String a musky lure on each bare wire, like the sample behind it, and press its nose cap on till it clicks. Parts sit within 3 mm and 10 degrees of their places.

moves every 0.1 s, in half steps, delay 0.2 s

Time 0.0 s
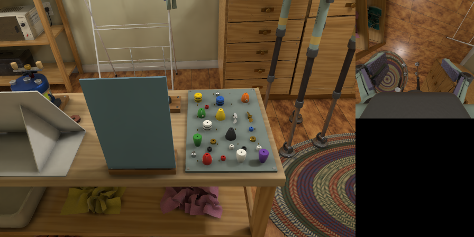C539 R482609594500600500476500597120e558566549

hold
B503501502
B512502507
B524505514
B536508521
B546511528
B553512532
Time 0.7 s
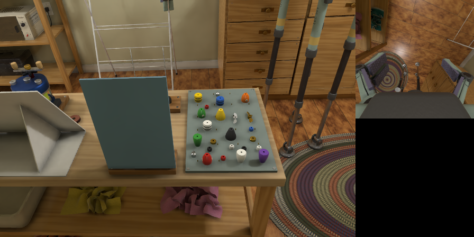C539 R477608586499600500473500596120e556566545

B559513536
B563515538
B563515538
B561515537
B557514535
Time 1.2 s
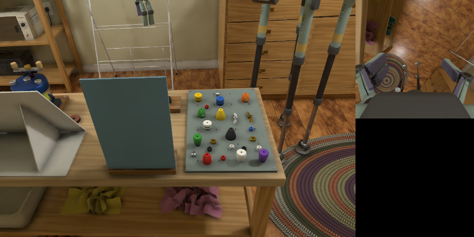C539 R455609544500600500460500592120e540566516

B554513533
B546510528
B536508522
B525505515
B513503508
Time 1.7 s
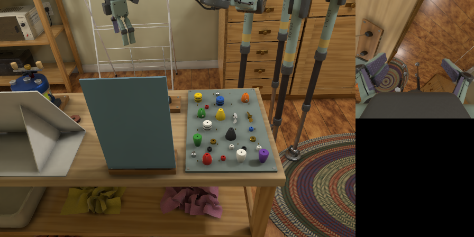C539 R440609504500600500450500586120e527566485

hold
hold
hold
hold
hold
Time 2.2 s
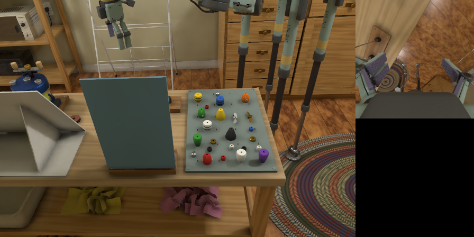C539 R439609497500600500448500585120e525566477

hold
hold
R520484487498492501500
R543466474497482502500
R563450464495472504500
R575442457494466502500
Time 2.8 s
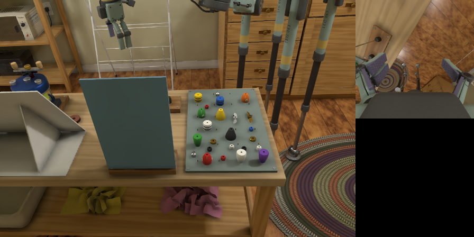C539 R440608496499600499446500584120e527566477

R580442453494466502500
R585444450494464502500
R586452448492464503500
R585462450492464503500
R586472448494462502500
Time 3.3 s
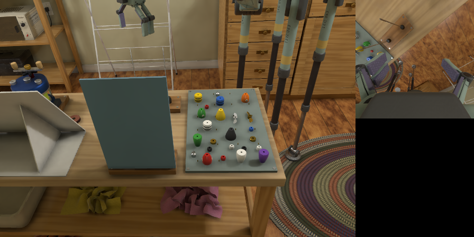C539 R460593484497600493423502564120e548556473

R585482450494462502500
R585490450494462502500
R583494451492464503500
R583498451492464503500e573518499
R580500450494464502500e566526497
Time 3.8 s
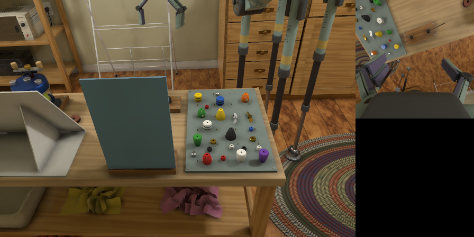C539 R483586471497599486406502534120e572552473

R568502457496470501500e552528495
R549500472496478501500e534518499
R525500486e520506503
Re504500502
hold
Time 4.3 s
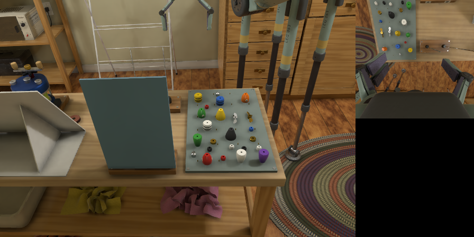C539 R503586459499598479400500505120e588558473

hold
hold
hold
hold
R508516484503500500460
R518534468504500499460
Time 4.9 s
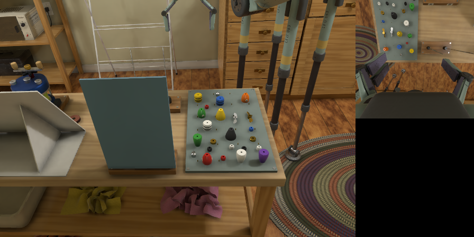C539 R504586459499598479400500504120e589558474

R529552450507500499460
R532562440507500499460
R534568436507500499460e534530499
R537566436507500499460e536514507
R537564436506500501460e527522502
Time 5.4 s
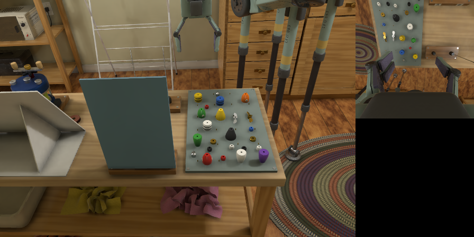C539 R510598447500599485400500504093e594565472

R535564437506500501462
R534566436507500499500
R537566436507500499500
R535564437507500499500
R534566436507500499500
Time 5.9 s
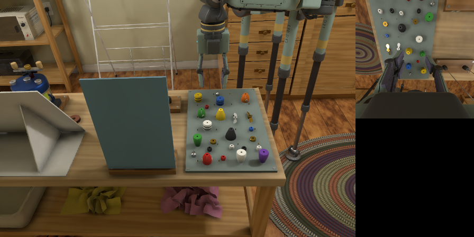C539 R520616430500600492400500504048e600573471

R532564437507500499500
R533562441506500501500
R526548455503500500500
R519534465502500499500
R508516484
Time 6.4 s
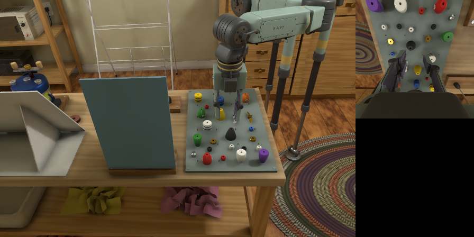C539 R529633414500600499400500504042e600584469

R502504496500500500500
hold
hold
R500500500
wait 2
R501512502
R502524503
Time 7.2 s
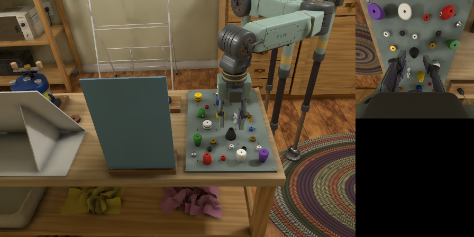C539 R531637410500600500400500505042e599586468

R502534503
R501540502
R500540500
R500534500
R500522500
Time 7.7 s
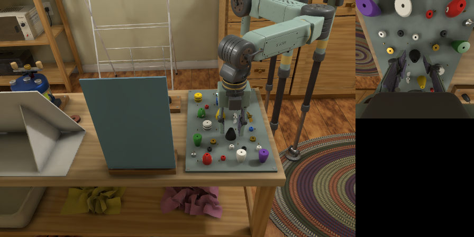C539 R531644411500600500400500505042e601590468

R500510500
hold
R500500500500500500482
hold
hold
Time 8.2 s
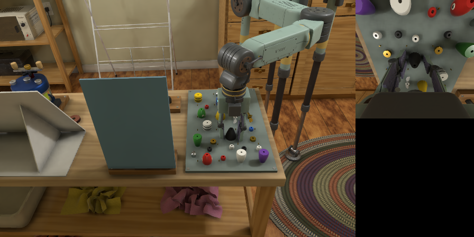C539 R531648411500600500400500505042e601592468

hold
hold
hold
R500500500500500500492
hold
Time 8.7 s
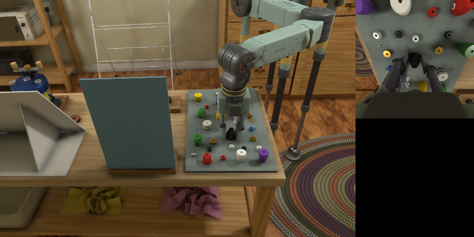C539 R531648411500600500400500505029e601592468

hold
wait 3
R498474501
R495446504
R483420511
R466412519
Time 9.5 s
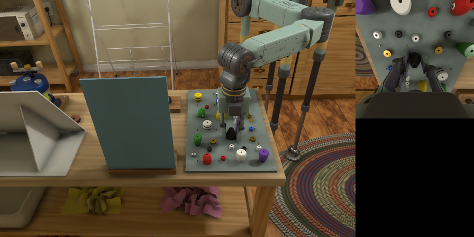C539 R531647411500600500400500505029e601591468

R451418528
R440426537
R434430539
R431432538
R431432541
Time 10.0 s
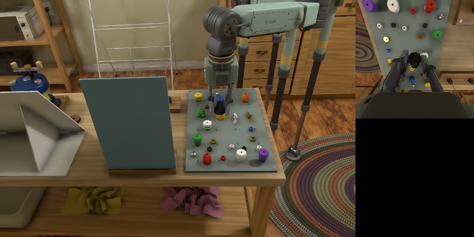C539 R521625417500600500400500504029e594580467

R429432542
R431430541
R429432539
R431436538
R426438542
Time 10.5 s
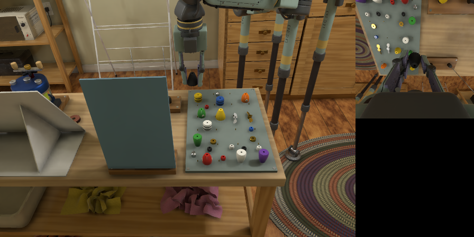C539 R502606428500600500400500505029e580569467

R421448546
R417460549
R414472552
R412482553
R411492551
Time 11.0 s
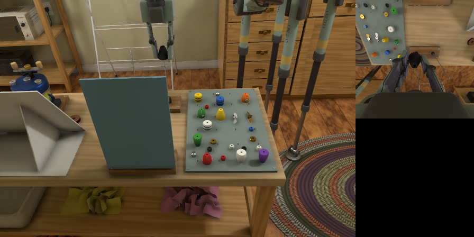C539 R481591440500600500400500504029e561561469

R414500549
R431504541
R452502530
R475502514
hold
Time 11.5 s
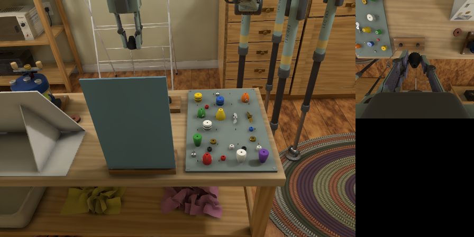C539 R459589453501600500400501505029e540559474

hold
hold
hold
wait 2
R504506515
R505514529
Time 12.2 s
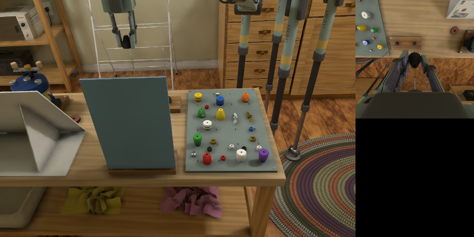C539 R456589455500600500400500505029e538559474

R504516522
R501514507
R500514500
R500518500500500500500
R500532500497500500500
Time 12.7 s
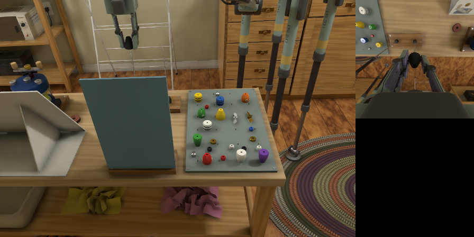C539 R456592459500600500400500505029e540560473

R500550500493500501500
R500564503481500502500
R501570504468500502500
R502572506463500501500
R501572504461500502500
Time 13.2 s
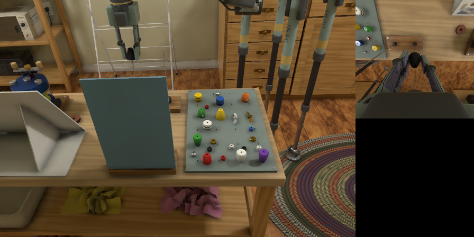C539 R456603459500600493400500505029e544564471

R501570504461500502500
R501572504464500503500
R501576502478500502500
R500578500
R502574499
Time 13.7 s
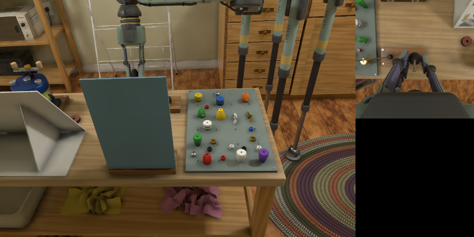C539 R456622460498591458400500504029e546564470

R502562499
R502540499
R502520499500500500511
hold
hold
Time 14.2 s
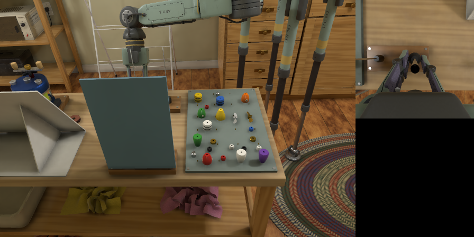C539 R456640461498589455400500504029e545571468

hold
hold
hold
R500472500
R500442500
R500414500503500500500
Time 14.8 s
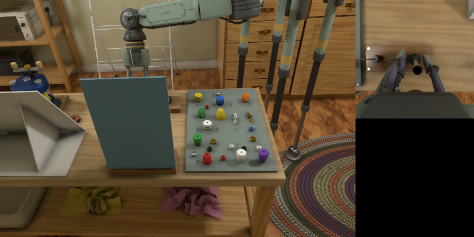C539 R456640460498589455400500504040e545571468

R499408498507500499500
R500416497520500500500
R500430497532500498500
R499436496538500496500
R499438496539500498500
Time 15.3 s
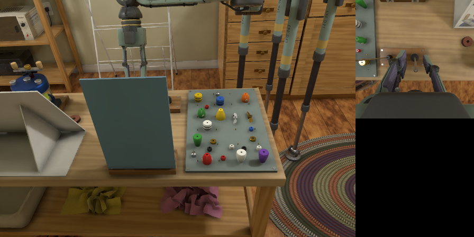C539 R456620460498592462400500505040e547563470

R499436496539500498500
R501434494536500497500
R502422496522498498500
R512418499507494499484
R539436495500492500500
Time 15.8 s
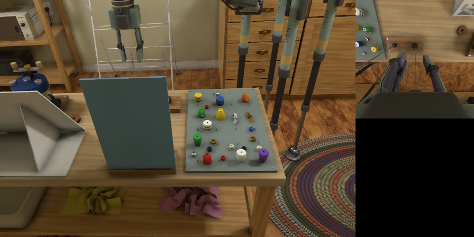C539 R457602459500600497400500505040e544563471

R566464487500492500500
R589488481500492500500
R602500482500492500500
R607512481502492499500
R605524479502492499500
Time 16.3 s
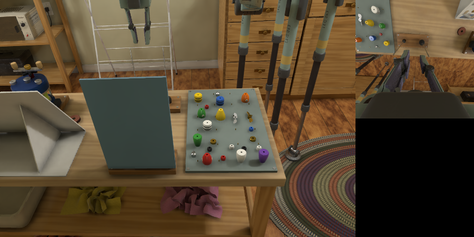C539 R469588457499600500400499498024e554557471

R595546482500490497500
R583566486500490497500
R569586487502490499500
R554596488502490499500
R547600492502492499500
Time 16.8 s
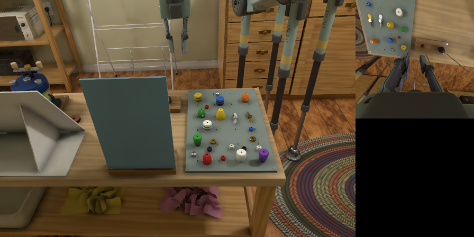C539 R496597452500600499400500490024e581562469

R545602493500492500500
R547600492500492500500
R544594491500492500500
R534578494500494500500
R523554497500496500500
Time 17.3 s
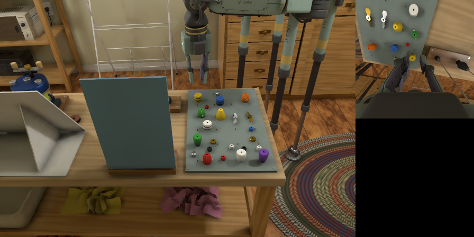C539 R510624450500600500402500482024e597576469

R513526497
R504510499
R500500500
hold
hold
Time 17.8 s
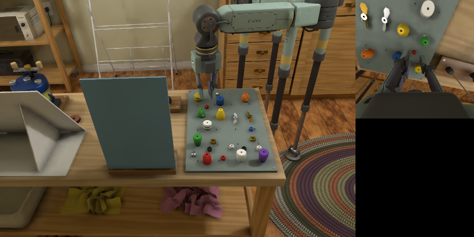C539 R515637449500600500402500479024e603583470

hold
hold
R503512500
R503526500
R501536502
R500540500
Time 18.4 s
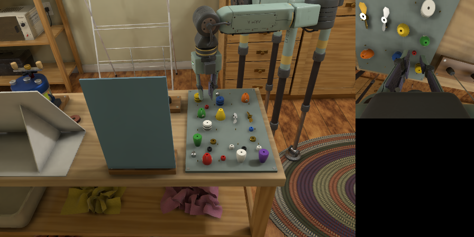C539 R515638449500600500402500479024e603583470

R500538500
R501534502
R500522500
R500512500
hold
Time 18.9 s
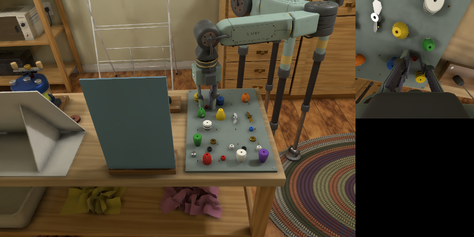C539 R516648449500600500402500479024e604588470

hold
R500498500500500500484
hold
hold
hold
hold
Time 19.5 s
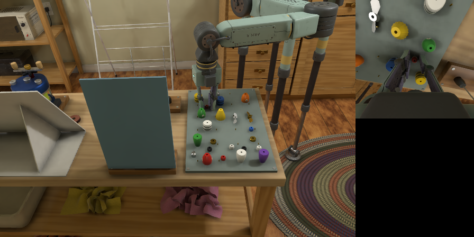C539 R516649449500600500402500479020e604589470

hold
hold
R500500500500500500492
hold
hold
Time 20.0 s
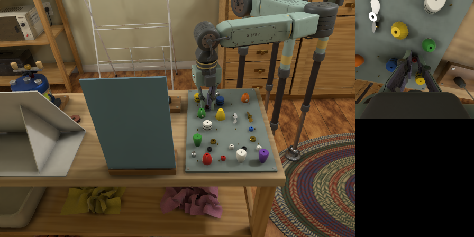C539 R515649449500600500402500479013e604589470

hold
hold
R498472501
R496440501
R487412503
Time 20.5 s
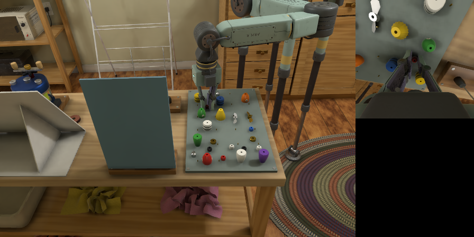C539 R516648449500600500402500479013e604589470

R477398503502502499500
R466396506502506499500
R458400507500510500500
R453398508500512500500
R451398508500512500500
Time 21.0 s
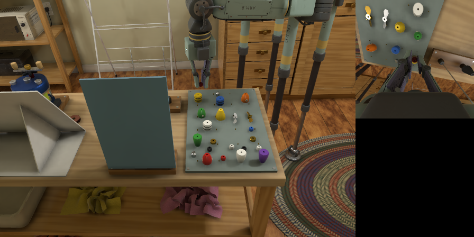C539 R510623450500600500402500482013e598577469

R448402508500510500500
R442408510500510500500
R427422514500512500500
R411436516499512498500
R401462516497510500500
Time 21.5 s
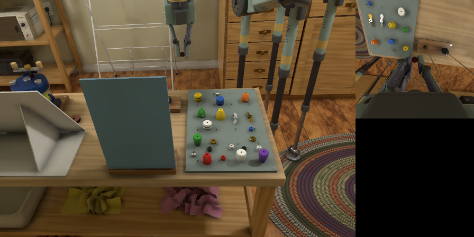C539 R495596452500600501400500492013e582564469

R394482516498508501500
R388496518498508501500
R391506519498510501500
R413514515498508501500
R439516509
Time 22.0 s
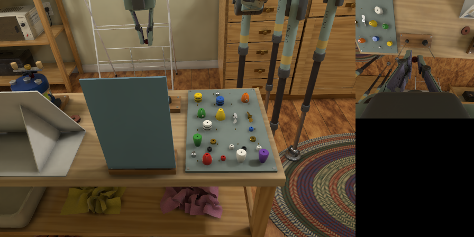C539 R467589457501600501400501501013e553558471

R470512503
R490506500
hold
R500502500500502500500
hold
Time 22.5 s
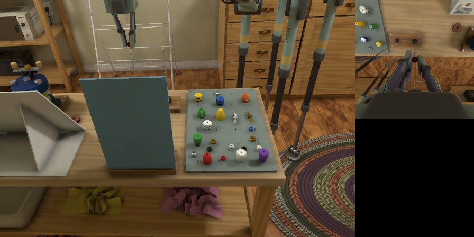C539 R456591459500600500400500504013e540560473

R500500500
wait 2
R500504497
R500510497
R499514498
R500520500
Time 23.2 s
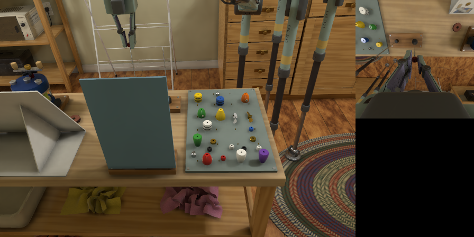C539 R456592459501600500400501505013e540560473

R500534500498500501500
R500550500493500501500
R501564502480500500500
R501570504468500502500
R501572504462500504500
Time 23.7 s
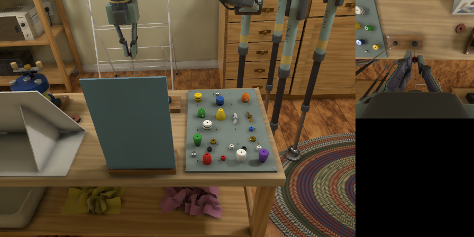C539 R456601459500600496400500505013e542563471

R501568504462500504500
R502570503461500502500
R501572502466500501500e496516495
R502570499482498499500e492544486
R502566499e493546485
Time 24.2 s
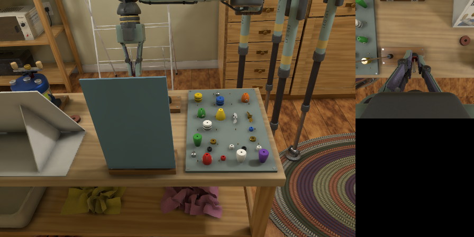C539 R456620460498591460400500505012e547563470

R500546497502500499500e497530490
R500524497501500502511
R502508496500500500500
hold
hold
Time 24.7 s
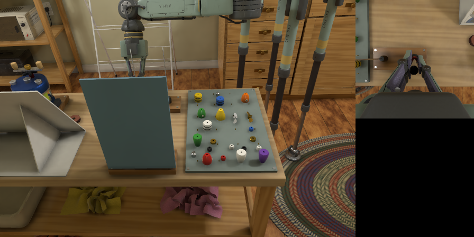C539 R456632460498589455400500505014e545571467

hold
hold
hold
R498472501
R500442500503500500500
R500428500514500499500
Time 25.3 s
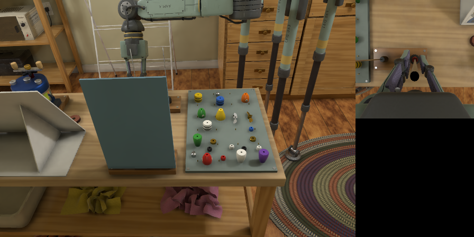C539 R456632460498589455400500505023e545571467

R500432497527500499500
R499434496534500499500
R500436497536500497500
R500436497539500498500
R499432496539500498500
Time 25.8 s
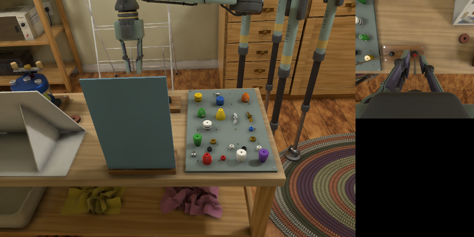C539 R456613459499597475400500505023e547567469

R499424496526500498500
R502416496516500498513
R518428484
R536452467
R557476446
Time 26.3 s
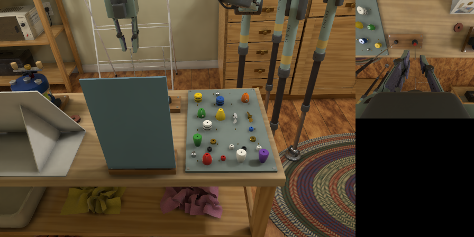C539 R457593458500600500400500505027e541563472

R571494432
R578508424
R580518423
R579528426
R578538427
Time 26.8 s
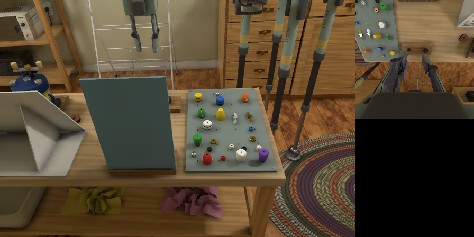C539 R474589442500600500400500505036e552561470

R571548432500500500500
R568554435
R570560433
R568560437e546516497
R568560437e543512500
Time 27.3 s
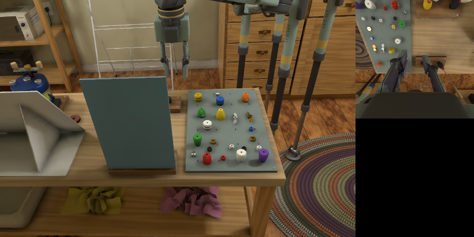C539 R494601423500600500400500505036e568568466

R569560436
R567558436
R565558437
R571560435
R567560436
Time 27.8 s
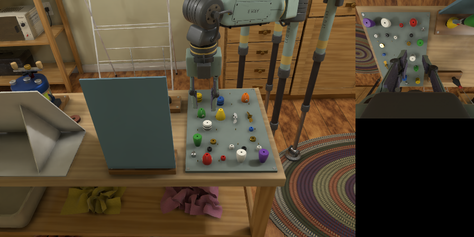C539 R513618406500600500400500505036e578574465

R567560436
R563558438
R552546452
R537532466
R517514482
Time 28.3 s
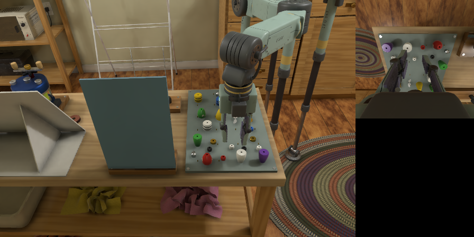C539 R531634389500600501400500505036e581583463

R504504495
hold
hold
hold
hold
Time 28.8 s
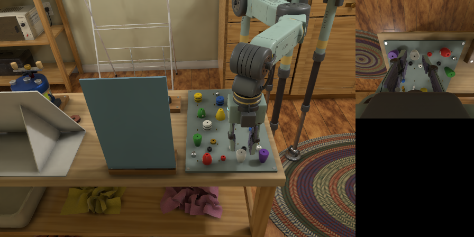C539 R534637386500600500400500505036e581586463

hold
R500512500
R501524502
R501532502
R501528502
R500518500
R500510500
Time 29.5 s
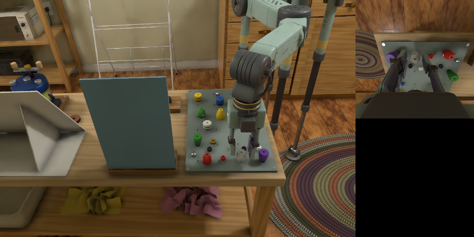C539 R535642386500600500400500505036e582588463

hold
hold
hold
R500500500500500500482
hold
hold
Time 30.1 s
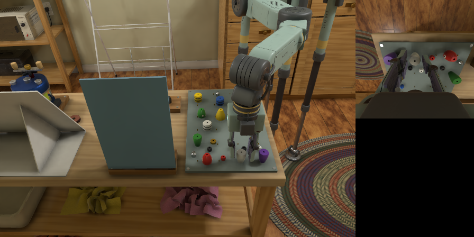C539 R535644386500600500400500505036e582589463

hold
hold
hold
R500500500500500500492
hold
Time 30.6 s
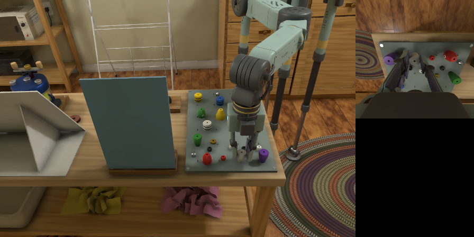C539 R535644386500600500400500505025e582589463

hold
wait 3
R498472501
R494442505
R481422517
R464416533
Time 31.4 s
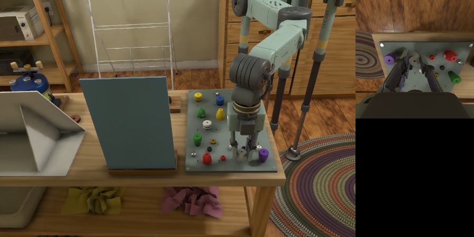C539 R535642386500600500400500505025e582588463

R447422549
R437436559
R433442564
R433442564
R434444561
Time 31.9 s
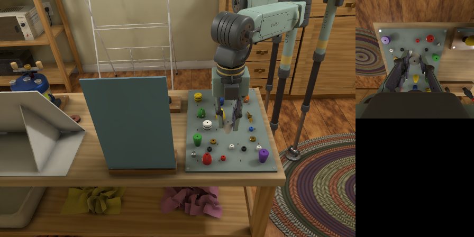C539 R524621396500600499400500505025e581577465

R432442563
R432442563
R432442563
R432444563
R432444563
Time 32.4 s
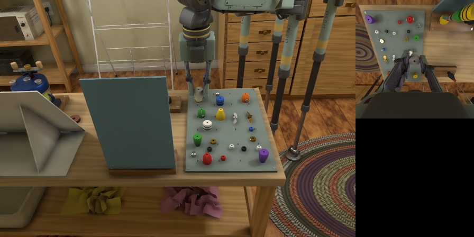C539 R505606413500600499400500505025e575569466

R432444565
R432446565
R429454565
R424462569
R425476570
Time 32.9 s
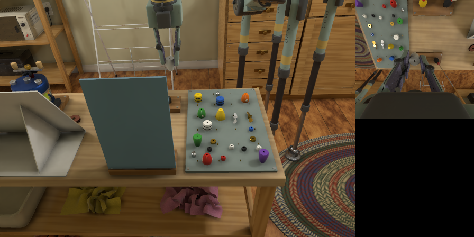C539 R487591431500600500400500505025e562561469

R424484572
R422494573
R424504569
R438512558
R459514539
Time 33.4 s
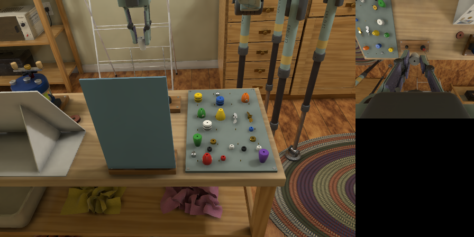C539 R466584450501600500400501505025e546556473

R481508517
hold
R500500500
hold
hold
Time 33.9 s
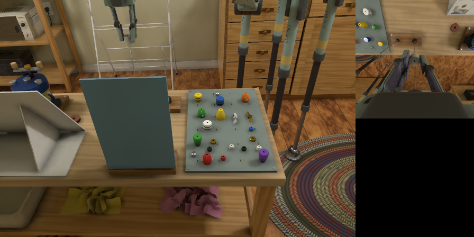C539 R456586459500600500400500505025e539557475

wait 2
R499506498
R497510500
R497514500
R500518500
R502532499
R500548500
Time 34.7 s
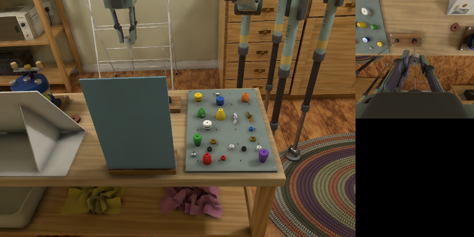C539 R456588459500600500400500505025e539558475

R500568500
R500584500
R500590500
R500586500
R500568500
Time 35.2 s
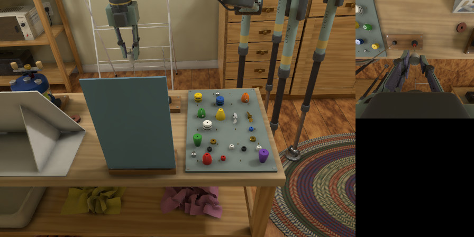C539 R456603459500600500400500505025e542565471

R500548500
R500526500
R500510500500500500511
hold
hold
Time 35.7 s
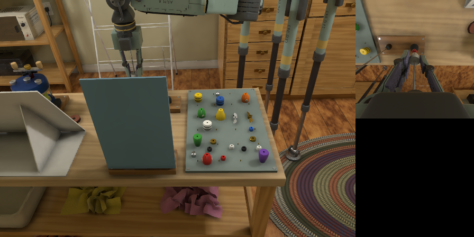C539 R456619459500600500400500505025e545572467

hold
hold
hold
R500474500
R500444500
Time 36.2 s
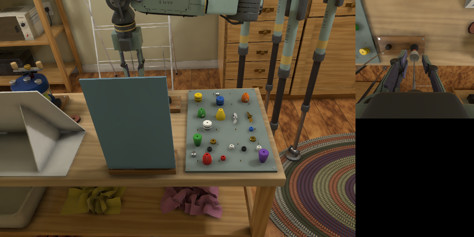C539 R456620459500600500400500505036e545572467

R500414500
R500400500
R503400500500496500500
R509408495500492500492
R529434482500488500500
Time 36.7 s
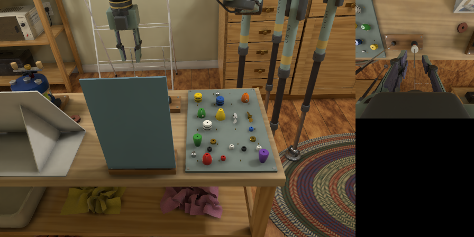C539 R456600459500600500400500504036e543565470

R552466470500488500500
R577488456500488500500
R588498450502488499500
R591508447502490499500e580498489
R592516446500490500500e581502490
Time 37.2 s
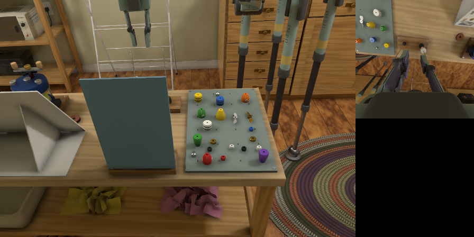C539 R469588451499600500400499494028e550558472

R591524447499490498500
R589534449502488499500
R583546451502486499500
R580556453500484500500
R579560454499484498500
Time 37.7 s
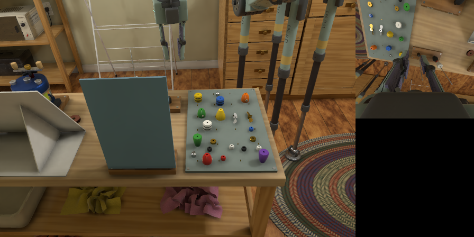C539 R494594437500600500401500483028e572560469

R577560456500486500500
R577562456502488499500
R575560457500488500500
R575560457500488500500
R575560457499488498500
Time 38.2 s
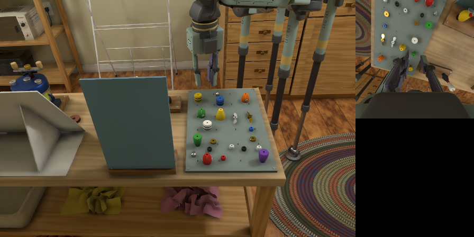C539 R515611425500600500404500470028e590569469

R577562456499488498500
R574560458500488500500
R574560458500488500500
R571558458500488500500
R559546465500490500500
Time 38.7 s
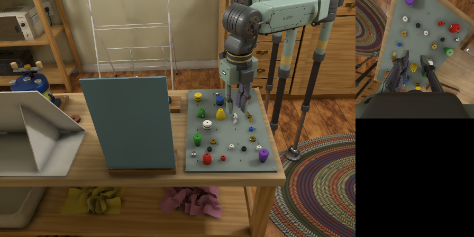C539 R536627413500600500409500460028e603578471

R540532477499494498500
R521516488
hold
hold
hold
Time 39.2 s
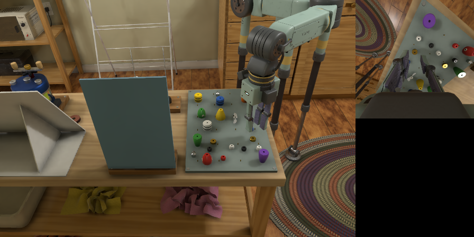C539 R547637407500600500411500454028e608584473

hold
R500500500
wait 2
R500512500
R498524501
R498536501
R500540500
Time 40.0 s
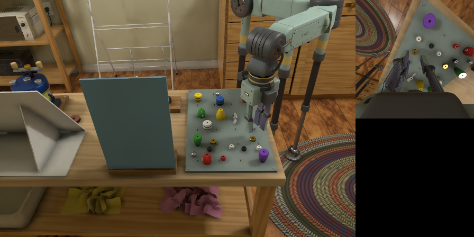C539 R547638407500600500411500454028e608584473

R500540500
R500532500
R500522500
R500510500
hold
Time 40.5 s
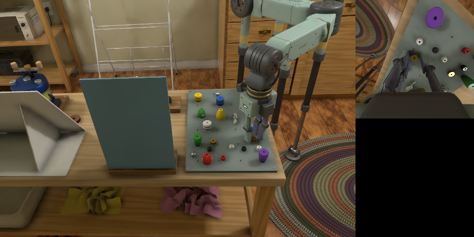C539 R547648407500600500411500454028e609589472

R500500500
R500500500500500500482
hold
hold
hold
hold
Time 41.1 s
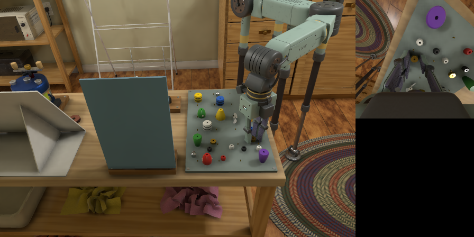C539 R547649407500600500411500454021e609590472

hold
R500500500500500500493
hold
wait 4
R498472501
R492442503
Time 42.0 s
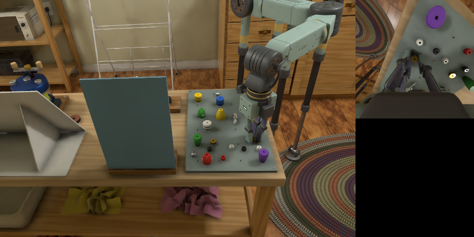C539 R547649407500600500411500454016e609590472

R477422513
R460416523
R444424533500508500500
R434436539500516500500
R425442543501518502500
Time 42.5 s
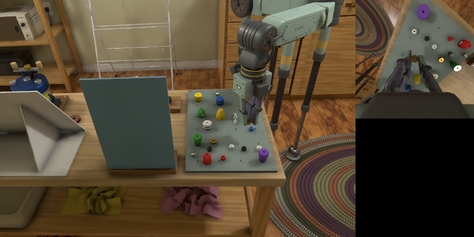C539 R541631410500600500411500455016e607582472

R423442544503516500500
R421438546500514500500
R423440544500514500500
R421440546501514502500
R421440546500514500500
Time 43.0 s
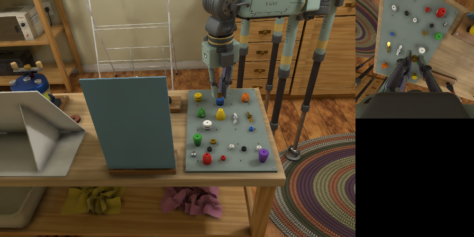C539 R520615422500600499405500469016e597573470

R423440544500514500500
R421440546500514500500
R423444544500516500500
R417448546500520500500
R414458549500518500500
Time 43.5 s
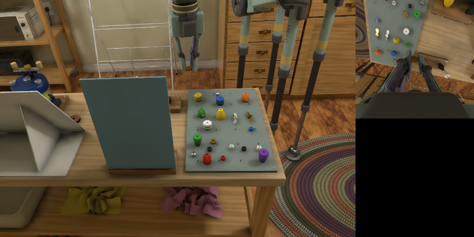C539 R499599434500600500402500482016e580564469

R409466553500514500500
R409478553500510500500
R408488554501510502500
R406498555500512503500
R411506551498514501500
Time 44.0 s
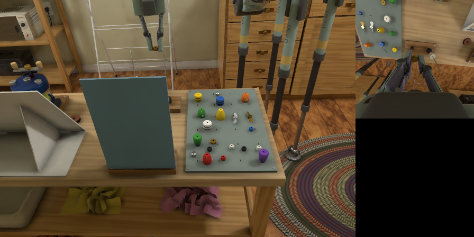C539 R475589448501600500400501496016e559559470

R429512539498510501500
R452514527500506503500
R475508514
hold
R500500500500500500500
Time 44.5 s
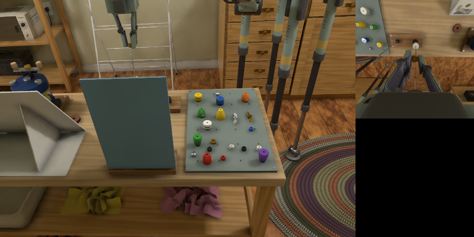C539 R456591459500600500400500505016e541559473

hold
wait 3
R500504500
R502510499
R502514499
R500520500
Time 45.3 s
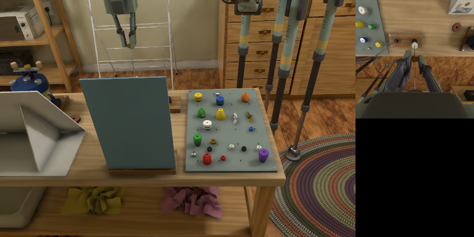C539 R456592459500600500400500505016e540560473

R500538500
R500558500
R500582500
R500598500
R500586500
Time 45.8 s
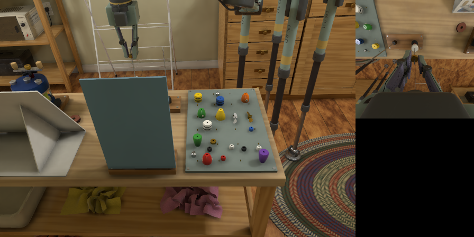C539 R456603459500600500400500505016e542564471

R500558500
R500530500
R500512500500500500511
R500502500
hold
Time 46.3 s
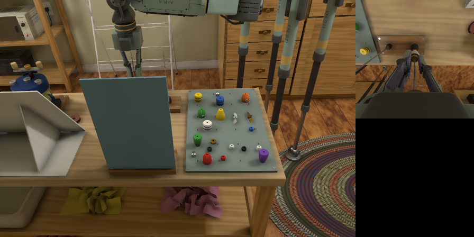C539 R456619459500600500400500505016e545572467

hold
hold
hold
R500474500
R500444500
R500416500
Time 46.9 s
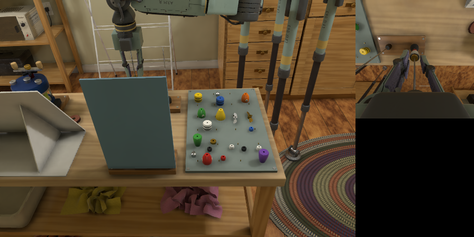C539 R456619459500600500400500505027e545573467

R500402500
R502402499500496500500
R508410494500492500497
R525434480500492500500
R547462466500492500500
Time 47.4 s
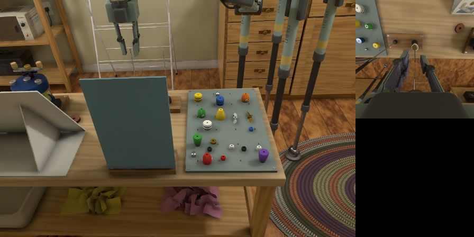C539 R456595459500600500400500503027e542563472

R568486447500490500500e555488490
R581498438500490500500
R582508436502492499500
R582518436502492499500
R579528439499492498500
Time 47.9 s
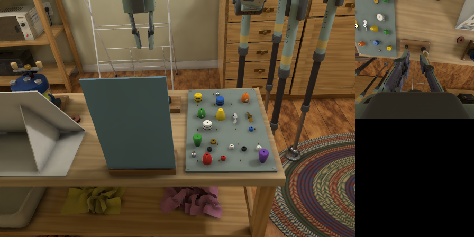C539 R473588446499600500400499494024e552558471

R580536440499490498500
R577548443500488500500
R571554445500486500500
R570558446502486499500
R568558447500488500500
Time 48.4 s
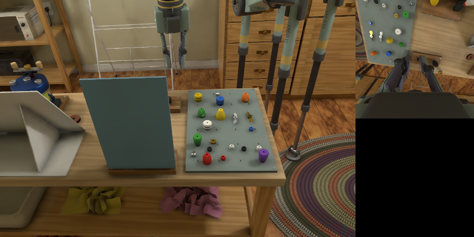C539 R494598430499600500401499485024e571563468

R568560447499490498500
R568560447499490498500
R568560447500490500500
R572562447500490500500
R571560448500490500500
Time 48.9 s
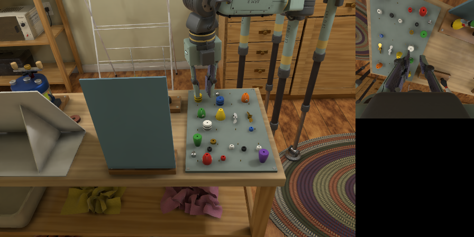C539 R513614416500600500403500474024e584571467

R568560447500490500500
R568560447499490498500
R565556450499490498500
R552544460498492501500
R539532472498494501500
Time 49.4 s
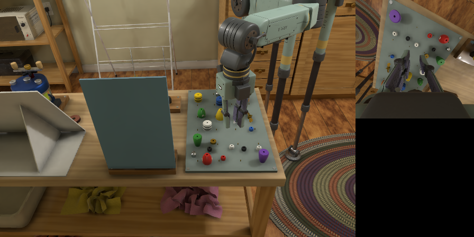C539 R532631402500600501406501465024e593580467

R520516487
R505504496
hold
hold
hold
hold
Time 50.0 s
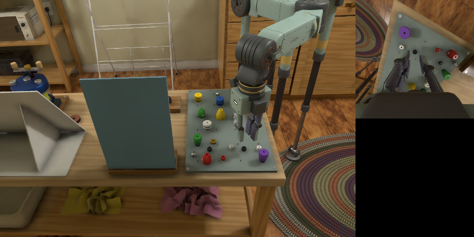C539 R539637397500600500408500462024e595584467

hold
R499512498
R498524497
R497536500
R498542501
R500540500
R502534499
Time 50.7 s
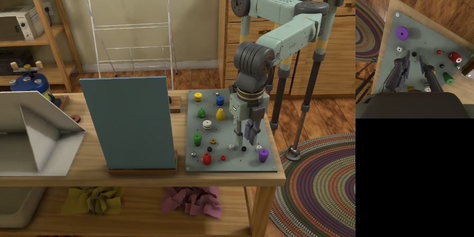C539 R538642396500600500408500462024e595587467

R500522500
R500510500
hold
hold
R500500500500500500484
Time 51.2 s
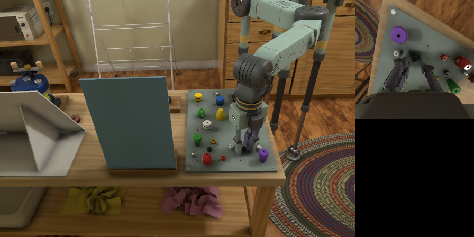C539 R538649396500600500408500462024e596590466

hold
hold
hold
hold
hold
R500500500500500500494
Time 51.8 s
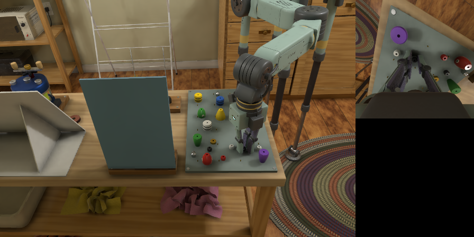C539 R538649396500600500408500462013e596590466

hold
hold
hold
hold
R498474501
R495444504
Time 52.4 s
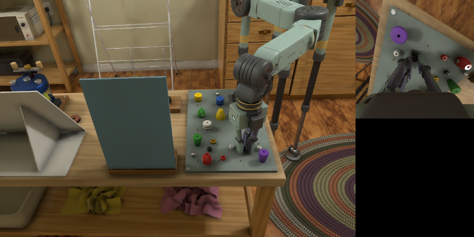C539 R538649396500600500408500462012e596590466

R481420515
R464416528
R445422540502508499500
R438438548502514499500
R434442551500514500500
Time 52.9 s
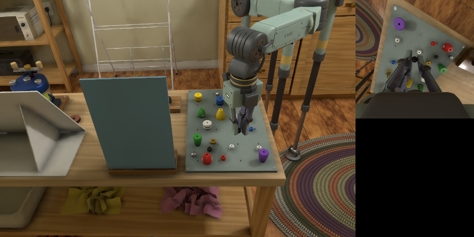C539 R533631401500600499407500463012e594583467

R430440554500514500500
R429438555502512499500
R428440553503512500500
R429442555501512502500
R429440555500512500500
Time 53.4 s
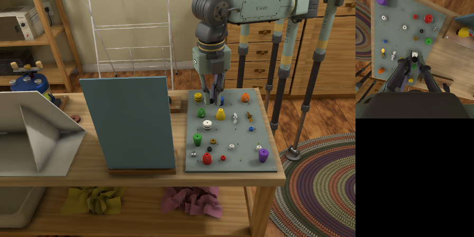C539 R514615415501600500403501475012e587573467

R430440554500510500500
R428440553501512502500
R429446555500514500500
R424446559500518500500
R422454560500516500500
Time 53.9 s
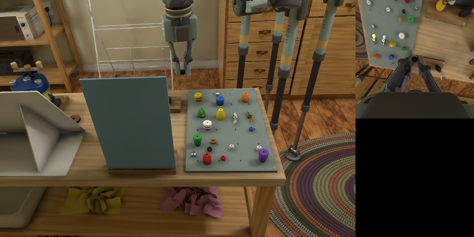C539 R495599429500600500401500486012e574565467

R420466560500510500500
R417476562500508500500
R416486565500508500500
R418498564501510502500
R421506561500512503500
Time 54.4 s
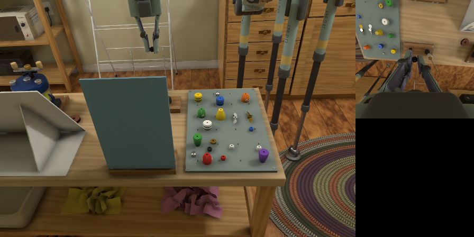C539 R473589446501600500400501497012e556559470

R437512549498508501500
R456512534500504500500
R478508517
hold
hold
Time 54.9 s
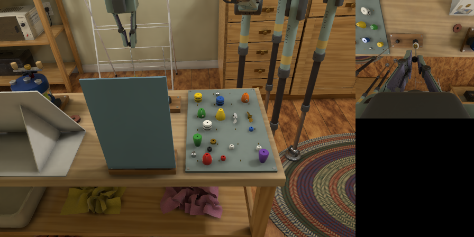C539 R456591459501600500400501504012e541559474

R500500500
hold
hold
hold
R502504499
R500510497
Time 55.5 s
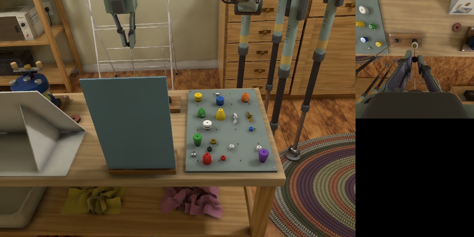C539 R456591459500600500400500504012e540560474

R500514497
R500518500
R500536500
R500556500
R500578500
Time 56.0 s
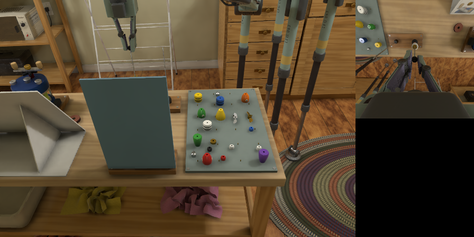C539 R456595459500600500400500504012e541561473

R500592500
R500580500
R500554500
R500528500
R500512500500500500511
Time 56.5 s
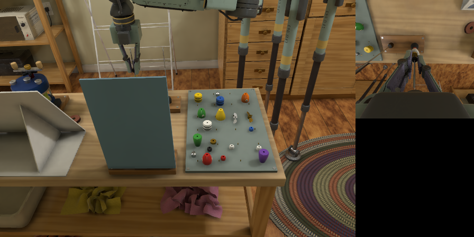C539 R456615459501600500400501504012e544570468

R500504500
hold
hold
hold
hold
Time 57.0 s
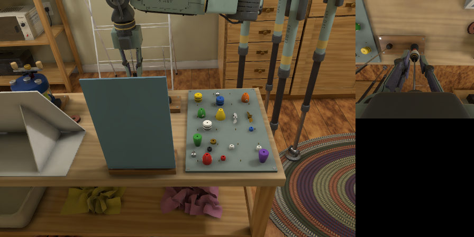C539 R456618459500600500400500504024e544572467

R500470500
R500440500
R500414500
R501400502
R507400499
R518412494
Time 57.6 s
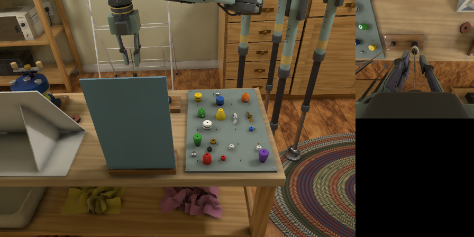C539 R456604459500600500400500504024e543567470

R545446486500498500500
R574476478e571482491
R595492469500498500500
R602500469500498500500
R607512468
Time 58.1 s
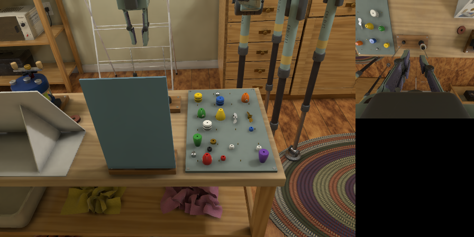C539 R468588455500600500400500503024e549558472

R604520470502498499500
R601534470502496499500
R599546471
R594558471502498499500
R586564474502498499500
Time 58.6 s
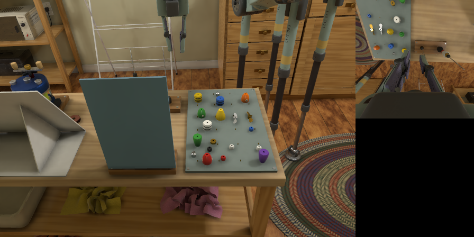C539 R496593447499600499400499501024e576560469

R583566476502496499500
R584570475e578534516
R582570475e575510528
R582568475499498498500e572510531
R584568475e570526529
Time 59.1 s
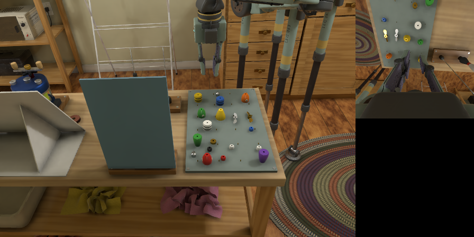C539 R519611440499600500400499499024e599571472

R584570475500498500500
R580568476502498499500
R580566476502496499500
R564554481
R546538487
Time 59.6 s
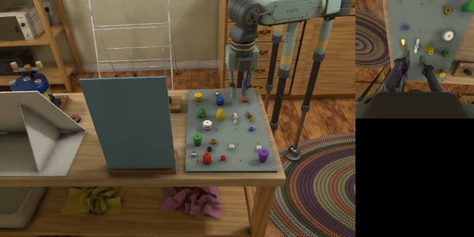C539 R542630434500600500400500497024e617578479

R524518494
R507506499
R500500500
hold
hold
R500500500
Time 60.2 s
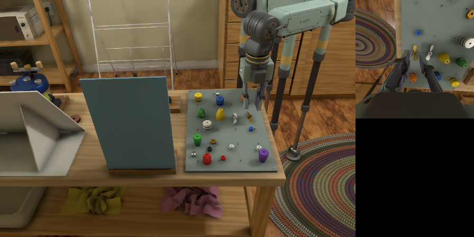C539 R550637431500600500400500496024e624583483

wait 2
R500512500
R500524500500502500500
R500534500
R500538500
R500540500
R500534500
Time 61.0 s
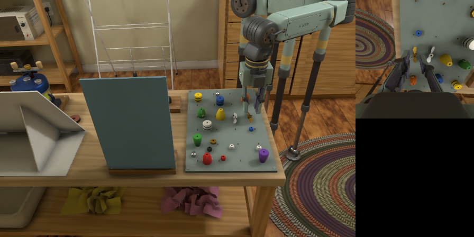C539 R550641431500600500400500497024e624585483

R500522500
R500510500
hold
hold
R500500500500500500484
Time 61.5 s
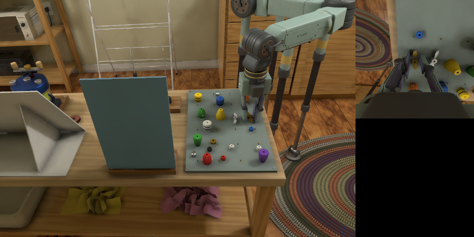C539 R550648431500600500400500497024e624589483

hold
hold
hold
hold
hold
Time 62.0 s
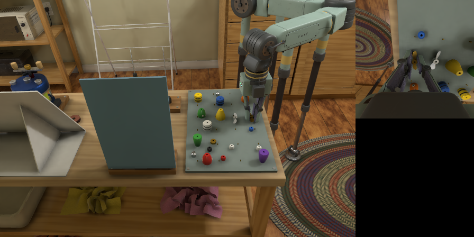C539 R551649431501600500400501497013e624589483

hold
hold
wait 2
R490472500
R487444503
R476422508
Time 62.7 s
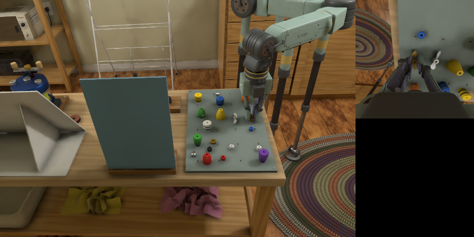C539 R551648431501600500400501497012e624589483

R465418510500498500500
R465438510500486500500
R469462509500470500500
R457462513500464500500
R438450518500464500500
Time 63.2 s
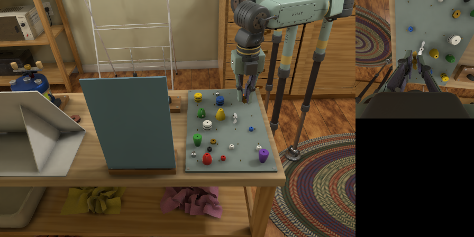C539 R543630434500600500401500489012e620580481

R426442522500464500500
R428442521500464500500
R429442522500464500500
R429442522501464502500
R424440523501462502500
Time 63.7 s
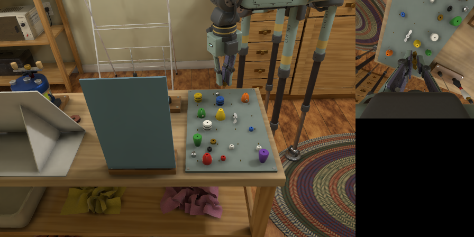C539 R526616438501600500410501456012e608569476

R428442521500462500500e437470488
R432446520498462501500e438484485
R438452518498464501500e443482491
R449462516500464500500
R453468514500464500500
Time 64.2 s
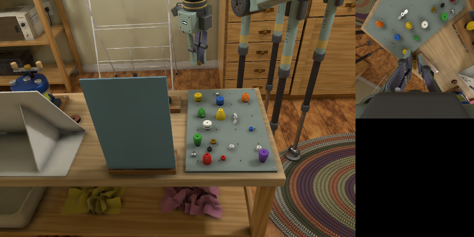C539 R506600444500600500431500428012e591560473

R442468517500466500500
R426466522500468500500e429486497
R412472527498470501500e415500492
R404480529498470501500e409498497
R405488528498468501500
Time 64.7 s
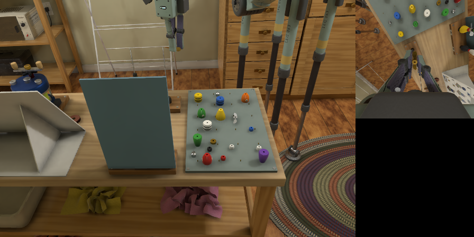C539 R489591449500600501457501410012e575554472

R412494527498466501500
R424502523498468501500
R432508520498472501500
R442512517500478500500
R455512514500486500500
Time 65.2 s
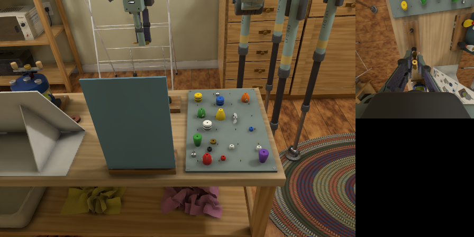C539 R466589456500600500486500401012e552553474

R473508508
R491504502498498501500
hold
hold
hold
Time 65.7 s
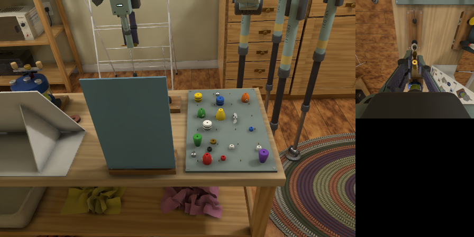C539 R458591459501600500496500400012e543554476

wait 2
R500504500
R501510502
R501514502
R500518500
R500532500
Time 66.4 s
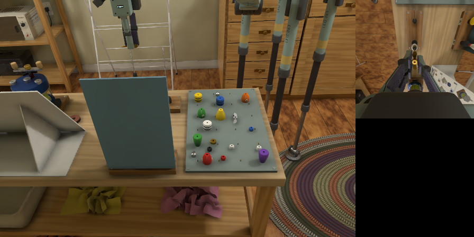C539 R458593459500600500495500400012e544554475

R500548500
R500568500
R502580499
R502570499501500502500
R500548500
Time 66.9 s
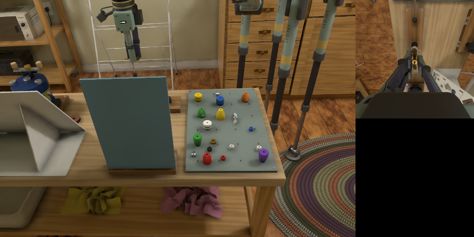C539 R458606459501600500495500400012e545558473

R500526500
R500512500500500500510
hold
hold
hold
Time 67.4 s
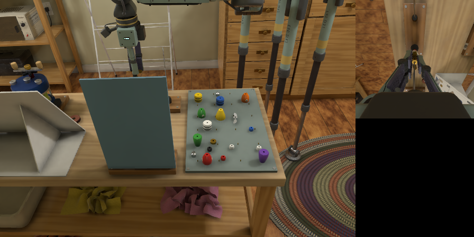C539 R458615459500600500495500400013e547563470

hold
hold
R500472500
R500444500
R500418500500504500500
R500408500500508500500
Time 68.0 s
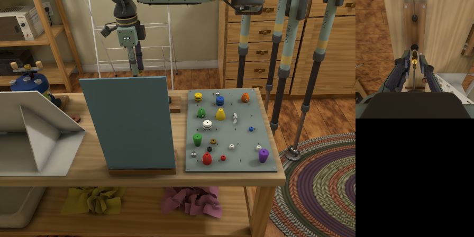C539 R458613459500600500496500400022e547563470

R507412499500516500500
R517428499500524500516
R529454498500530500500
R540478497499532498500
R562494495500534497500
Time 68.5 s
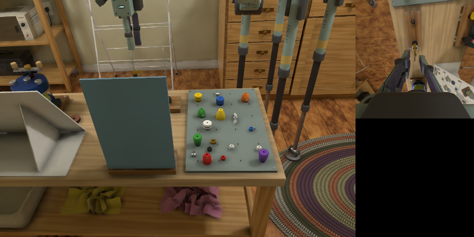C539 R460591459499600500484500401022e546554475

R579498494502536499500
R591502493500536500500
R595508492500538500500
R592520495502536499500
R586532494503536498500
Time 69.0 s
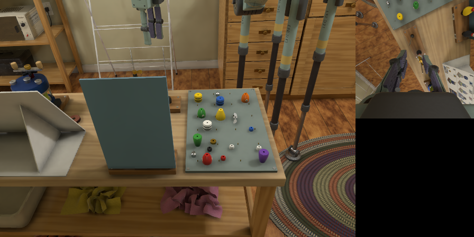C539 R477588457500600499453499412038e563554472

R572538495502536499500
R559542495502538499500
R546544497502536499500
R543550497502536499500
R545558496502536499500e547540499
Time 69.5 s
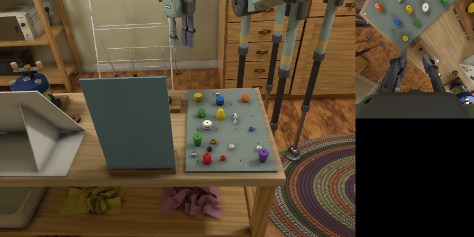C539 R499596456499600499426499433038e584562470

R548566496502538499500e555526508
R548570496500536500500e557516514
R549570498500536500500e554528511
R549570498500536500500
R548570496500536500500
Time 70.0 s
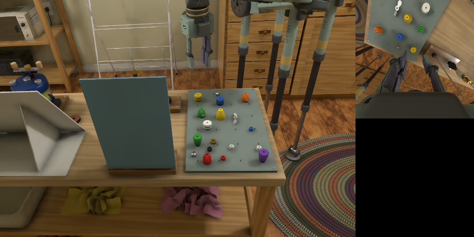C539 R511612455500600500407500462038e598570471

R549570498502536499500
R546566497502534499500
R538554496500528500500
R526536498500520500500
R514518499
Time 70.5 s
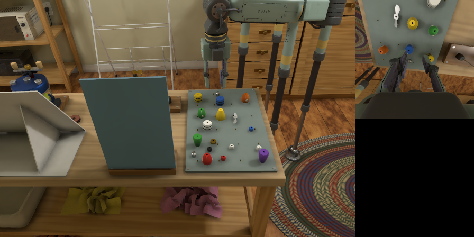C539 R524631455500600500400500495038e611584474

hold
R501500502500500500500
hold
R500500500
hold
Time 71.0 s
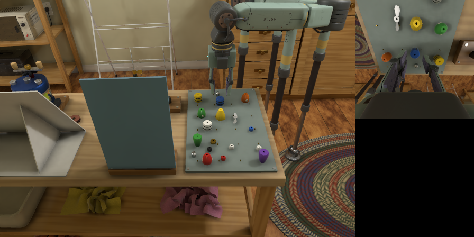C539 R528636454500600500400500505038e615587476

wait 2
R500510500
R499522498
R499532498
R498536501
R498536501
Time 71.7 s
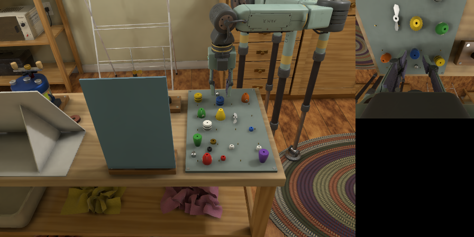C539 R528639454500600500400500505038e615588476

R500530500
R500518500
R502510499
hold
R500500500
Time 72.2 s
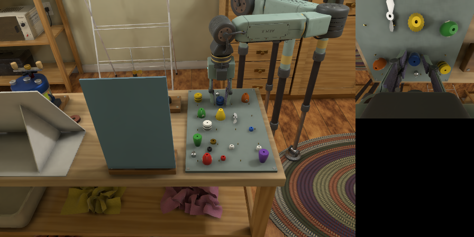C539 R527647454500600500400500505038e615592476

R500498500500500500482
R500500500
R500500500
hold
hold
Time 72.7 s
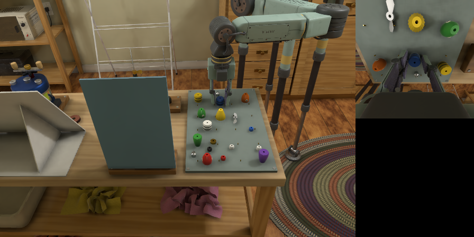C539 R528647454500600500400500505030e615593476

hold
hold
R500500500500500500492
hold
hold
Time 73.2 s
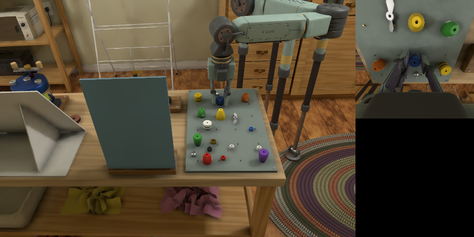C539 R527647454500600500400500505026e615593476

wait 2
R498474501
R496444501
R484416499
R471408502
R455406504e453426488
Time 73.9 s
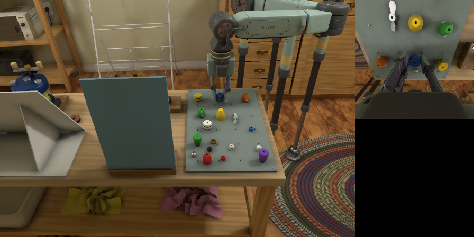C539 R527641454500600500400500505026e615589476

R445408504e445414492
R437410503e437424491
R435412505
R437412503
R437414503
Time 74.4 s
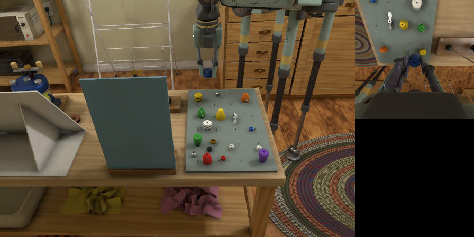C539 R515617455500600500400500505026e602571473

R431418505
R424428506e412468495
R411440506e402478495
R406458507
R399476507497500500500
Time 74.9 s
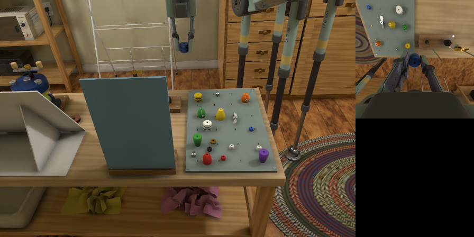C539 R496594456500600501400500505026e581559471

R396490507
R392500508
R398508506
R420512504
R442516504
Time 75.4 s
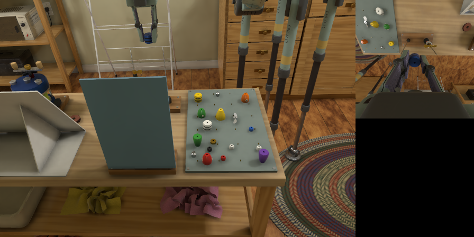C539 R469587458501600501400501505026e552556472

R472512499
hold
hold
hold
hold
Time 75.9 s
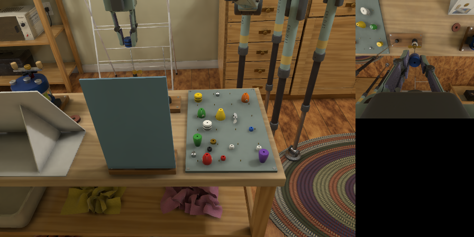C539 R456590459501600500400501505026e540558475

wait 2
R498506501
R498510501
R500514500
R500516500
R500528500
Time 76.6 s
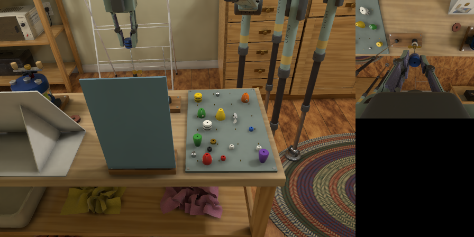C539 R456591459500600500400501505026e540558474

R500544500
R500562500
R500572500
R500560500
R500540500
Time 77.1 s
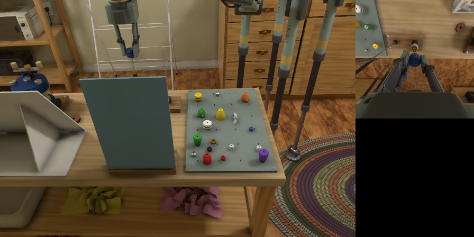C539 R456601459501600500400501505026e542563471

R500522500
R500510500500500500511
R500502500
R500500500
hold
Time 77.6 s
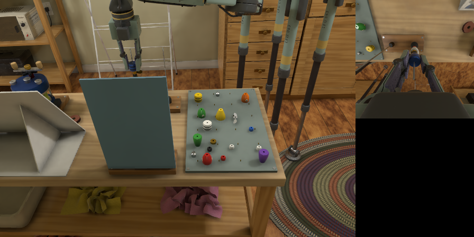C539 R456611459500600500400500505026e544567469

hold
hold
R500474500
R500444500
R500416500
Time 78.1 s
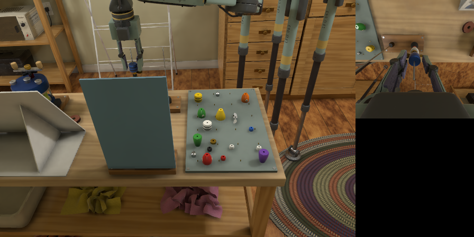C539 R456611459501600500400501505037e544567469

R503408498500500500487
R517420489
R536448477500502500500
R559474459
R577492446500502500500
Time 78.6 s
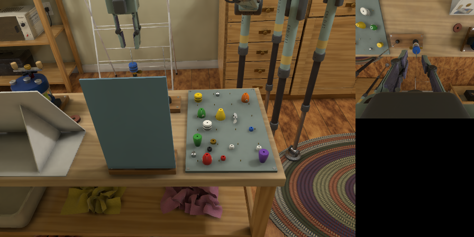C539 R458590457500600500400500505030e542559473

R586504441500502500500
R586510441500502500500
R588518440
R584526442502502499500
R583538444e568516493
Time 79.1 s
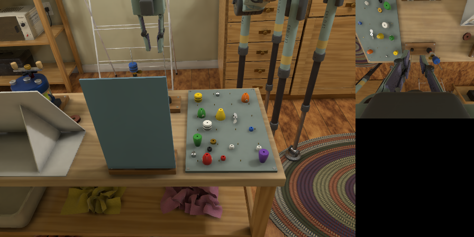C539 R480589443499600500400499507024e559559470

R578544447499504498500e564518494
R576550448
R575554450500502500500
R576558448
R575556450500502500500
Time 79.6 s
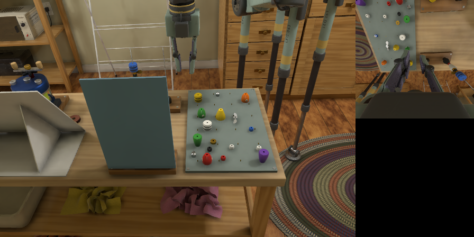C539 R501601428500600500400500509024e577565468

R575556450
R573554451500502500500
R573554451
R575556450499502498500
R572554449
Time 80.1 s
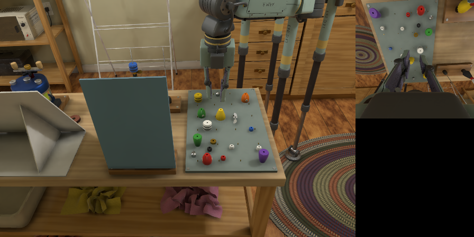C539 R522616415499600500401499511024e591574468

R575556450500502500500
R573556451500502500500
R569552455
R558542460
R541528471499502498500
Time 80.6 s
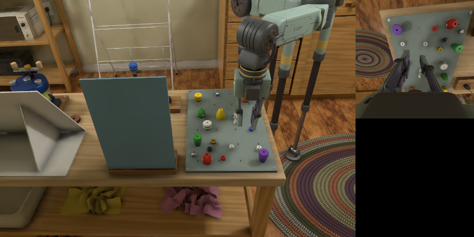C539 R542631401500600501401500513024e600582469

R520514487
hold
R500500500
hold
hold
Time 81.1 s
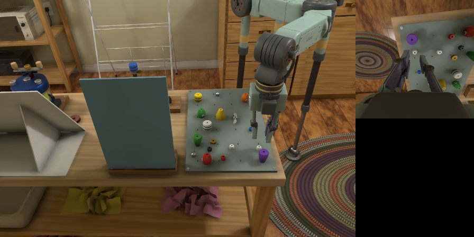C539 R549637396500600500401500514024e602586469

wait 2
R500512500
R498524501
R497536500
R499540498
R500542500
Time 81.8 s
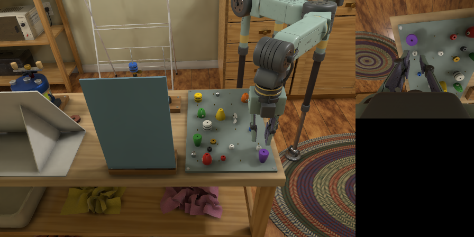C539 R549640396500600500401500514024e602587469

R501534502
R500520500
R500510500
R500504500
hold
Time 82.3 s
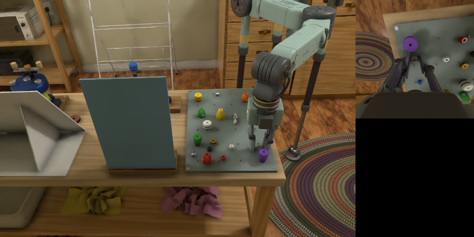C539 R549648396500600500401500514024e603591469

R500500500500500500484
hold
hold
hold
hold
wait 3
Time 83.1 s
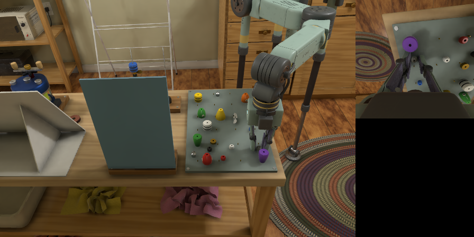C539 R549649396500600500401500514015e603592469

hold
R500500500500500500495
hold
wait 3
R498472501
R494440505
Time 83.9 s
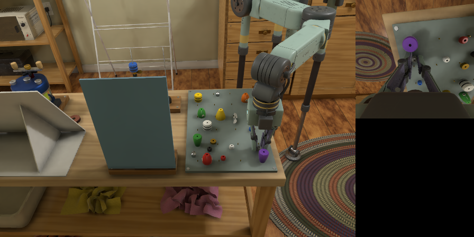C539 R549649396500600500401500514012e603592469

R475418517
R456416529
R436424542500498500500
R425436550
R419440555501496502500
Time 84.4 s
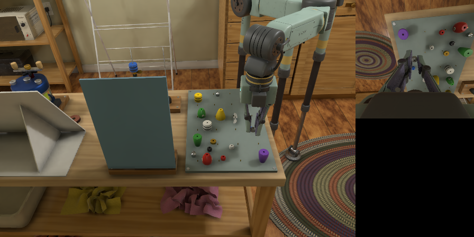C539 R542631401501600499401501513012e601584469

R420442554
R422444553
R419442555502498499500
R419440555
R420442554500498500500
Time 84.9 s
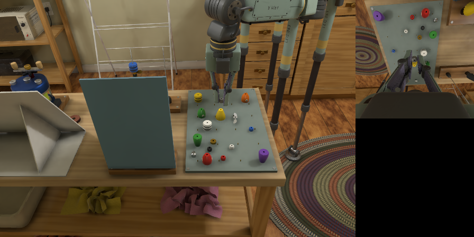C539 R521615415500600500401500511012e593575468

R419442555501498502500
R420444554501498502500
R418444554500496500500
R419448552500496500500
R416456558
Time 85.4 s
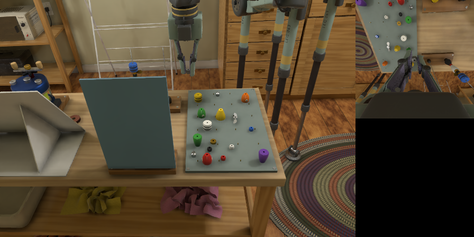C539 R499599430500600500400500509012e578566468

R414464559500498500500
R410476560
R408486561
R409496563500498503500
R414504559500496503500
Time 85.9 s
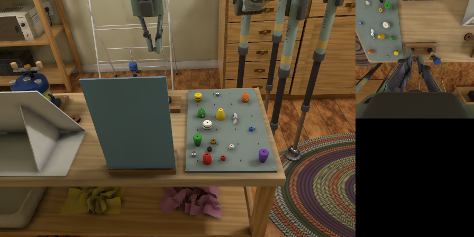C539 R475589446501600500400501506012e558559470

R428512548
R449514535
R473510518
hold
hold
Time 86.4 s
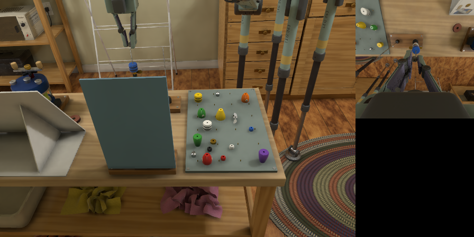C539 R456591459500600500400500505012e541559474

hold
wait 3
R501504502
R501510502
R500514500
R500518500
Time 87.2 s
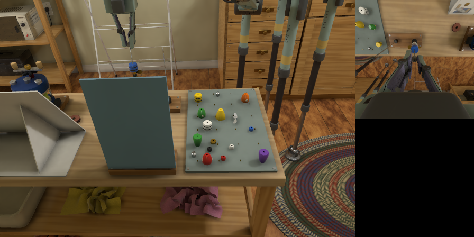C539 R456591459500600500400500505012e541559474

R500534500
R500550500
R500554500
R500544500
R500528500
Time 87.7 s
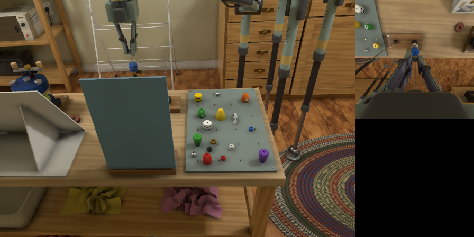C539 R456599459500600500400500505012e542562471

R500512500500500500511
hold
hold
hold
hold
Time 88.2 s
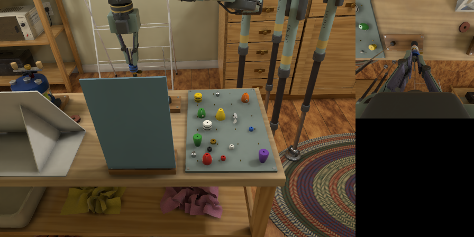C539 R456606459500600500400500505012e543565470

hold
hold
hold
hold
hold
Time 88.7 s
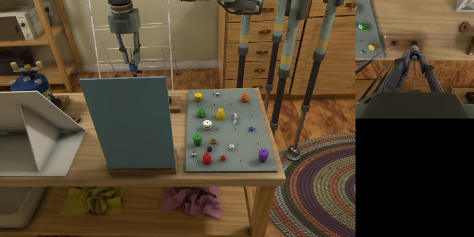C539 R456606459500600500400500505023e543565470

R500472500
R500442500
R503420498500494500500
R510420490500486500514
R522450470500482500500
R536484452500480500500
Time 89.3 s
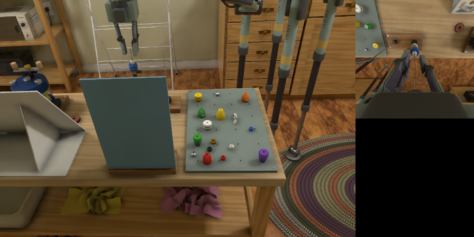C539 R456595459500600500400500503023e542561472

R551518432499480498500
R555534424499482498500
R548536435500476500500
R539532449500468500500
R539538449500466500500
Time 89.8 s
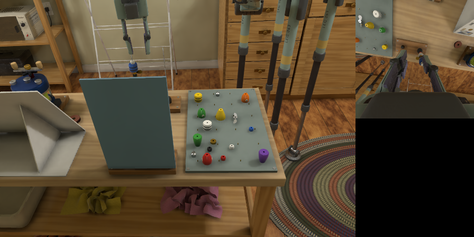C539 R467592445500600500401500485037e548560471

R543546441500466500500
R550554431500466500500
R556558426500466500500e534520489
R557558423500466500500
R558558422499466498500
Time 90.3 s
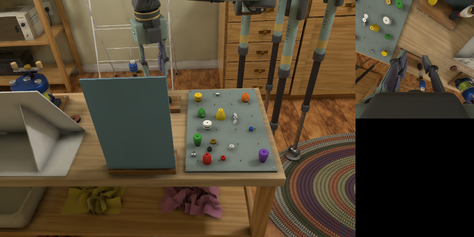C539 R479604429500600500410500456037e557565467

R557558423497468500500
R558558425498468501500
R558558425500468500500
R558560422499466498500
R555558424497468500500
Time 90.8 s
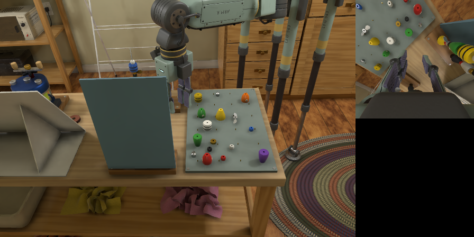C539 R494620409500600501428500431037e564572465

R555556427498468501500
R543544441498474501500
R531532458499482498500
R516516478
R504504492497498500500
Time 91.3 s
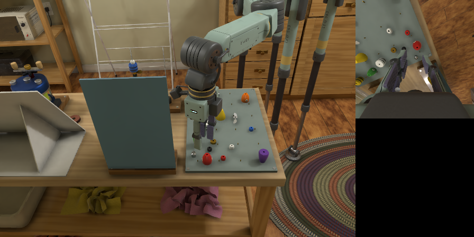C539 R509635389500600501451501413037e561582463

hold
hold
hold
hold
hold
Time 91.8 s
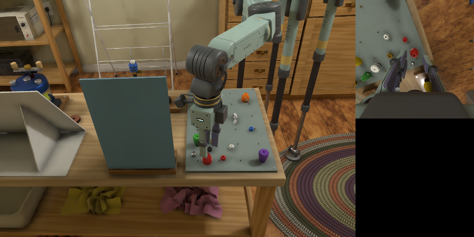C539 R511637387500600500455500411037e560583462

R498510501
R498522501
R500534503
R501538502
R500536500
R500532500
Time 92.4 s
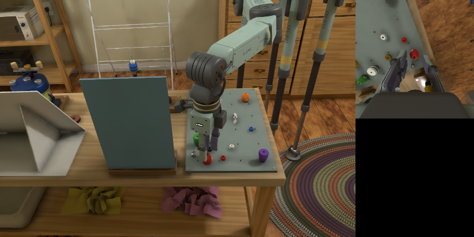C539 R511642387500600500454500411037e561585462

R500520500
R500510500
R500502500
R500500500500500500482
hold
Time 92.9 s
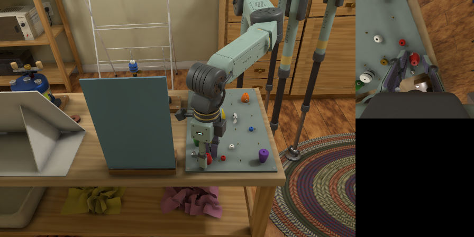C539 R511648387500600500455500411037e562588462

hold
hold
hold
hold
hold
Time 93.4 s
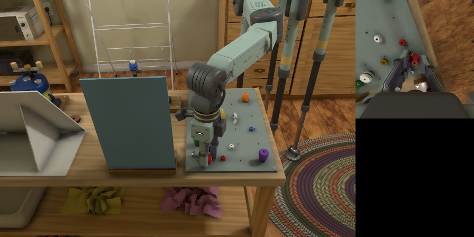C539 R511648387500600500455500411026e562588462

R500500500500500500492
hold
hold
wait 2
R498474501
R496444505
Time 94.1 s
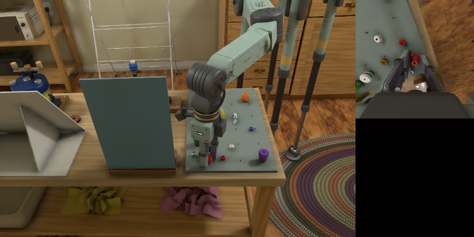C539 R511648387500600500455500411026e562588462

R484422522
R474420535500502500500
R476444531502516499500
R484472522503528500500
R479478529503536500500
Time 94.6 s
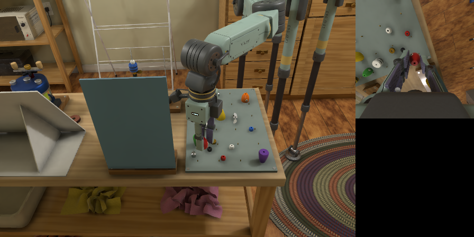C539 R508633391500600499454499411026e563580463

R471470540500538500500
R462462549500538500500
R460460553500536500500
R459460555502536499500
R459460555502538499500
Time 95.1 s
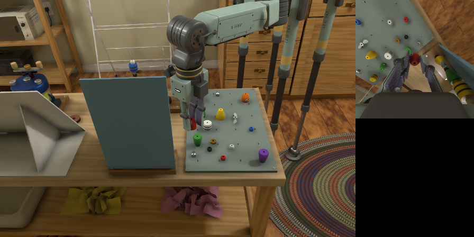C539 R501624401500600499428500430026e564575464

R459460555501538502500
R457460556501538502500
R459458555502536499500
R457458556502538499500
R457460556500538500500
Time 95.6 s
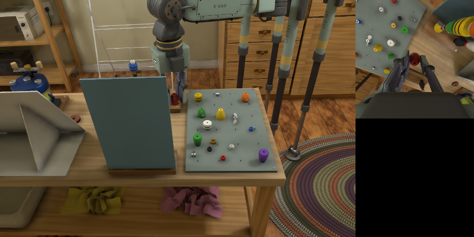C539 R489613415500600499409500459026e563570466

R459458555501536502500
R459458555501536502500
R460460553500538500500
R464466548500538500500
R471474538502536499500
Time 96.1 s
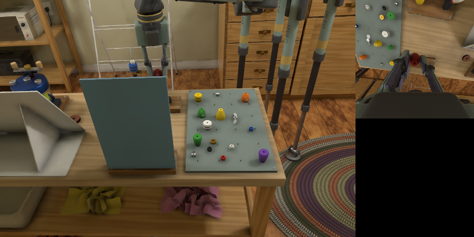C539 R478602430500600500400500493026e557564468

R478480527502538499500
R484484522500536500500
R476480531500534500500
R464476545500530500500
R452478562500528500500
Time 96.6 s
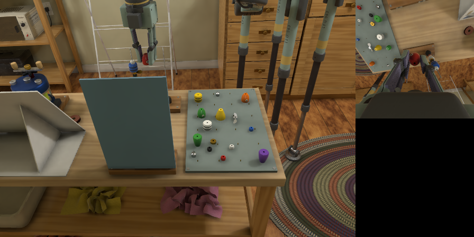C539 R471595440500600500404500528026e551562470

R446482574500526500500
R452492565500522500500
R466500547501516502500
R483504523501508502500
hold
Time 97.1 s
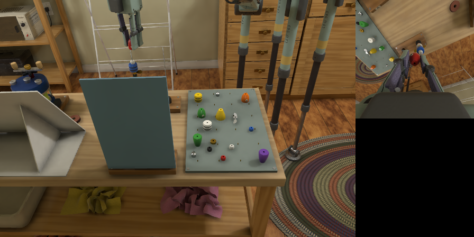C539 R458590456501600499414501552026e541559473

hold
hold
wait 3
R498504501500502500500
R498510501
R498514501500502500500
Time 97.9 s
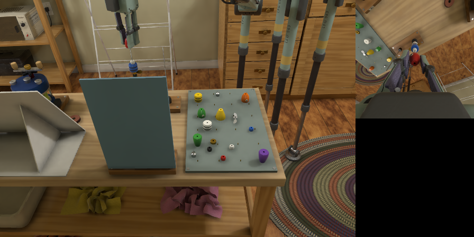C539 R456590459500600500416500555026e540560474

R500518500
R502526499
R500536500
R499540498
R500534500
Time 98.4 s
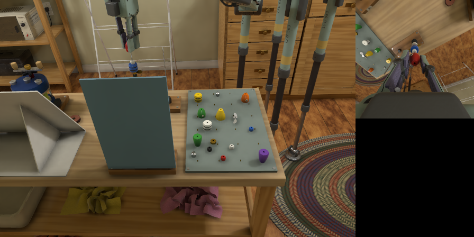C539 R456595459500600500417500556026e541562472

R500522500
R500508500500500500511
R500502500
hold
hold
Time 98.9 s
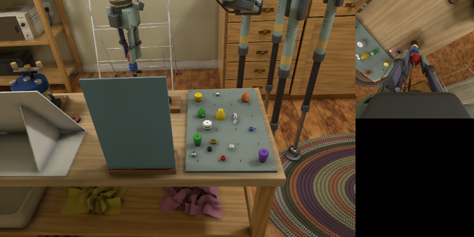C539 R456602459500600500417500556026e542565470

hold
hold
R500474500500498500500
R503448500500496500500
R512438503500494500500
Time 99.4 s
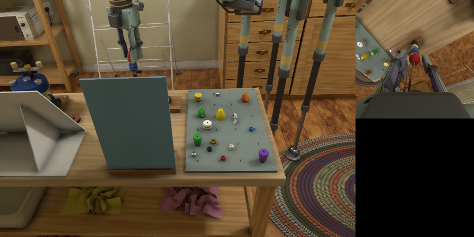C539 R456602459500600500417500556037e542565470

R528442504500490500486
R549464505500482500500
R569486507500476500500e569480492
R586496507500472500500
R597500508502472499500
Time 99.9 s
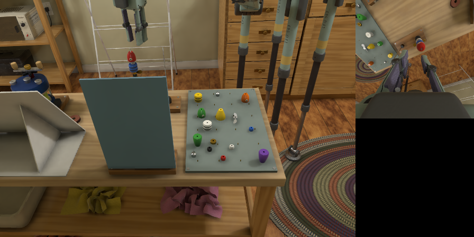C539 R464589460500600500411500546028e546559472

R604510510502472499500
R600522511502474499500
R594538511502472499500
R585550508502470499500
R573564506502468499500
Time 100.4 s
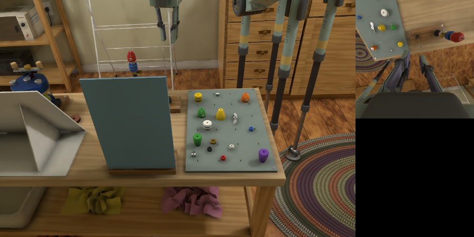C539 R490591463499600499402500522023e573557471

R565574508502466499500
R561580506502468499500e570524512
R561584506502470499500e567524514
R561586506502470499500
R559584508502472499500
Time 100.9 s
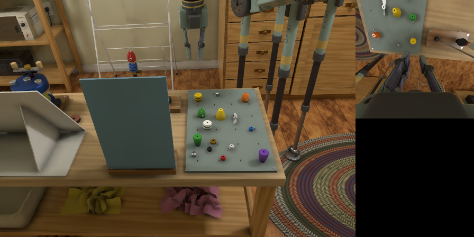C539 R509610465500600499400500492023e596563473

R558584506502472499500
R555580506500474500500
R544562504500478500500
R531544504500484500500
R517522502500492500500
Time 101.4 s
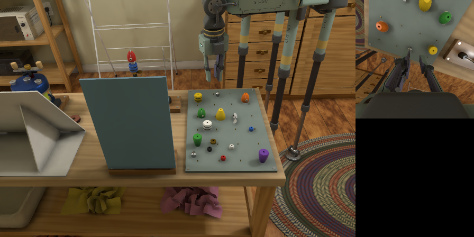C539 R524633467500600500406500467023e612572478

hold
hold
hold
hold
hold
hold
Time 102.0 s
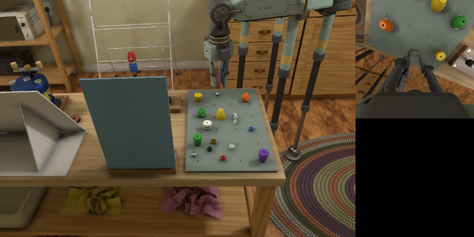C539 R527637467500600500408500462023e617574480

R498512501
R497524500
R497534500
R500540500
R501540502
R501534502
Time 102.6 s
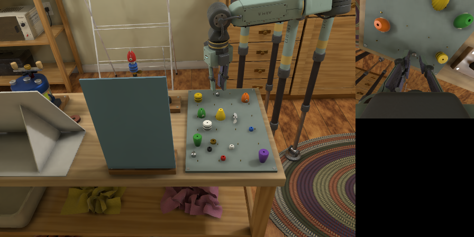C539 R526642467500600500408500462023e616576479

R500520500
R499510498
R500504500
hold
R500500500500500500477
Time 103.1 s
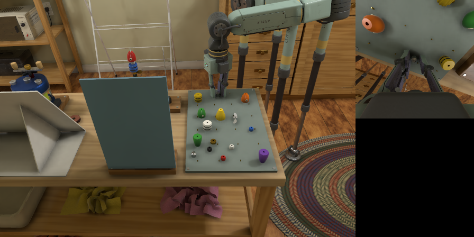C539 R526649467500600500407500462023e616580478

hold
hold
hold
hold
hold
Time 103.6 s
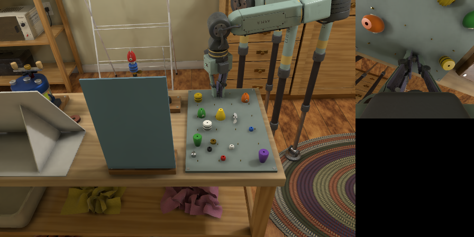C539 R526649467500600500407500462011e616580478

hold
hold
hold
hold
R500472500
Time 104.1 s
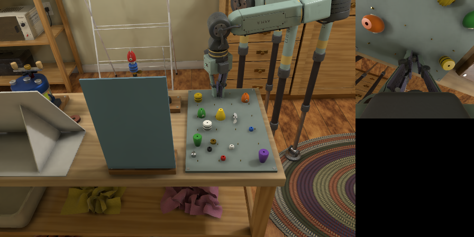C539 R526649467500600500407500462010e616580478

R497444500
R486420498
R472406496
R455404494502510499500
R445412494502518499500
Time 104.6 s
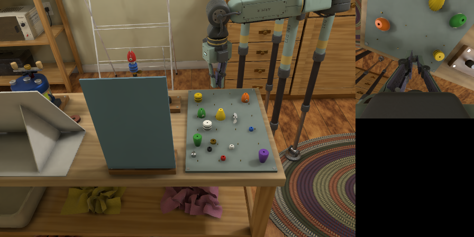C539 R525635467500600500408500462010e615575479

R438414492500518500500
R437414493498516501500
R437412493500514500500
R437414493500514500500
R431420493500518500500
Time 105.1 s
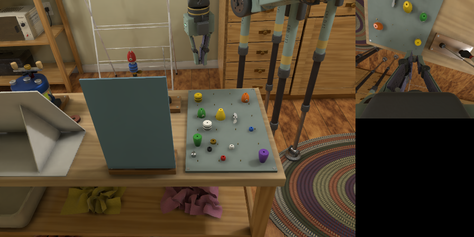C539 R509611465500600500403500475010e600564475

R423426492498520501500e415464495
R411440490498516501500e406470497
R403454489498514501500e398478498
R397476488498512501500
R393488486498512501500
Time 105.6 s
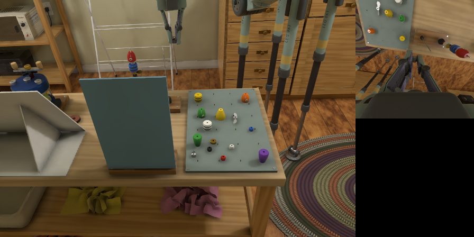C539 R489591463500600501401500490010e578555472

R395500488498514501500
R397508488498516501500
R420514491498512501500
R445516492497506502500
R471512495
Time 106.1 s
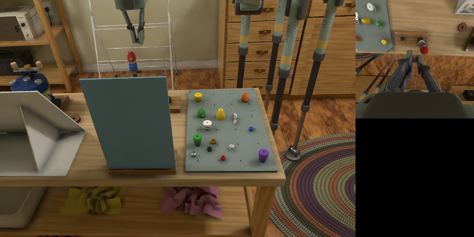C539 R461590460501600501400501503010e548555473

hold
hold
hold
hold
hold
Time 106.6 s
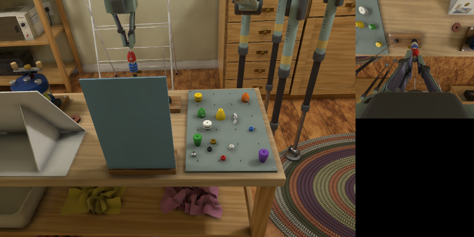C539 R456591459500600500400500505010e541557474

hold
R500504500
R498510501
R500512500
R500512500
R499512498
R499512498
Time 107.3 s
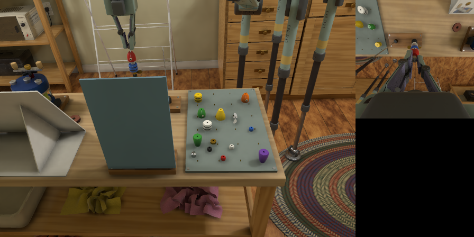C539 R456593459500600500400500505010e541558474

R500510500
R500510500
R500508500
R500510500
hold
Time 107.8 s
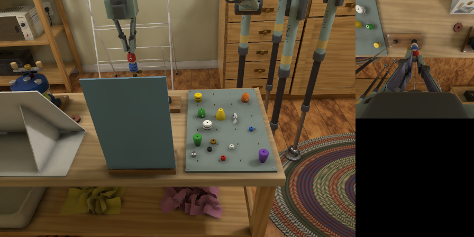C539 R456595459500600500400500504010e542559473

hold
hold
R499502498
R499498498
hold
R500496500
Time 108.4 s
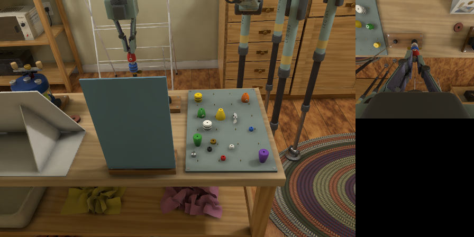C539 R456596459500600500400500504010e542559473

hold
hold
R500500500
hold
hold
hold
R500500500500500500514
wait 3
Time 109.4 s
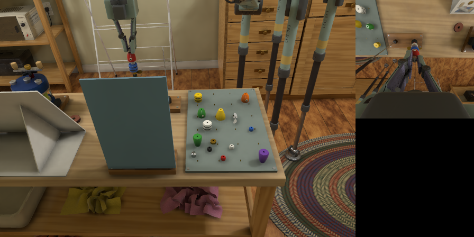C539 R456596459500600500400500504014e542559473

hold
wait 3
R502472499500498500500
R508446497500496500517
R527446492500490500500
R549464485500484500500
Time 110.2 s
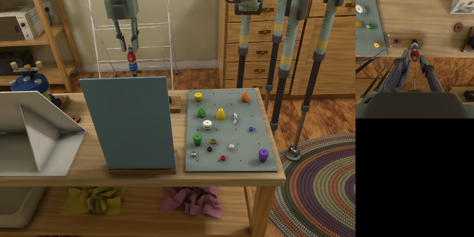C539 R456594459500600500400500504024e542558474

R575484472500480500500
R597496465500478500500
R606506464502478499500
R603516463502478499500
R597534465502478499500
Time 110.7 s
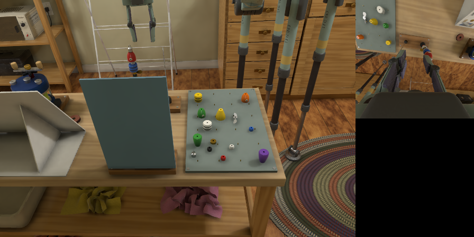C539 R472585454500600499401499489041e556554473

R594550468502476499500
R582566472502472499500
R572580475502470499500
R566590477502472499500e570530502
R561590478500474500500
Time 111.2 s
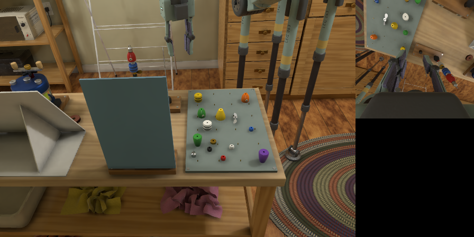C539 R498596445500600500406500467041e581558471

R561588478499476498500
R562592479500476500500
R562592479500476500500
R558586480500476500500
R548570483500480500500
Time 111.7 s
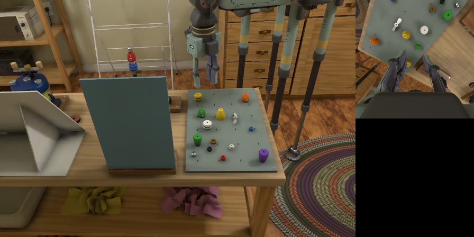C539 R515620439500600500417500445041e599568472

R534550489500488500500
R518526494500494500500
hold
hold
hold
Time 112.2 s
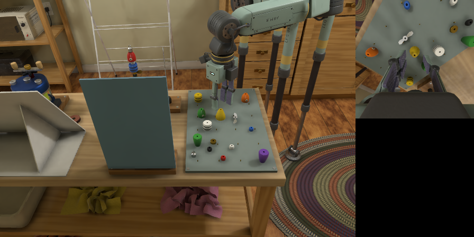C539 R526637435500600500426500433041e608575474

hold
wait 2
R501512502
R501524502
R502534499
R500538500
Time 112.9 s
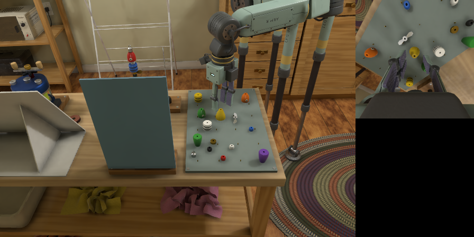C539 R526638435500600500426500433041e608575474

R500538500
R500534500
R500520500
R500510500
hold
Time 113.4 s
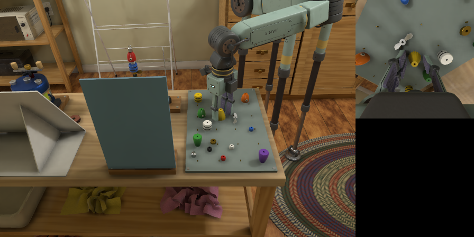C539 R526648435500600500426500433041e608580473

hold
R500500500500500500482
hold
hold
hold
hold
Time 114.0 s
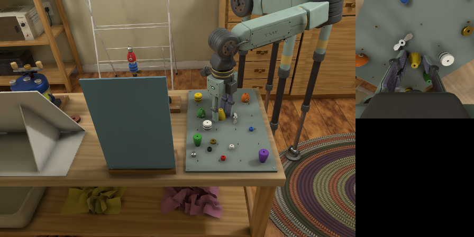C539 R526648435500600500426500433037e608580473

hold
R500500500500500500492
hold
hold
hold
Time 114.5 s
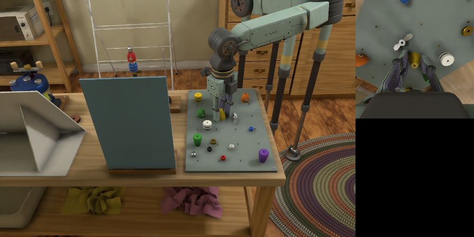C539 R526648435500600500426500433029e608580473

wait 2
R498472501
R495442504
R483418508
R473412511502502499500
R467422513502516499500
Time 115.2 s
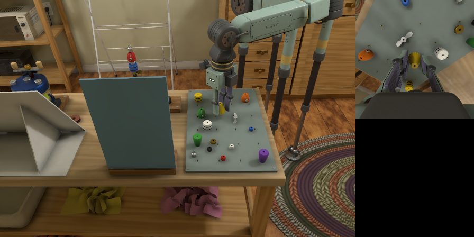C539 R525640436500600500426500433029e608577474

R465440514500530500500
R456438519500536500500
R444424523500536500500
R437416526500534500500
R438418525500534500500
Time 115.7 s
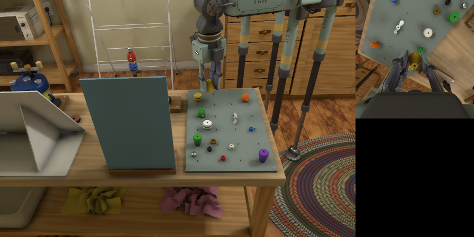C539 R515620440500600500413500450029e600569473

R444424523500536500500
R453436521500536500500
R456446519500536500500
R456454519500534500500
R443452524500528500500
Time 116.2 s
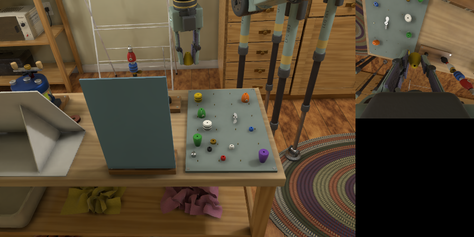C539 R500600446500600500402500481029e586561471

R428452531500520500500
R434468529500516500500
R450488521498512501500
R475498510
hold
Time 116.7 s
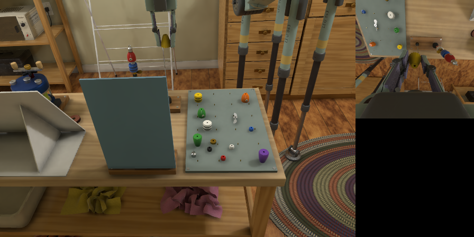C539 R484589453501600500400501503029e569556471

R500500500500500500500
R500500500
hold
hold
hold
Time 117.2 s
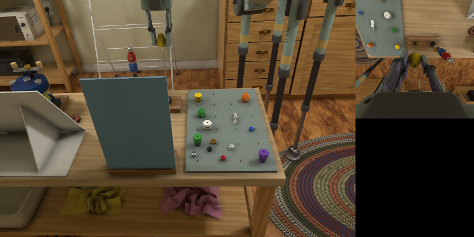C539 R482589454500600500400500505029e566556471

R500508513
R500514526
R500516520
R501514507
R500514500
R500518500
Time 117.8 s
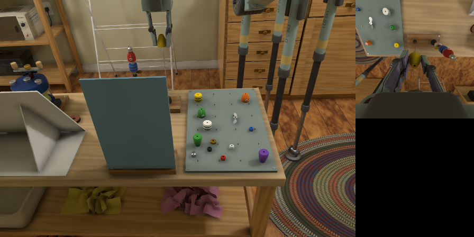C539 R482591457500600499400500505029e567557471

R500532500497500500500
R500550500493500501500e515510496
R500564503481500502500
R501572504468500502500
R501572504466500501500e514522492
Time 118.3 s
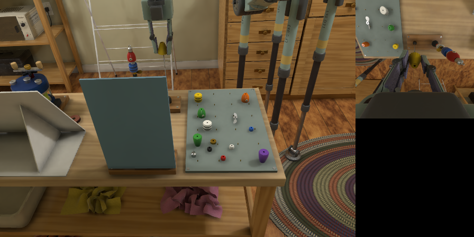C539 R482599457500600497400500505029e569559469

R501570504461500502500e509528488
R501570504461500502500e501526489
R501570504466500501500e492536486
R500578503480500500500e489546483
R501578502e493542485
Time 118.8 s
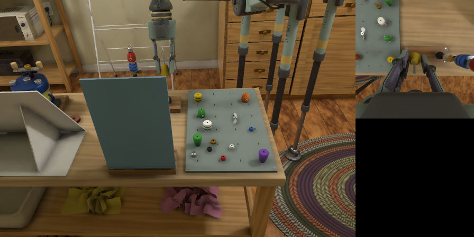C539 R482618459498593464400500505030e572563468

R500572500
R500560500
R500542500
R500518500500500500511
R500506500
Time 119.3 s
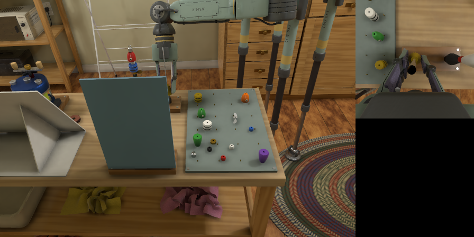C539 R482638459498590455400500504029e570574464

hold
hold
hold
hold
R500472500
R500440500
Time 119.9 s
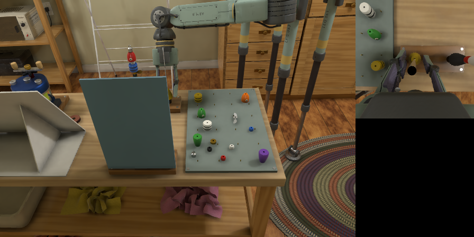C539 R482640459498590455400500504041e570575464

R502416499503500500500
R502406499507500499500
R500414497522500498500
R499426496533500497500e503500500
R501436494539500498500e496508498
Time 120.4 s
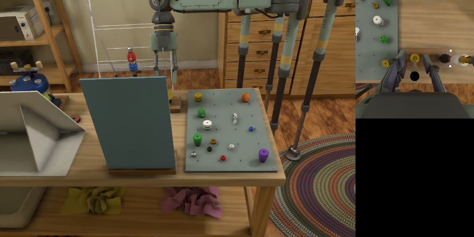C539 R482624459498591458400500505041e572567466

R499436496539500498500
R499436496539500498500
R499434496534496499500
R502426496522482498500
R504422495507470499484
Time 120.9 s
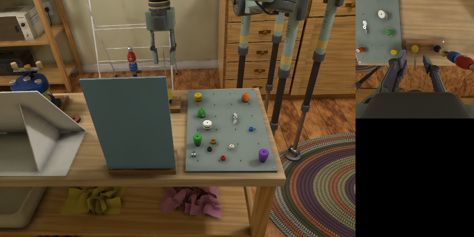C539 R482605458499600490400500505041e570567466

R513440480500464500500
R524466459500464500500
R537504433500468500500
R544528420499472498500
R540534431499470498500
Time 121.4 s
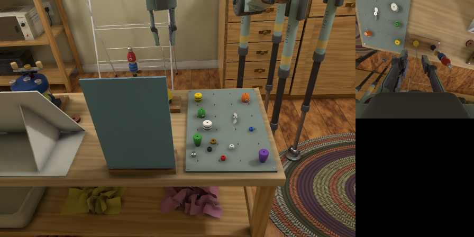C539 R485589453500600500402500479029e568560469

R528530451500468500500
R519526465498464501500
R518524471498462501500
R522530463499462498500
R529540450499462498500
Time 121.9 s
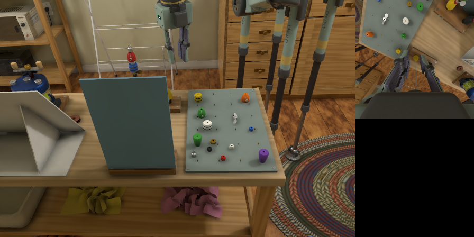C539 R494596437500600501413500451025e574564468

R532546443500462500500
R533548441500460500500
R535548440498460501500
R535550440498462501500
R536550442500462500500
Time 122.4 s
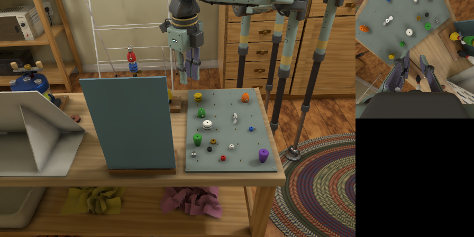C539 R502607424500600501436501423025e578568467

R535548440499460498500
R533546441497462500500
R532546443498464501500
R533548441500462500500
R533548441499462498500
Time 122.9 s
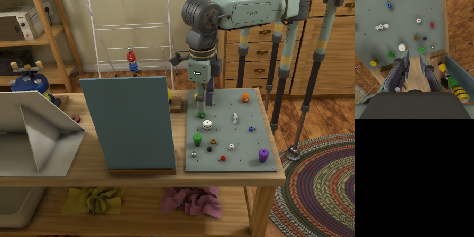C539 R511620408500600500468500405025e580574465

R533548441497462500500
R533546444497464500500
R526536455498470501500
R518526468498480501500
R509512483499490498500
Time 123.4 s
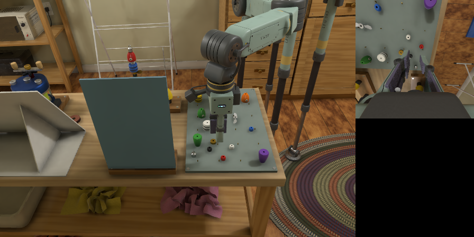C539 R521633393500600501503501400025e576581463

R502502493499496498500
hold
hold
hold
hold
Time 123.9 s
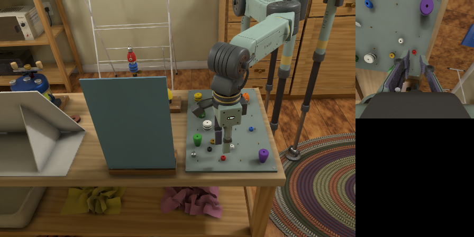C539 R523637388500600500513500401025e574583462

hold
R500512503
R500526503
R500538503
R500542500
R502540499
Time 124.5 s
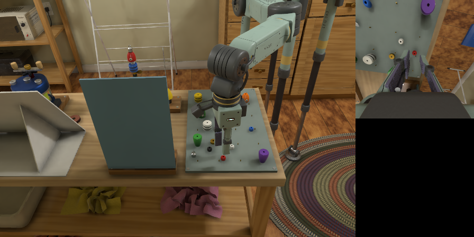C539 R523639388500600500513500401025e574585462

R500534500
R500522500
R500510500
hold
hold
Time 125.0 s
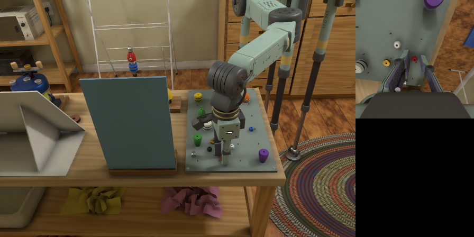C539 R523649389500600500513500401025e575589462

R500500500500500500484
hold
hold
hold
hold
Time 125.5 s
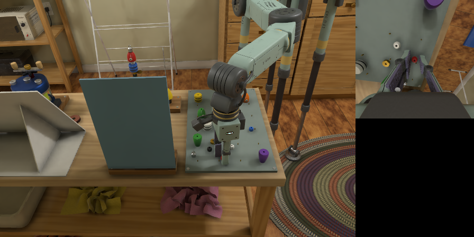C539 R523649389500600500513500401017e576589462

hold
R500500500500500500494
hold
hold
hold
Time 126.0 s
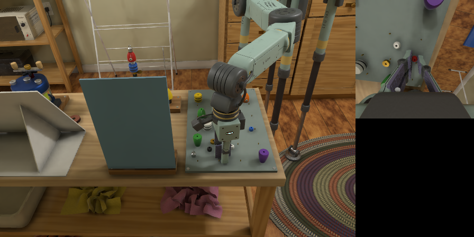C539 R523649389500600500513500401012e576589462

R498472501
R496442505
R487420523
R480420536500502500500
R482442532500516500500
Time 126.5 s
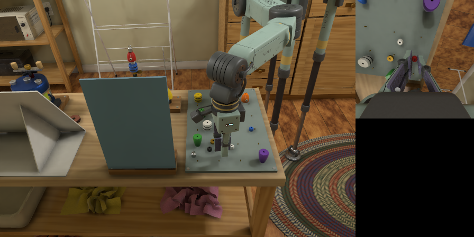C539 R522641390500600500513500401012e575586462

R487470523503532500500
R485480527503538500500
R480472536500538500500
R476464544500538500500
R472462549502538499500
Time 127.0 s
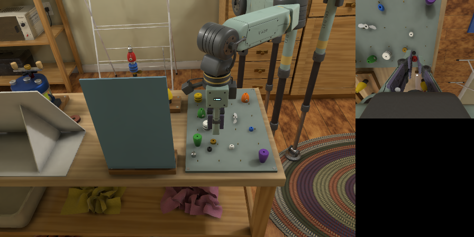C539 R517628398500600500490500401012e578579464

R469460552502538499500
R471460550501538502500
R471460550501538502500
R471460550502538499500
R469458552502538499500
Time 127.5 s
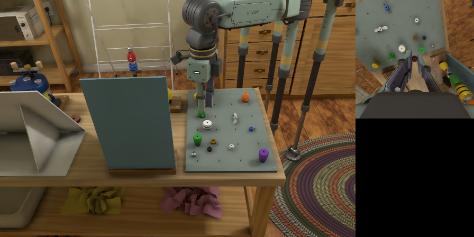C539 R510618411500600500456499410012e580574465

R469460552502536499500
R471460550500536500500
R471460550501538502500
R469460552501538502500
R471462548502536499500
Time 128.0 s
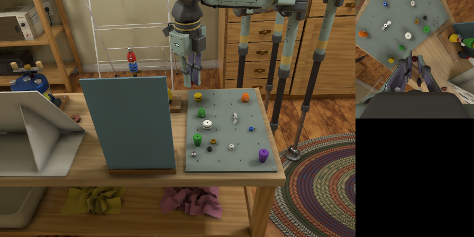C539 R501606425500600499427500431012e579568467

R475466542502538499500
R480474533500540500500
R486482524500538500500
R487484523502536499500
R483482531502534499500
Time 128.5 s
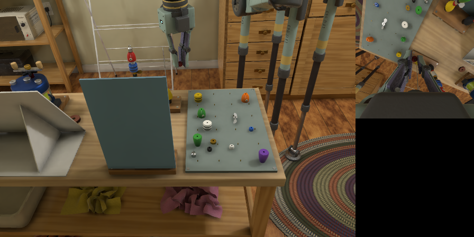C539 R495598436500600499408500462012e575565468

R474476545500536500500
R462474565500534500500
R453478580501530502500
R458488570501524502500
R473500546502518499500
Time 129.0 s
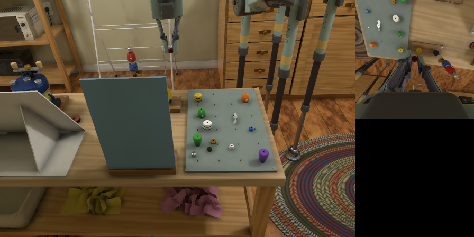C539 R487592449500600500400500493012e571563468

R485504527
hold
R500500500501500502500
hold
hold
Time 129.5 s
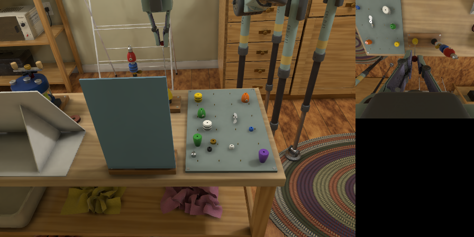C539 R482591458501600500400501504012e566562468

hold
R500500500
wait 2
R498504501
R498510501
R498514501
R500518500
R500534500496500501500
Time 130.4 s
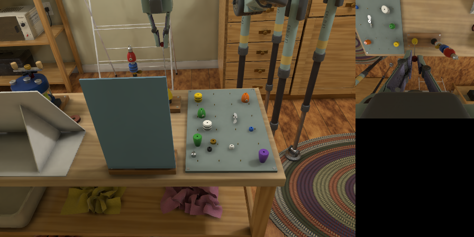C539 R482593458500600500400500504012e566563468

R501550502493500501500
R500564503481500502500
R501570504468500502500
R502572506461502502500
R501570504461500502500
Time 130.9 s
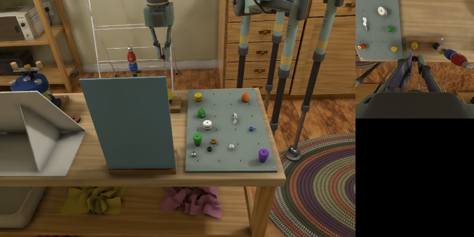C539 R482605458499599490400500504012e569566467

R499572506461500502500
R499570506464500503500
R501570504480500500500
R500566503
R501546502
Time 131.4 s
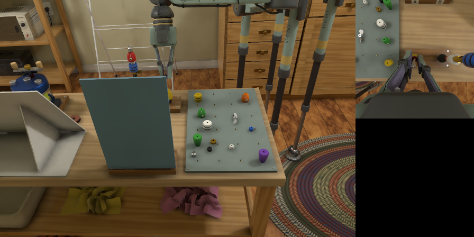C539 R482624459498589455400500504012e572566467

R501522502504500502511
R500508503503500500500
hold
hold
hold
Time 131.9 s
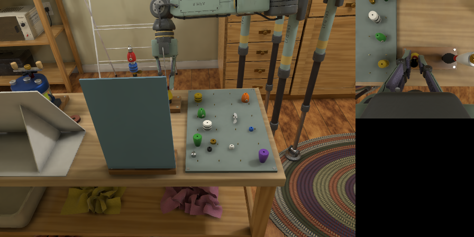C539 R482633460498589455400500505021e571570466

hold
R500470500
R502442499503500500500
R500428497513500500500
R501430494526500498500
R501434494534500499500
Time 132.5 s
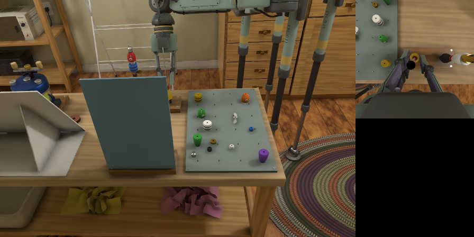C539 R482626460498590456400500505023e571567466

R501436494537500499500
R501436494539500498500
R499434496536500497500
R499422496529502498500
R502416496516502498500
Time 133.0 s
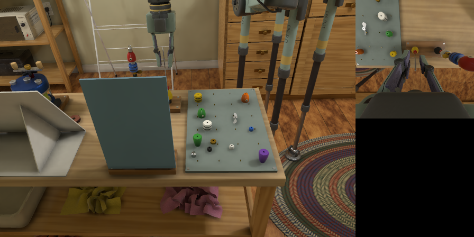C539 R482608458499599485400500505023e572566467

R514428495507502499500
R527454486502504499500
R552488472
R571520465499502498500
R579546462500504500500
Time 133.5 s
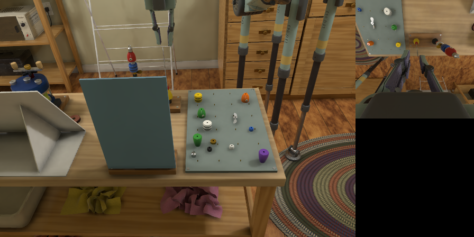C539 R485589456500600501400500507023e569561469

R579562462500506500500e586518507
R575572462500506500500e583516512
R573574466500504500500
R571578465500504500500
R571578465500506500500e564540511
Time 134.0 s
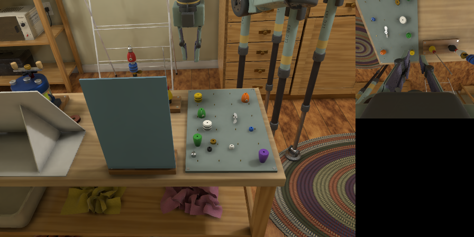C539 R506601447500600500401500511023e589566470

R571576465e562516521
R571576465500504500500e558516523
R570574466499506498500
R568574467
R555560473500502500500
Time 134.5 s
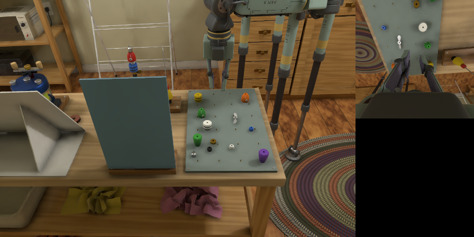C539 R525623437500600500401500515023e607575474

R541542481500502500500
R523522490
hold
hold
hold
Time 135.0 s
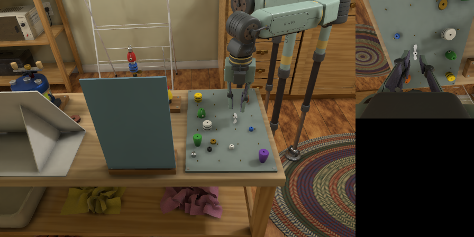C539 R538637431500600500402500518023e616583477

hold
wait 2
R496502498500502500500
R495506496
R495514496
R498520497
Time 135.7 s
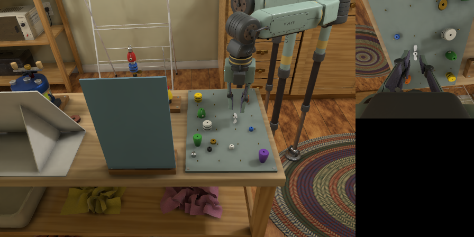C539 R538637431500600500402500519023e615583477

R500530500
R500540500
R500540500
R500532500
R503522500
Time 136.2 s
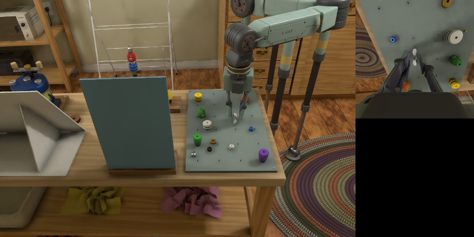C539 R537645430500600500402500519023e615586476

R500510500
hold
hold
R500500500500500500484
hold
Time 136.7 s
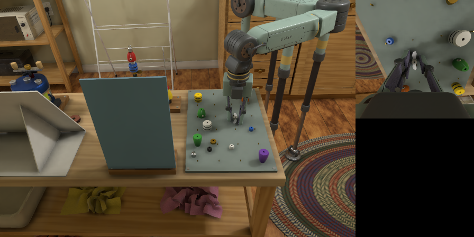C539 R537649431500600500402500519023e615588476

hold
hold
hold
hold
hold
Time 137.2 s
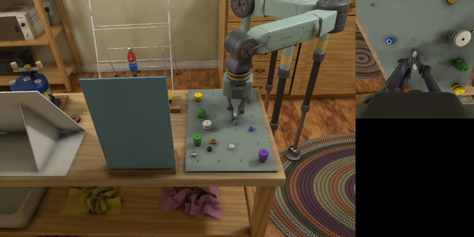C539 R537649431500600500402500519012e615588476

hold
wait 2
R500474500
R496444501
R482420509
R469414516500498500500
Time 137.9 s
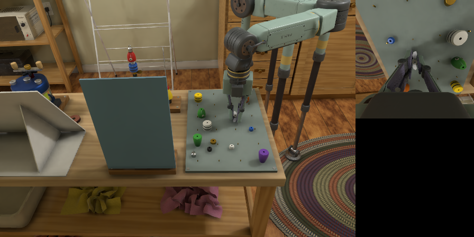C539 R537645430500600500402500519012e615588476

R473436514500486500500
R480466510502472499500
R483480508502464499500
R480480510500464500500
R474472515500464500500
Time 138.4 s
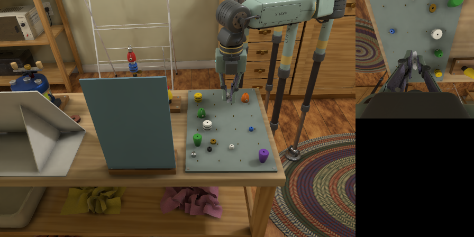C539 R531629434500600500400500505012e611578475

R466462519500462500500
R462460519500464500500
R462460519500464500500
R463460518500464500500
R462458519500462500500
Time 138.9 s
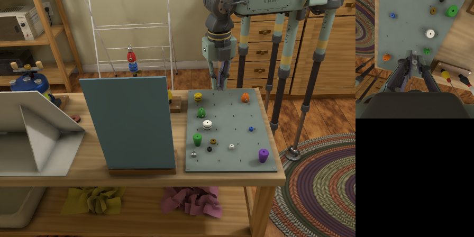C539 R523620438501600500404501471012e605571474

R462460519500464500500
R462460519500464500500
R462460519500464500500e469476499
R462460519498464501500e468492492
R463460518500464503500e469492493
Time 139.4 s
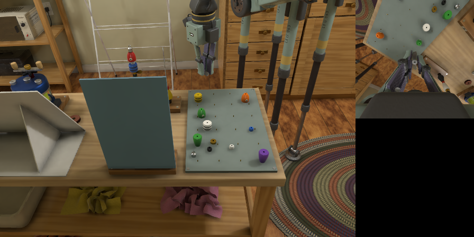C539 R512609443501600500420501439012e597562474

R465462517500462500500e468482497
R471470515500464500500e472490496
R480482510500464500500e479504493
R486486508500464500500e485500497
R483484508500464500500
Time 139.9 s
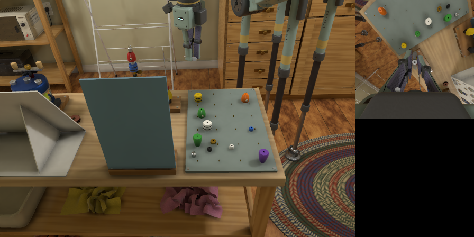C539 R503599448500600500445500416012e588559473

R475478514500464500500
R463474518500464500500e465490497
R444472528500464500500e445498492
R430474537500468500500e435488497
R436482535500474500500e441482502
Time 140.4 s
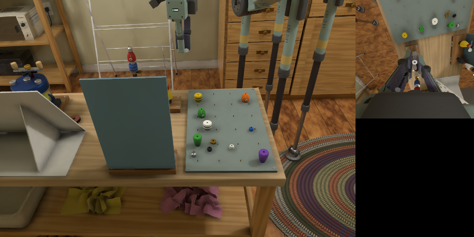C539 R496594451500600500477500403012e582556472

R457496523498480501500
R479502512
R492502503
hold
R500500500500500500500
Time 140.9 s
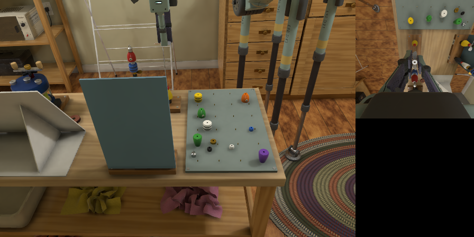C539 R484591458500600500495500400012e570554472

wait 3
R500504497500498500500
R500510497
R500514500500498500500
R500520500
R500538500
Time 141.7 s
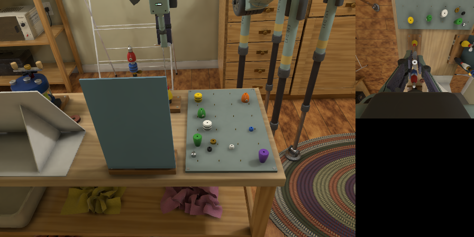C539 R484592457500600500496500400012e570554472

R500560500
R500584500
R499596498
R500582500
R502560499
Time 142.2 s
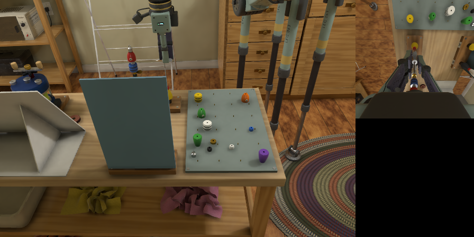C539 R484608458500600500496500400012e572560469

R502534499
R500514500500500500510
hold
hold
hold
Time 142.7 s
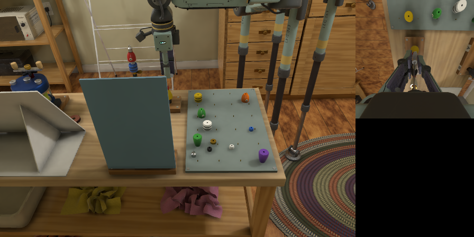C539 R484620457500600500496500400015e574566467

hold
hold
R500472500
R500440500
R500412500
R500398500500504500500
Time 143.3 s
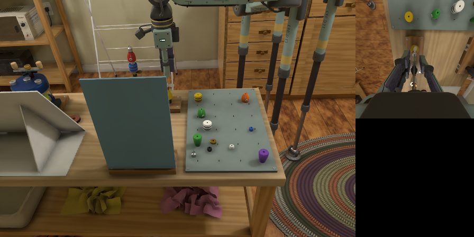C539 R484616457500600500497500400022e574565467

R500404500502516499500
R500422497502530499503
R506442485500538500500
R515462471500538500500
R528498445500534500500
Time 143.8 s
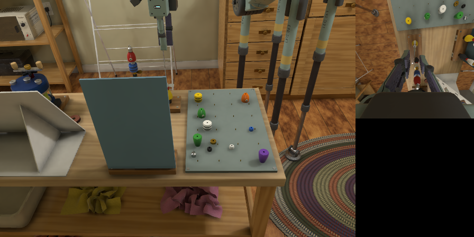C539 R484592457500600500481500402025e570556471

R537526423500532500500
R533538429499532498500
R525534450499532498500
R517528467500536500500
R514526472500538500500
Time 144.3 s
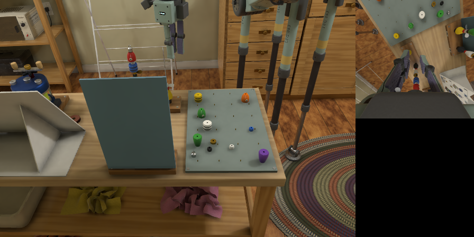C539 R492594441500600500451500413025e573561469

R514530469498538501500
R517536464498538501500
R521540458500538500500
R524546453499538498500
R525548450500538500500e515522496
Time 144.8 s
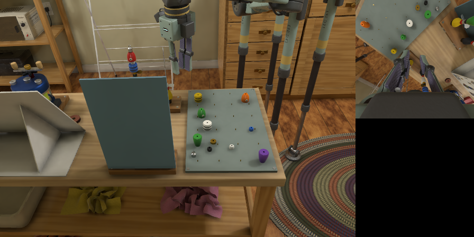C539 R496603432500600500424500435025e576568467

R525550450500538500500e513508500
R525548450498538501500e512508499
R525548450498538501500
R525548450500538500500
R523548452500538500500
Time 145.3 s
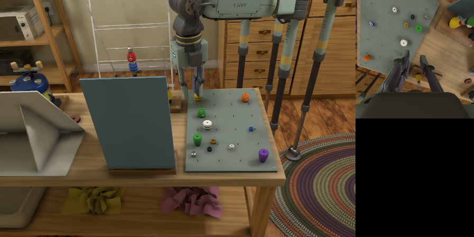C539 R503616419500600500406500466025e578573465

R523548452497538500500
R525550450497538500500
R525548450498538501500
R524546453500538500500
R521536461500530500500
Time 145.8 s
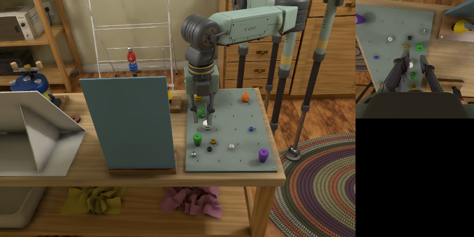C539 R510629406500600500400500501025e578581463

R512526473498522501500
R506512485497512500500
R502504496
hold
hold
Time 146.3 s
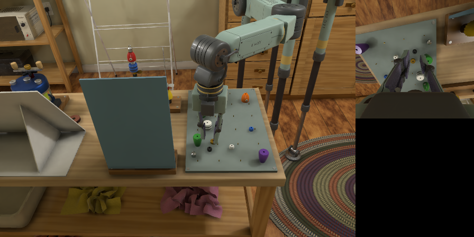C539 R514637398500600500403500522025e577586462

hold
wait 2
R500512497
R499524496
R498536497
R499540498
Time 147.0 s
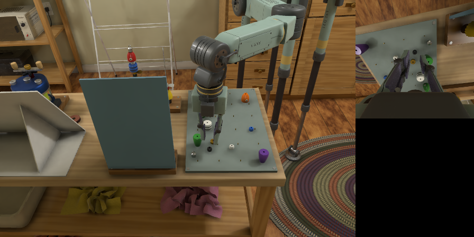C539 R514638398500600500402500522025e577586462

R500540500
R500536500
R501522502
R501510502
hold
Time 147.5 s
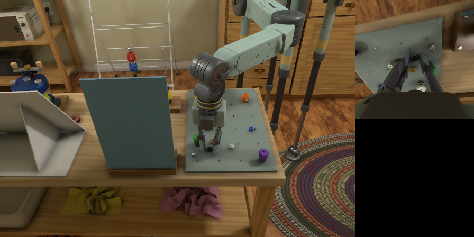C539 R514648398500600500403500522025e577591462

hold
R499500498500500500483
hold
R500500500
hold
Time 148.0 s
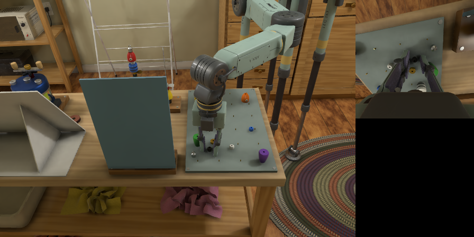C539 R514649398500600500402500522024e577591462

hold
hold
hold
R500500500500500500495
hold
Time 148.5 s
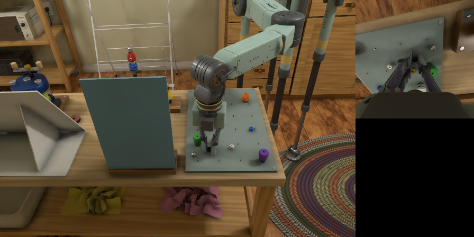C539 R514649398500600500402500522013e577591462

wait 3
R500472500
R498440501
R495414509
R489404521
R477406543500496500500
R469418562502494499500
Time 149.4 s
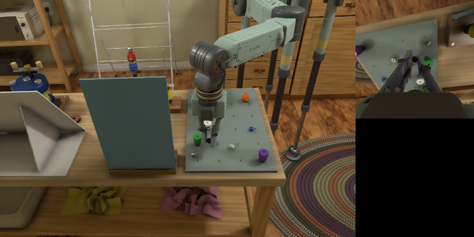C539 R513638398500600500402500522013e577586462

R464428574502492499500
R460432579503492500500
R460436579503494500500
R457434579501494502500
R460436579502492499500
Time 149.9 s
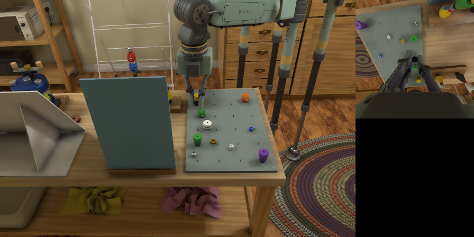C539 R505616415500600499401500517013e578574465

R458434580502492499500
R457436581503492500500
R456444584501490502500
R455456588500492500500
R453468590502494499500
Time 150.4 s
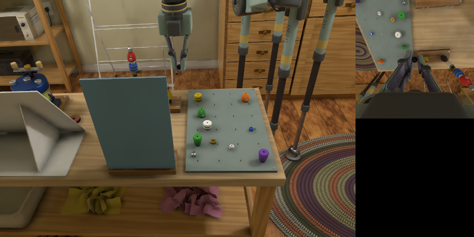C539 R493598436500600500401500510013e574564468

R461486573
R474500551501498502500
R486504528
R495500509
hold
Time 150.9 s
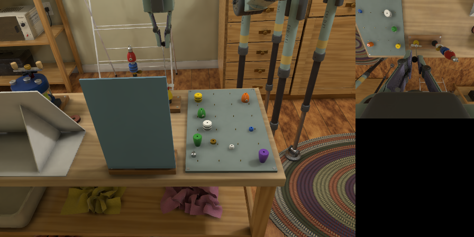C539 R483591456500600500400500505013e568558470

hold
hold
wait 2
R500506500
R497510500
R497514500
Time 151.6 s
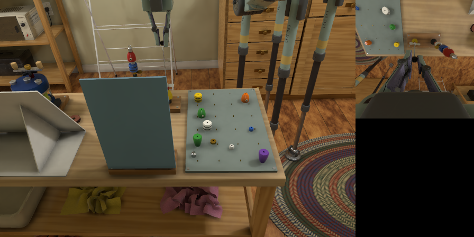C539 R482591458500600500400500505013e567558470

R500520500
R502538499
R500560500
R500584500
R500596500
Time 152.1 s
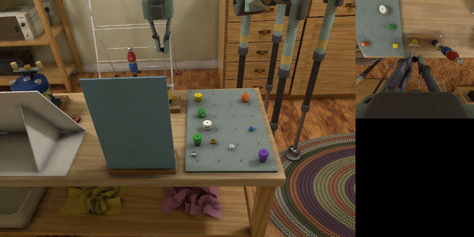C539 R482599458500600500400500505012e568561469

R500584500
R500562500
R500532500500500500500
R500512500500500500511
R500502500
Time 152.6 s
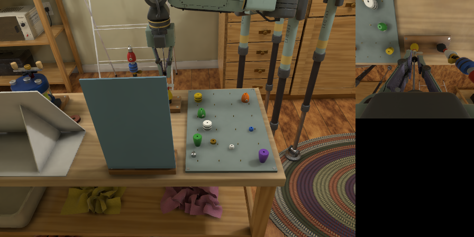C539 R482619458500600500400500505012e571571465

hold
hold
hold
hold
R500474500
R500444500
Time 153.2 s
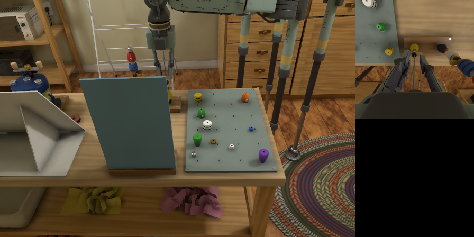C539 R482620458500600500400500505024e571572465

R501418502
R500406500
R499398498
R502406496502500499513
R509434483
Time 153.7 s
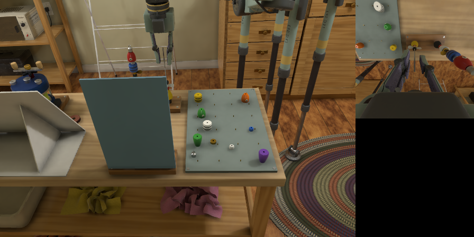C539 R482604458500600500400500505024e569565467

R514466466
R523502442
R531530426
R534552423
R534564426
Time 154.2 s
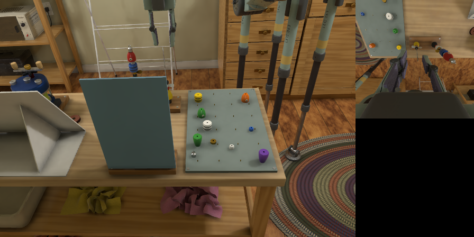C539 R485589450500600500400500505037e568559469

R533572429
R530574434
R528576435
R529578432
R527576434
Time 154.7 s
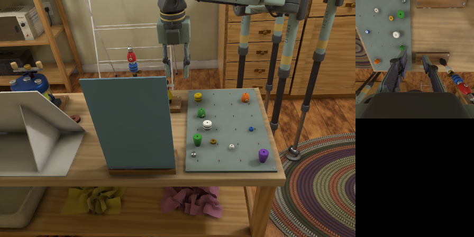C539 R494606431500600501400500505037e573569466

R528574435
R530576434
R528572438
R521558448
R516540465
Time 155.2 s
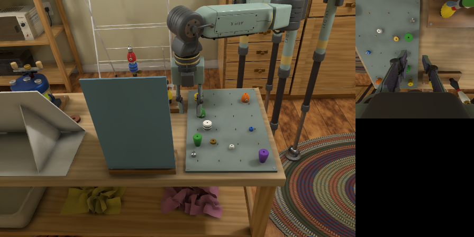C539 R502627413500600501400500505037e575581463

R507520482
hold
hold
hold
hold
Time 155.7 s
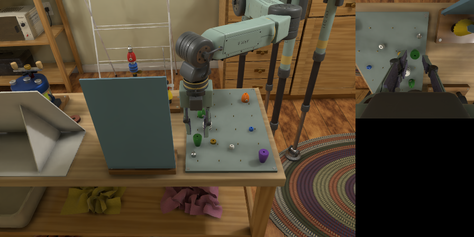C539 R505637404500600501400500505037e574585462

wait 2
R500512497
R500524497
R500532497
R500530500
R500520500
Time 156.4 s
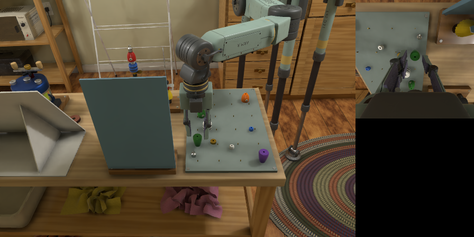C539 R505639404500600501400500505037e574587462

R500510500
hold
hold
R500500500498500501482
hold
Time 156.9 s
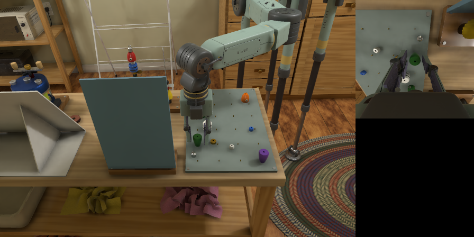C539 R505644404500600501400500505037e574589462

hold
hold
hold
hold
R500500500500500500492
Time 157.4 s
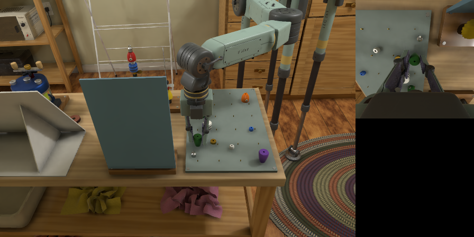C539 R505644404500600500400500505025e575589462

hold
hold
hold
hold
R498474501
R498448504
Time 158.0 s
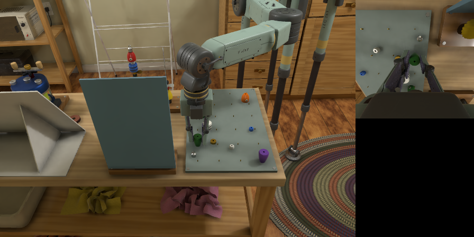C539 R505644404500600500400500505025e575589462

R494424515
R489416529
R481414545
R476422557
R472426562
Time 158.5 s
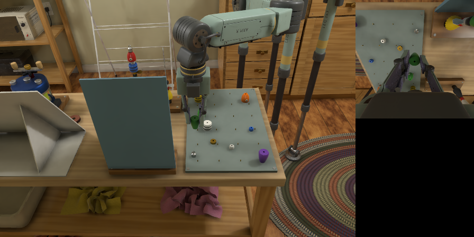C539 R504627409500600499400500505025e575581463

R472430565
R470430566
R472428565
R472426565
R471428568
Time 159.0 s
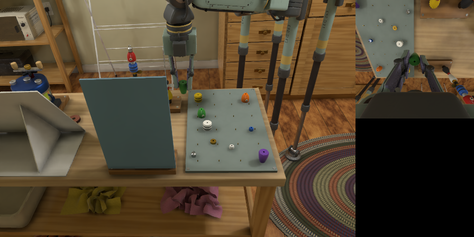C539 R496607426500600499400500505025e574571465

R470434569502500499500
R469442572
R467452579e479464516
R466468580
R472486565
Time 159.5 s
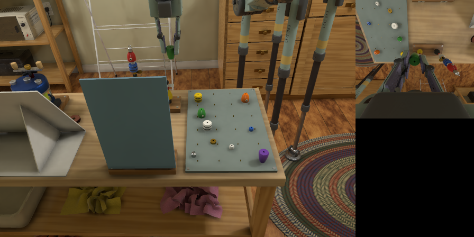C539 R488589445500600499400500505025e569560469

R478498547
R490502523
R496502508
hold
hold
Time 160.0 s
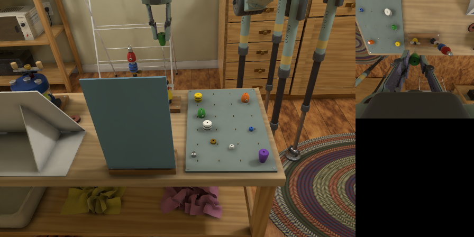C539 R482586458500600500400500505025e566556471

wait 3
R500504500
R499510498
R499514498
R500518500
R500530500
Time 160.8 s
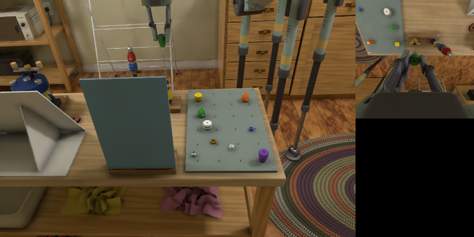C539 R482588457500600500400500505025e566557471

R500544500
R500566500
R500582500
R500586500
R500582500
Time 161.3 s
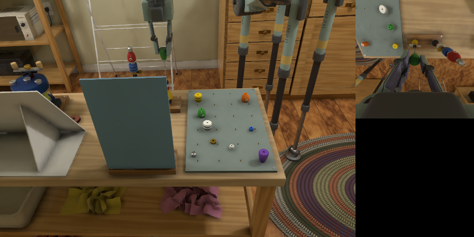C539 R482600457500600500400500505025e568562468

R500566500
R500544500
R500524500
R500510500500500500511
hold
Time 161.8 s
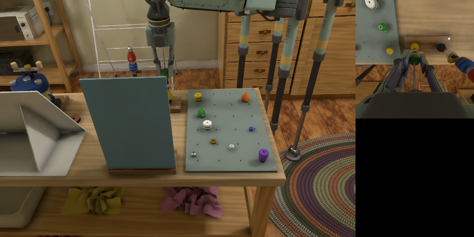C539 R482618457500600500400500505025e571571465

hold
hold
hold
hold
R500472500
R500442500
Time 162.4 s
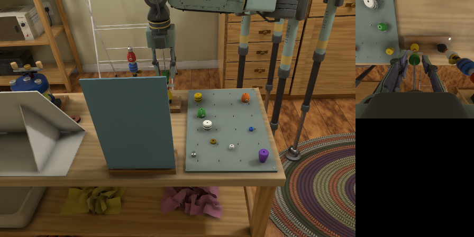C539 R482618457500600500400500505036e571572465

R500414500500498500500
R500398500500496500500
R503398498500490500500
R507410492500482500492
R516444475500480500500
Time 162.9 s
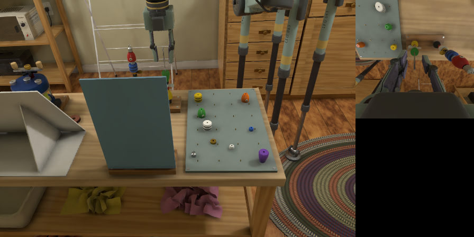C539 R482602457500600500400500503036e569564468

R527482456500484500500e515486506
R541518438500486500500
R549540429500484500500
R547554430500476500500
R539554442499470498500
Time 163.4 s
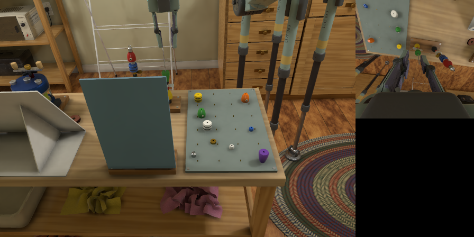C539 R488590449500600500401500488028e571558470

R540562444499468498500
R542570440500470500500
R545576435500472500500
R544574436500474500500
R544574436498474501500
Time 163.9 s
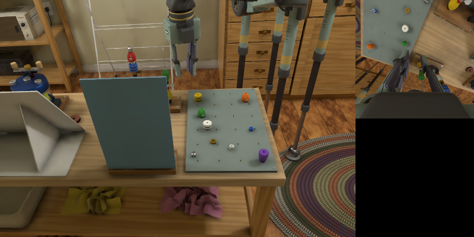C539 R500607432500600500407500463028e580566468

R544576433497474500500
R545576435499474498500
R542572440500476500500
R535560447498480501500
R523540464497486500500
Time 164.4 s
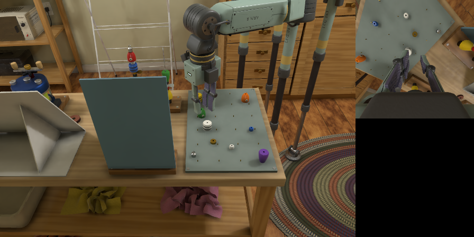C539 R512627414500600501419501442028e585576466

R512520483497492500500
hold
R500498500500500500500
hold
hold
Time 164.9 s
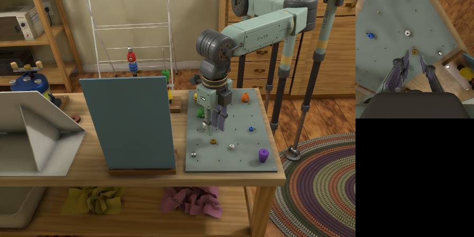C539 R517637406500600500426500433028e586582465

hold
hold
R498512501
R497524500
R499536498
R500540500
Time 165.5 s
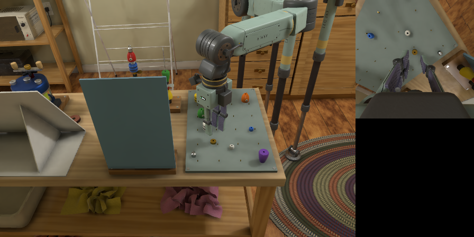C539 R517638406500600500426500433028e586582465

R500540500
R500532500
R500522500
R500512500
hold
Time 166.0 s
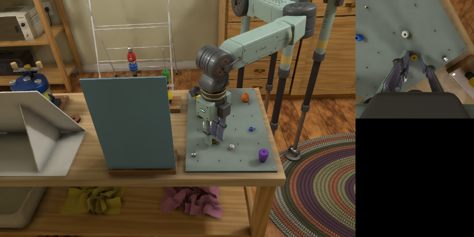C539 R517647406500600500426500433028e586587464

hold
R500498500500500500482
hold
hold
hold
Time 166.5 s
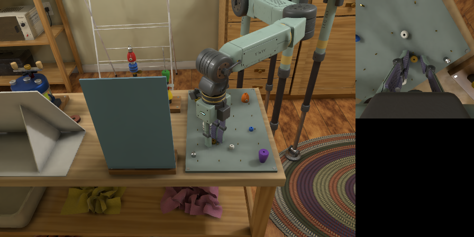C539 R517649406500600500426500433026e586587464

hold
hold
R500500500500500500493
hold
hold
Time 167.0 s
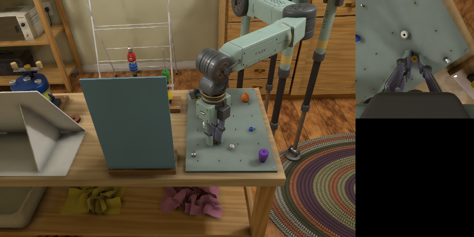C539 R517649406500600500426500433016e586587464

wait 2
R501474502
R498446504
R489422516
R479416529500502500500
R477428536500514500500
R475446537502526499500
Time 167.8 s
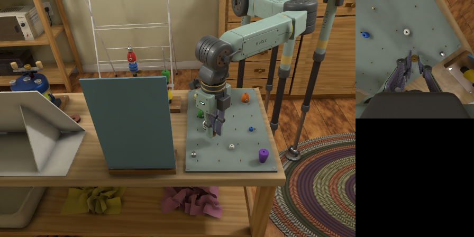C539 R516639407500600500426500433016e586582465

R467444546502530499500
R461436558500530500500
R458430563500530500500
R457428566503530500500
R458428563503528500500
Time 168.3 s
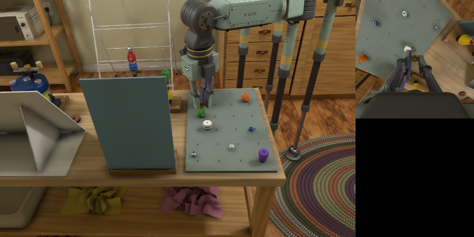C539 R508621419500600499413500450016e584573466

R458432560500528500500
R461438558500532500500
R468446550502532499500
R470454546503530500500
R467460549500528500500
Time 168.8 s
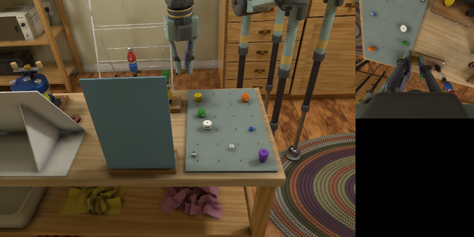C539 R497602436500600499403500476016e578564468

R456466564500524500500
R451472571500518500500
R458484563500514500500
R468498547501510502500
R484502522501504502500
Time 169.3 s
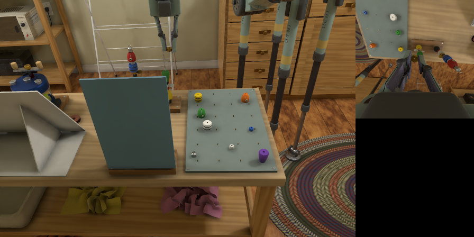C539 R486591451500600499400500500016e570559470

hold
hold
hold
hold
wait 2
R498506501
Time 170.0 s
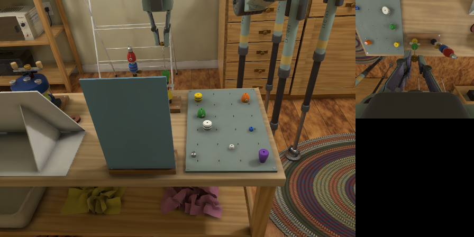C539 R482591458500600500400500504016e567559470

R498510501
R498514501
R500518500
R500532500
R500548500
R500566500
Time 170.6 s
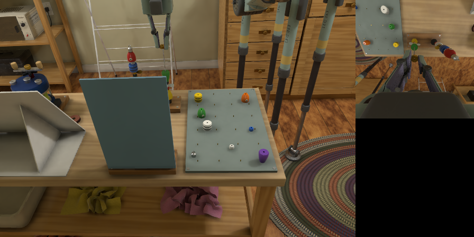C539 R482594458500600500400500504016e568560469

R500578500
R500566500e511524491
R500548500
R500524500
R501510502500500500511
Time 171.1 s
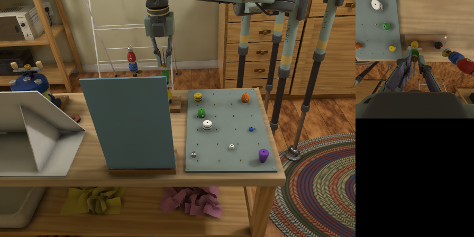C539 R482611458500600500400500504016e570567466

hold
R500500500
hold
hold
hold
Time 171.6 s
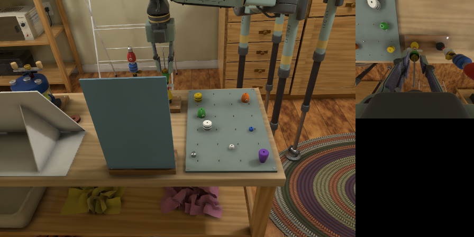C539 R482614458500600500400500504027e571569466

R500474500
R500444500
R500416500
R500406500500502500511
R507412502
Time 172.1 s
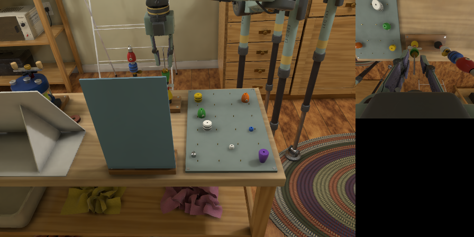C539 R482606458500600500400500504027e570566467

R517428502
R538462503
R555502506
R561544506
R561574506
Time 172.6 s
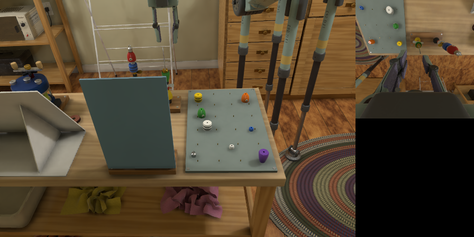C539 R488589459500600500400500505038e571558470

R549590505
R538596503e549542495
R531598504
R531600504502500499500
R531598504
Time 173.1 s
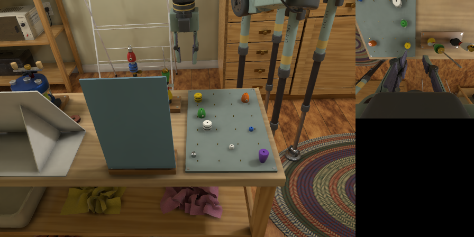C539 R501611460500600499400500505038e588567469

R528592504
R522574503
R517552502
R508526501
hold
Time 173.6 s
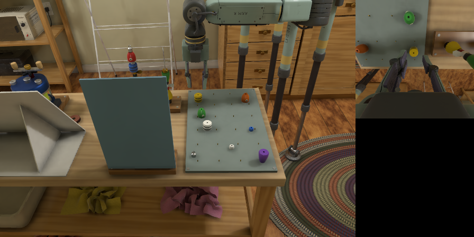C539 R508635461500600500400500505038e598580469

hold
hold
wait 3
R500510500
R500522500
R498532501
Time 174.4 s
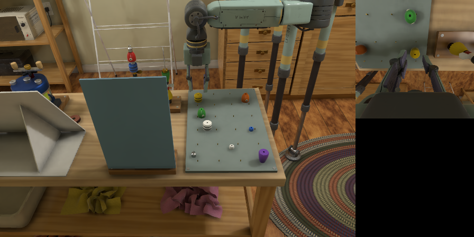C539 R509637461500600500400500505038e599581469

R498536501
R500534500
R500528500
R500520500
hold
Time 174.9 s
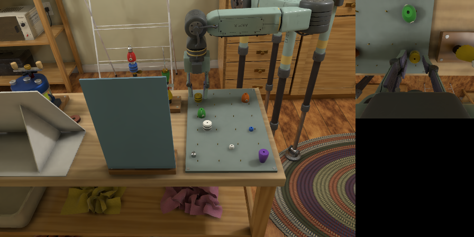C539 R509645461500600500400500505038e599585468

R502502499
R502500499500500500482
hold
hold
hold
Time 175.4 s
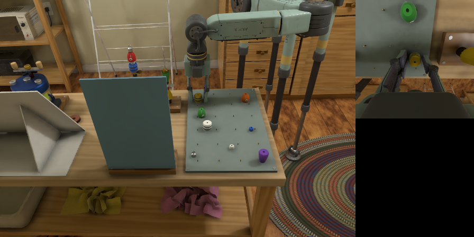C539 R509647461500600500400500505038e599587468

hold
hold
R500500500500500500491
hold
hold
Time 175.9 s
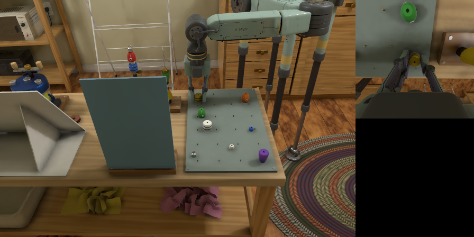C539 R509647461500600500400500505026e599587468

hold
hold
hold
R497474500
R497444500
R493418501
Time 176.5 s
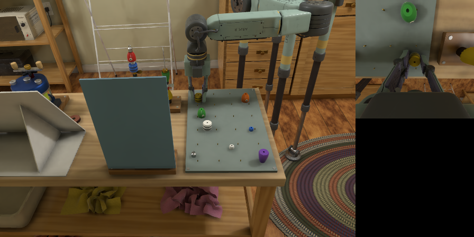C539 R509647461500600500400500505026e599587468

R486404498
R478396497
R472398496
R469400496
R468400497
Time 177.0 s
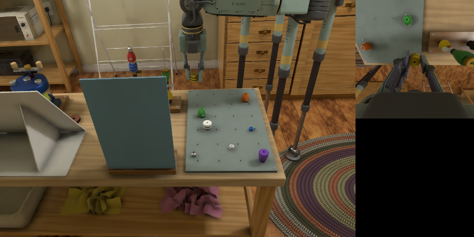C539 R505622461500600500400500505026e595576469

R464398495
R458402495
R444418493
R431438493
R433468491
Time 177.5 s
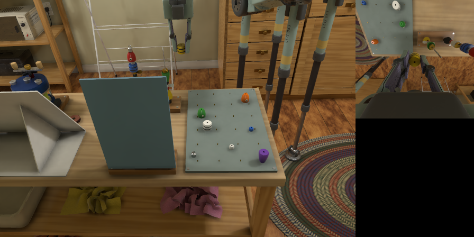C539 R495596460500600501400500505026e583563470

R447492493
R471502495
hold
hold
hold
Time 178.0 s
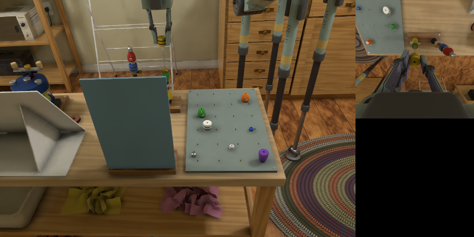C539 R482590458501600500400500505026e566558470

hold
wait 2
R500504500
R500510500
R499514498
R499518498
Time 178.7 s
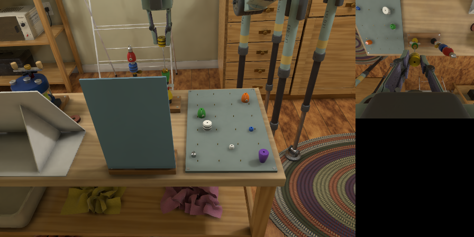C539 R482590458500600500400500505026e567558470

R500530500
R500544500
R500562500
R500570500e513526490
R500560500
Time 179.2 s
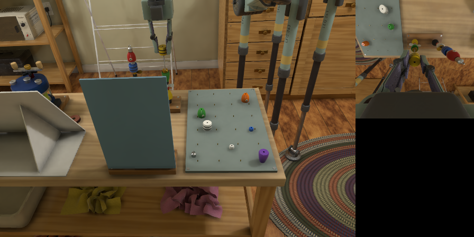C539 R482599458500600500400500505026e568562468

R500540500
R501524502
R500510500500500500511
R500502500
hold
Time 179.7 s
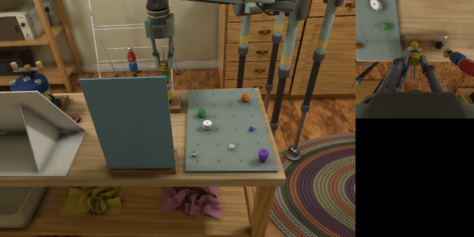C539 R482611458500600500400500505026e570567466

hold
hold
hold
R500474500
R500444500500498500500
R500424500500492500500
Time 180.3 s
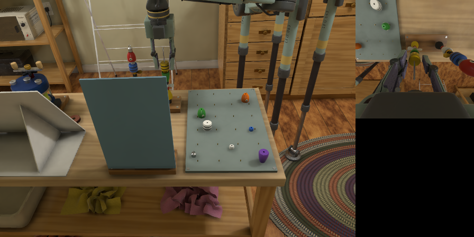C539 R482611458500600500400500505037e570567466

R500420500500486500500
R504426495500478500500
R510442487500468500488
R522470473500464500500
R535496457499464498500
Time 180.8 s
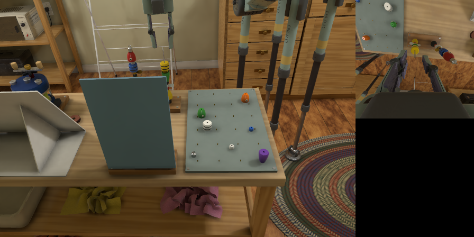C539 R483591457500600500400500491037e568558470

R549520439499464498500
R554534433500468500500
R544534446500468500500
R526524468500466500500
R515516481500464500500
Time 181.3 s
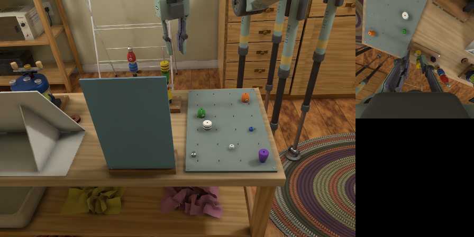C539 R494594443500600500408500460025e575558471

R515516483500462500500
R517518482499464498500
R517520479497464500500
R522526473498462501500
R529534465500462500500e518504501
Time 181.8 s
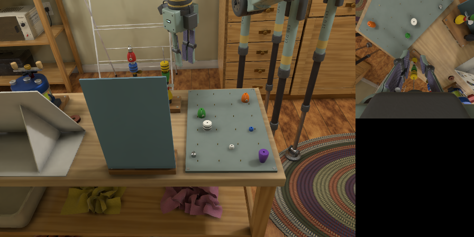C539 R499599438500600500427500432025e579559471

R531536461500464500500
R529534462500464500500
R530536464500462500500
R530536464500464500500
R532538463500464500500
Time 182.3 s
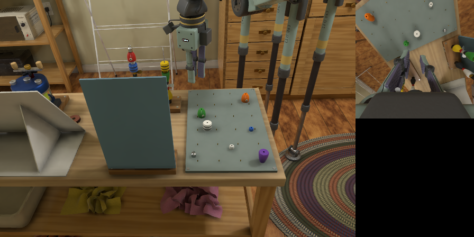C539 R506607428500600500455500411025e584561471

R530536464500464500500
R530534464498462501500
R531536461497462500500
R529536462499464498500
R529536465500464500500
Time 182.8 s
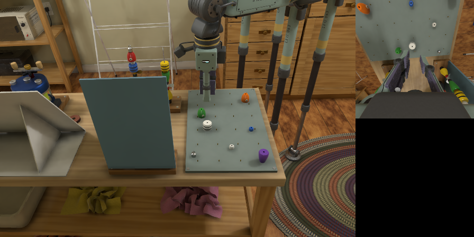C539 R515617418500600500489500401025e588565470

R530536464500464500500
R531534461500464500500
R529536462500464500500
R530536464497464500500
R530536464497464500500
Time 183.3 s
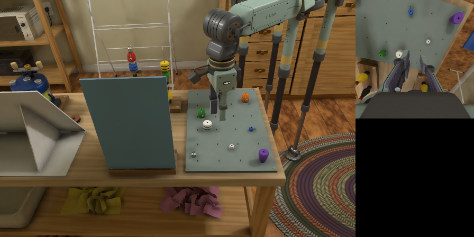C539 R523627408500600501523501403025e590569469

R529534465500464500500
R524528472500470500500
R515518481500482500500
R510510490499490498500
hold
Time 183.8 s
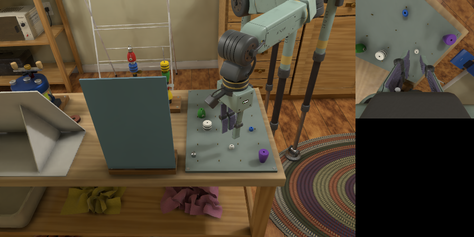C539 R530636400500600501551501414025e590574467

hold
hold
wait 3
R497510500
R497524500
R497538500
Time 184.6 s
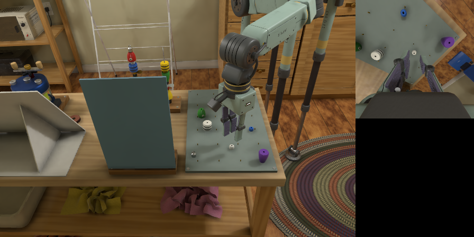C539 R531637399500600500553500416025e590574467

R500542500
R500540500
R500532500
R500520500
R500510500
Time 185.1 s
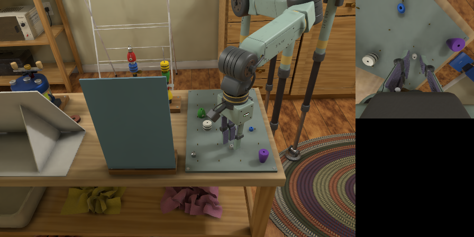C539 R530646399501600500553500415025e590579466

R500504500
hold
R500500500500500500483
hold
hold
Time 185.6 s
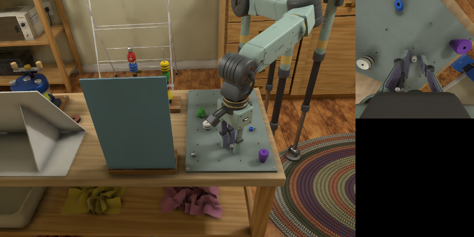C539 R530649399500600500553500415025e590580466

hold
hold
hold
R500500500500500500495
hold
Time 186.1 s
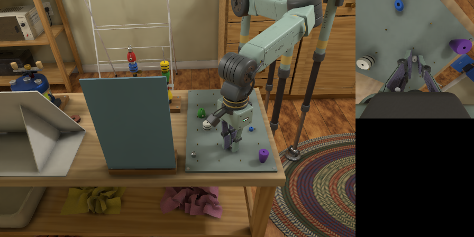C539 R530649399500600500553500416013e590580466

hold
hold
R500474503
R495444506
R485420519
R475418530500502500500
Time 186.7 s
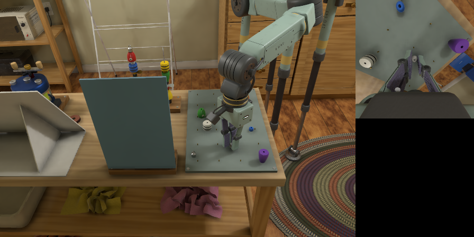C539 R530645399500600500554500416012e590579466

R478440527500516500500
R486470518501530502500
R490486513501536502500
R488486514502538499500
R482478522502538499500
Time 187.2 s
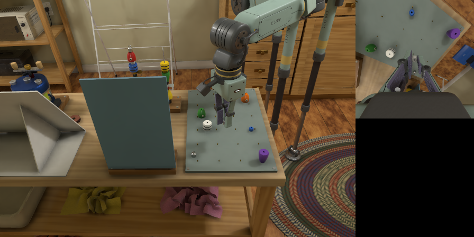C539 R525630405500600500540500408012e590571468

R473472531500538500500
R471468535500538500500
R474468535500536500500
R473468534501538502500
R473468534503536500500
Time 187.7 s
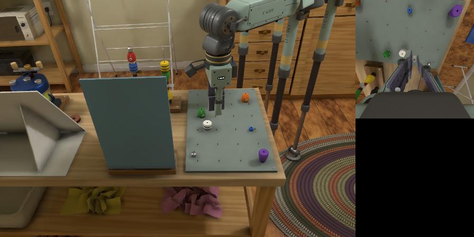C539 R519623412500600500506500400012e590568469

R471468535502538499500
R473468534500536500500
R473468534500536500500
R473468534500538500500
R471468535500538500500
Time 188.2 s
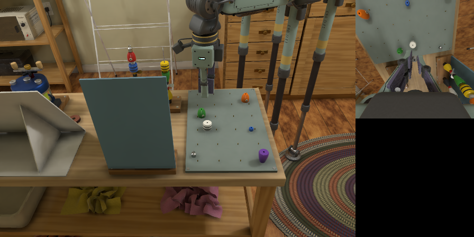C539 R512614421500600500471500404012e588565470

R471468535503536500500
R473468534502536499500
R473468534500538500500
R473468534500538500500
R473470534501536502500
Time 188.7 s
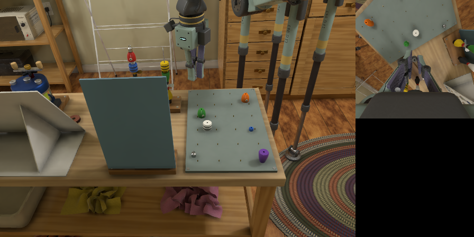C539 R504605431500600500440500420012e584562470

R476474528500536500500
R482478522500536500500
R485484517500536500500
R488488514502538499500
R490490513502538499500
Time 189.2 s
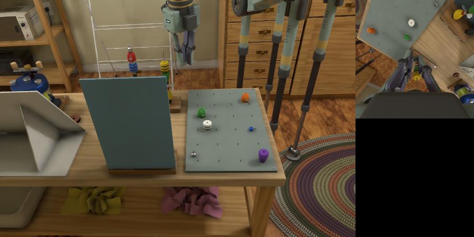C539 R498598438500600500416500446012e580559471

R488490514500538500500
R478482530500536500500
R461472548500536500500e472484504
R449474562500536500500e464482505
R447482566500534500500
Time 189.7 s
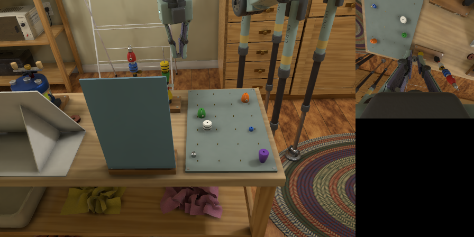C539 R493594444500600500402500478012e577560470

R459494552501528502500
R471500535501520502500
R485502519501510502500
R495502506500504500500
hold
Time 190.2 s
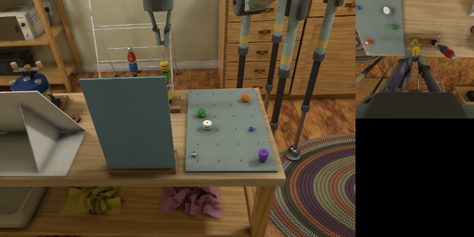C539 R482591458500600500400500504012e568557470

hold
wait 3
R499504498
R499510498
R499514498
R500518500
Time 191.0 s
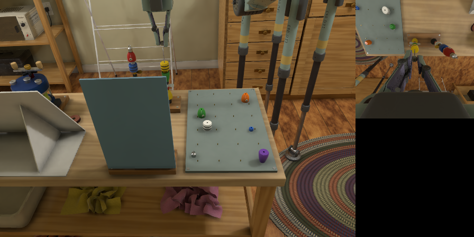C539 R482591458500600500400500505012e567558470

R500532500
R500548500
R500552500
R500546500
R500530500
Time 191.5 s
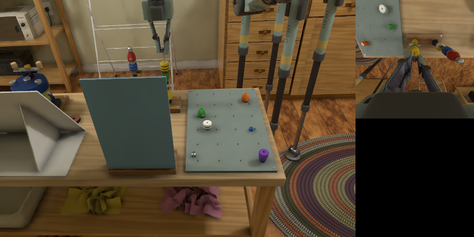C539 R482599458500600500400500505012e569561469

R500512500500500500511
R500502500
hold
hold
hold
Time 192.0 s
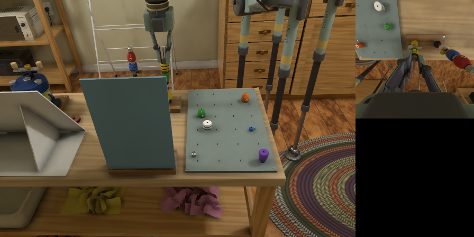C539 R482606458500600500400500505017e570564467

hold
R500472500
R502442499
R504422499
R513422500500500500514
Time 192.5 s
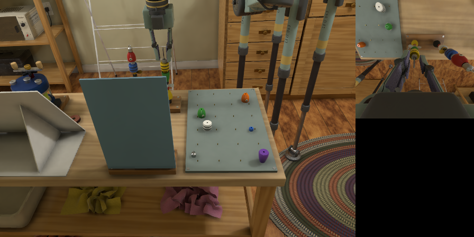C539 R482602458500600500400500505023e569564468

R533448500
R556486500
R577520498
R592542497e595522505
R592556497e596530507
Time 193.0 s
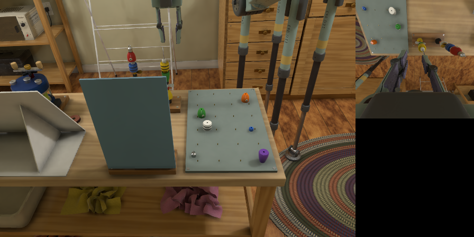C539 R491590458500600499400500505037e573558471

R587564498e590540509
R586572500e588546513
R586574500e587548518
R586572500502502499500e585542525
R583570499e582516540
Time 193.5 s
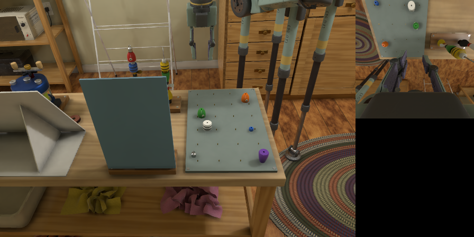C539 R515606458500600499400500505037e599567473

R584572498e582514548
R583572499
R583572499
R580568499
R564554501
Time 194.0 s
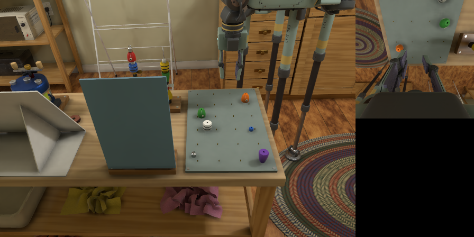C539 R538626457500600500400500506037e621575483

R546538500
R524520499
R507506499
hold
hold
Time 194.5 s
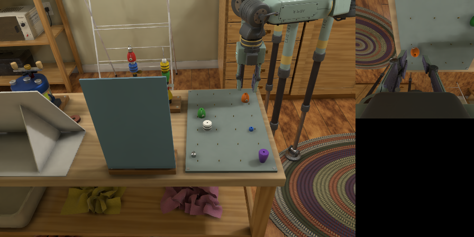C539 R551637457500600500400500506037e633584493

hold
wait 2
R499510498
R500522497
R499532498
R500536500
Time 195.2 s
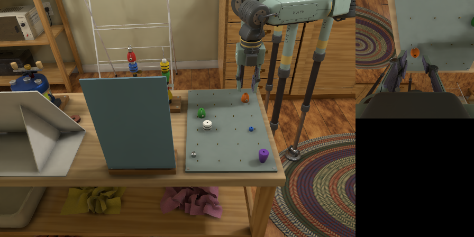C539 R550638457500600500400500506037e633584492

R500534500
R500530500
R500520500
R500508500
hold
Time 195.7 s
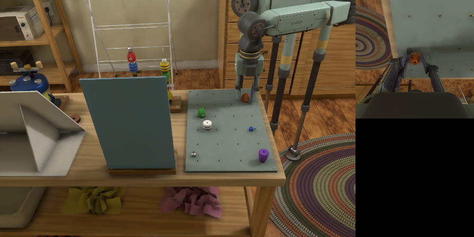C539 R550647457500600500400500506037e634589492

hold
R500500500500500500482
hold
hold
hold
hold
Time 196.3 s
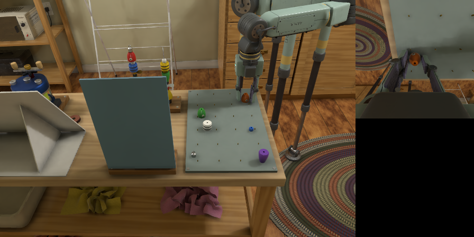C539 R550647457500600500400500506030e634589492

hold
hold
R500500500500500500492
hold
hold
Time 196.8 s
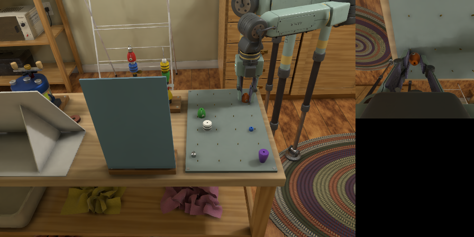C539 R550647457500600500400500506026e634589492

hold
hold
R498472501
R494444499
R477422500
R457412500
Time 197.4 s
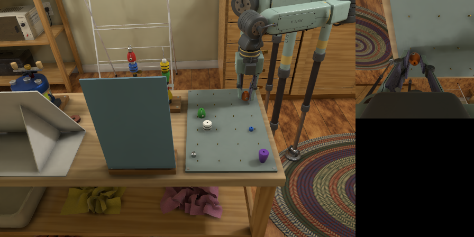C539 R550643457500600500400500506026e634588492

R437416501500506500500
R423424502500512500500
R417432501500514500500
R416430502500512500500
R416430502500510500500
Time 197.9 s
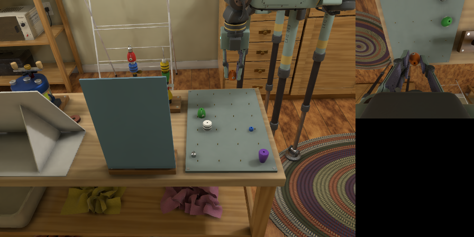C539 R535622457500600500401500511026e623576484

R417432501501510502500
R417432501501510502500
R417432501498510501500e417454484
R413434502498512501500
R410438501498514501500
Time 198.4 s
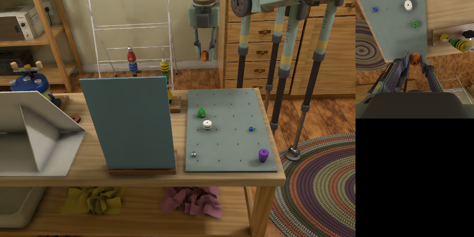C539 R513603457500600501402500521026e601565474

R404454501498512501500
R404468501500508500500
R417486501
R443500501498502501500
R472504499
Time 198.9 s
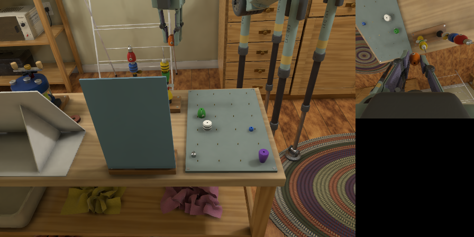C539 R488589458501600501405501531026e574556471

hold
hold
R500500500
hold
hold
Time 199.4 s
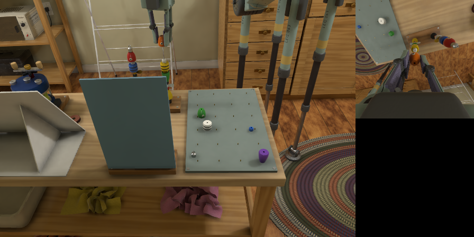C539 R482590458500600500405500531026e567556471

hold
R500506500
R500510500500498500500
R500514500500496500500
R500516500500496500500
R500528500
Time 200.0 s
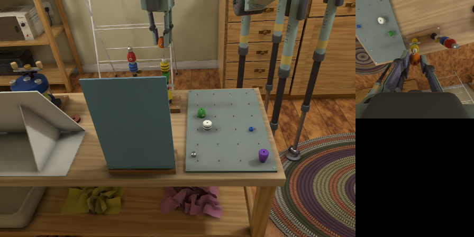C539 R482591458500600500405500530026e567557471

R500536500
R500538500
R500532500
R500522500
R500510500500500500511
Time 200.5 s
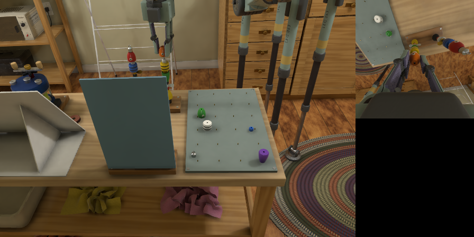C539 R482600458500600500404500529026e569560469

hold
hold
hold
hold
hold
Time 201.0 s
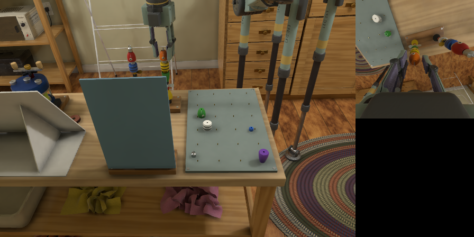C539 R482602458500600500404500529037e569561468

R500472500500496500500
R500444497500494500486
R504434489500490500500e493464518
R507446477500488500500
R515476451500486500500
R521508428500486500500
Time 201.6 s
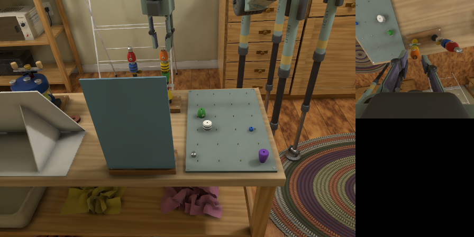C539 R482592457500600500403500525030e568557471

R524534420500482500500
R524546423497478500500
R521552433497472500500
R518552438500468500500
R520560431500466500500
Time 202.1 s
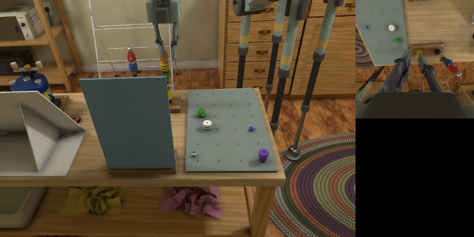C539 R488595439500600500400500509023e569559470

R521568426498468501500
R524574420497470500500
R524572420497472500500
R524574420500470500500
R523570422500470500500
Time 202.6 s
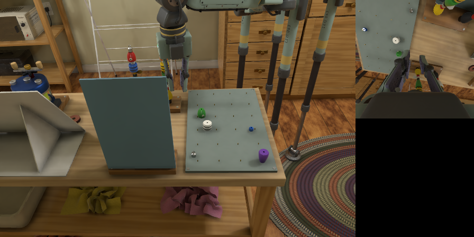C539 R494612420500600500402500479023e569568466

R523572419498470501500
R522568424497472500500
R518556438497478500500
R511540456497484500500
R506520478
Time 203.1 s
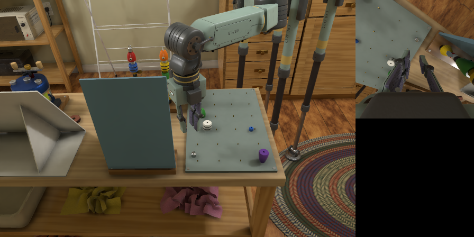C539 R500631399500600501412501453023e563579463

hold
R499498498498500501500
hold
hold
hold
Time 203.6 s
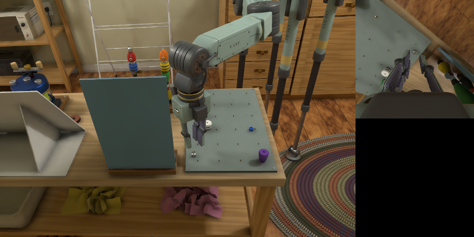C539 R502637393500600500415500447023e559583463

hold
R500512500
R499524498
R499536498
R500542500
R500540500
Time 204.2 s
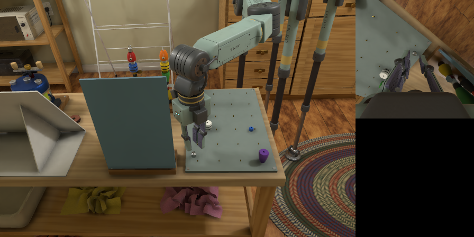C539 R502640393500600500415500447023e560584462

R500534500
R500522500
R500510500
hold
hold
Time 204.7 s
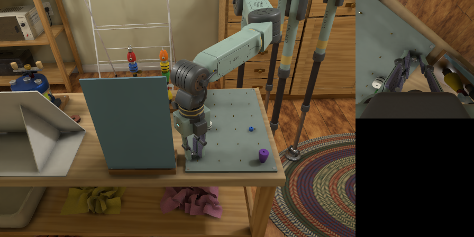C539 R502649393500600500415500447023e560588462

R500500500500500500477
hold
hold
hold
hold
hold
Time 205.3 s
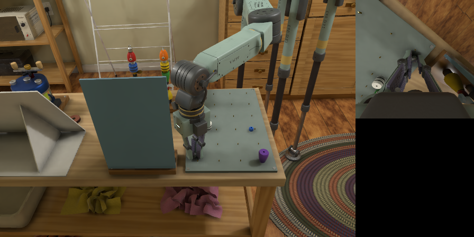C539 R502649393500600500415500447011e560588462

hold
hold
hold
hold
R500474500
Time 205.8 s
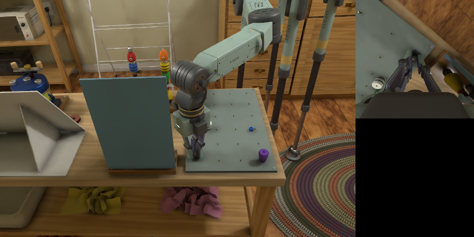C539 R502649393500600500415500447010e560588462

R499448506
R495424519
R491418535
R486424547500510500500
R483440553502522499500
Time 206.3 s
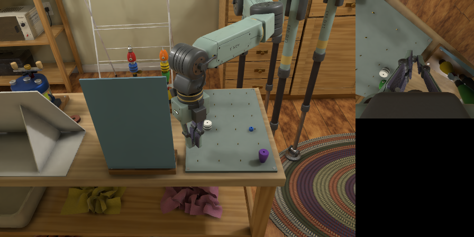C539 R501637396500600500415500447010e561583462

R481440563502526499500
R478436573503524500500
R479434577503522500500
R477432578502522499500
R478434576502520499500
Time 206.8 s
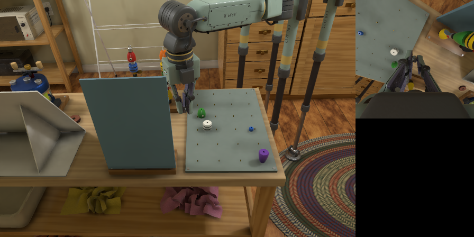C539 R496619412500600500407500464010e568573465

R476434577503522500500
R476436574503524500500
R479442567502524499500
R480450566500526500500e495468514
R478454570501526502500
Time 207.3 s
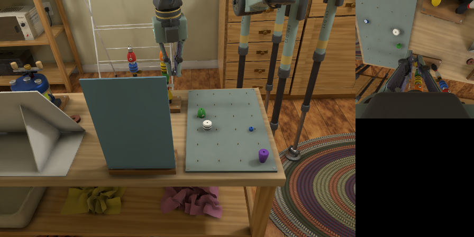C539 R490601432500600499401500484010e570563468

R476462580503520500500
R473474586502514499500
R478488573502510499500
R485498552503506500500
R492502526
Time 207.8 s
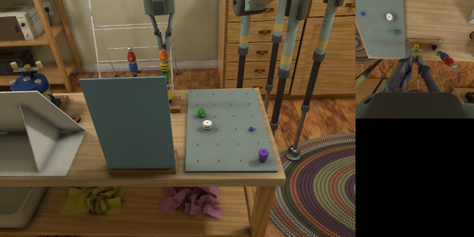C539 R484591453500600499400500502010e568556471

R498502507500502500500
hold
R500500500500500500500
hold
hold
hold
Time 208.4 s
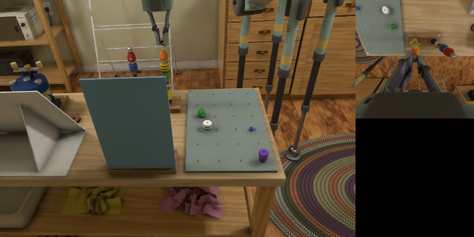C539 R482591458500600500400500505010e568555472

R499506498
R499510498
R499512498
R500512500
R500512500
R500510500
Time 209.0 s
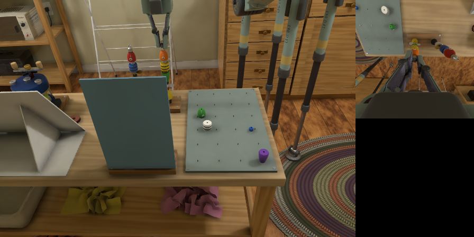C539 R482593458500600500400500505010e568556471

R500510500
R500510500
R500508500
R500510500
hold
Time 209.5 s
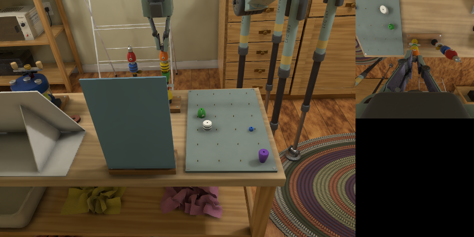C539 R482595458500600500400500505010e568557471

R500510500
hold
hold
R500502500
R500496500
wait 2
R500500500
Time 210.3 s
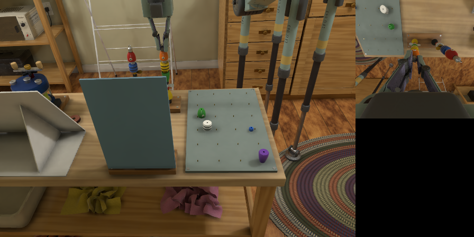C539 R482595458500600500400500505010e568557471

hold
hold
hold
R500500500500500500514
hold
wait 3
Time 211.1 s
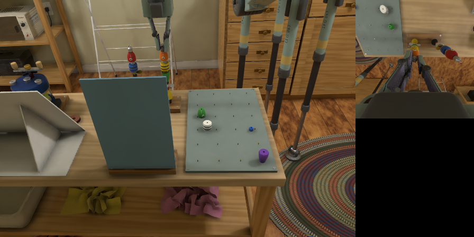C539 R482595458500600500400500505016e568557471

hold
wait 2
R500470500500500500536
R498444501498500501540
R489436506494500499540
R479448509489500499540
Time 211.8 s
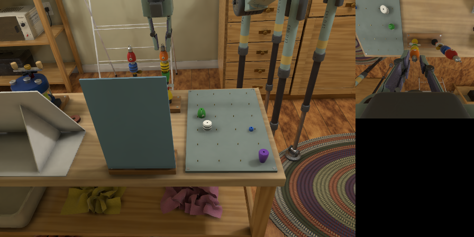C539 R482593458500600500400500505025e568556471

R461462515478500502540
R450476521471500502540e460486511
R455484520473500501540e461494508
R463492514478500502540e472492509
R482496506488500501540
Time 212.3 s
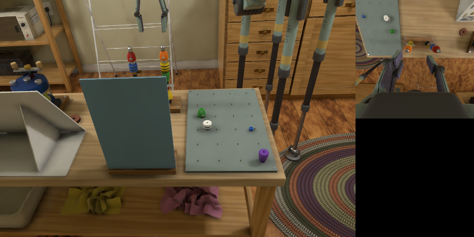C539 R475580461499599486400500505062e560549475

R495498504496500501540
hold
hold
hold
hold
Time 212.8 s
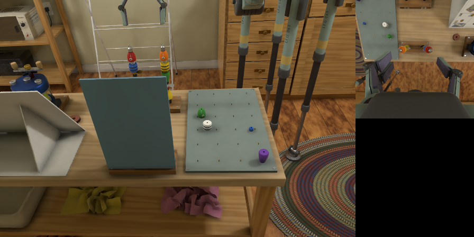C539 R470579463499597476400500505106e556548477

hold
hold
hold
hold
hold
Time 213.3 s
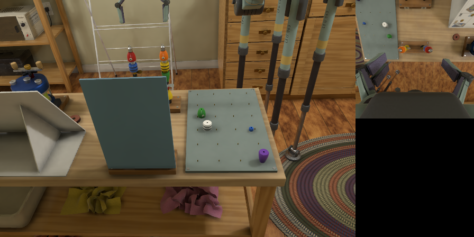C539 R470579463499597476400500505120e556548477

hold
hold
hold
hold
hold
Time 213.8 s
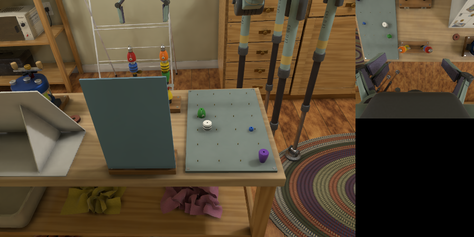C539 R470579463499597476400500505120e556548477

done
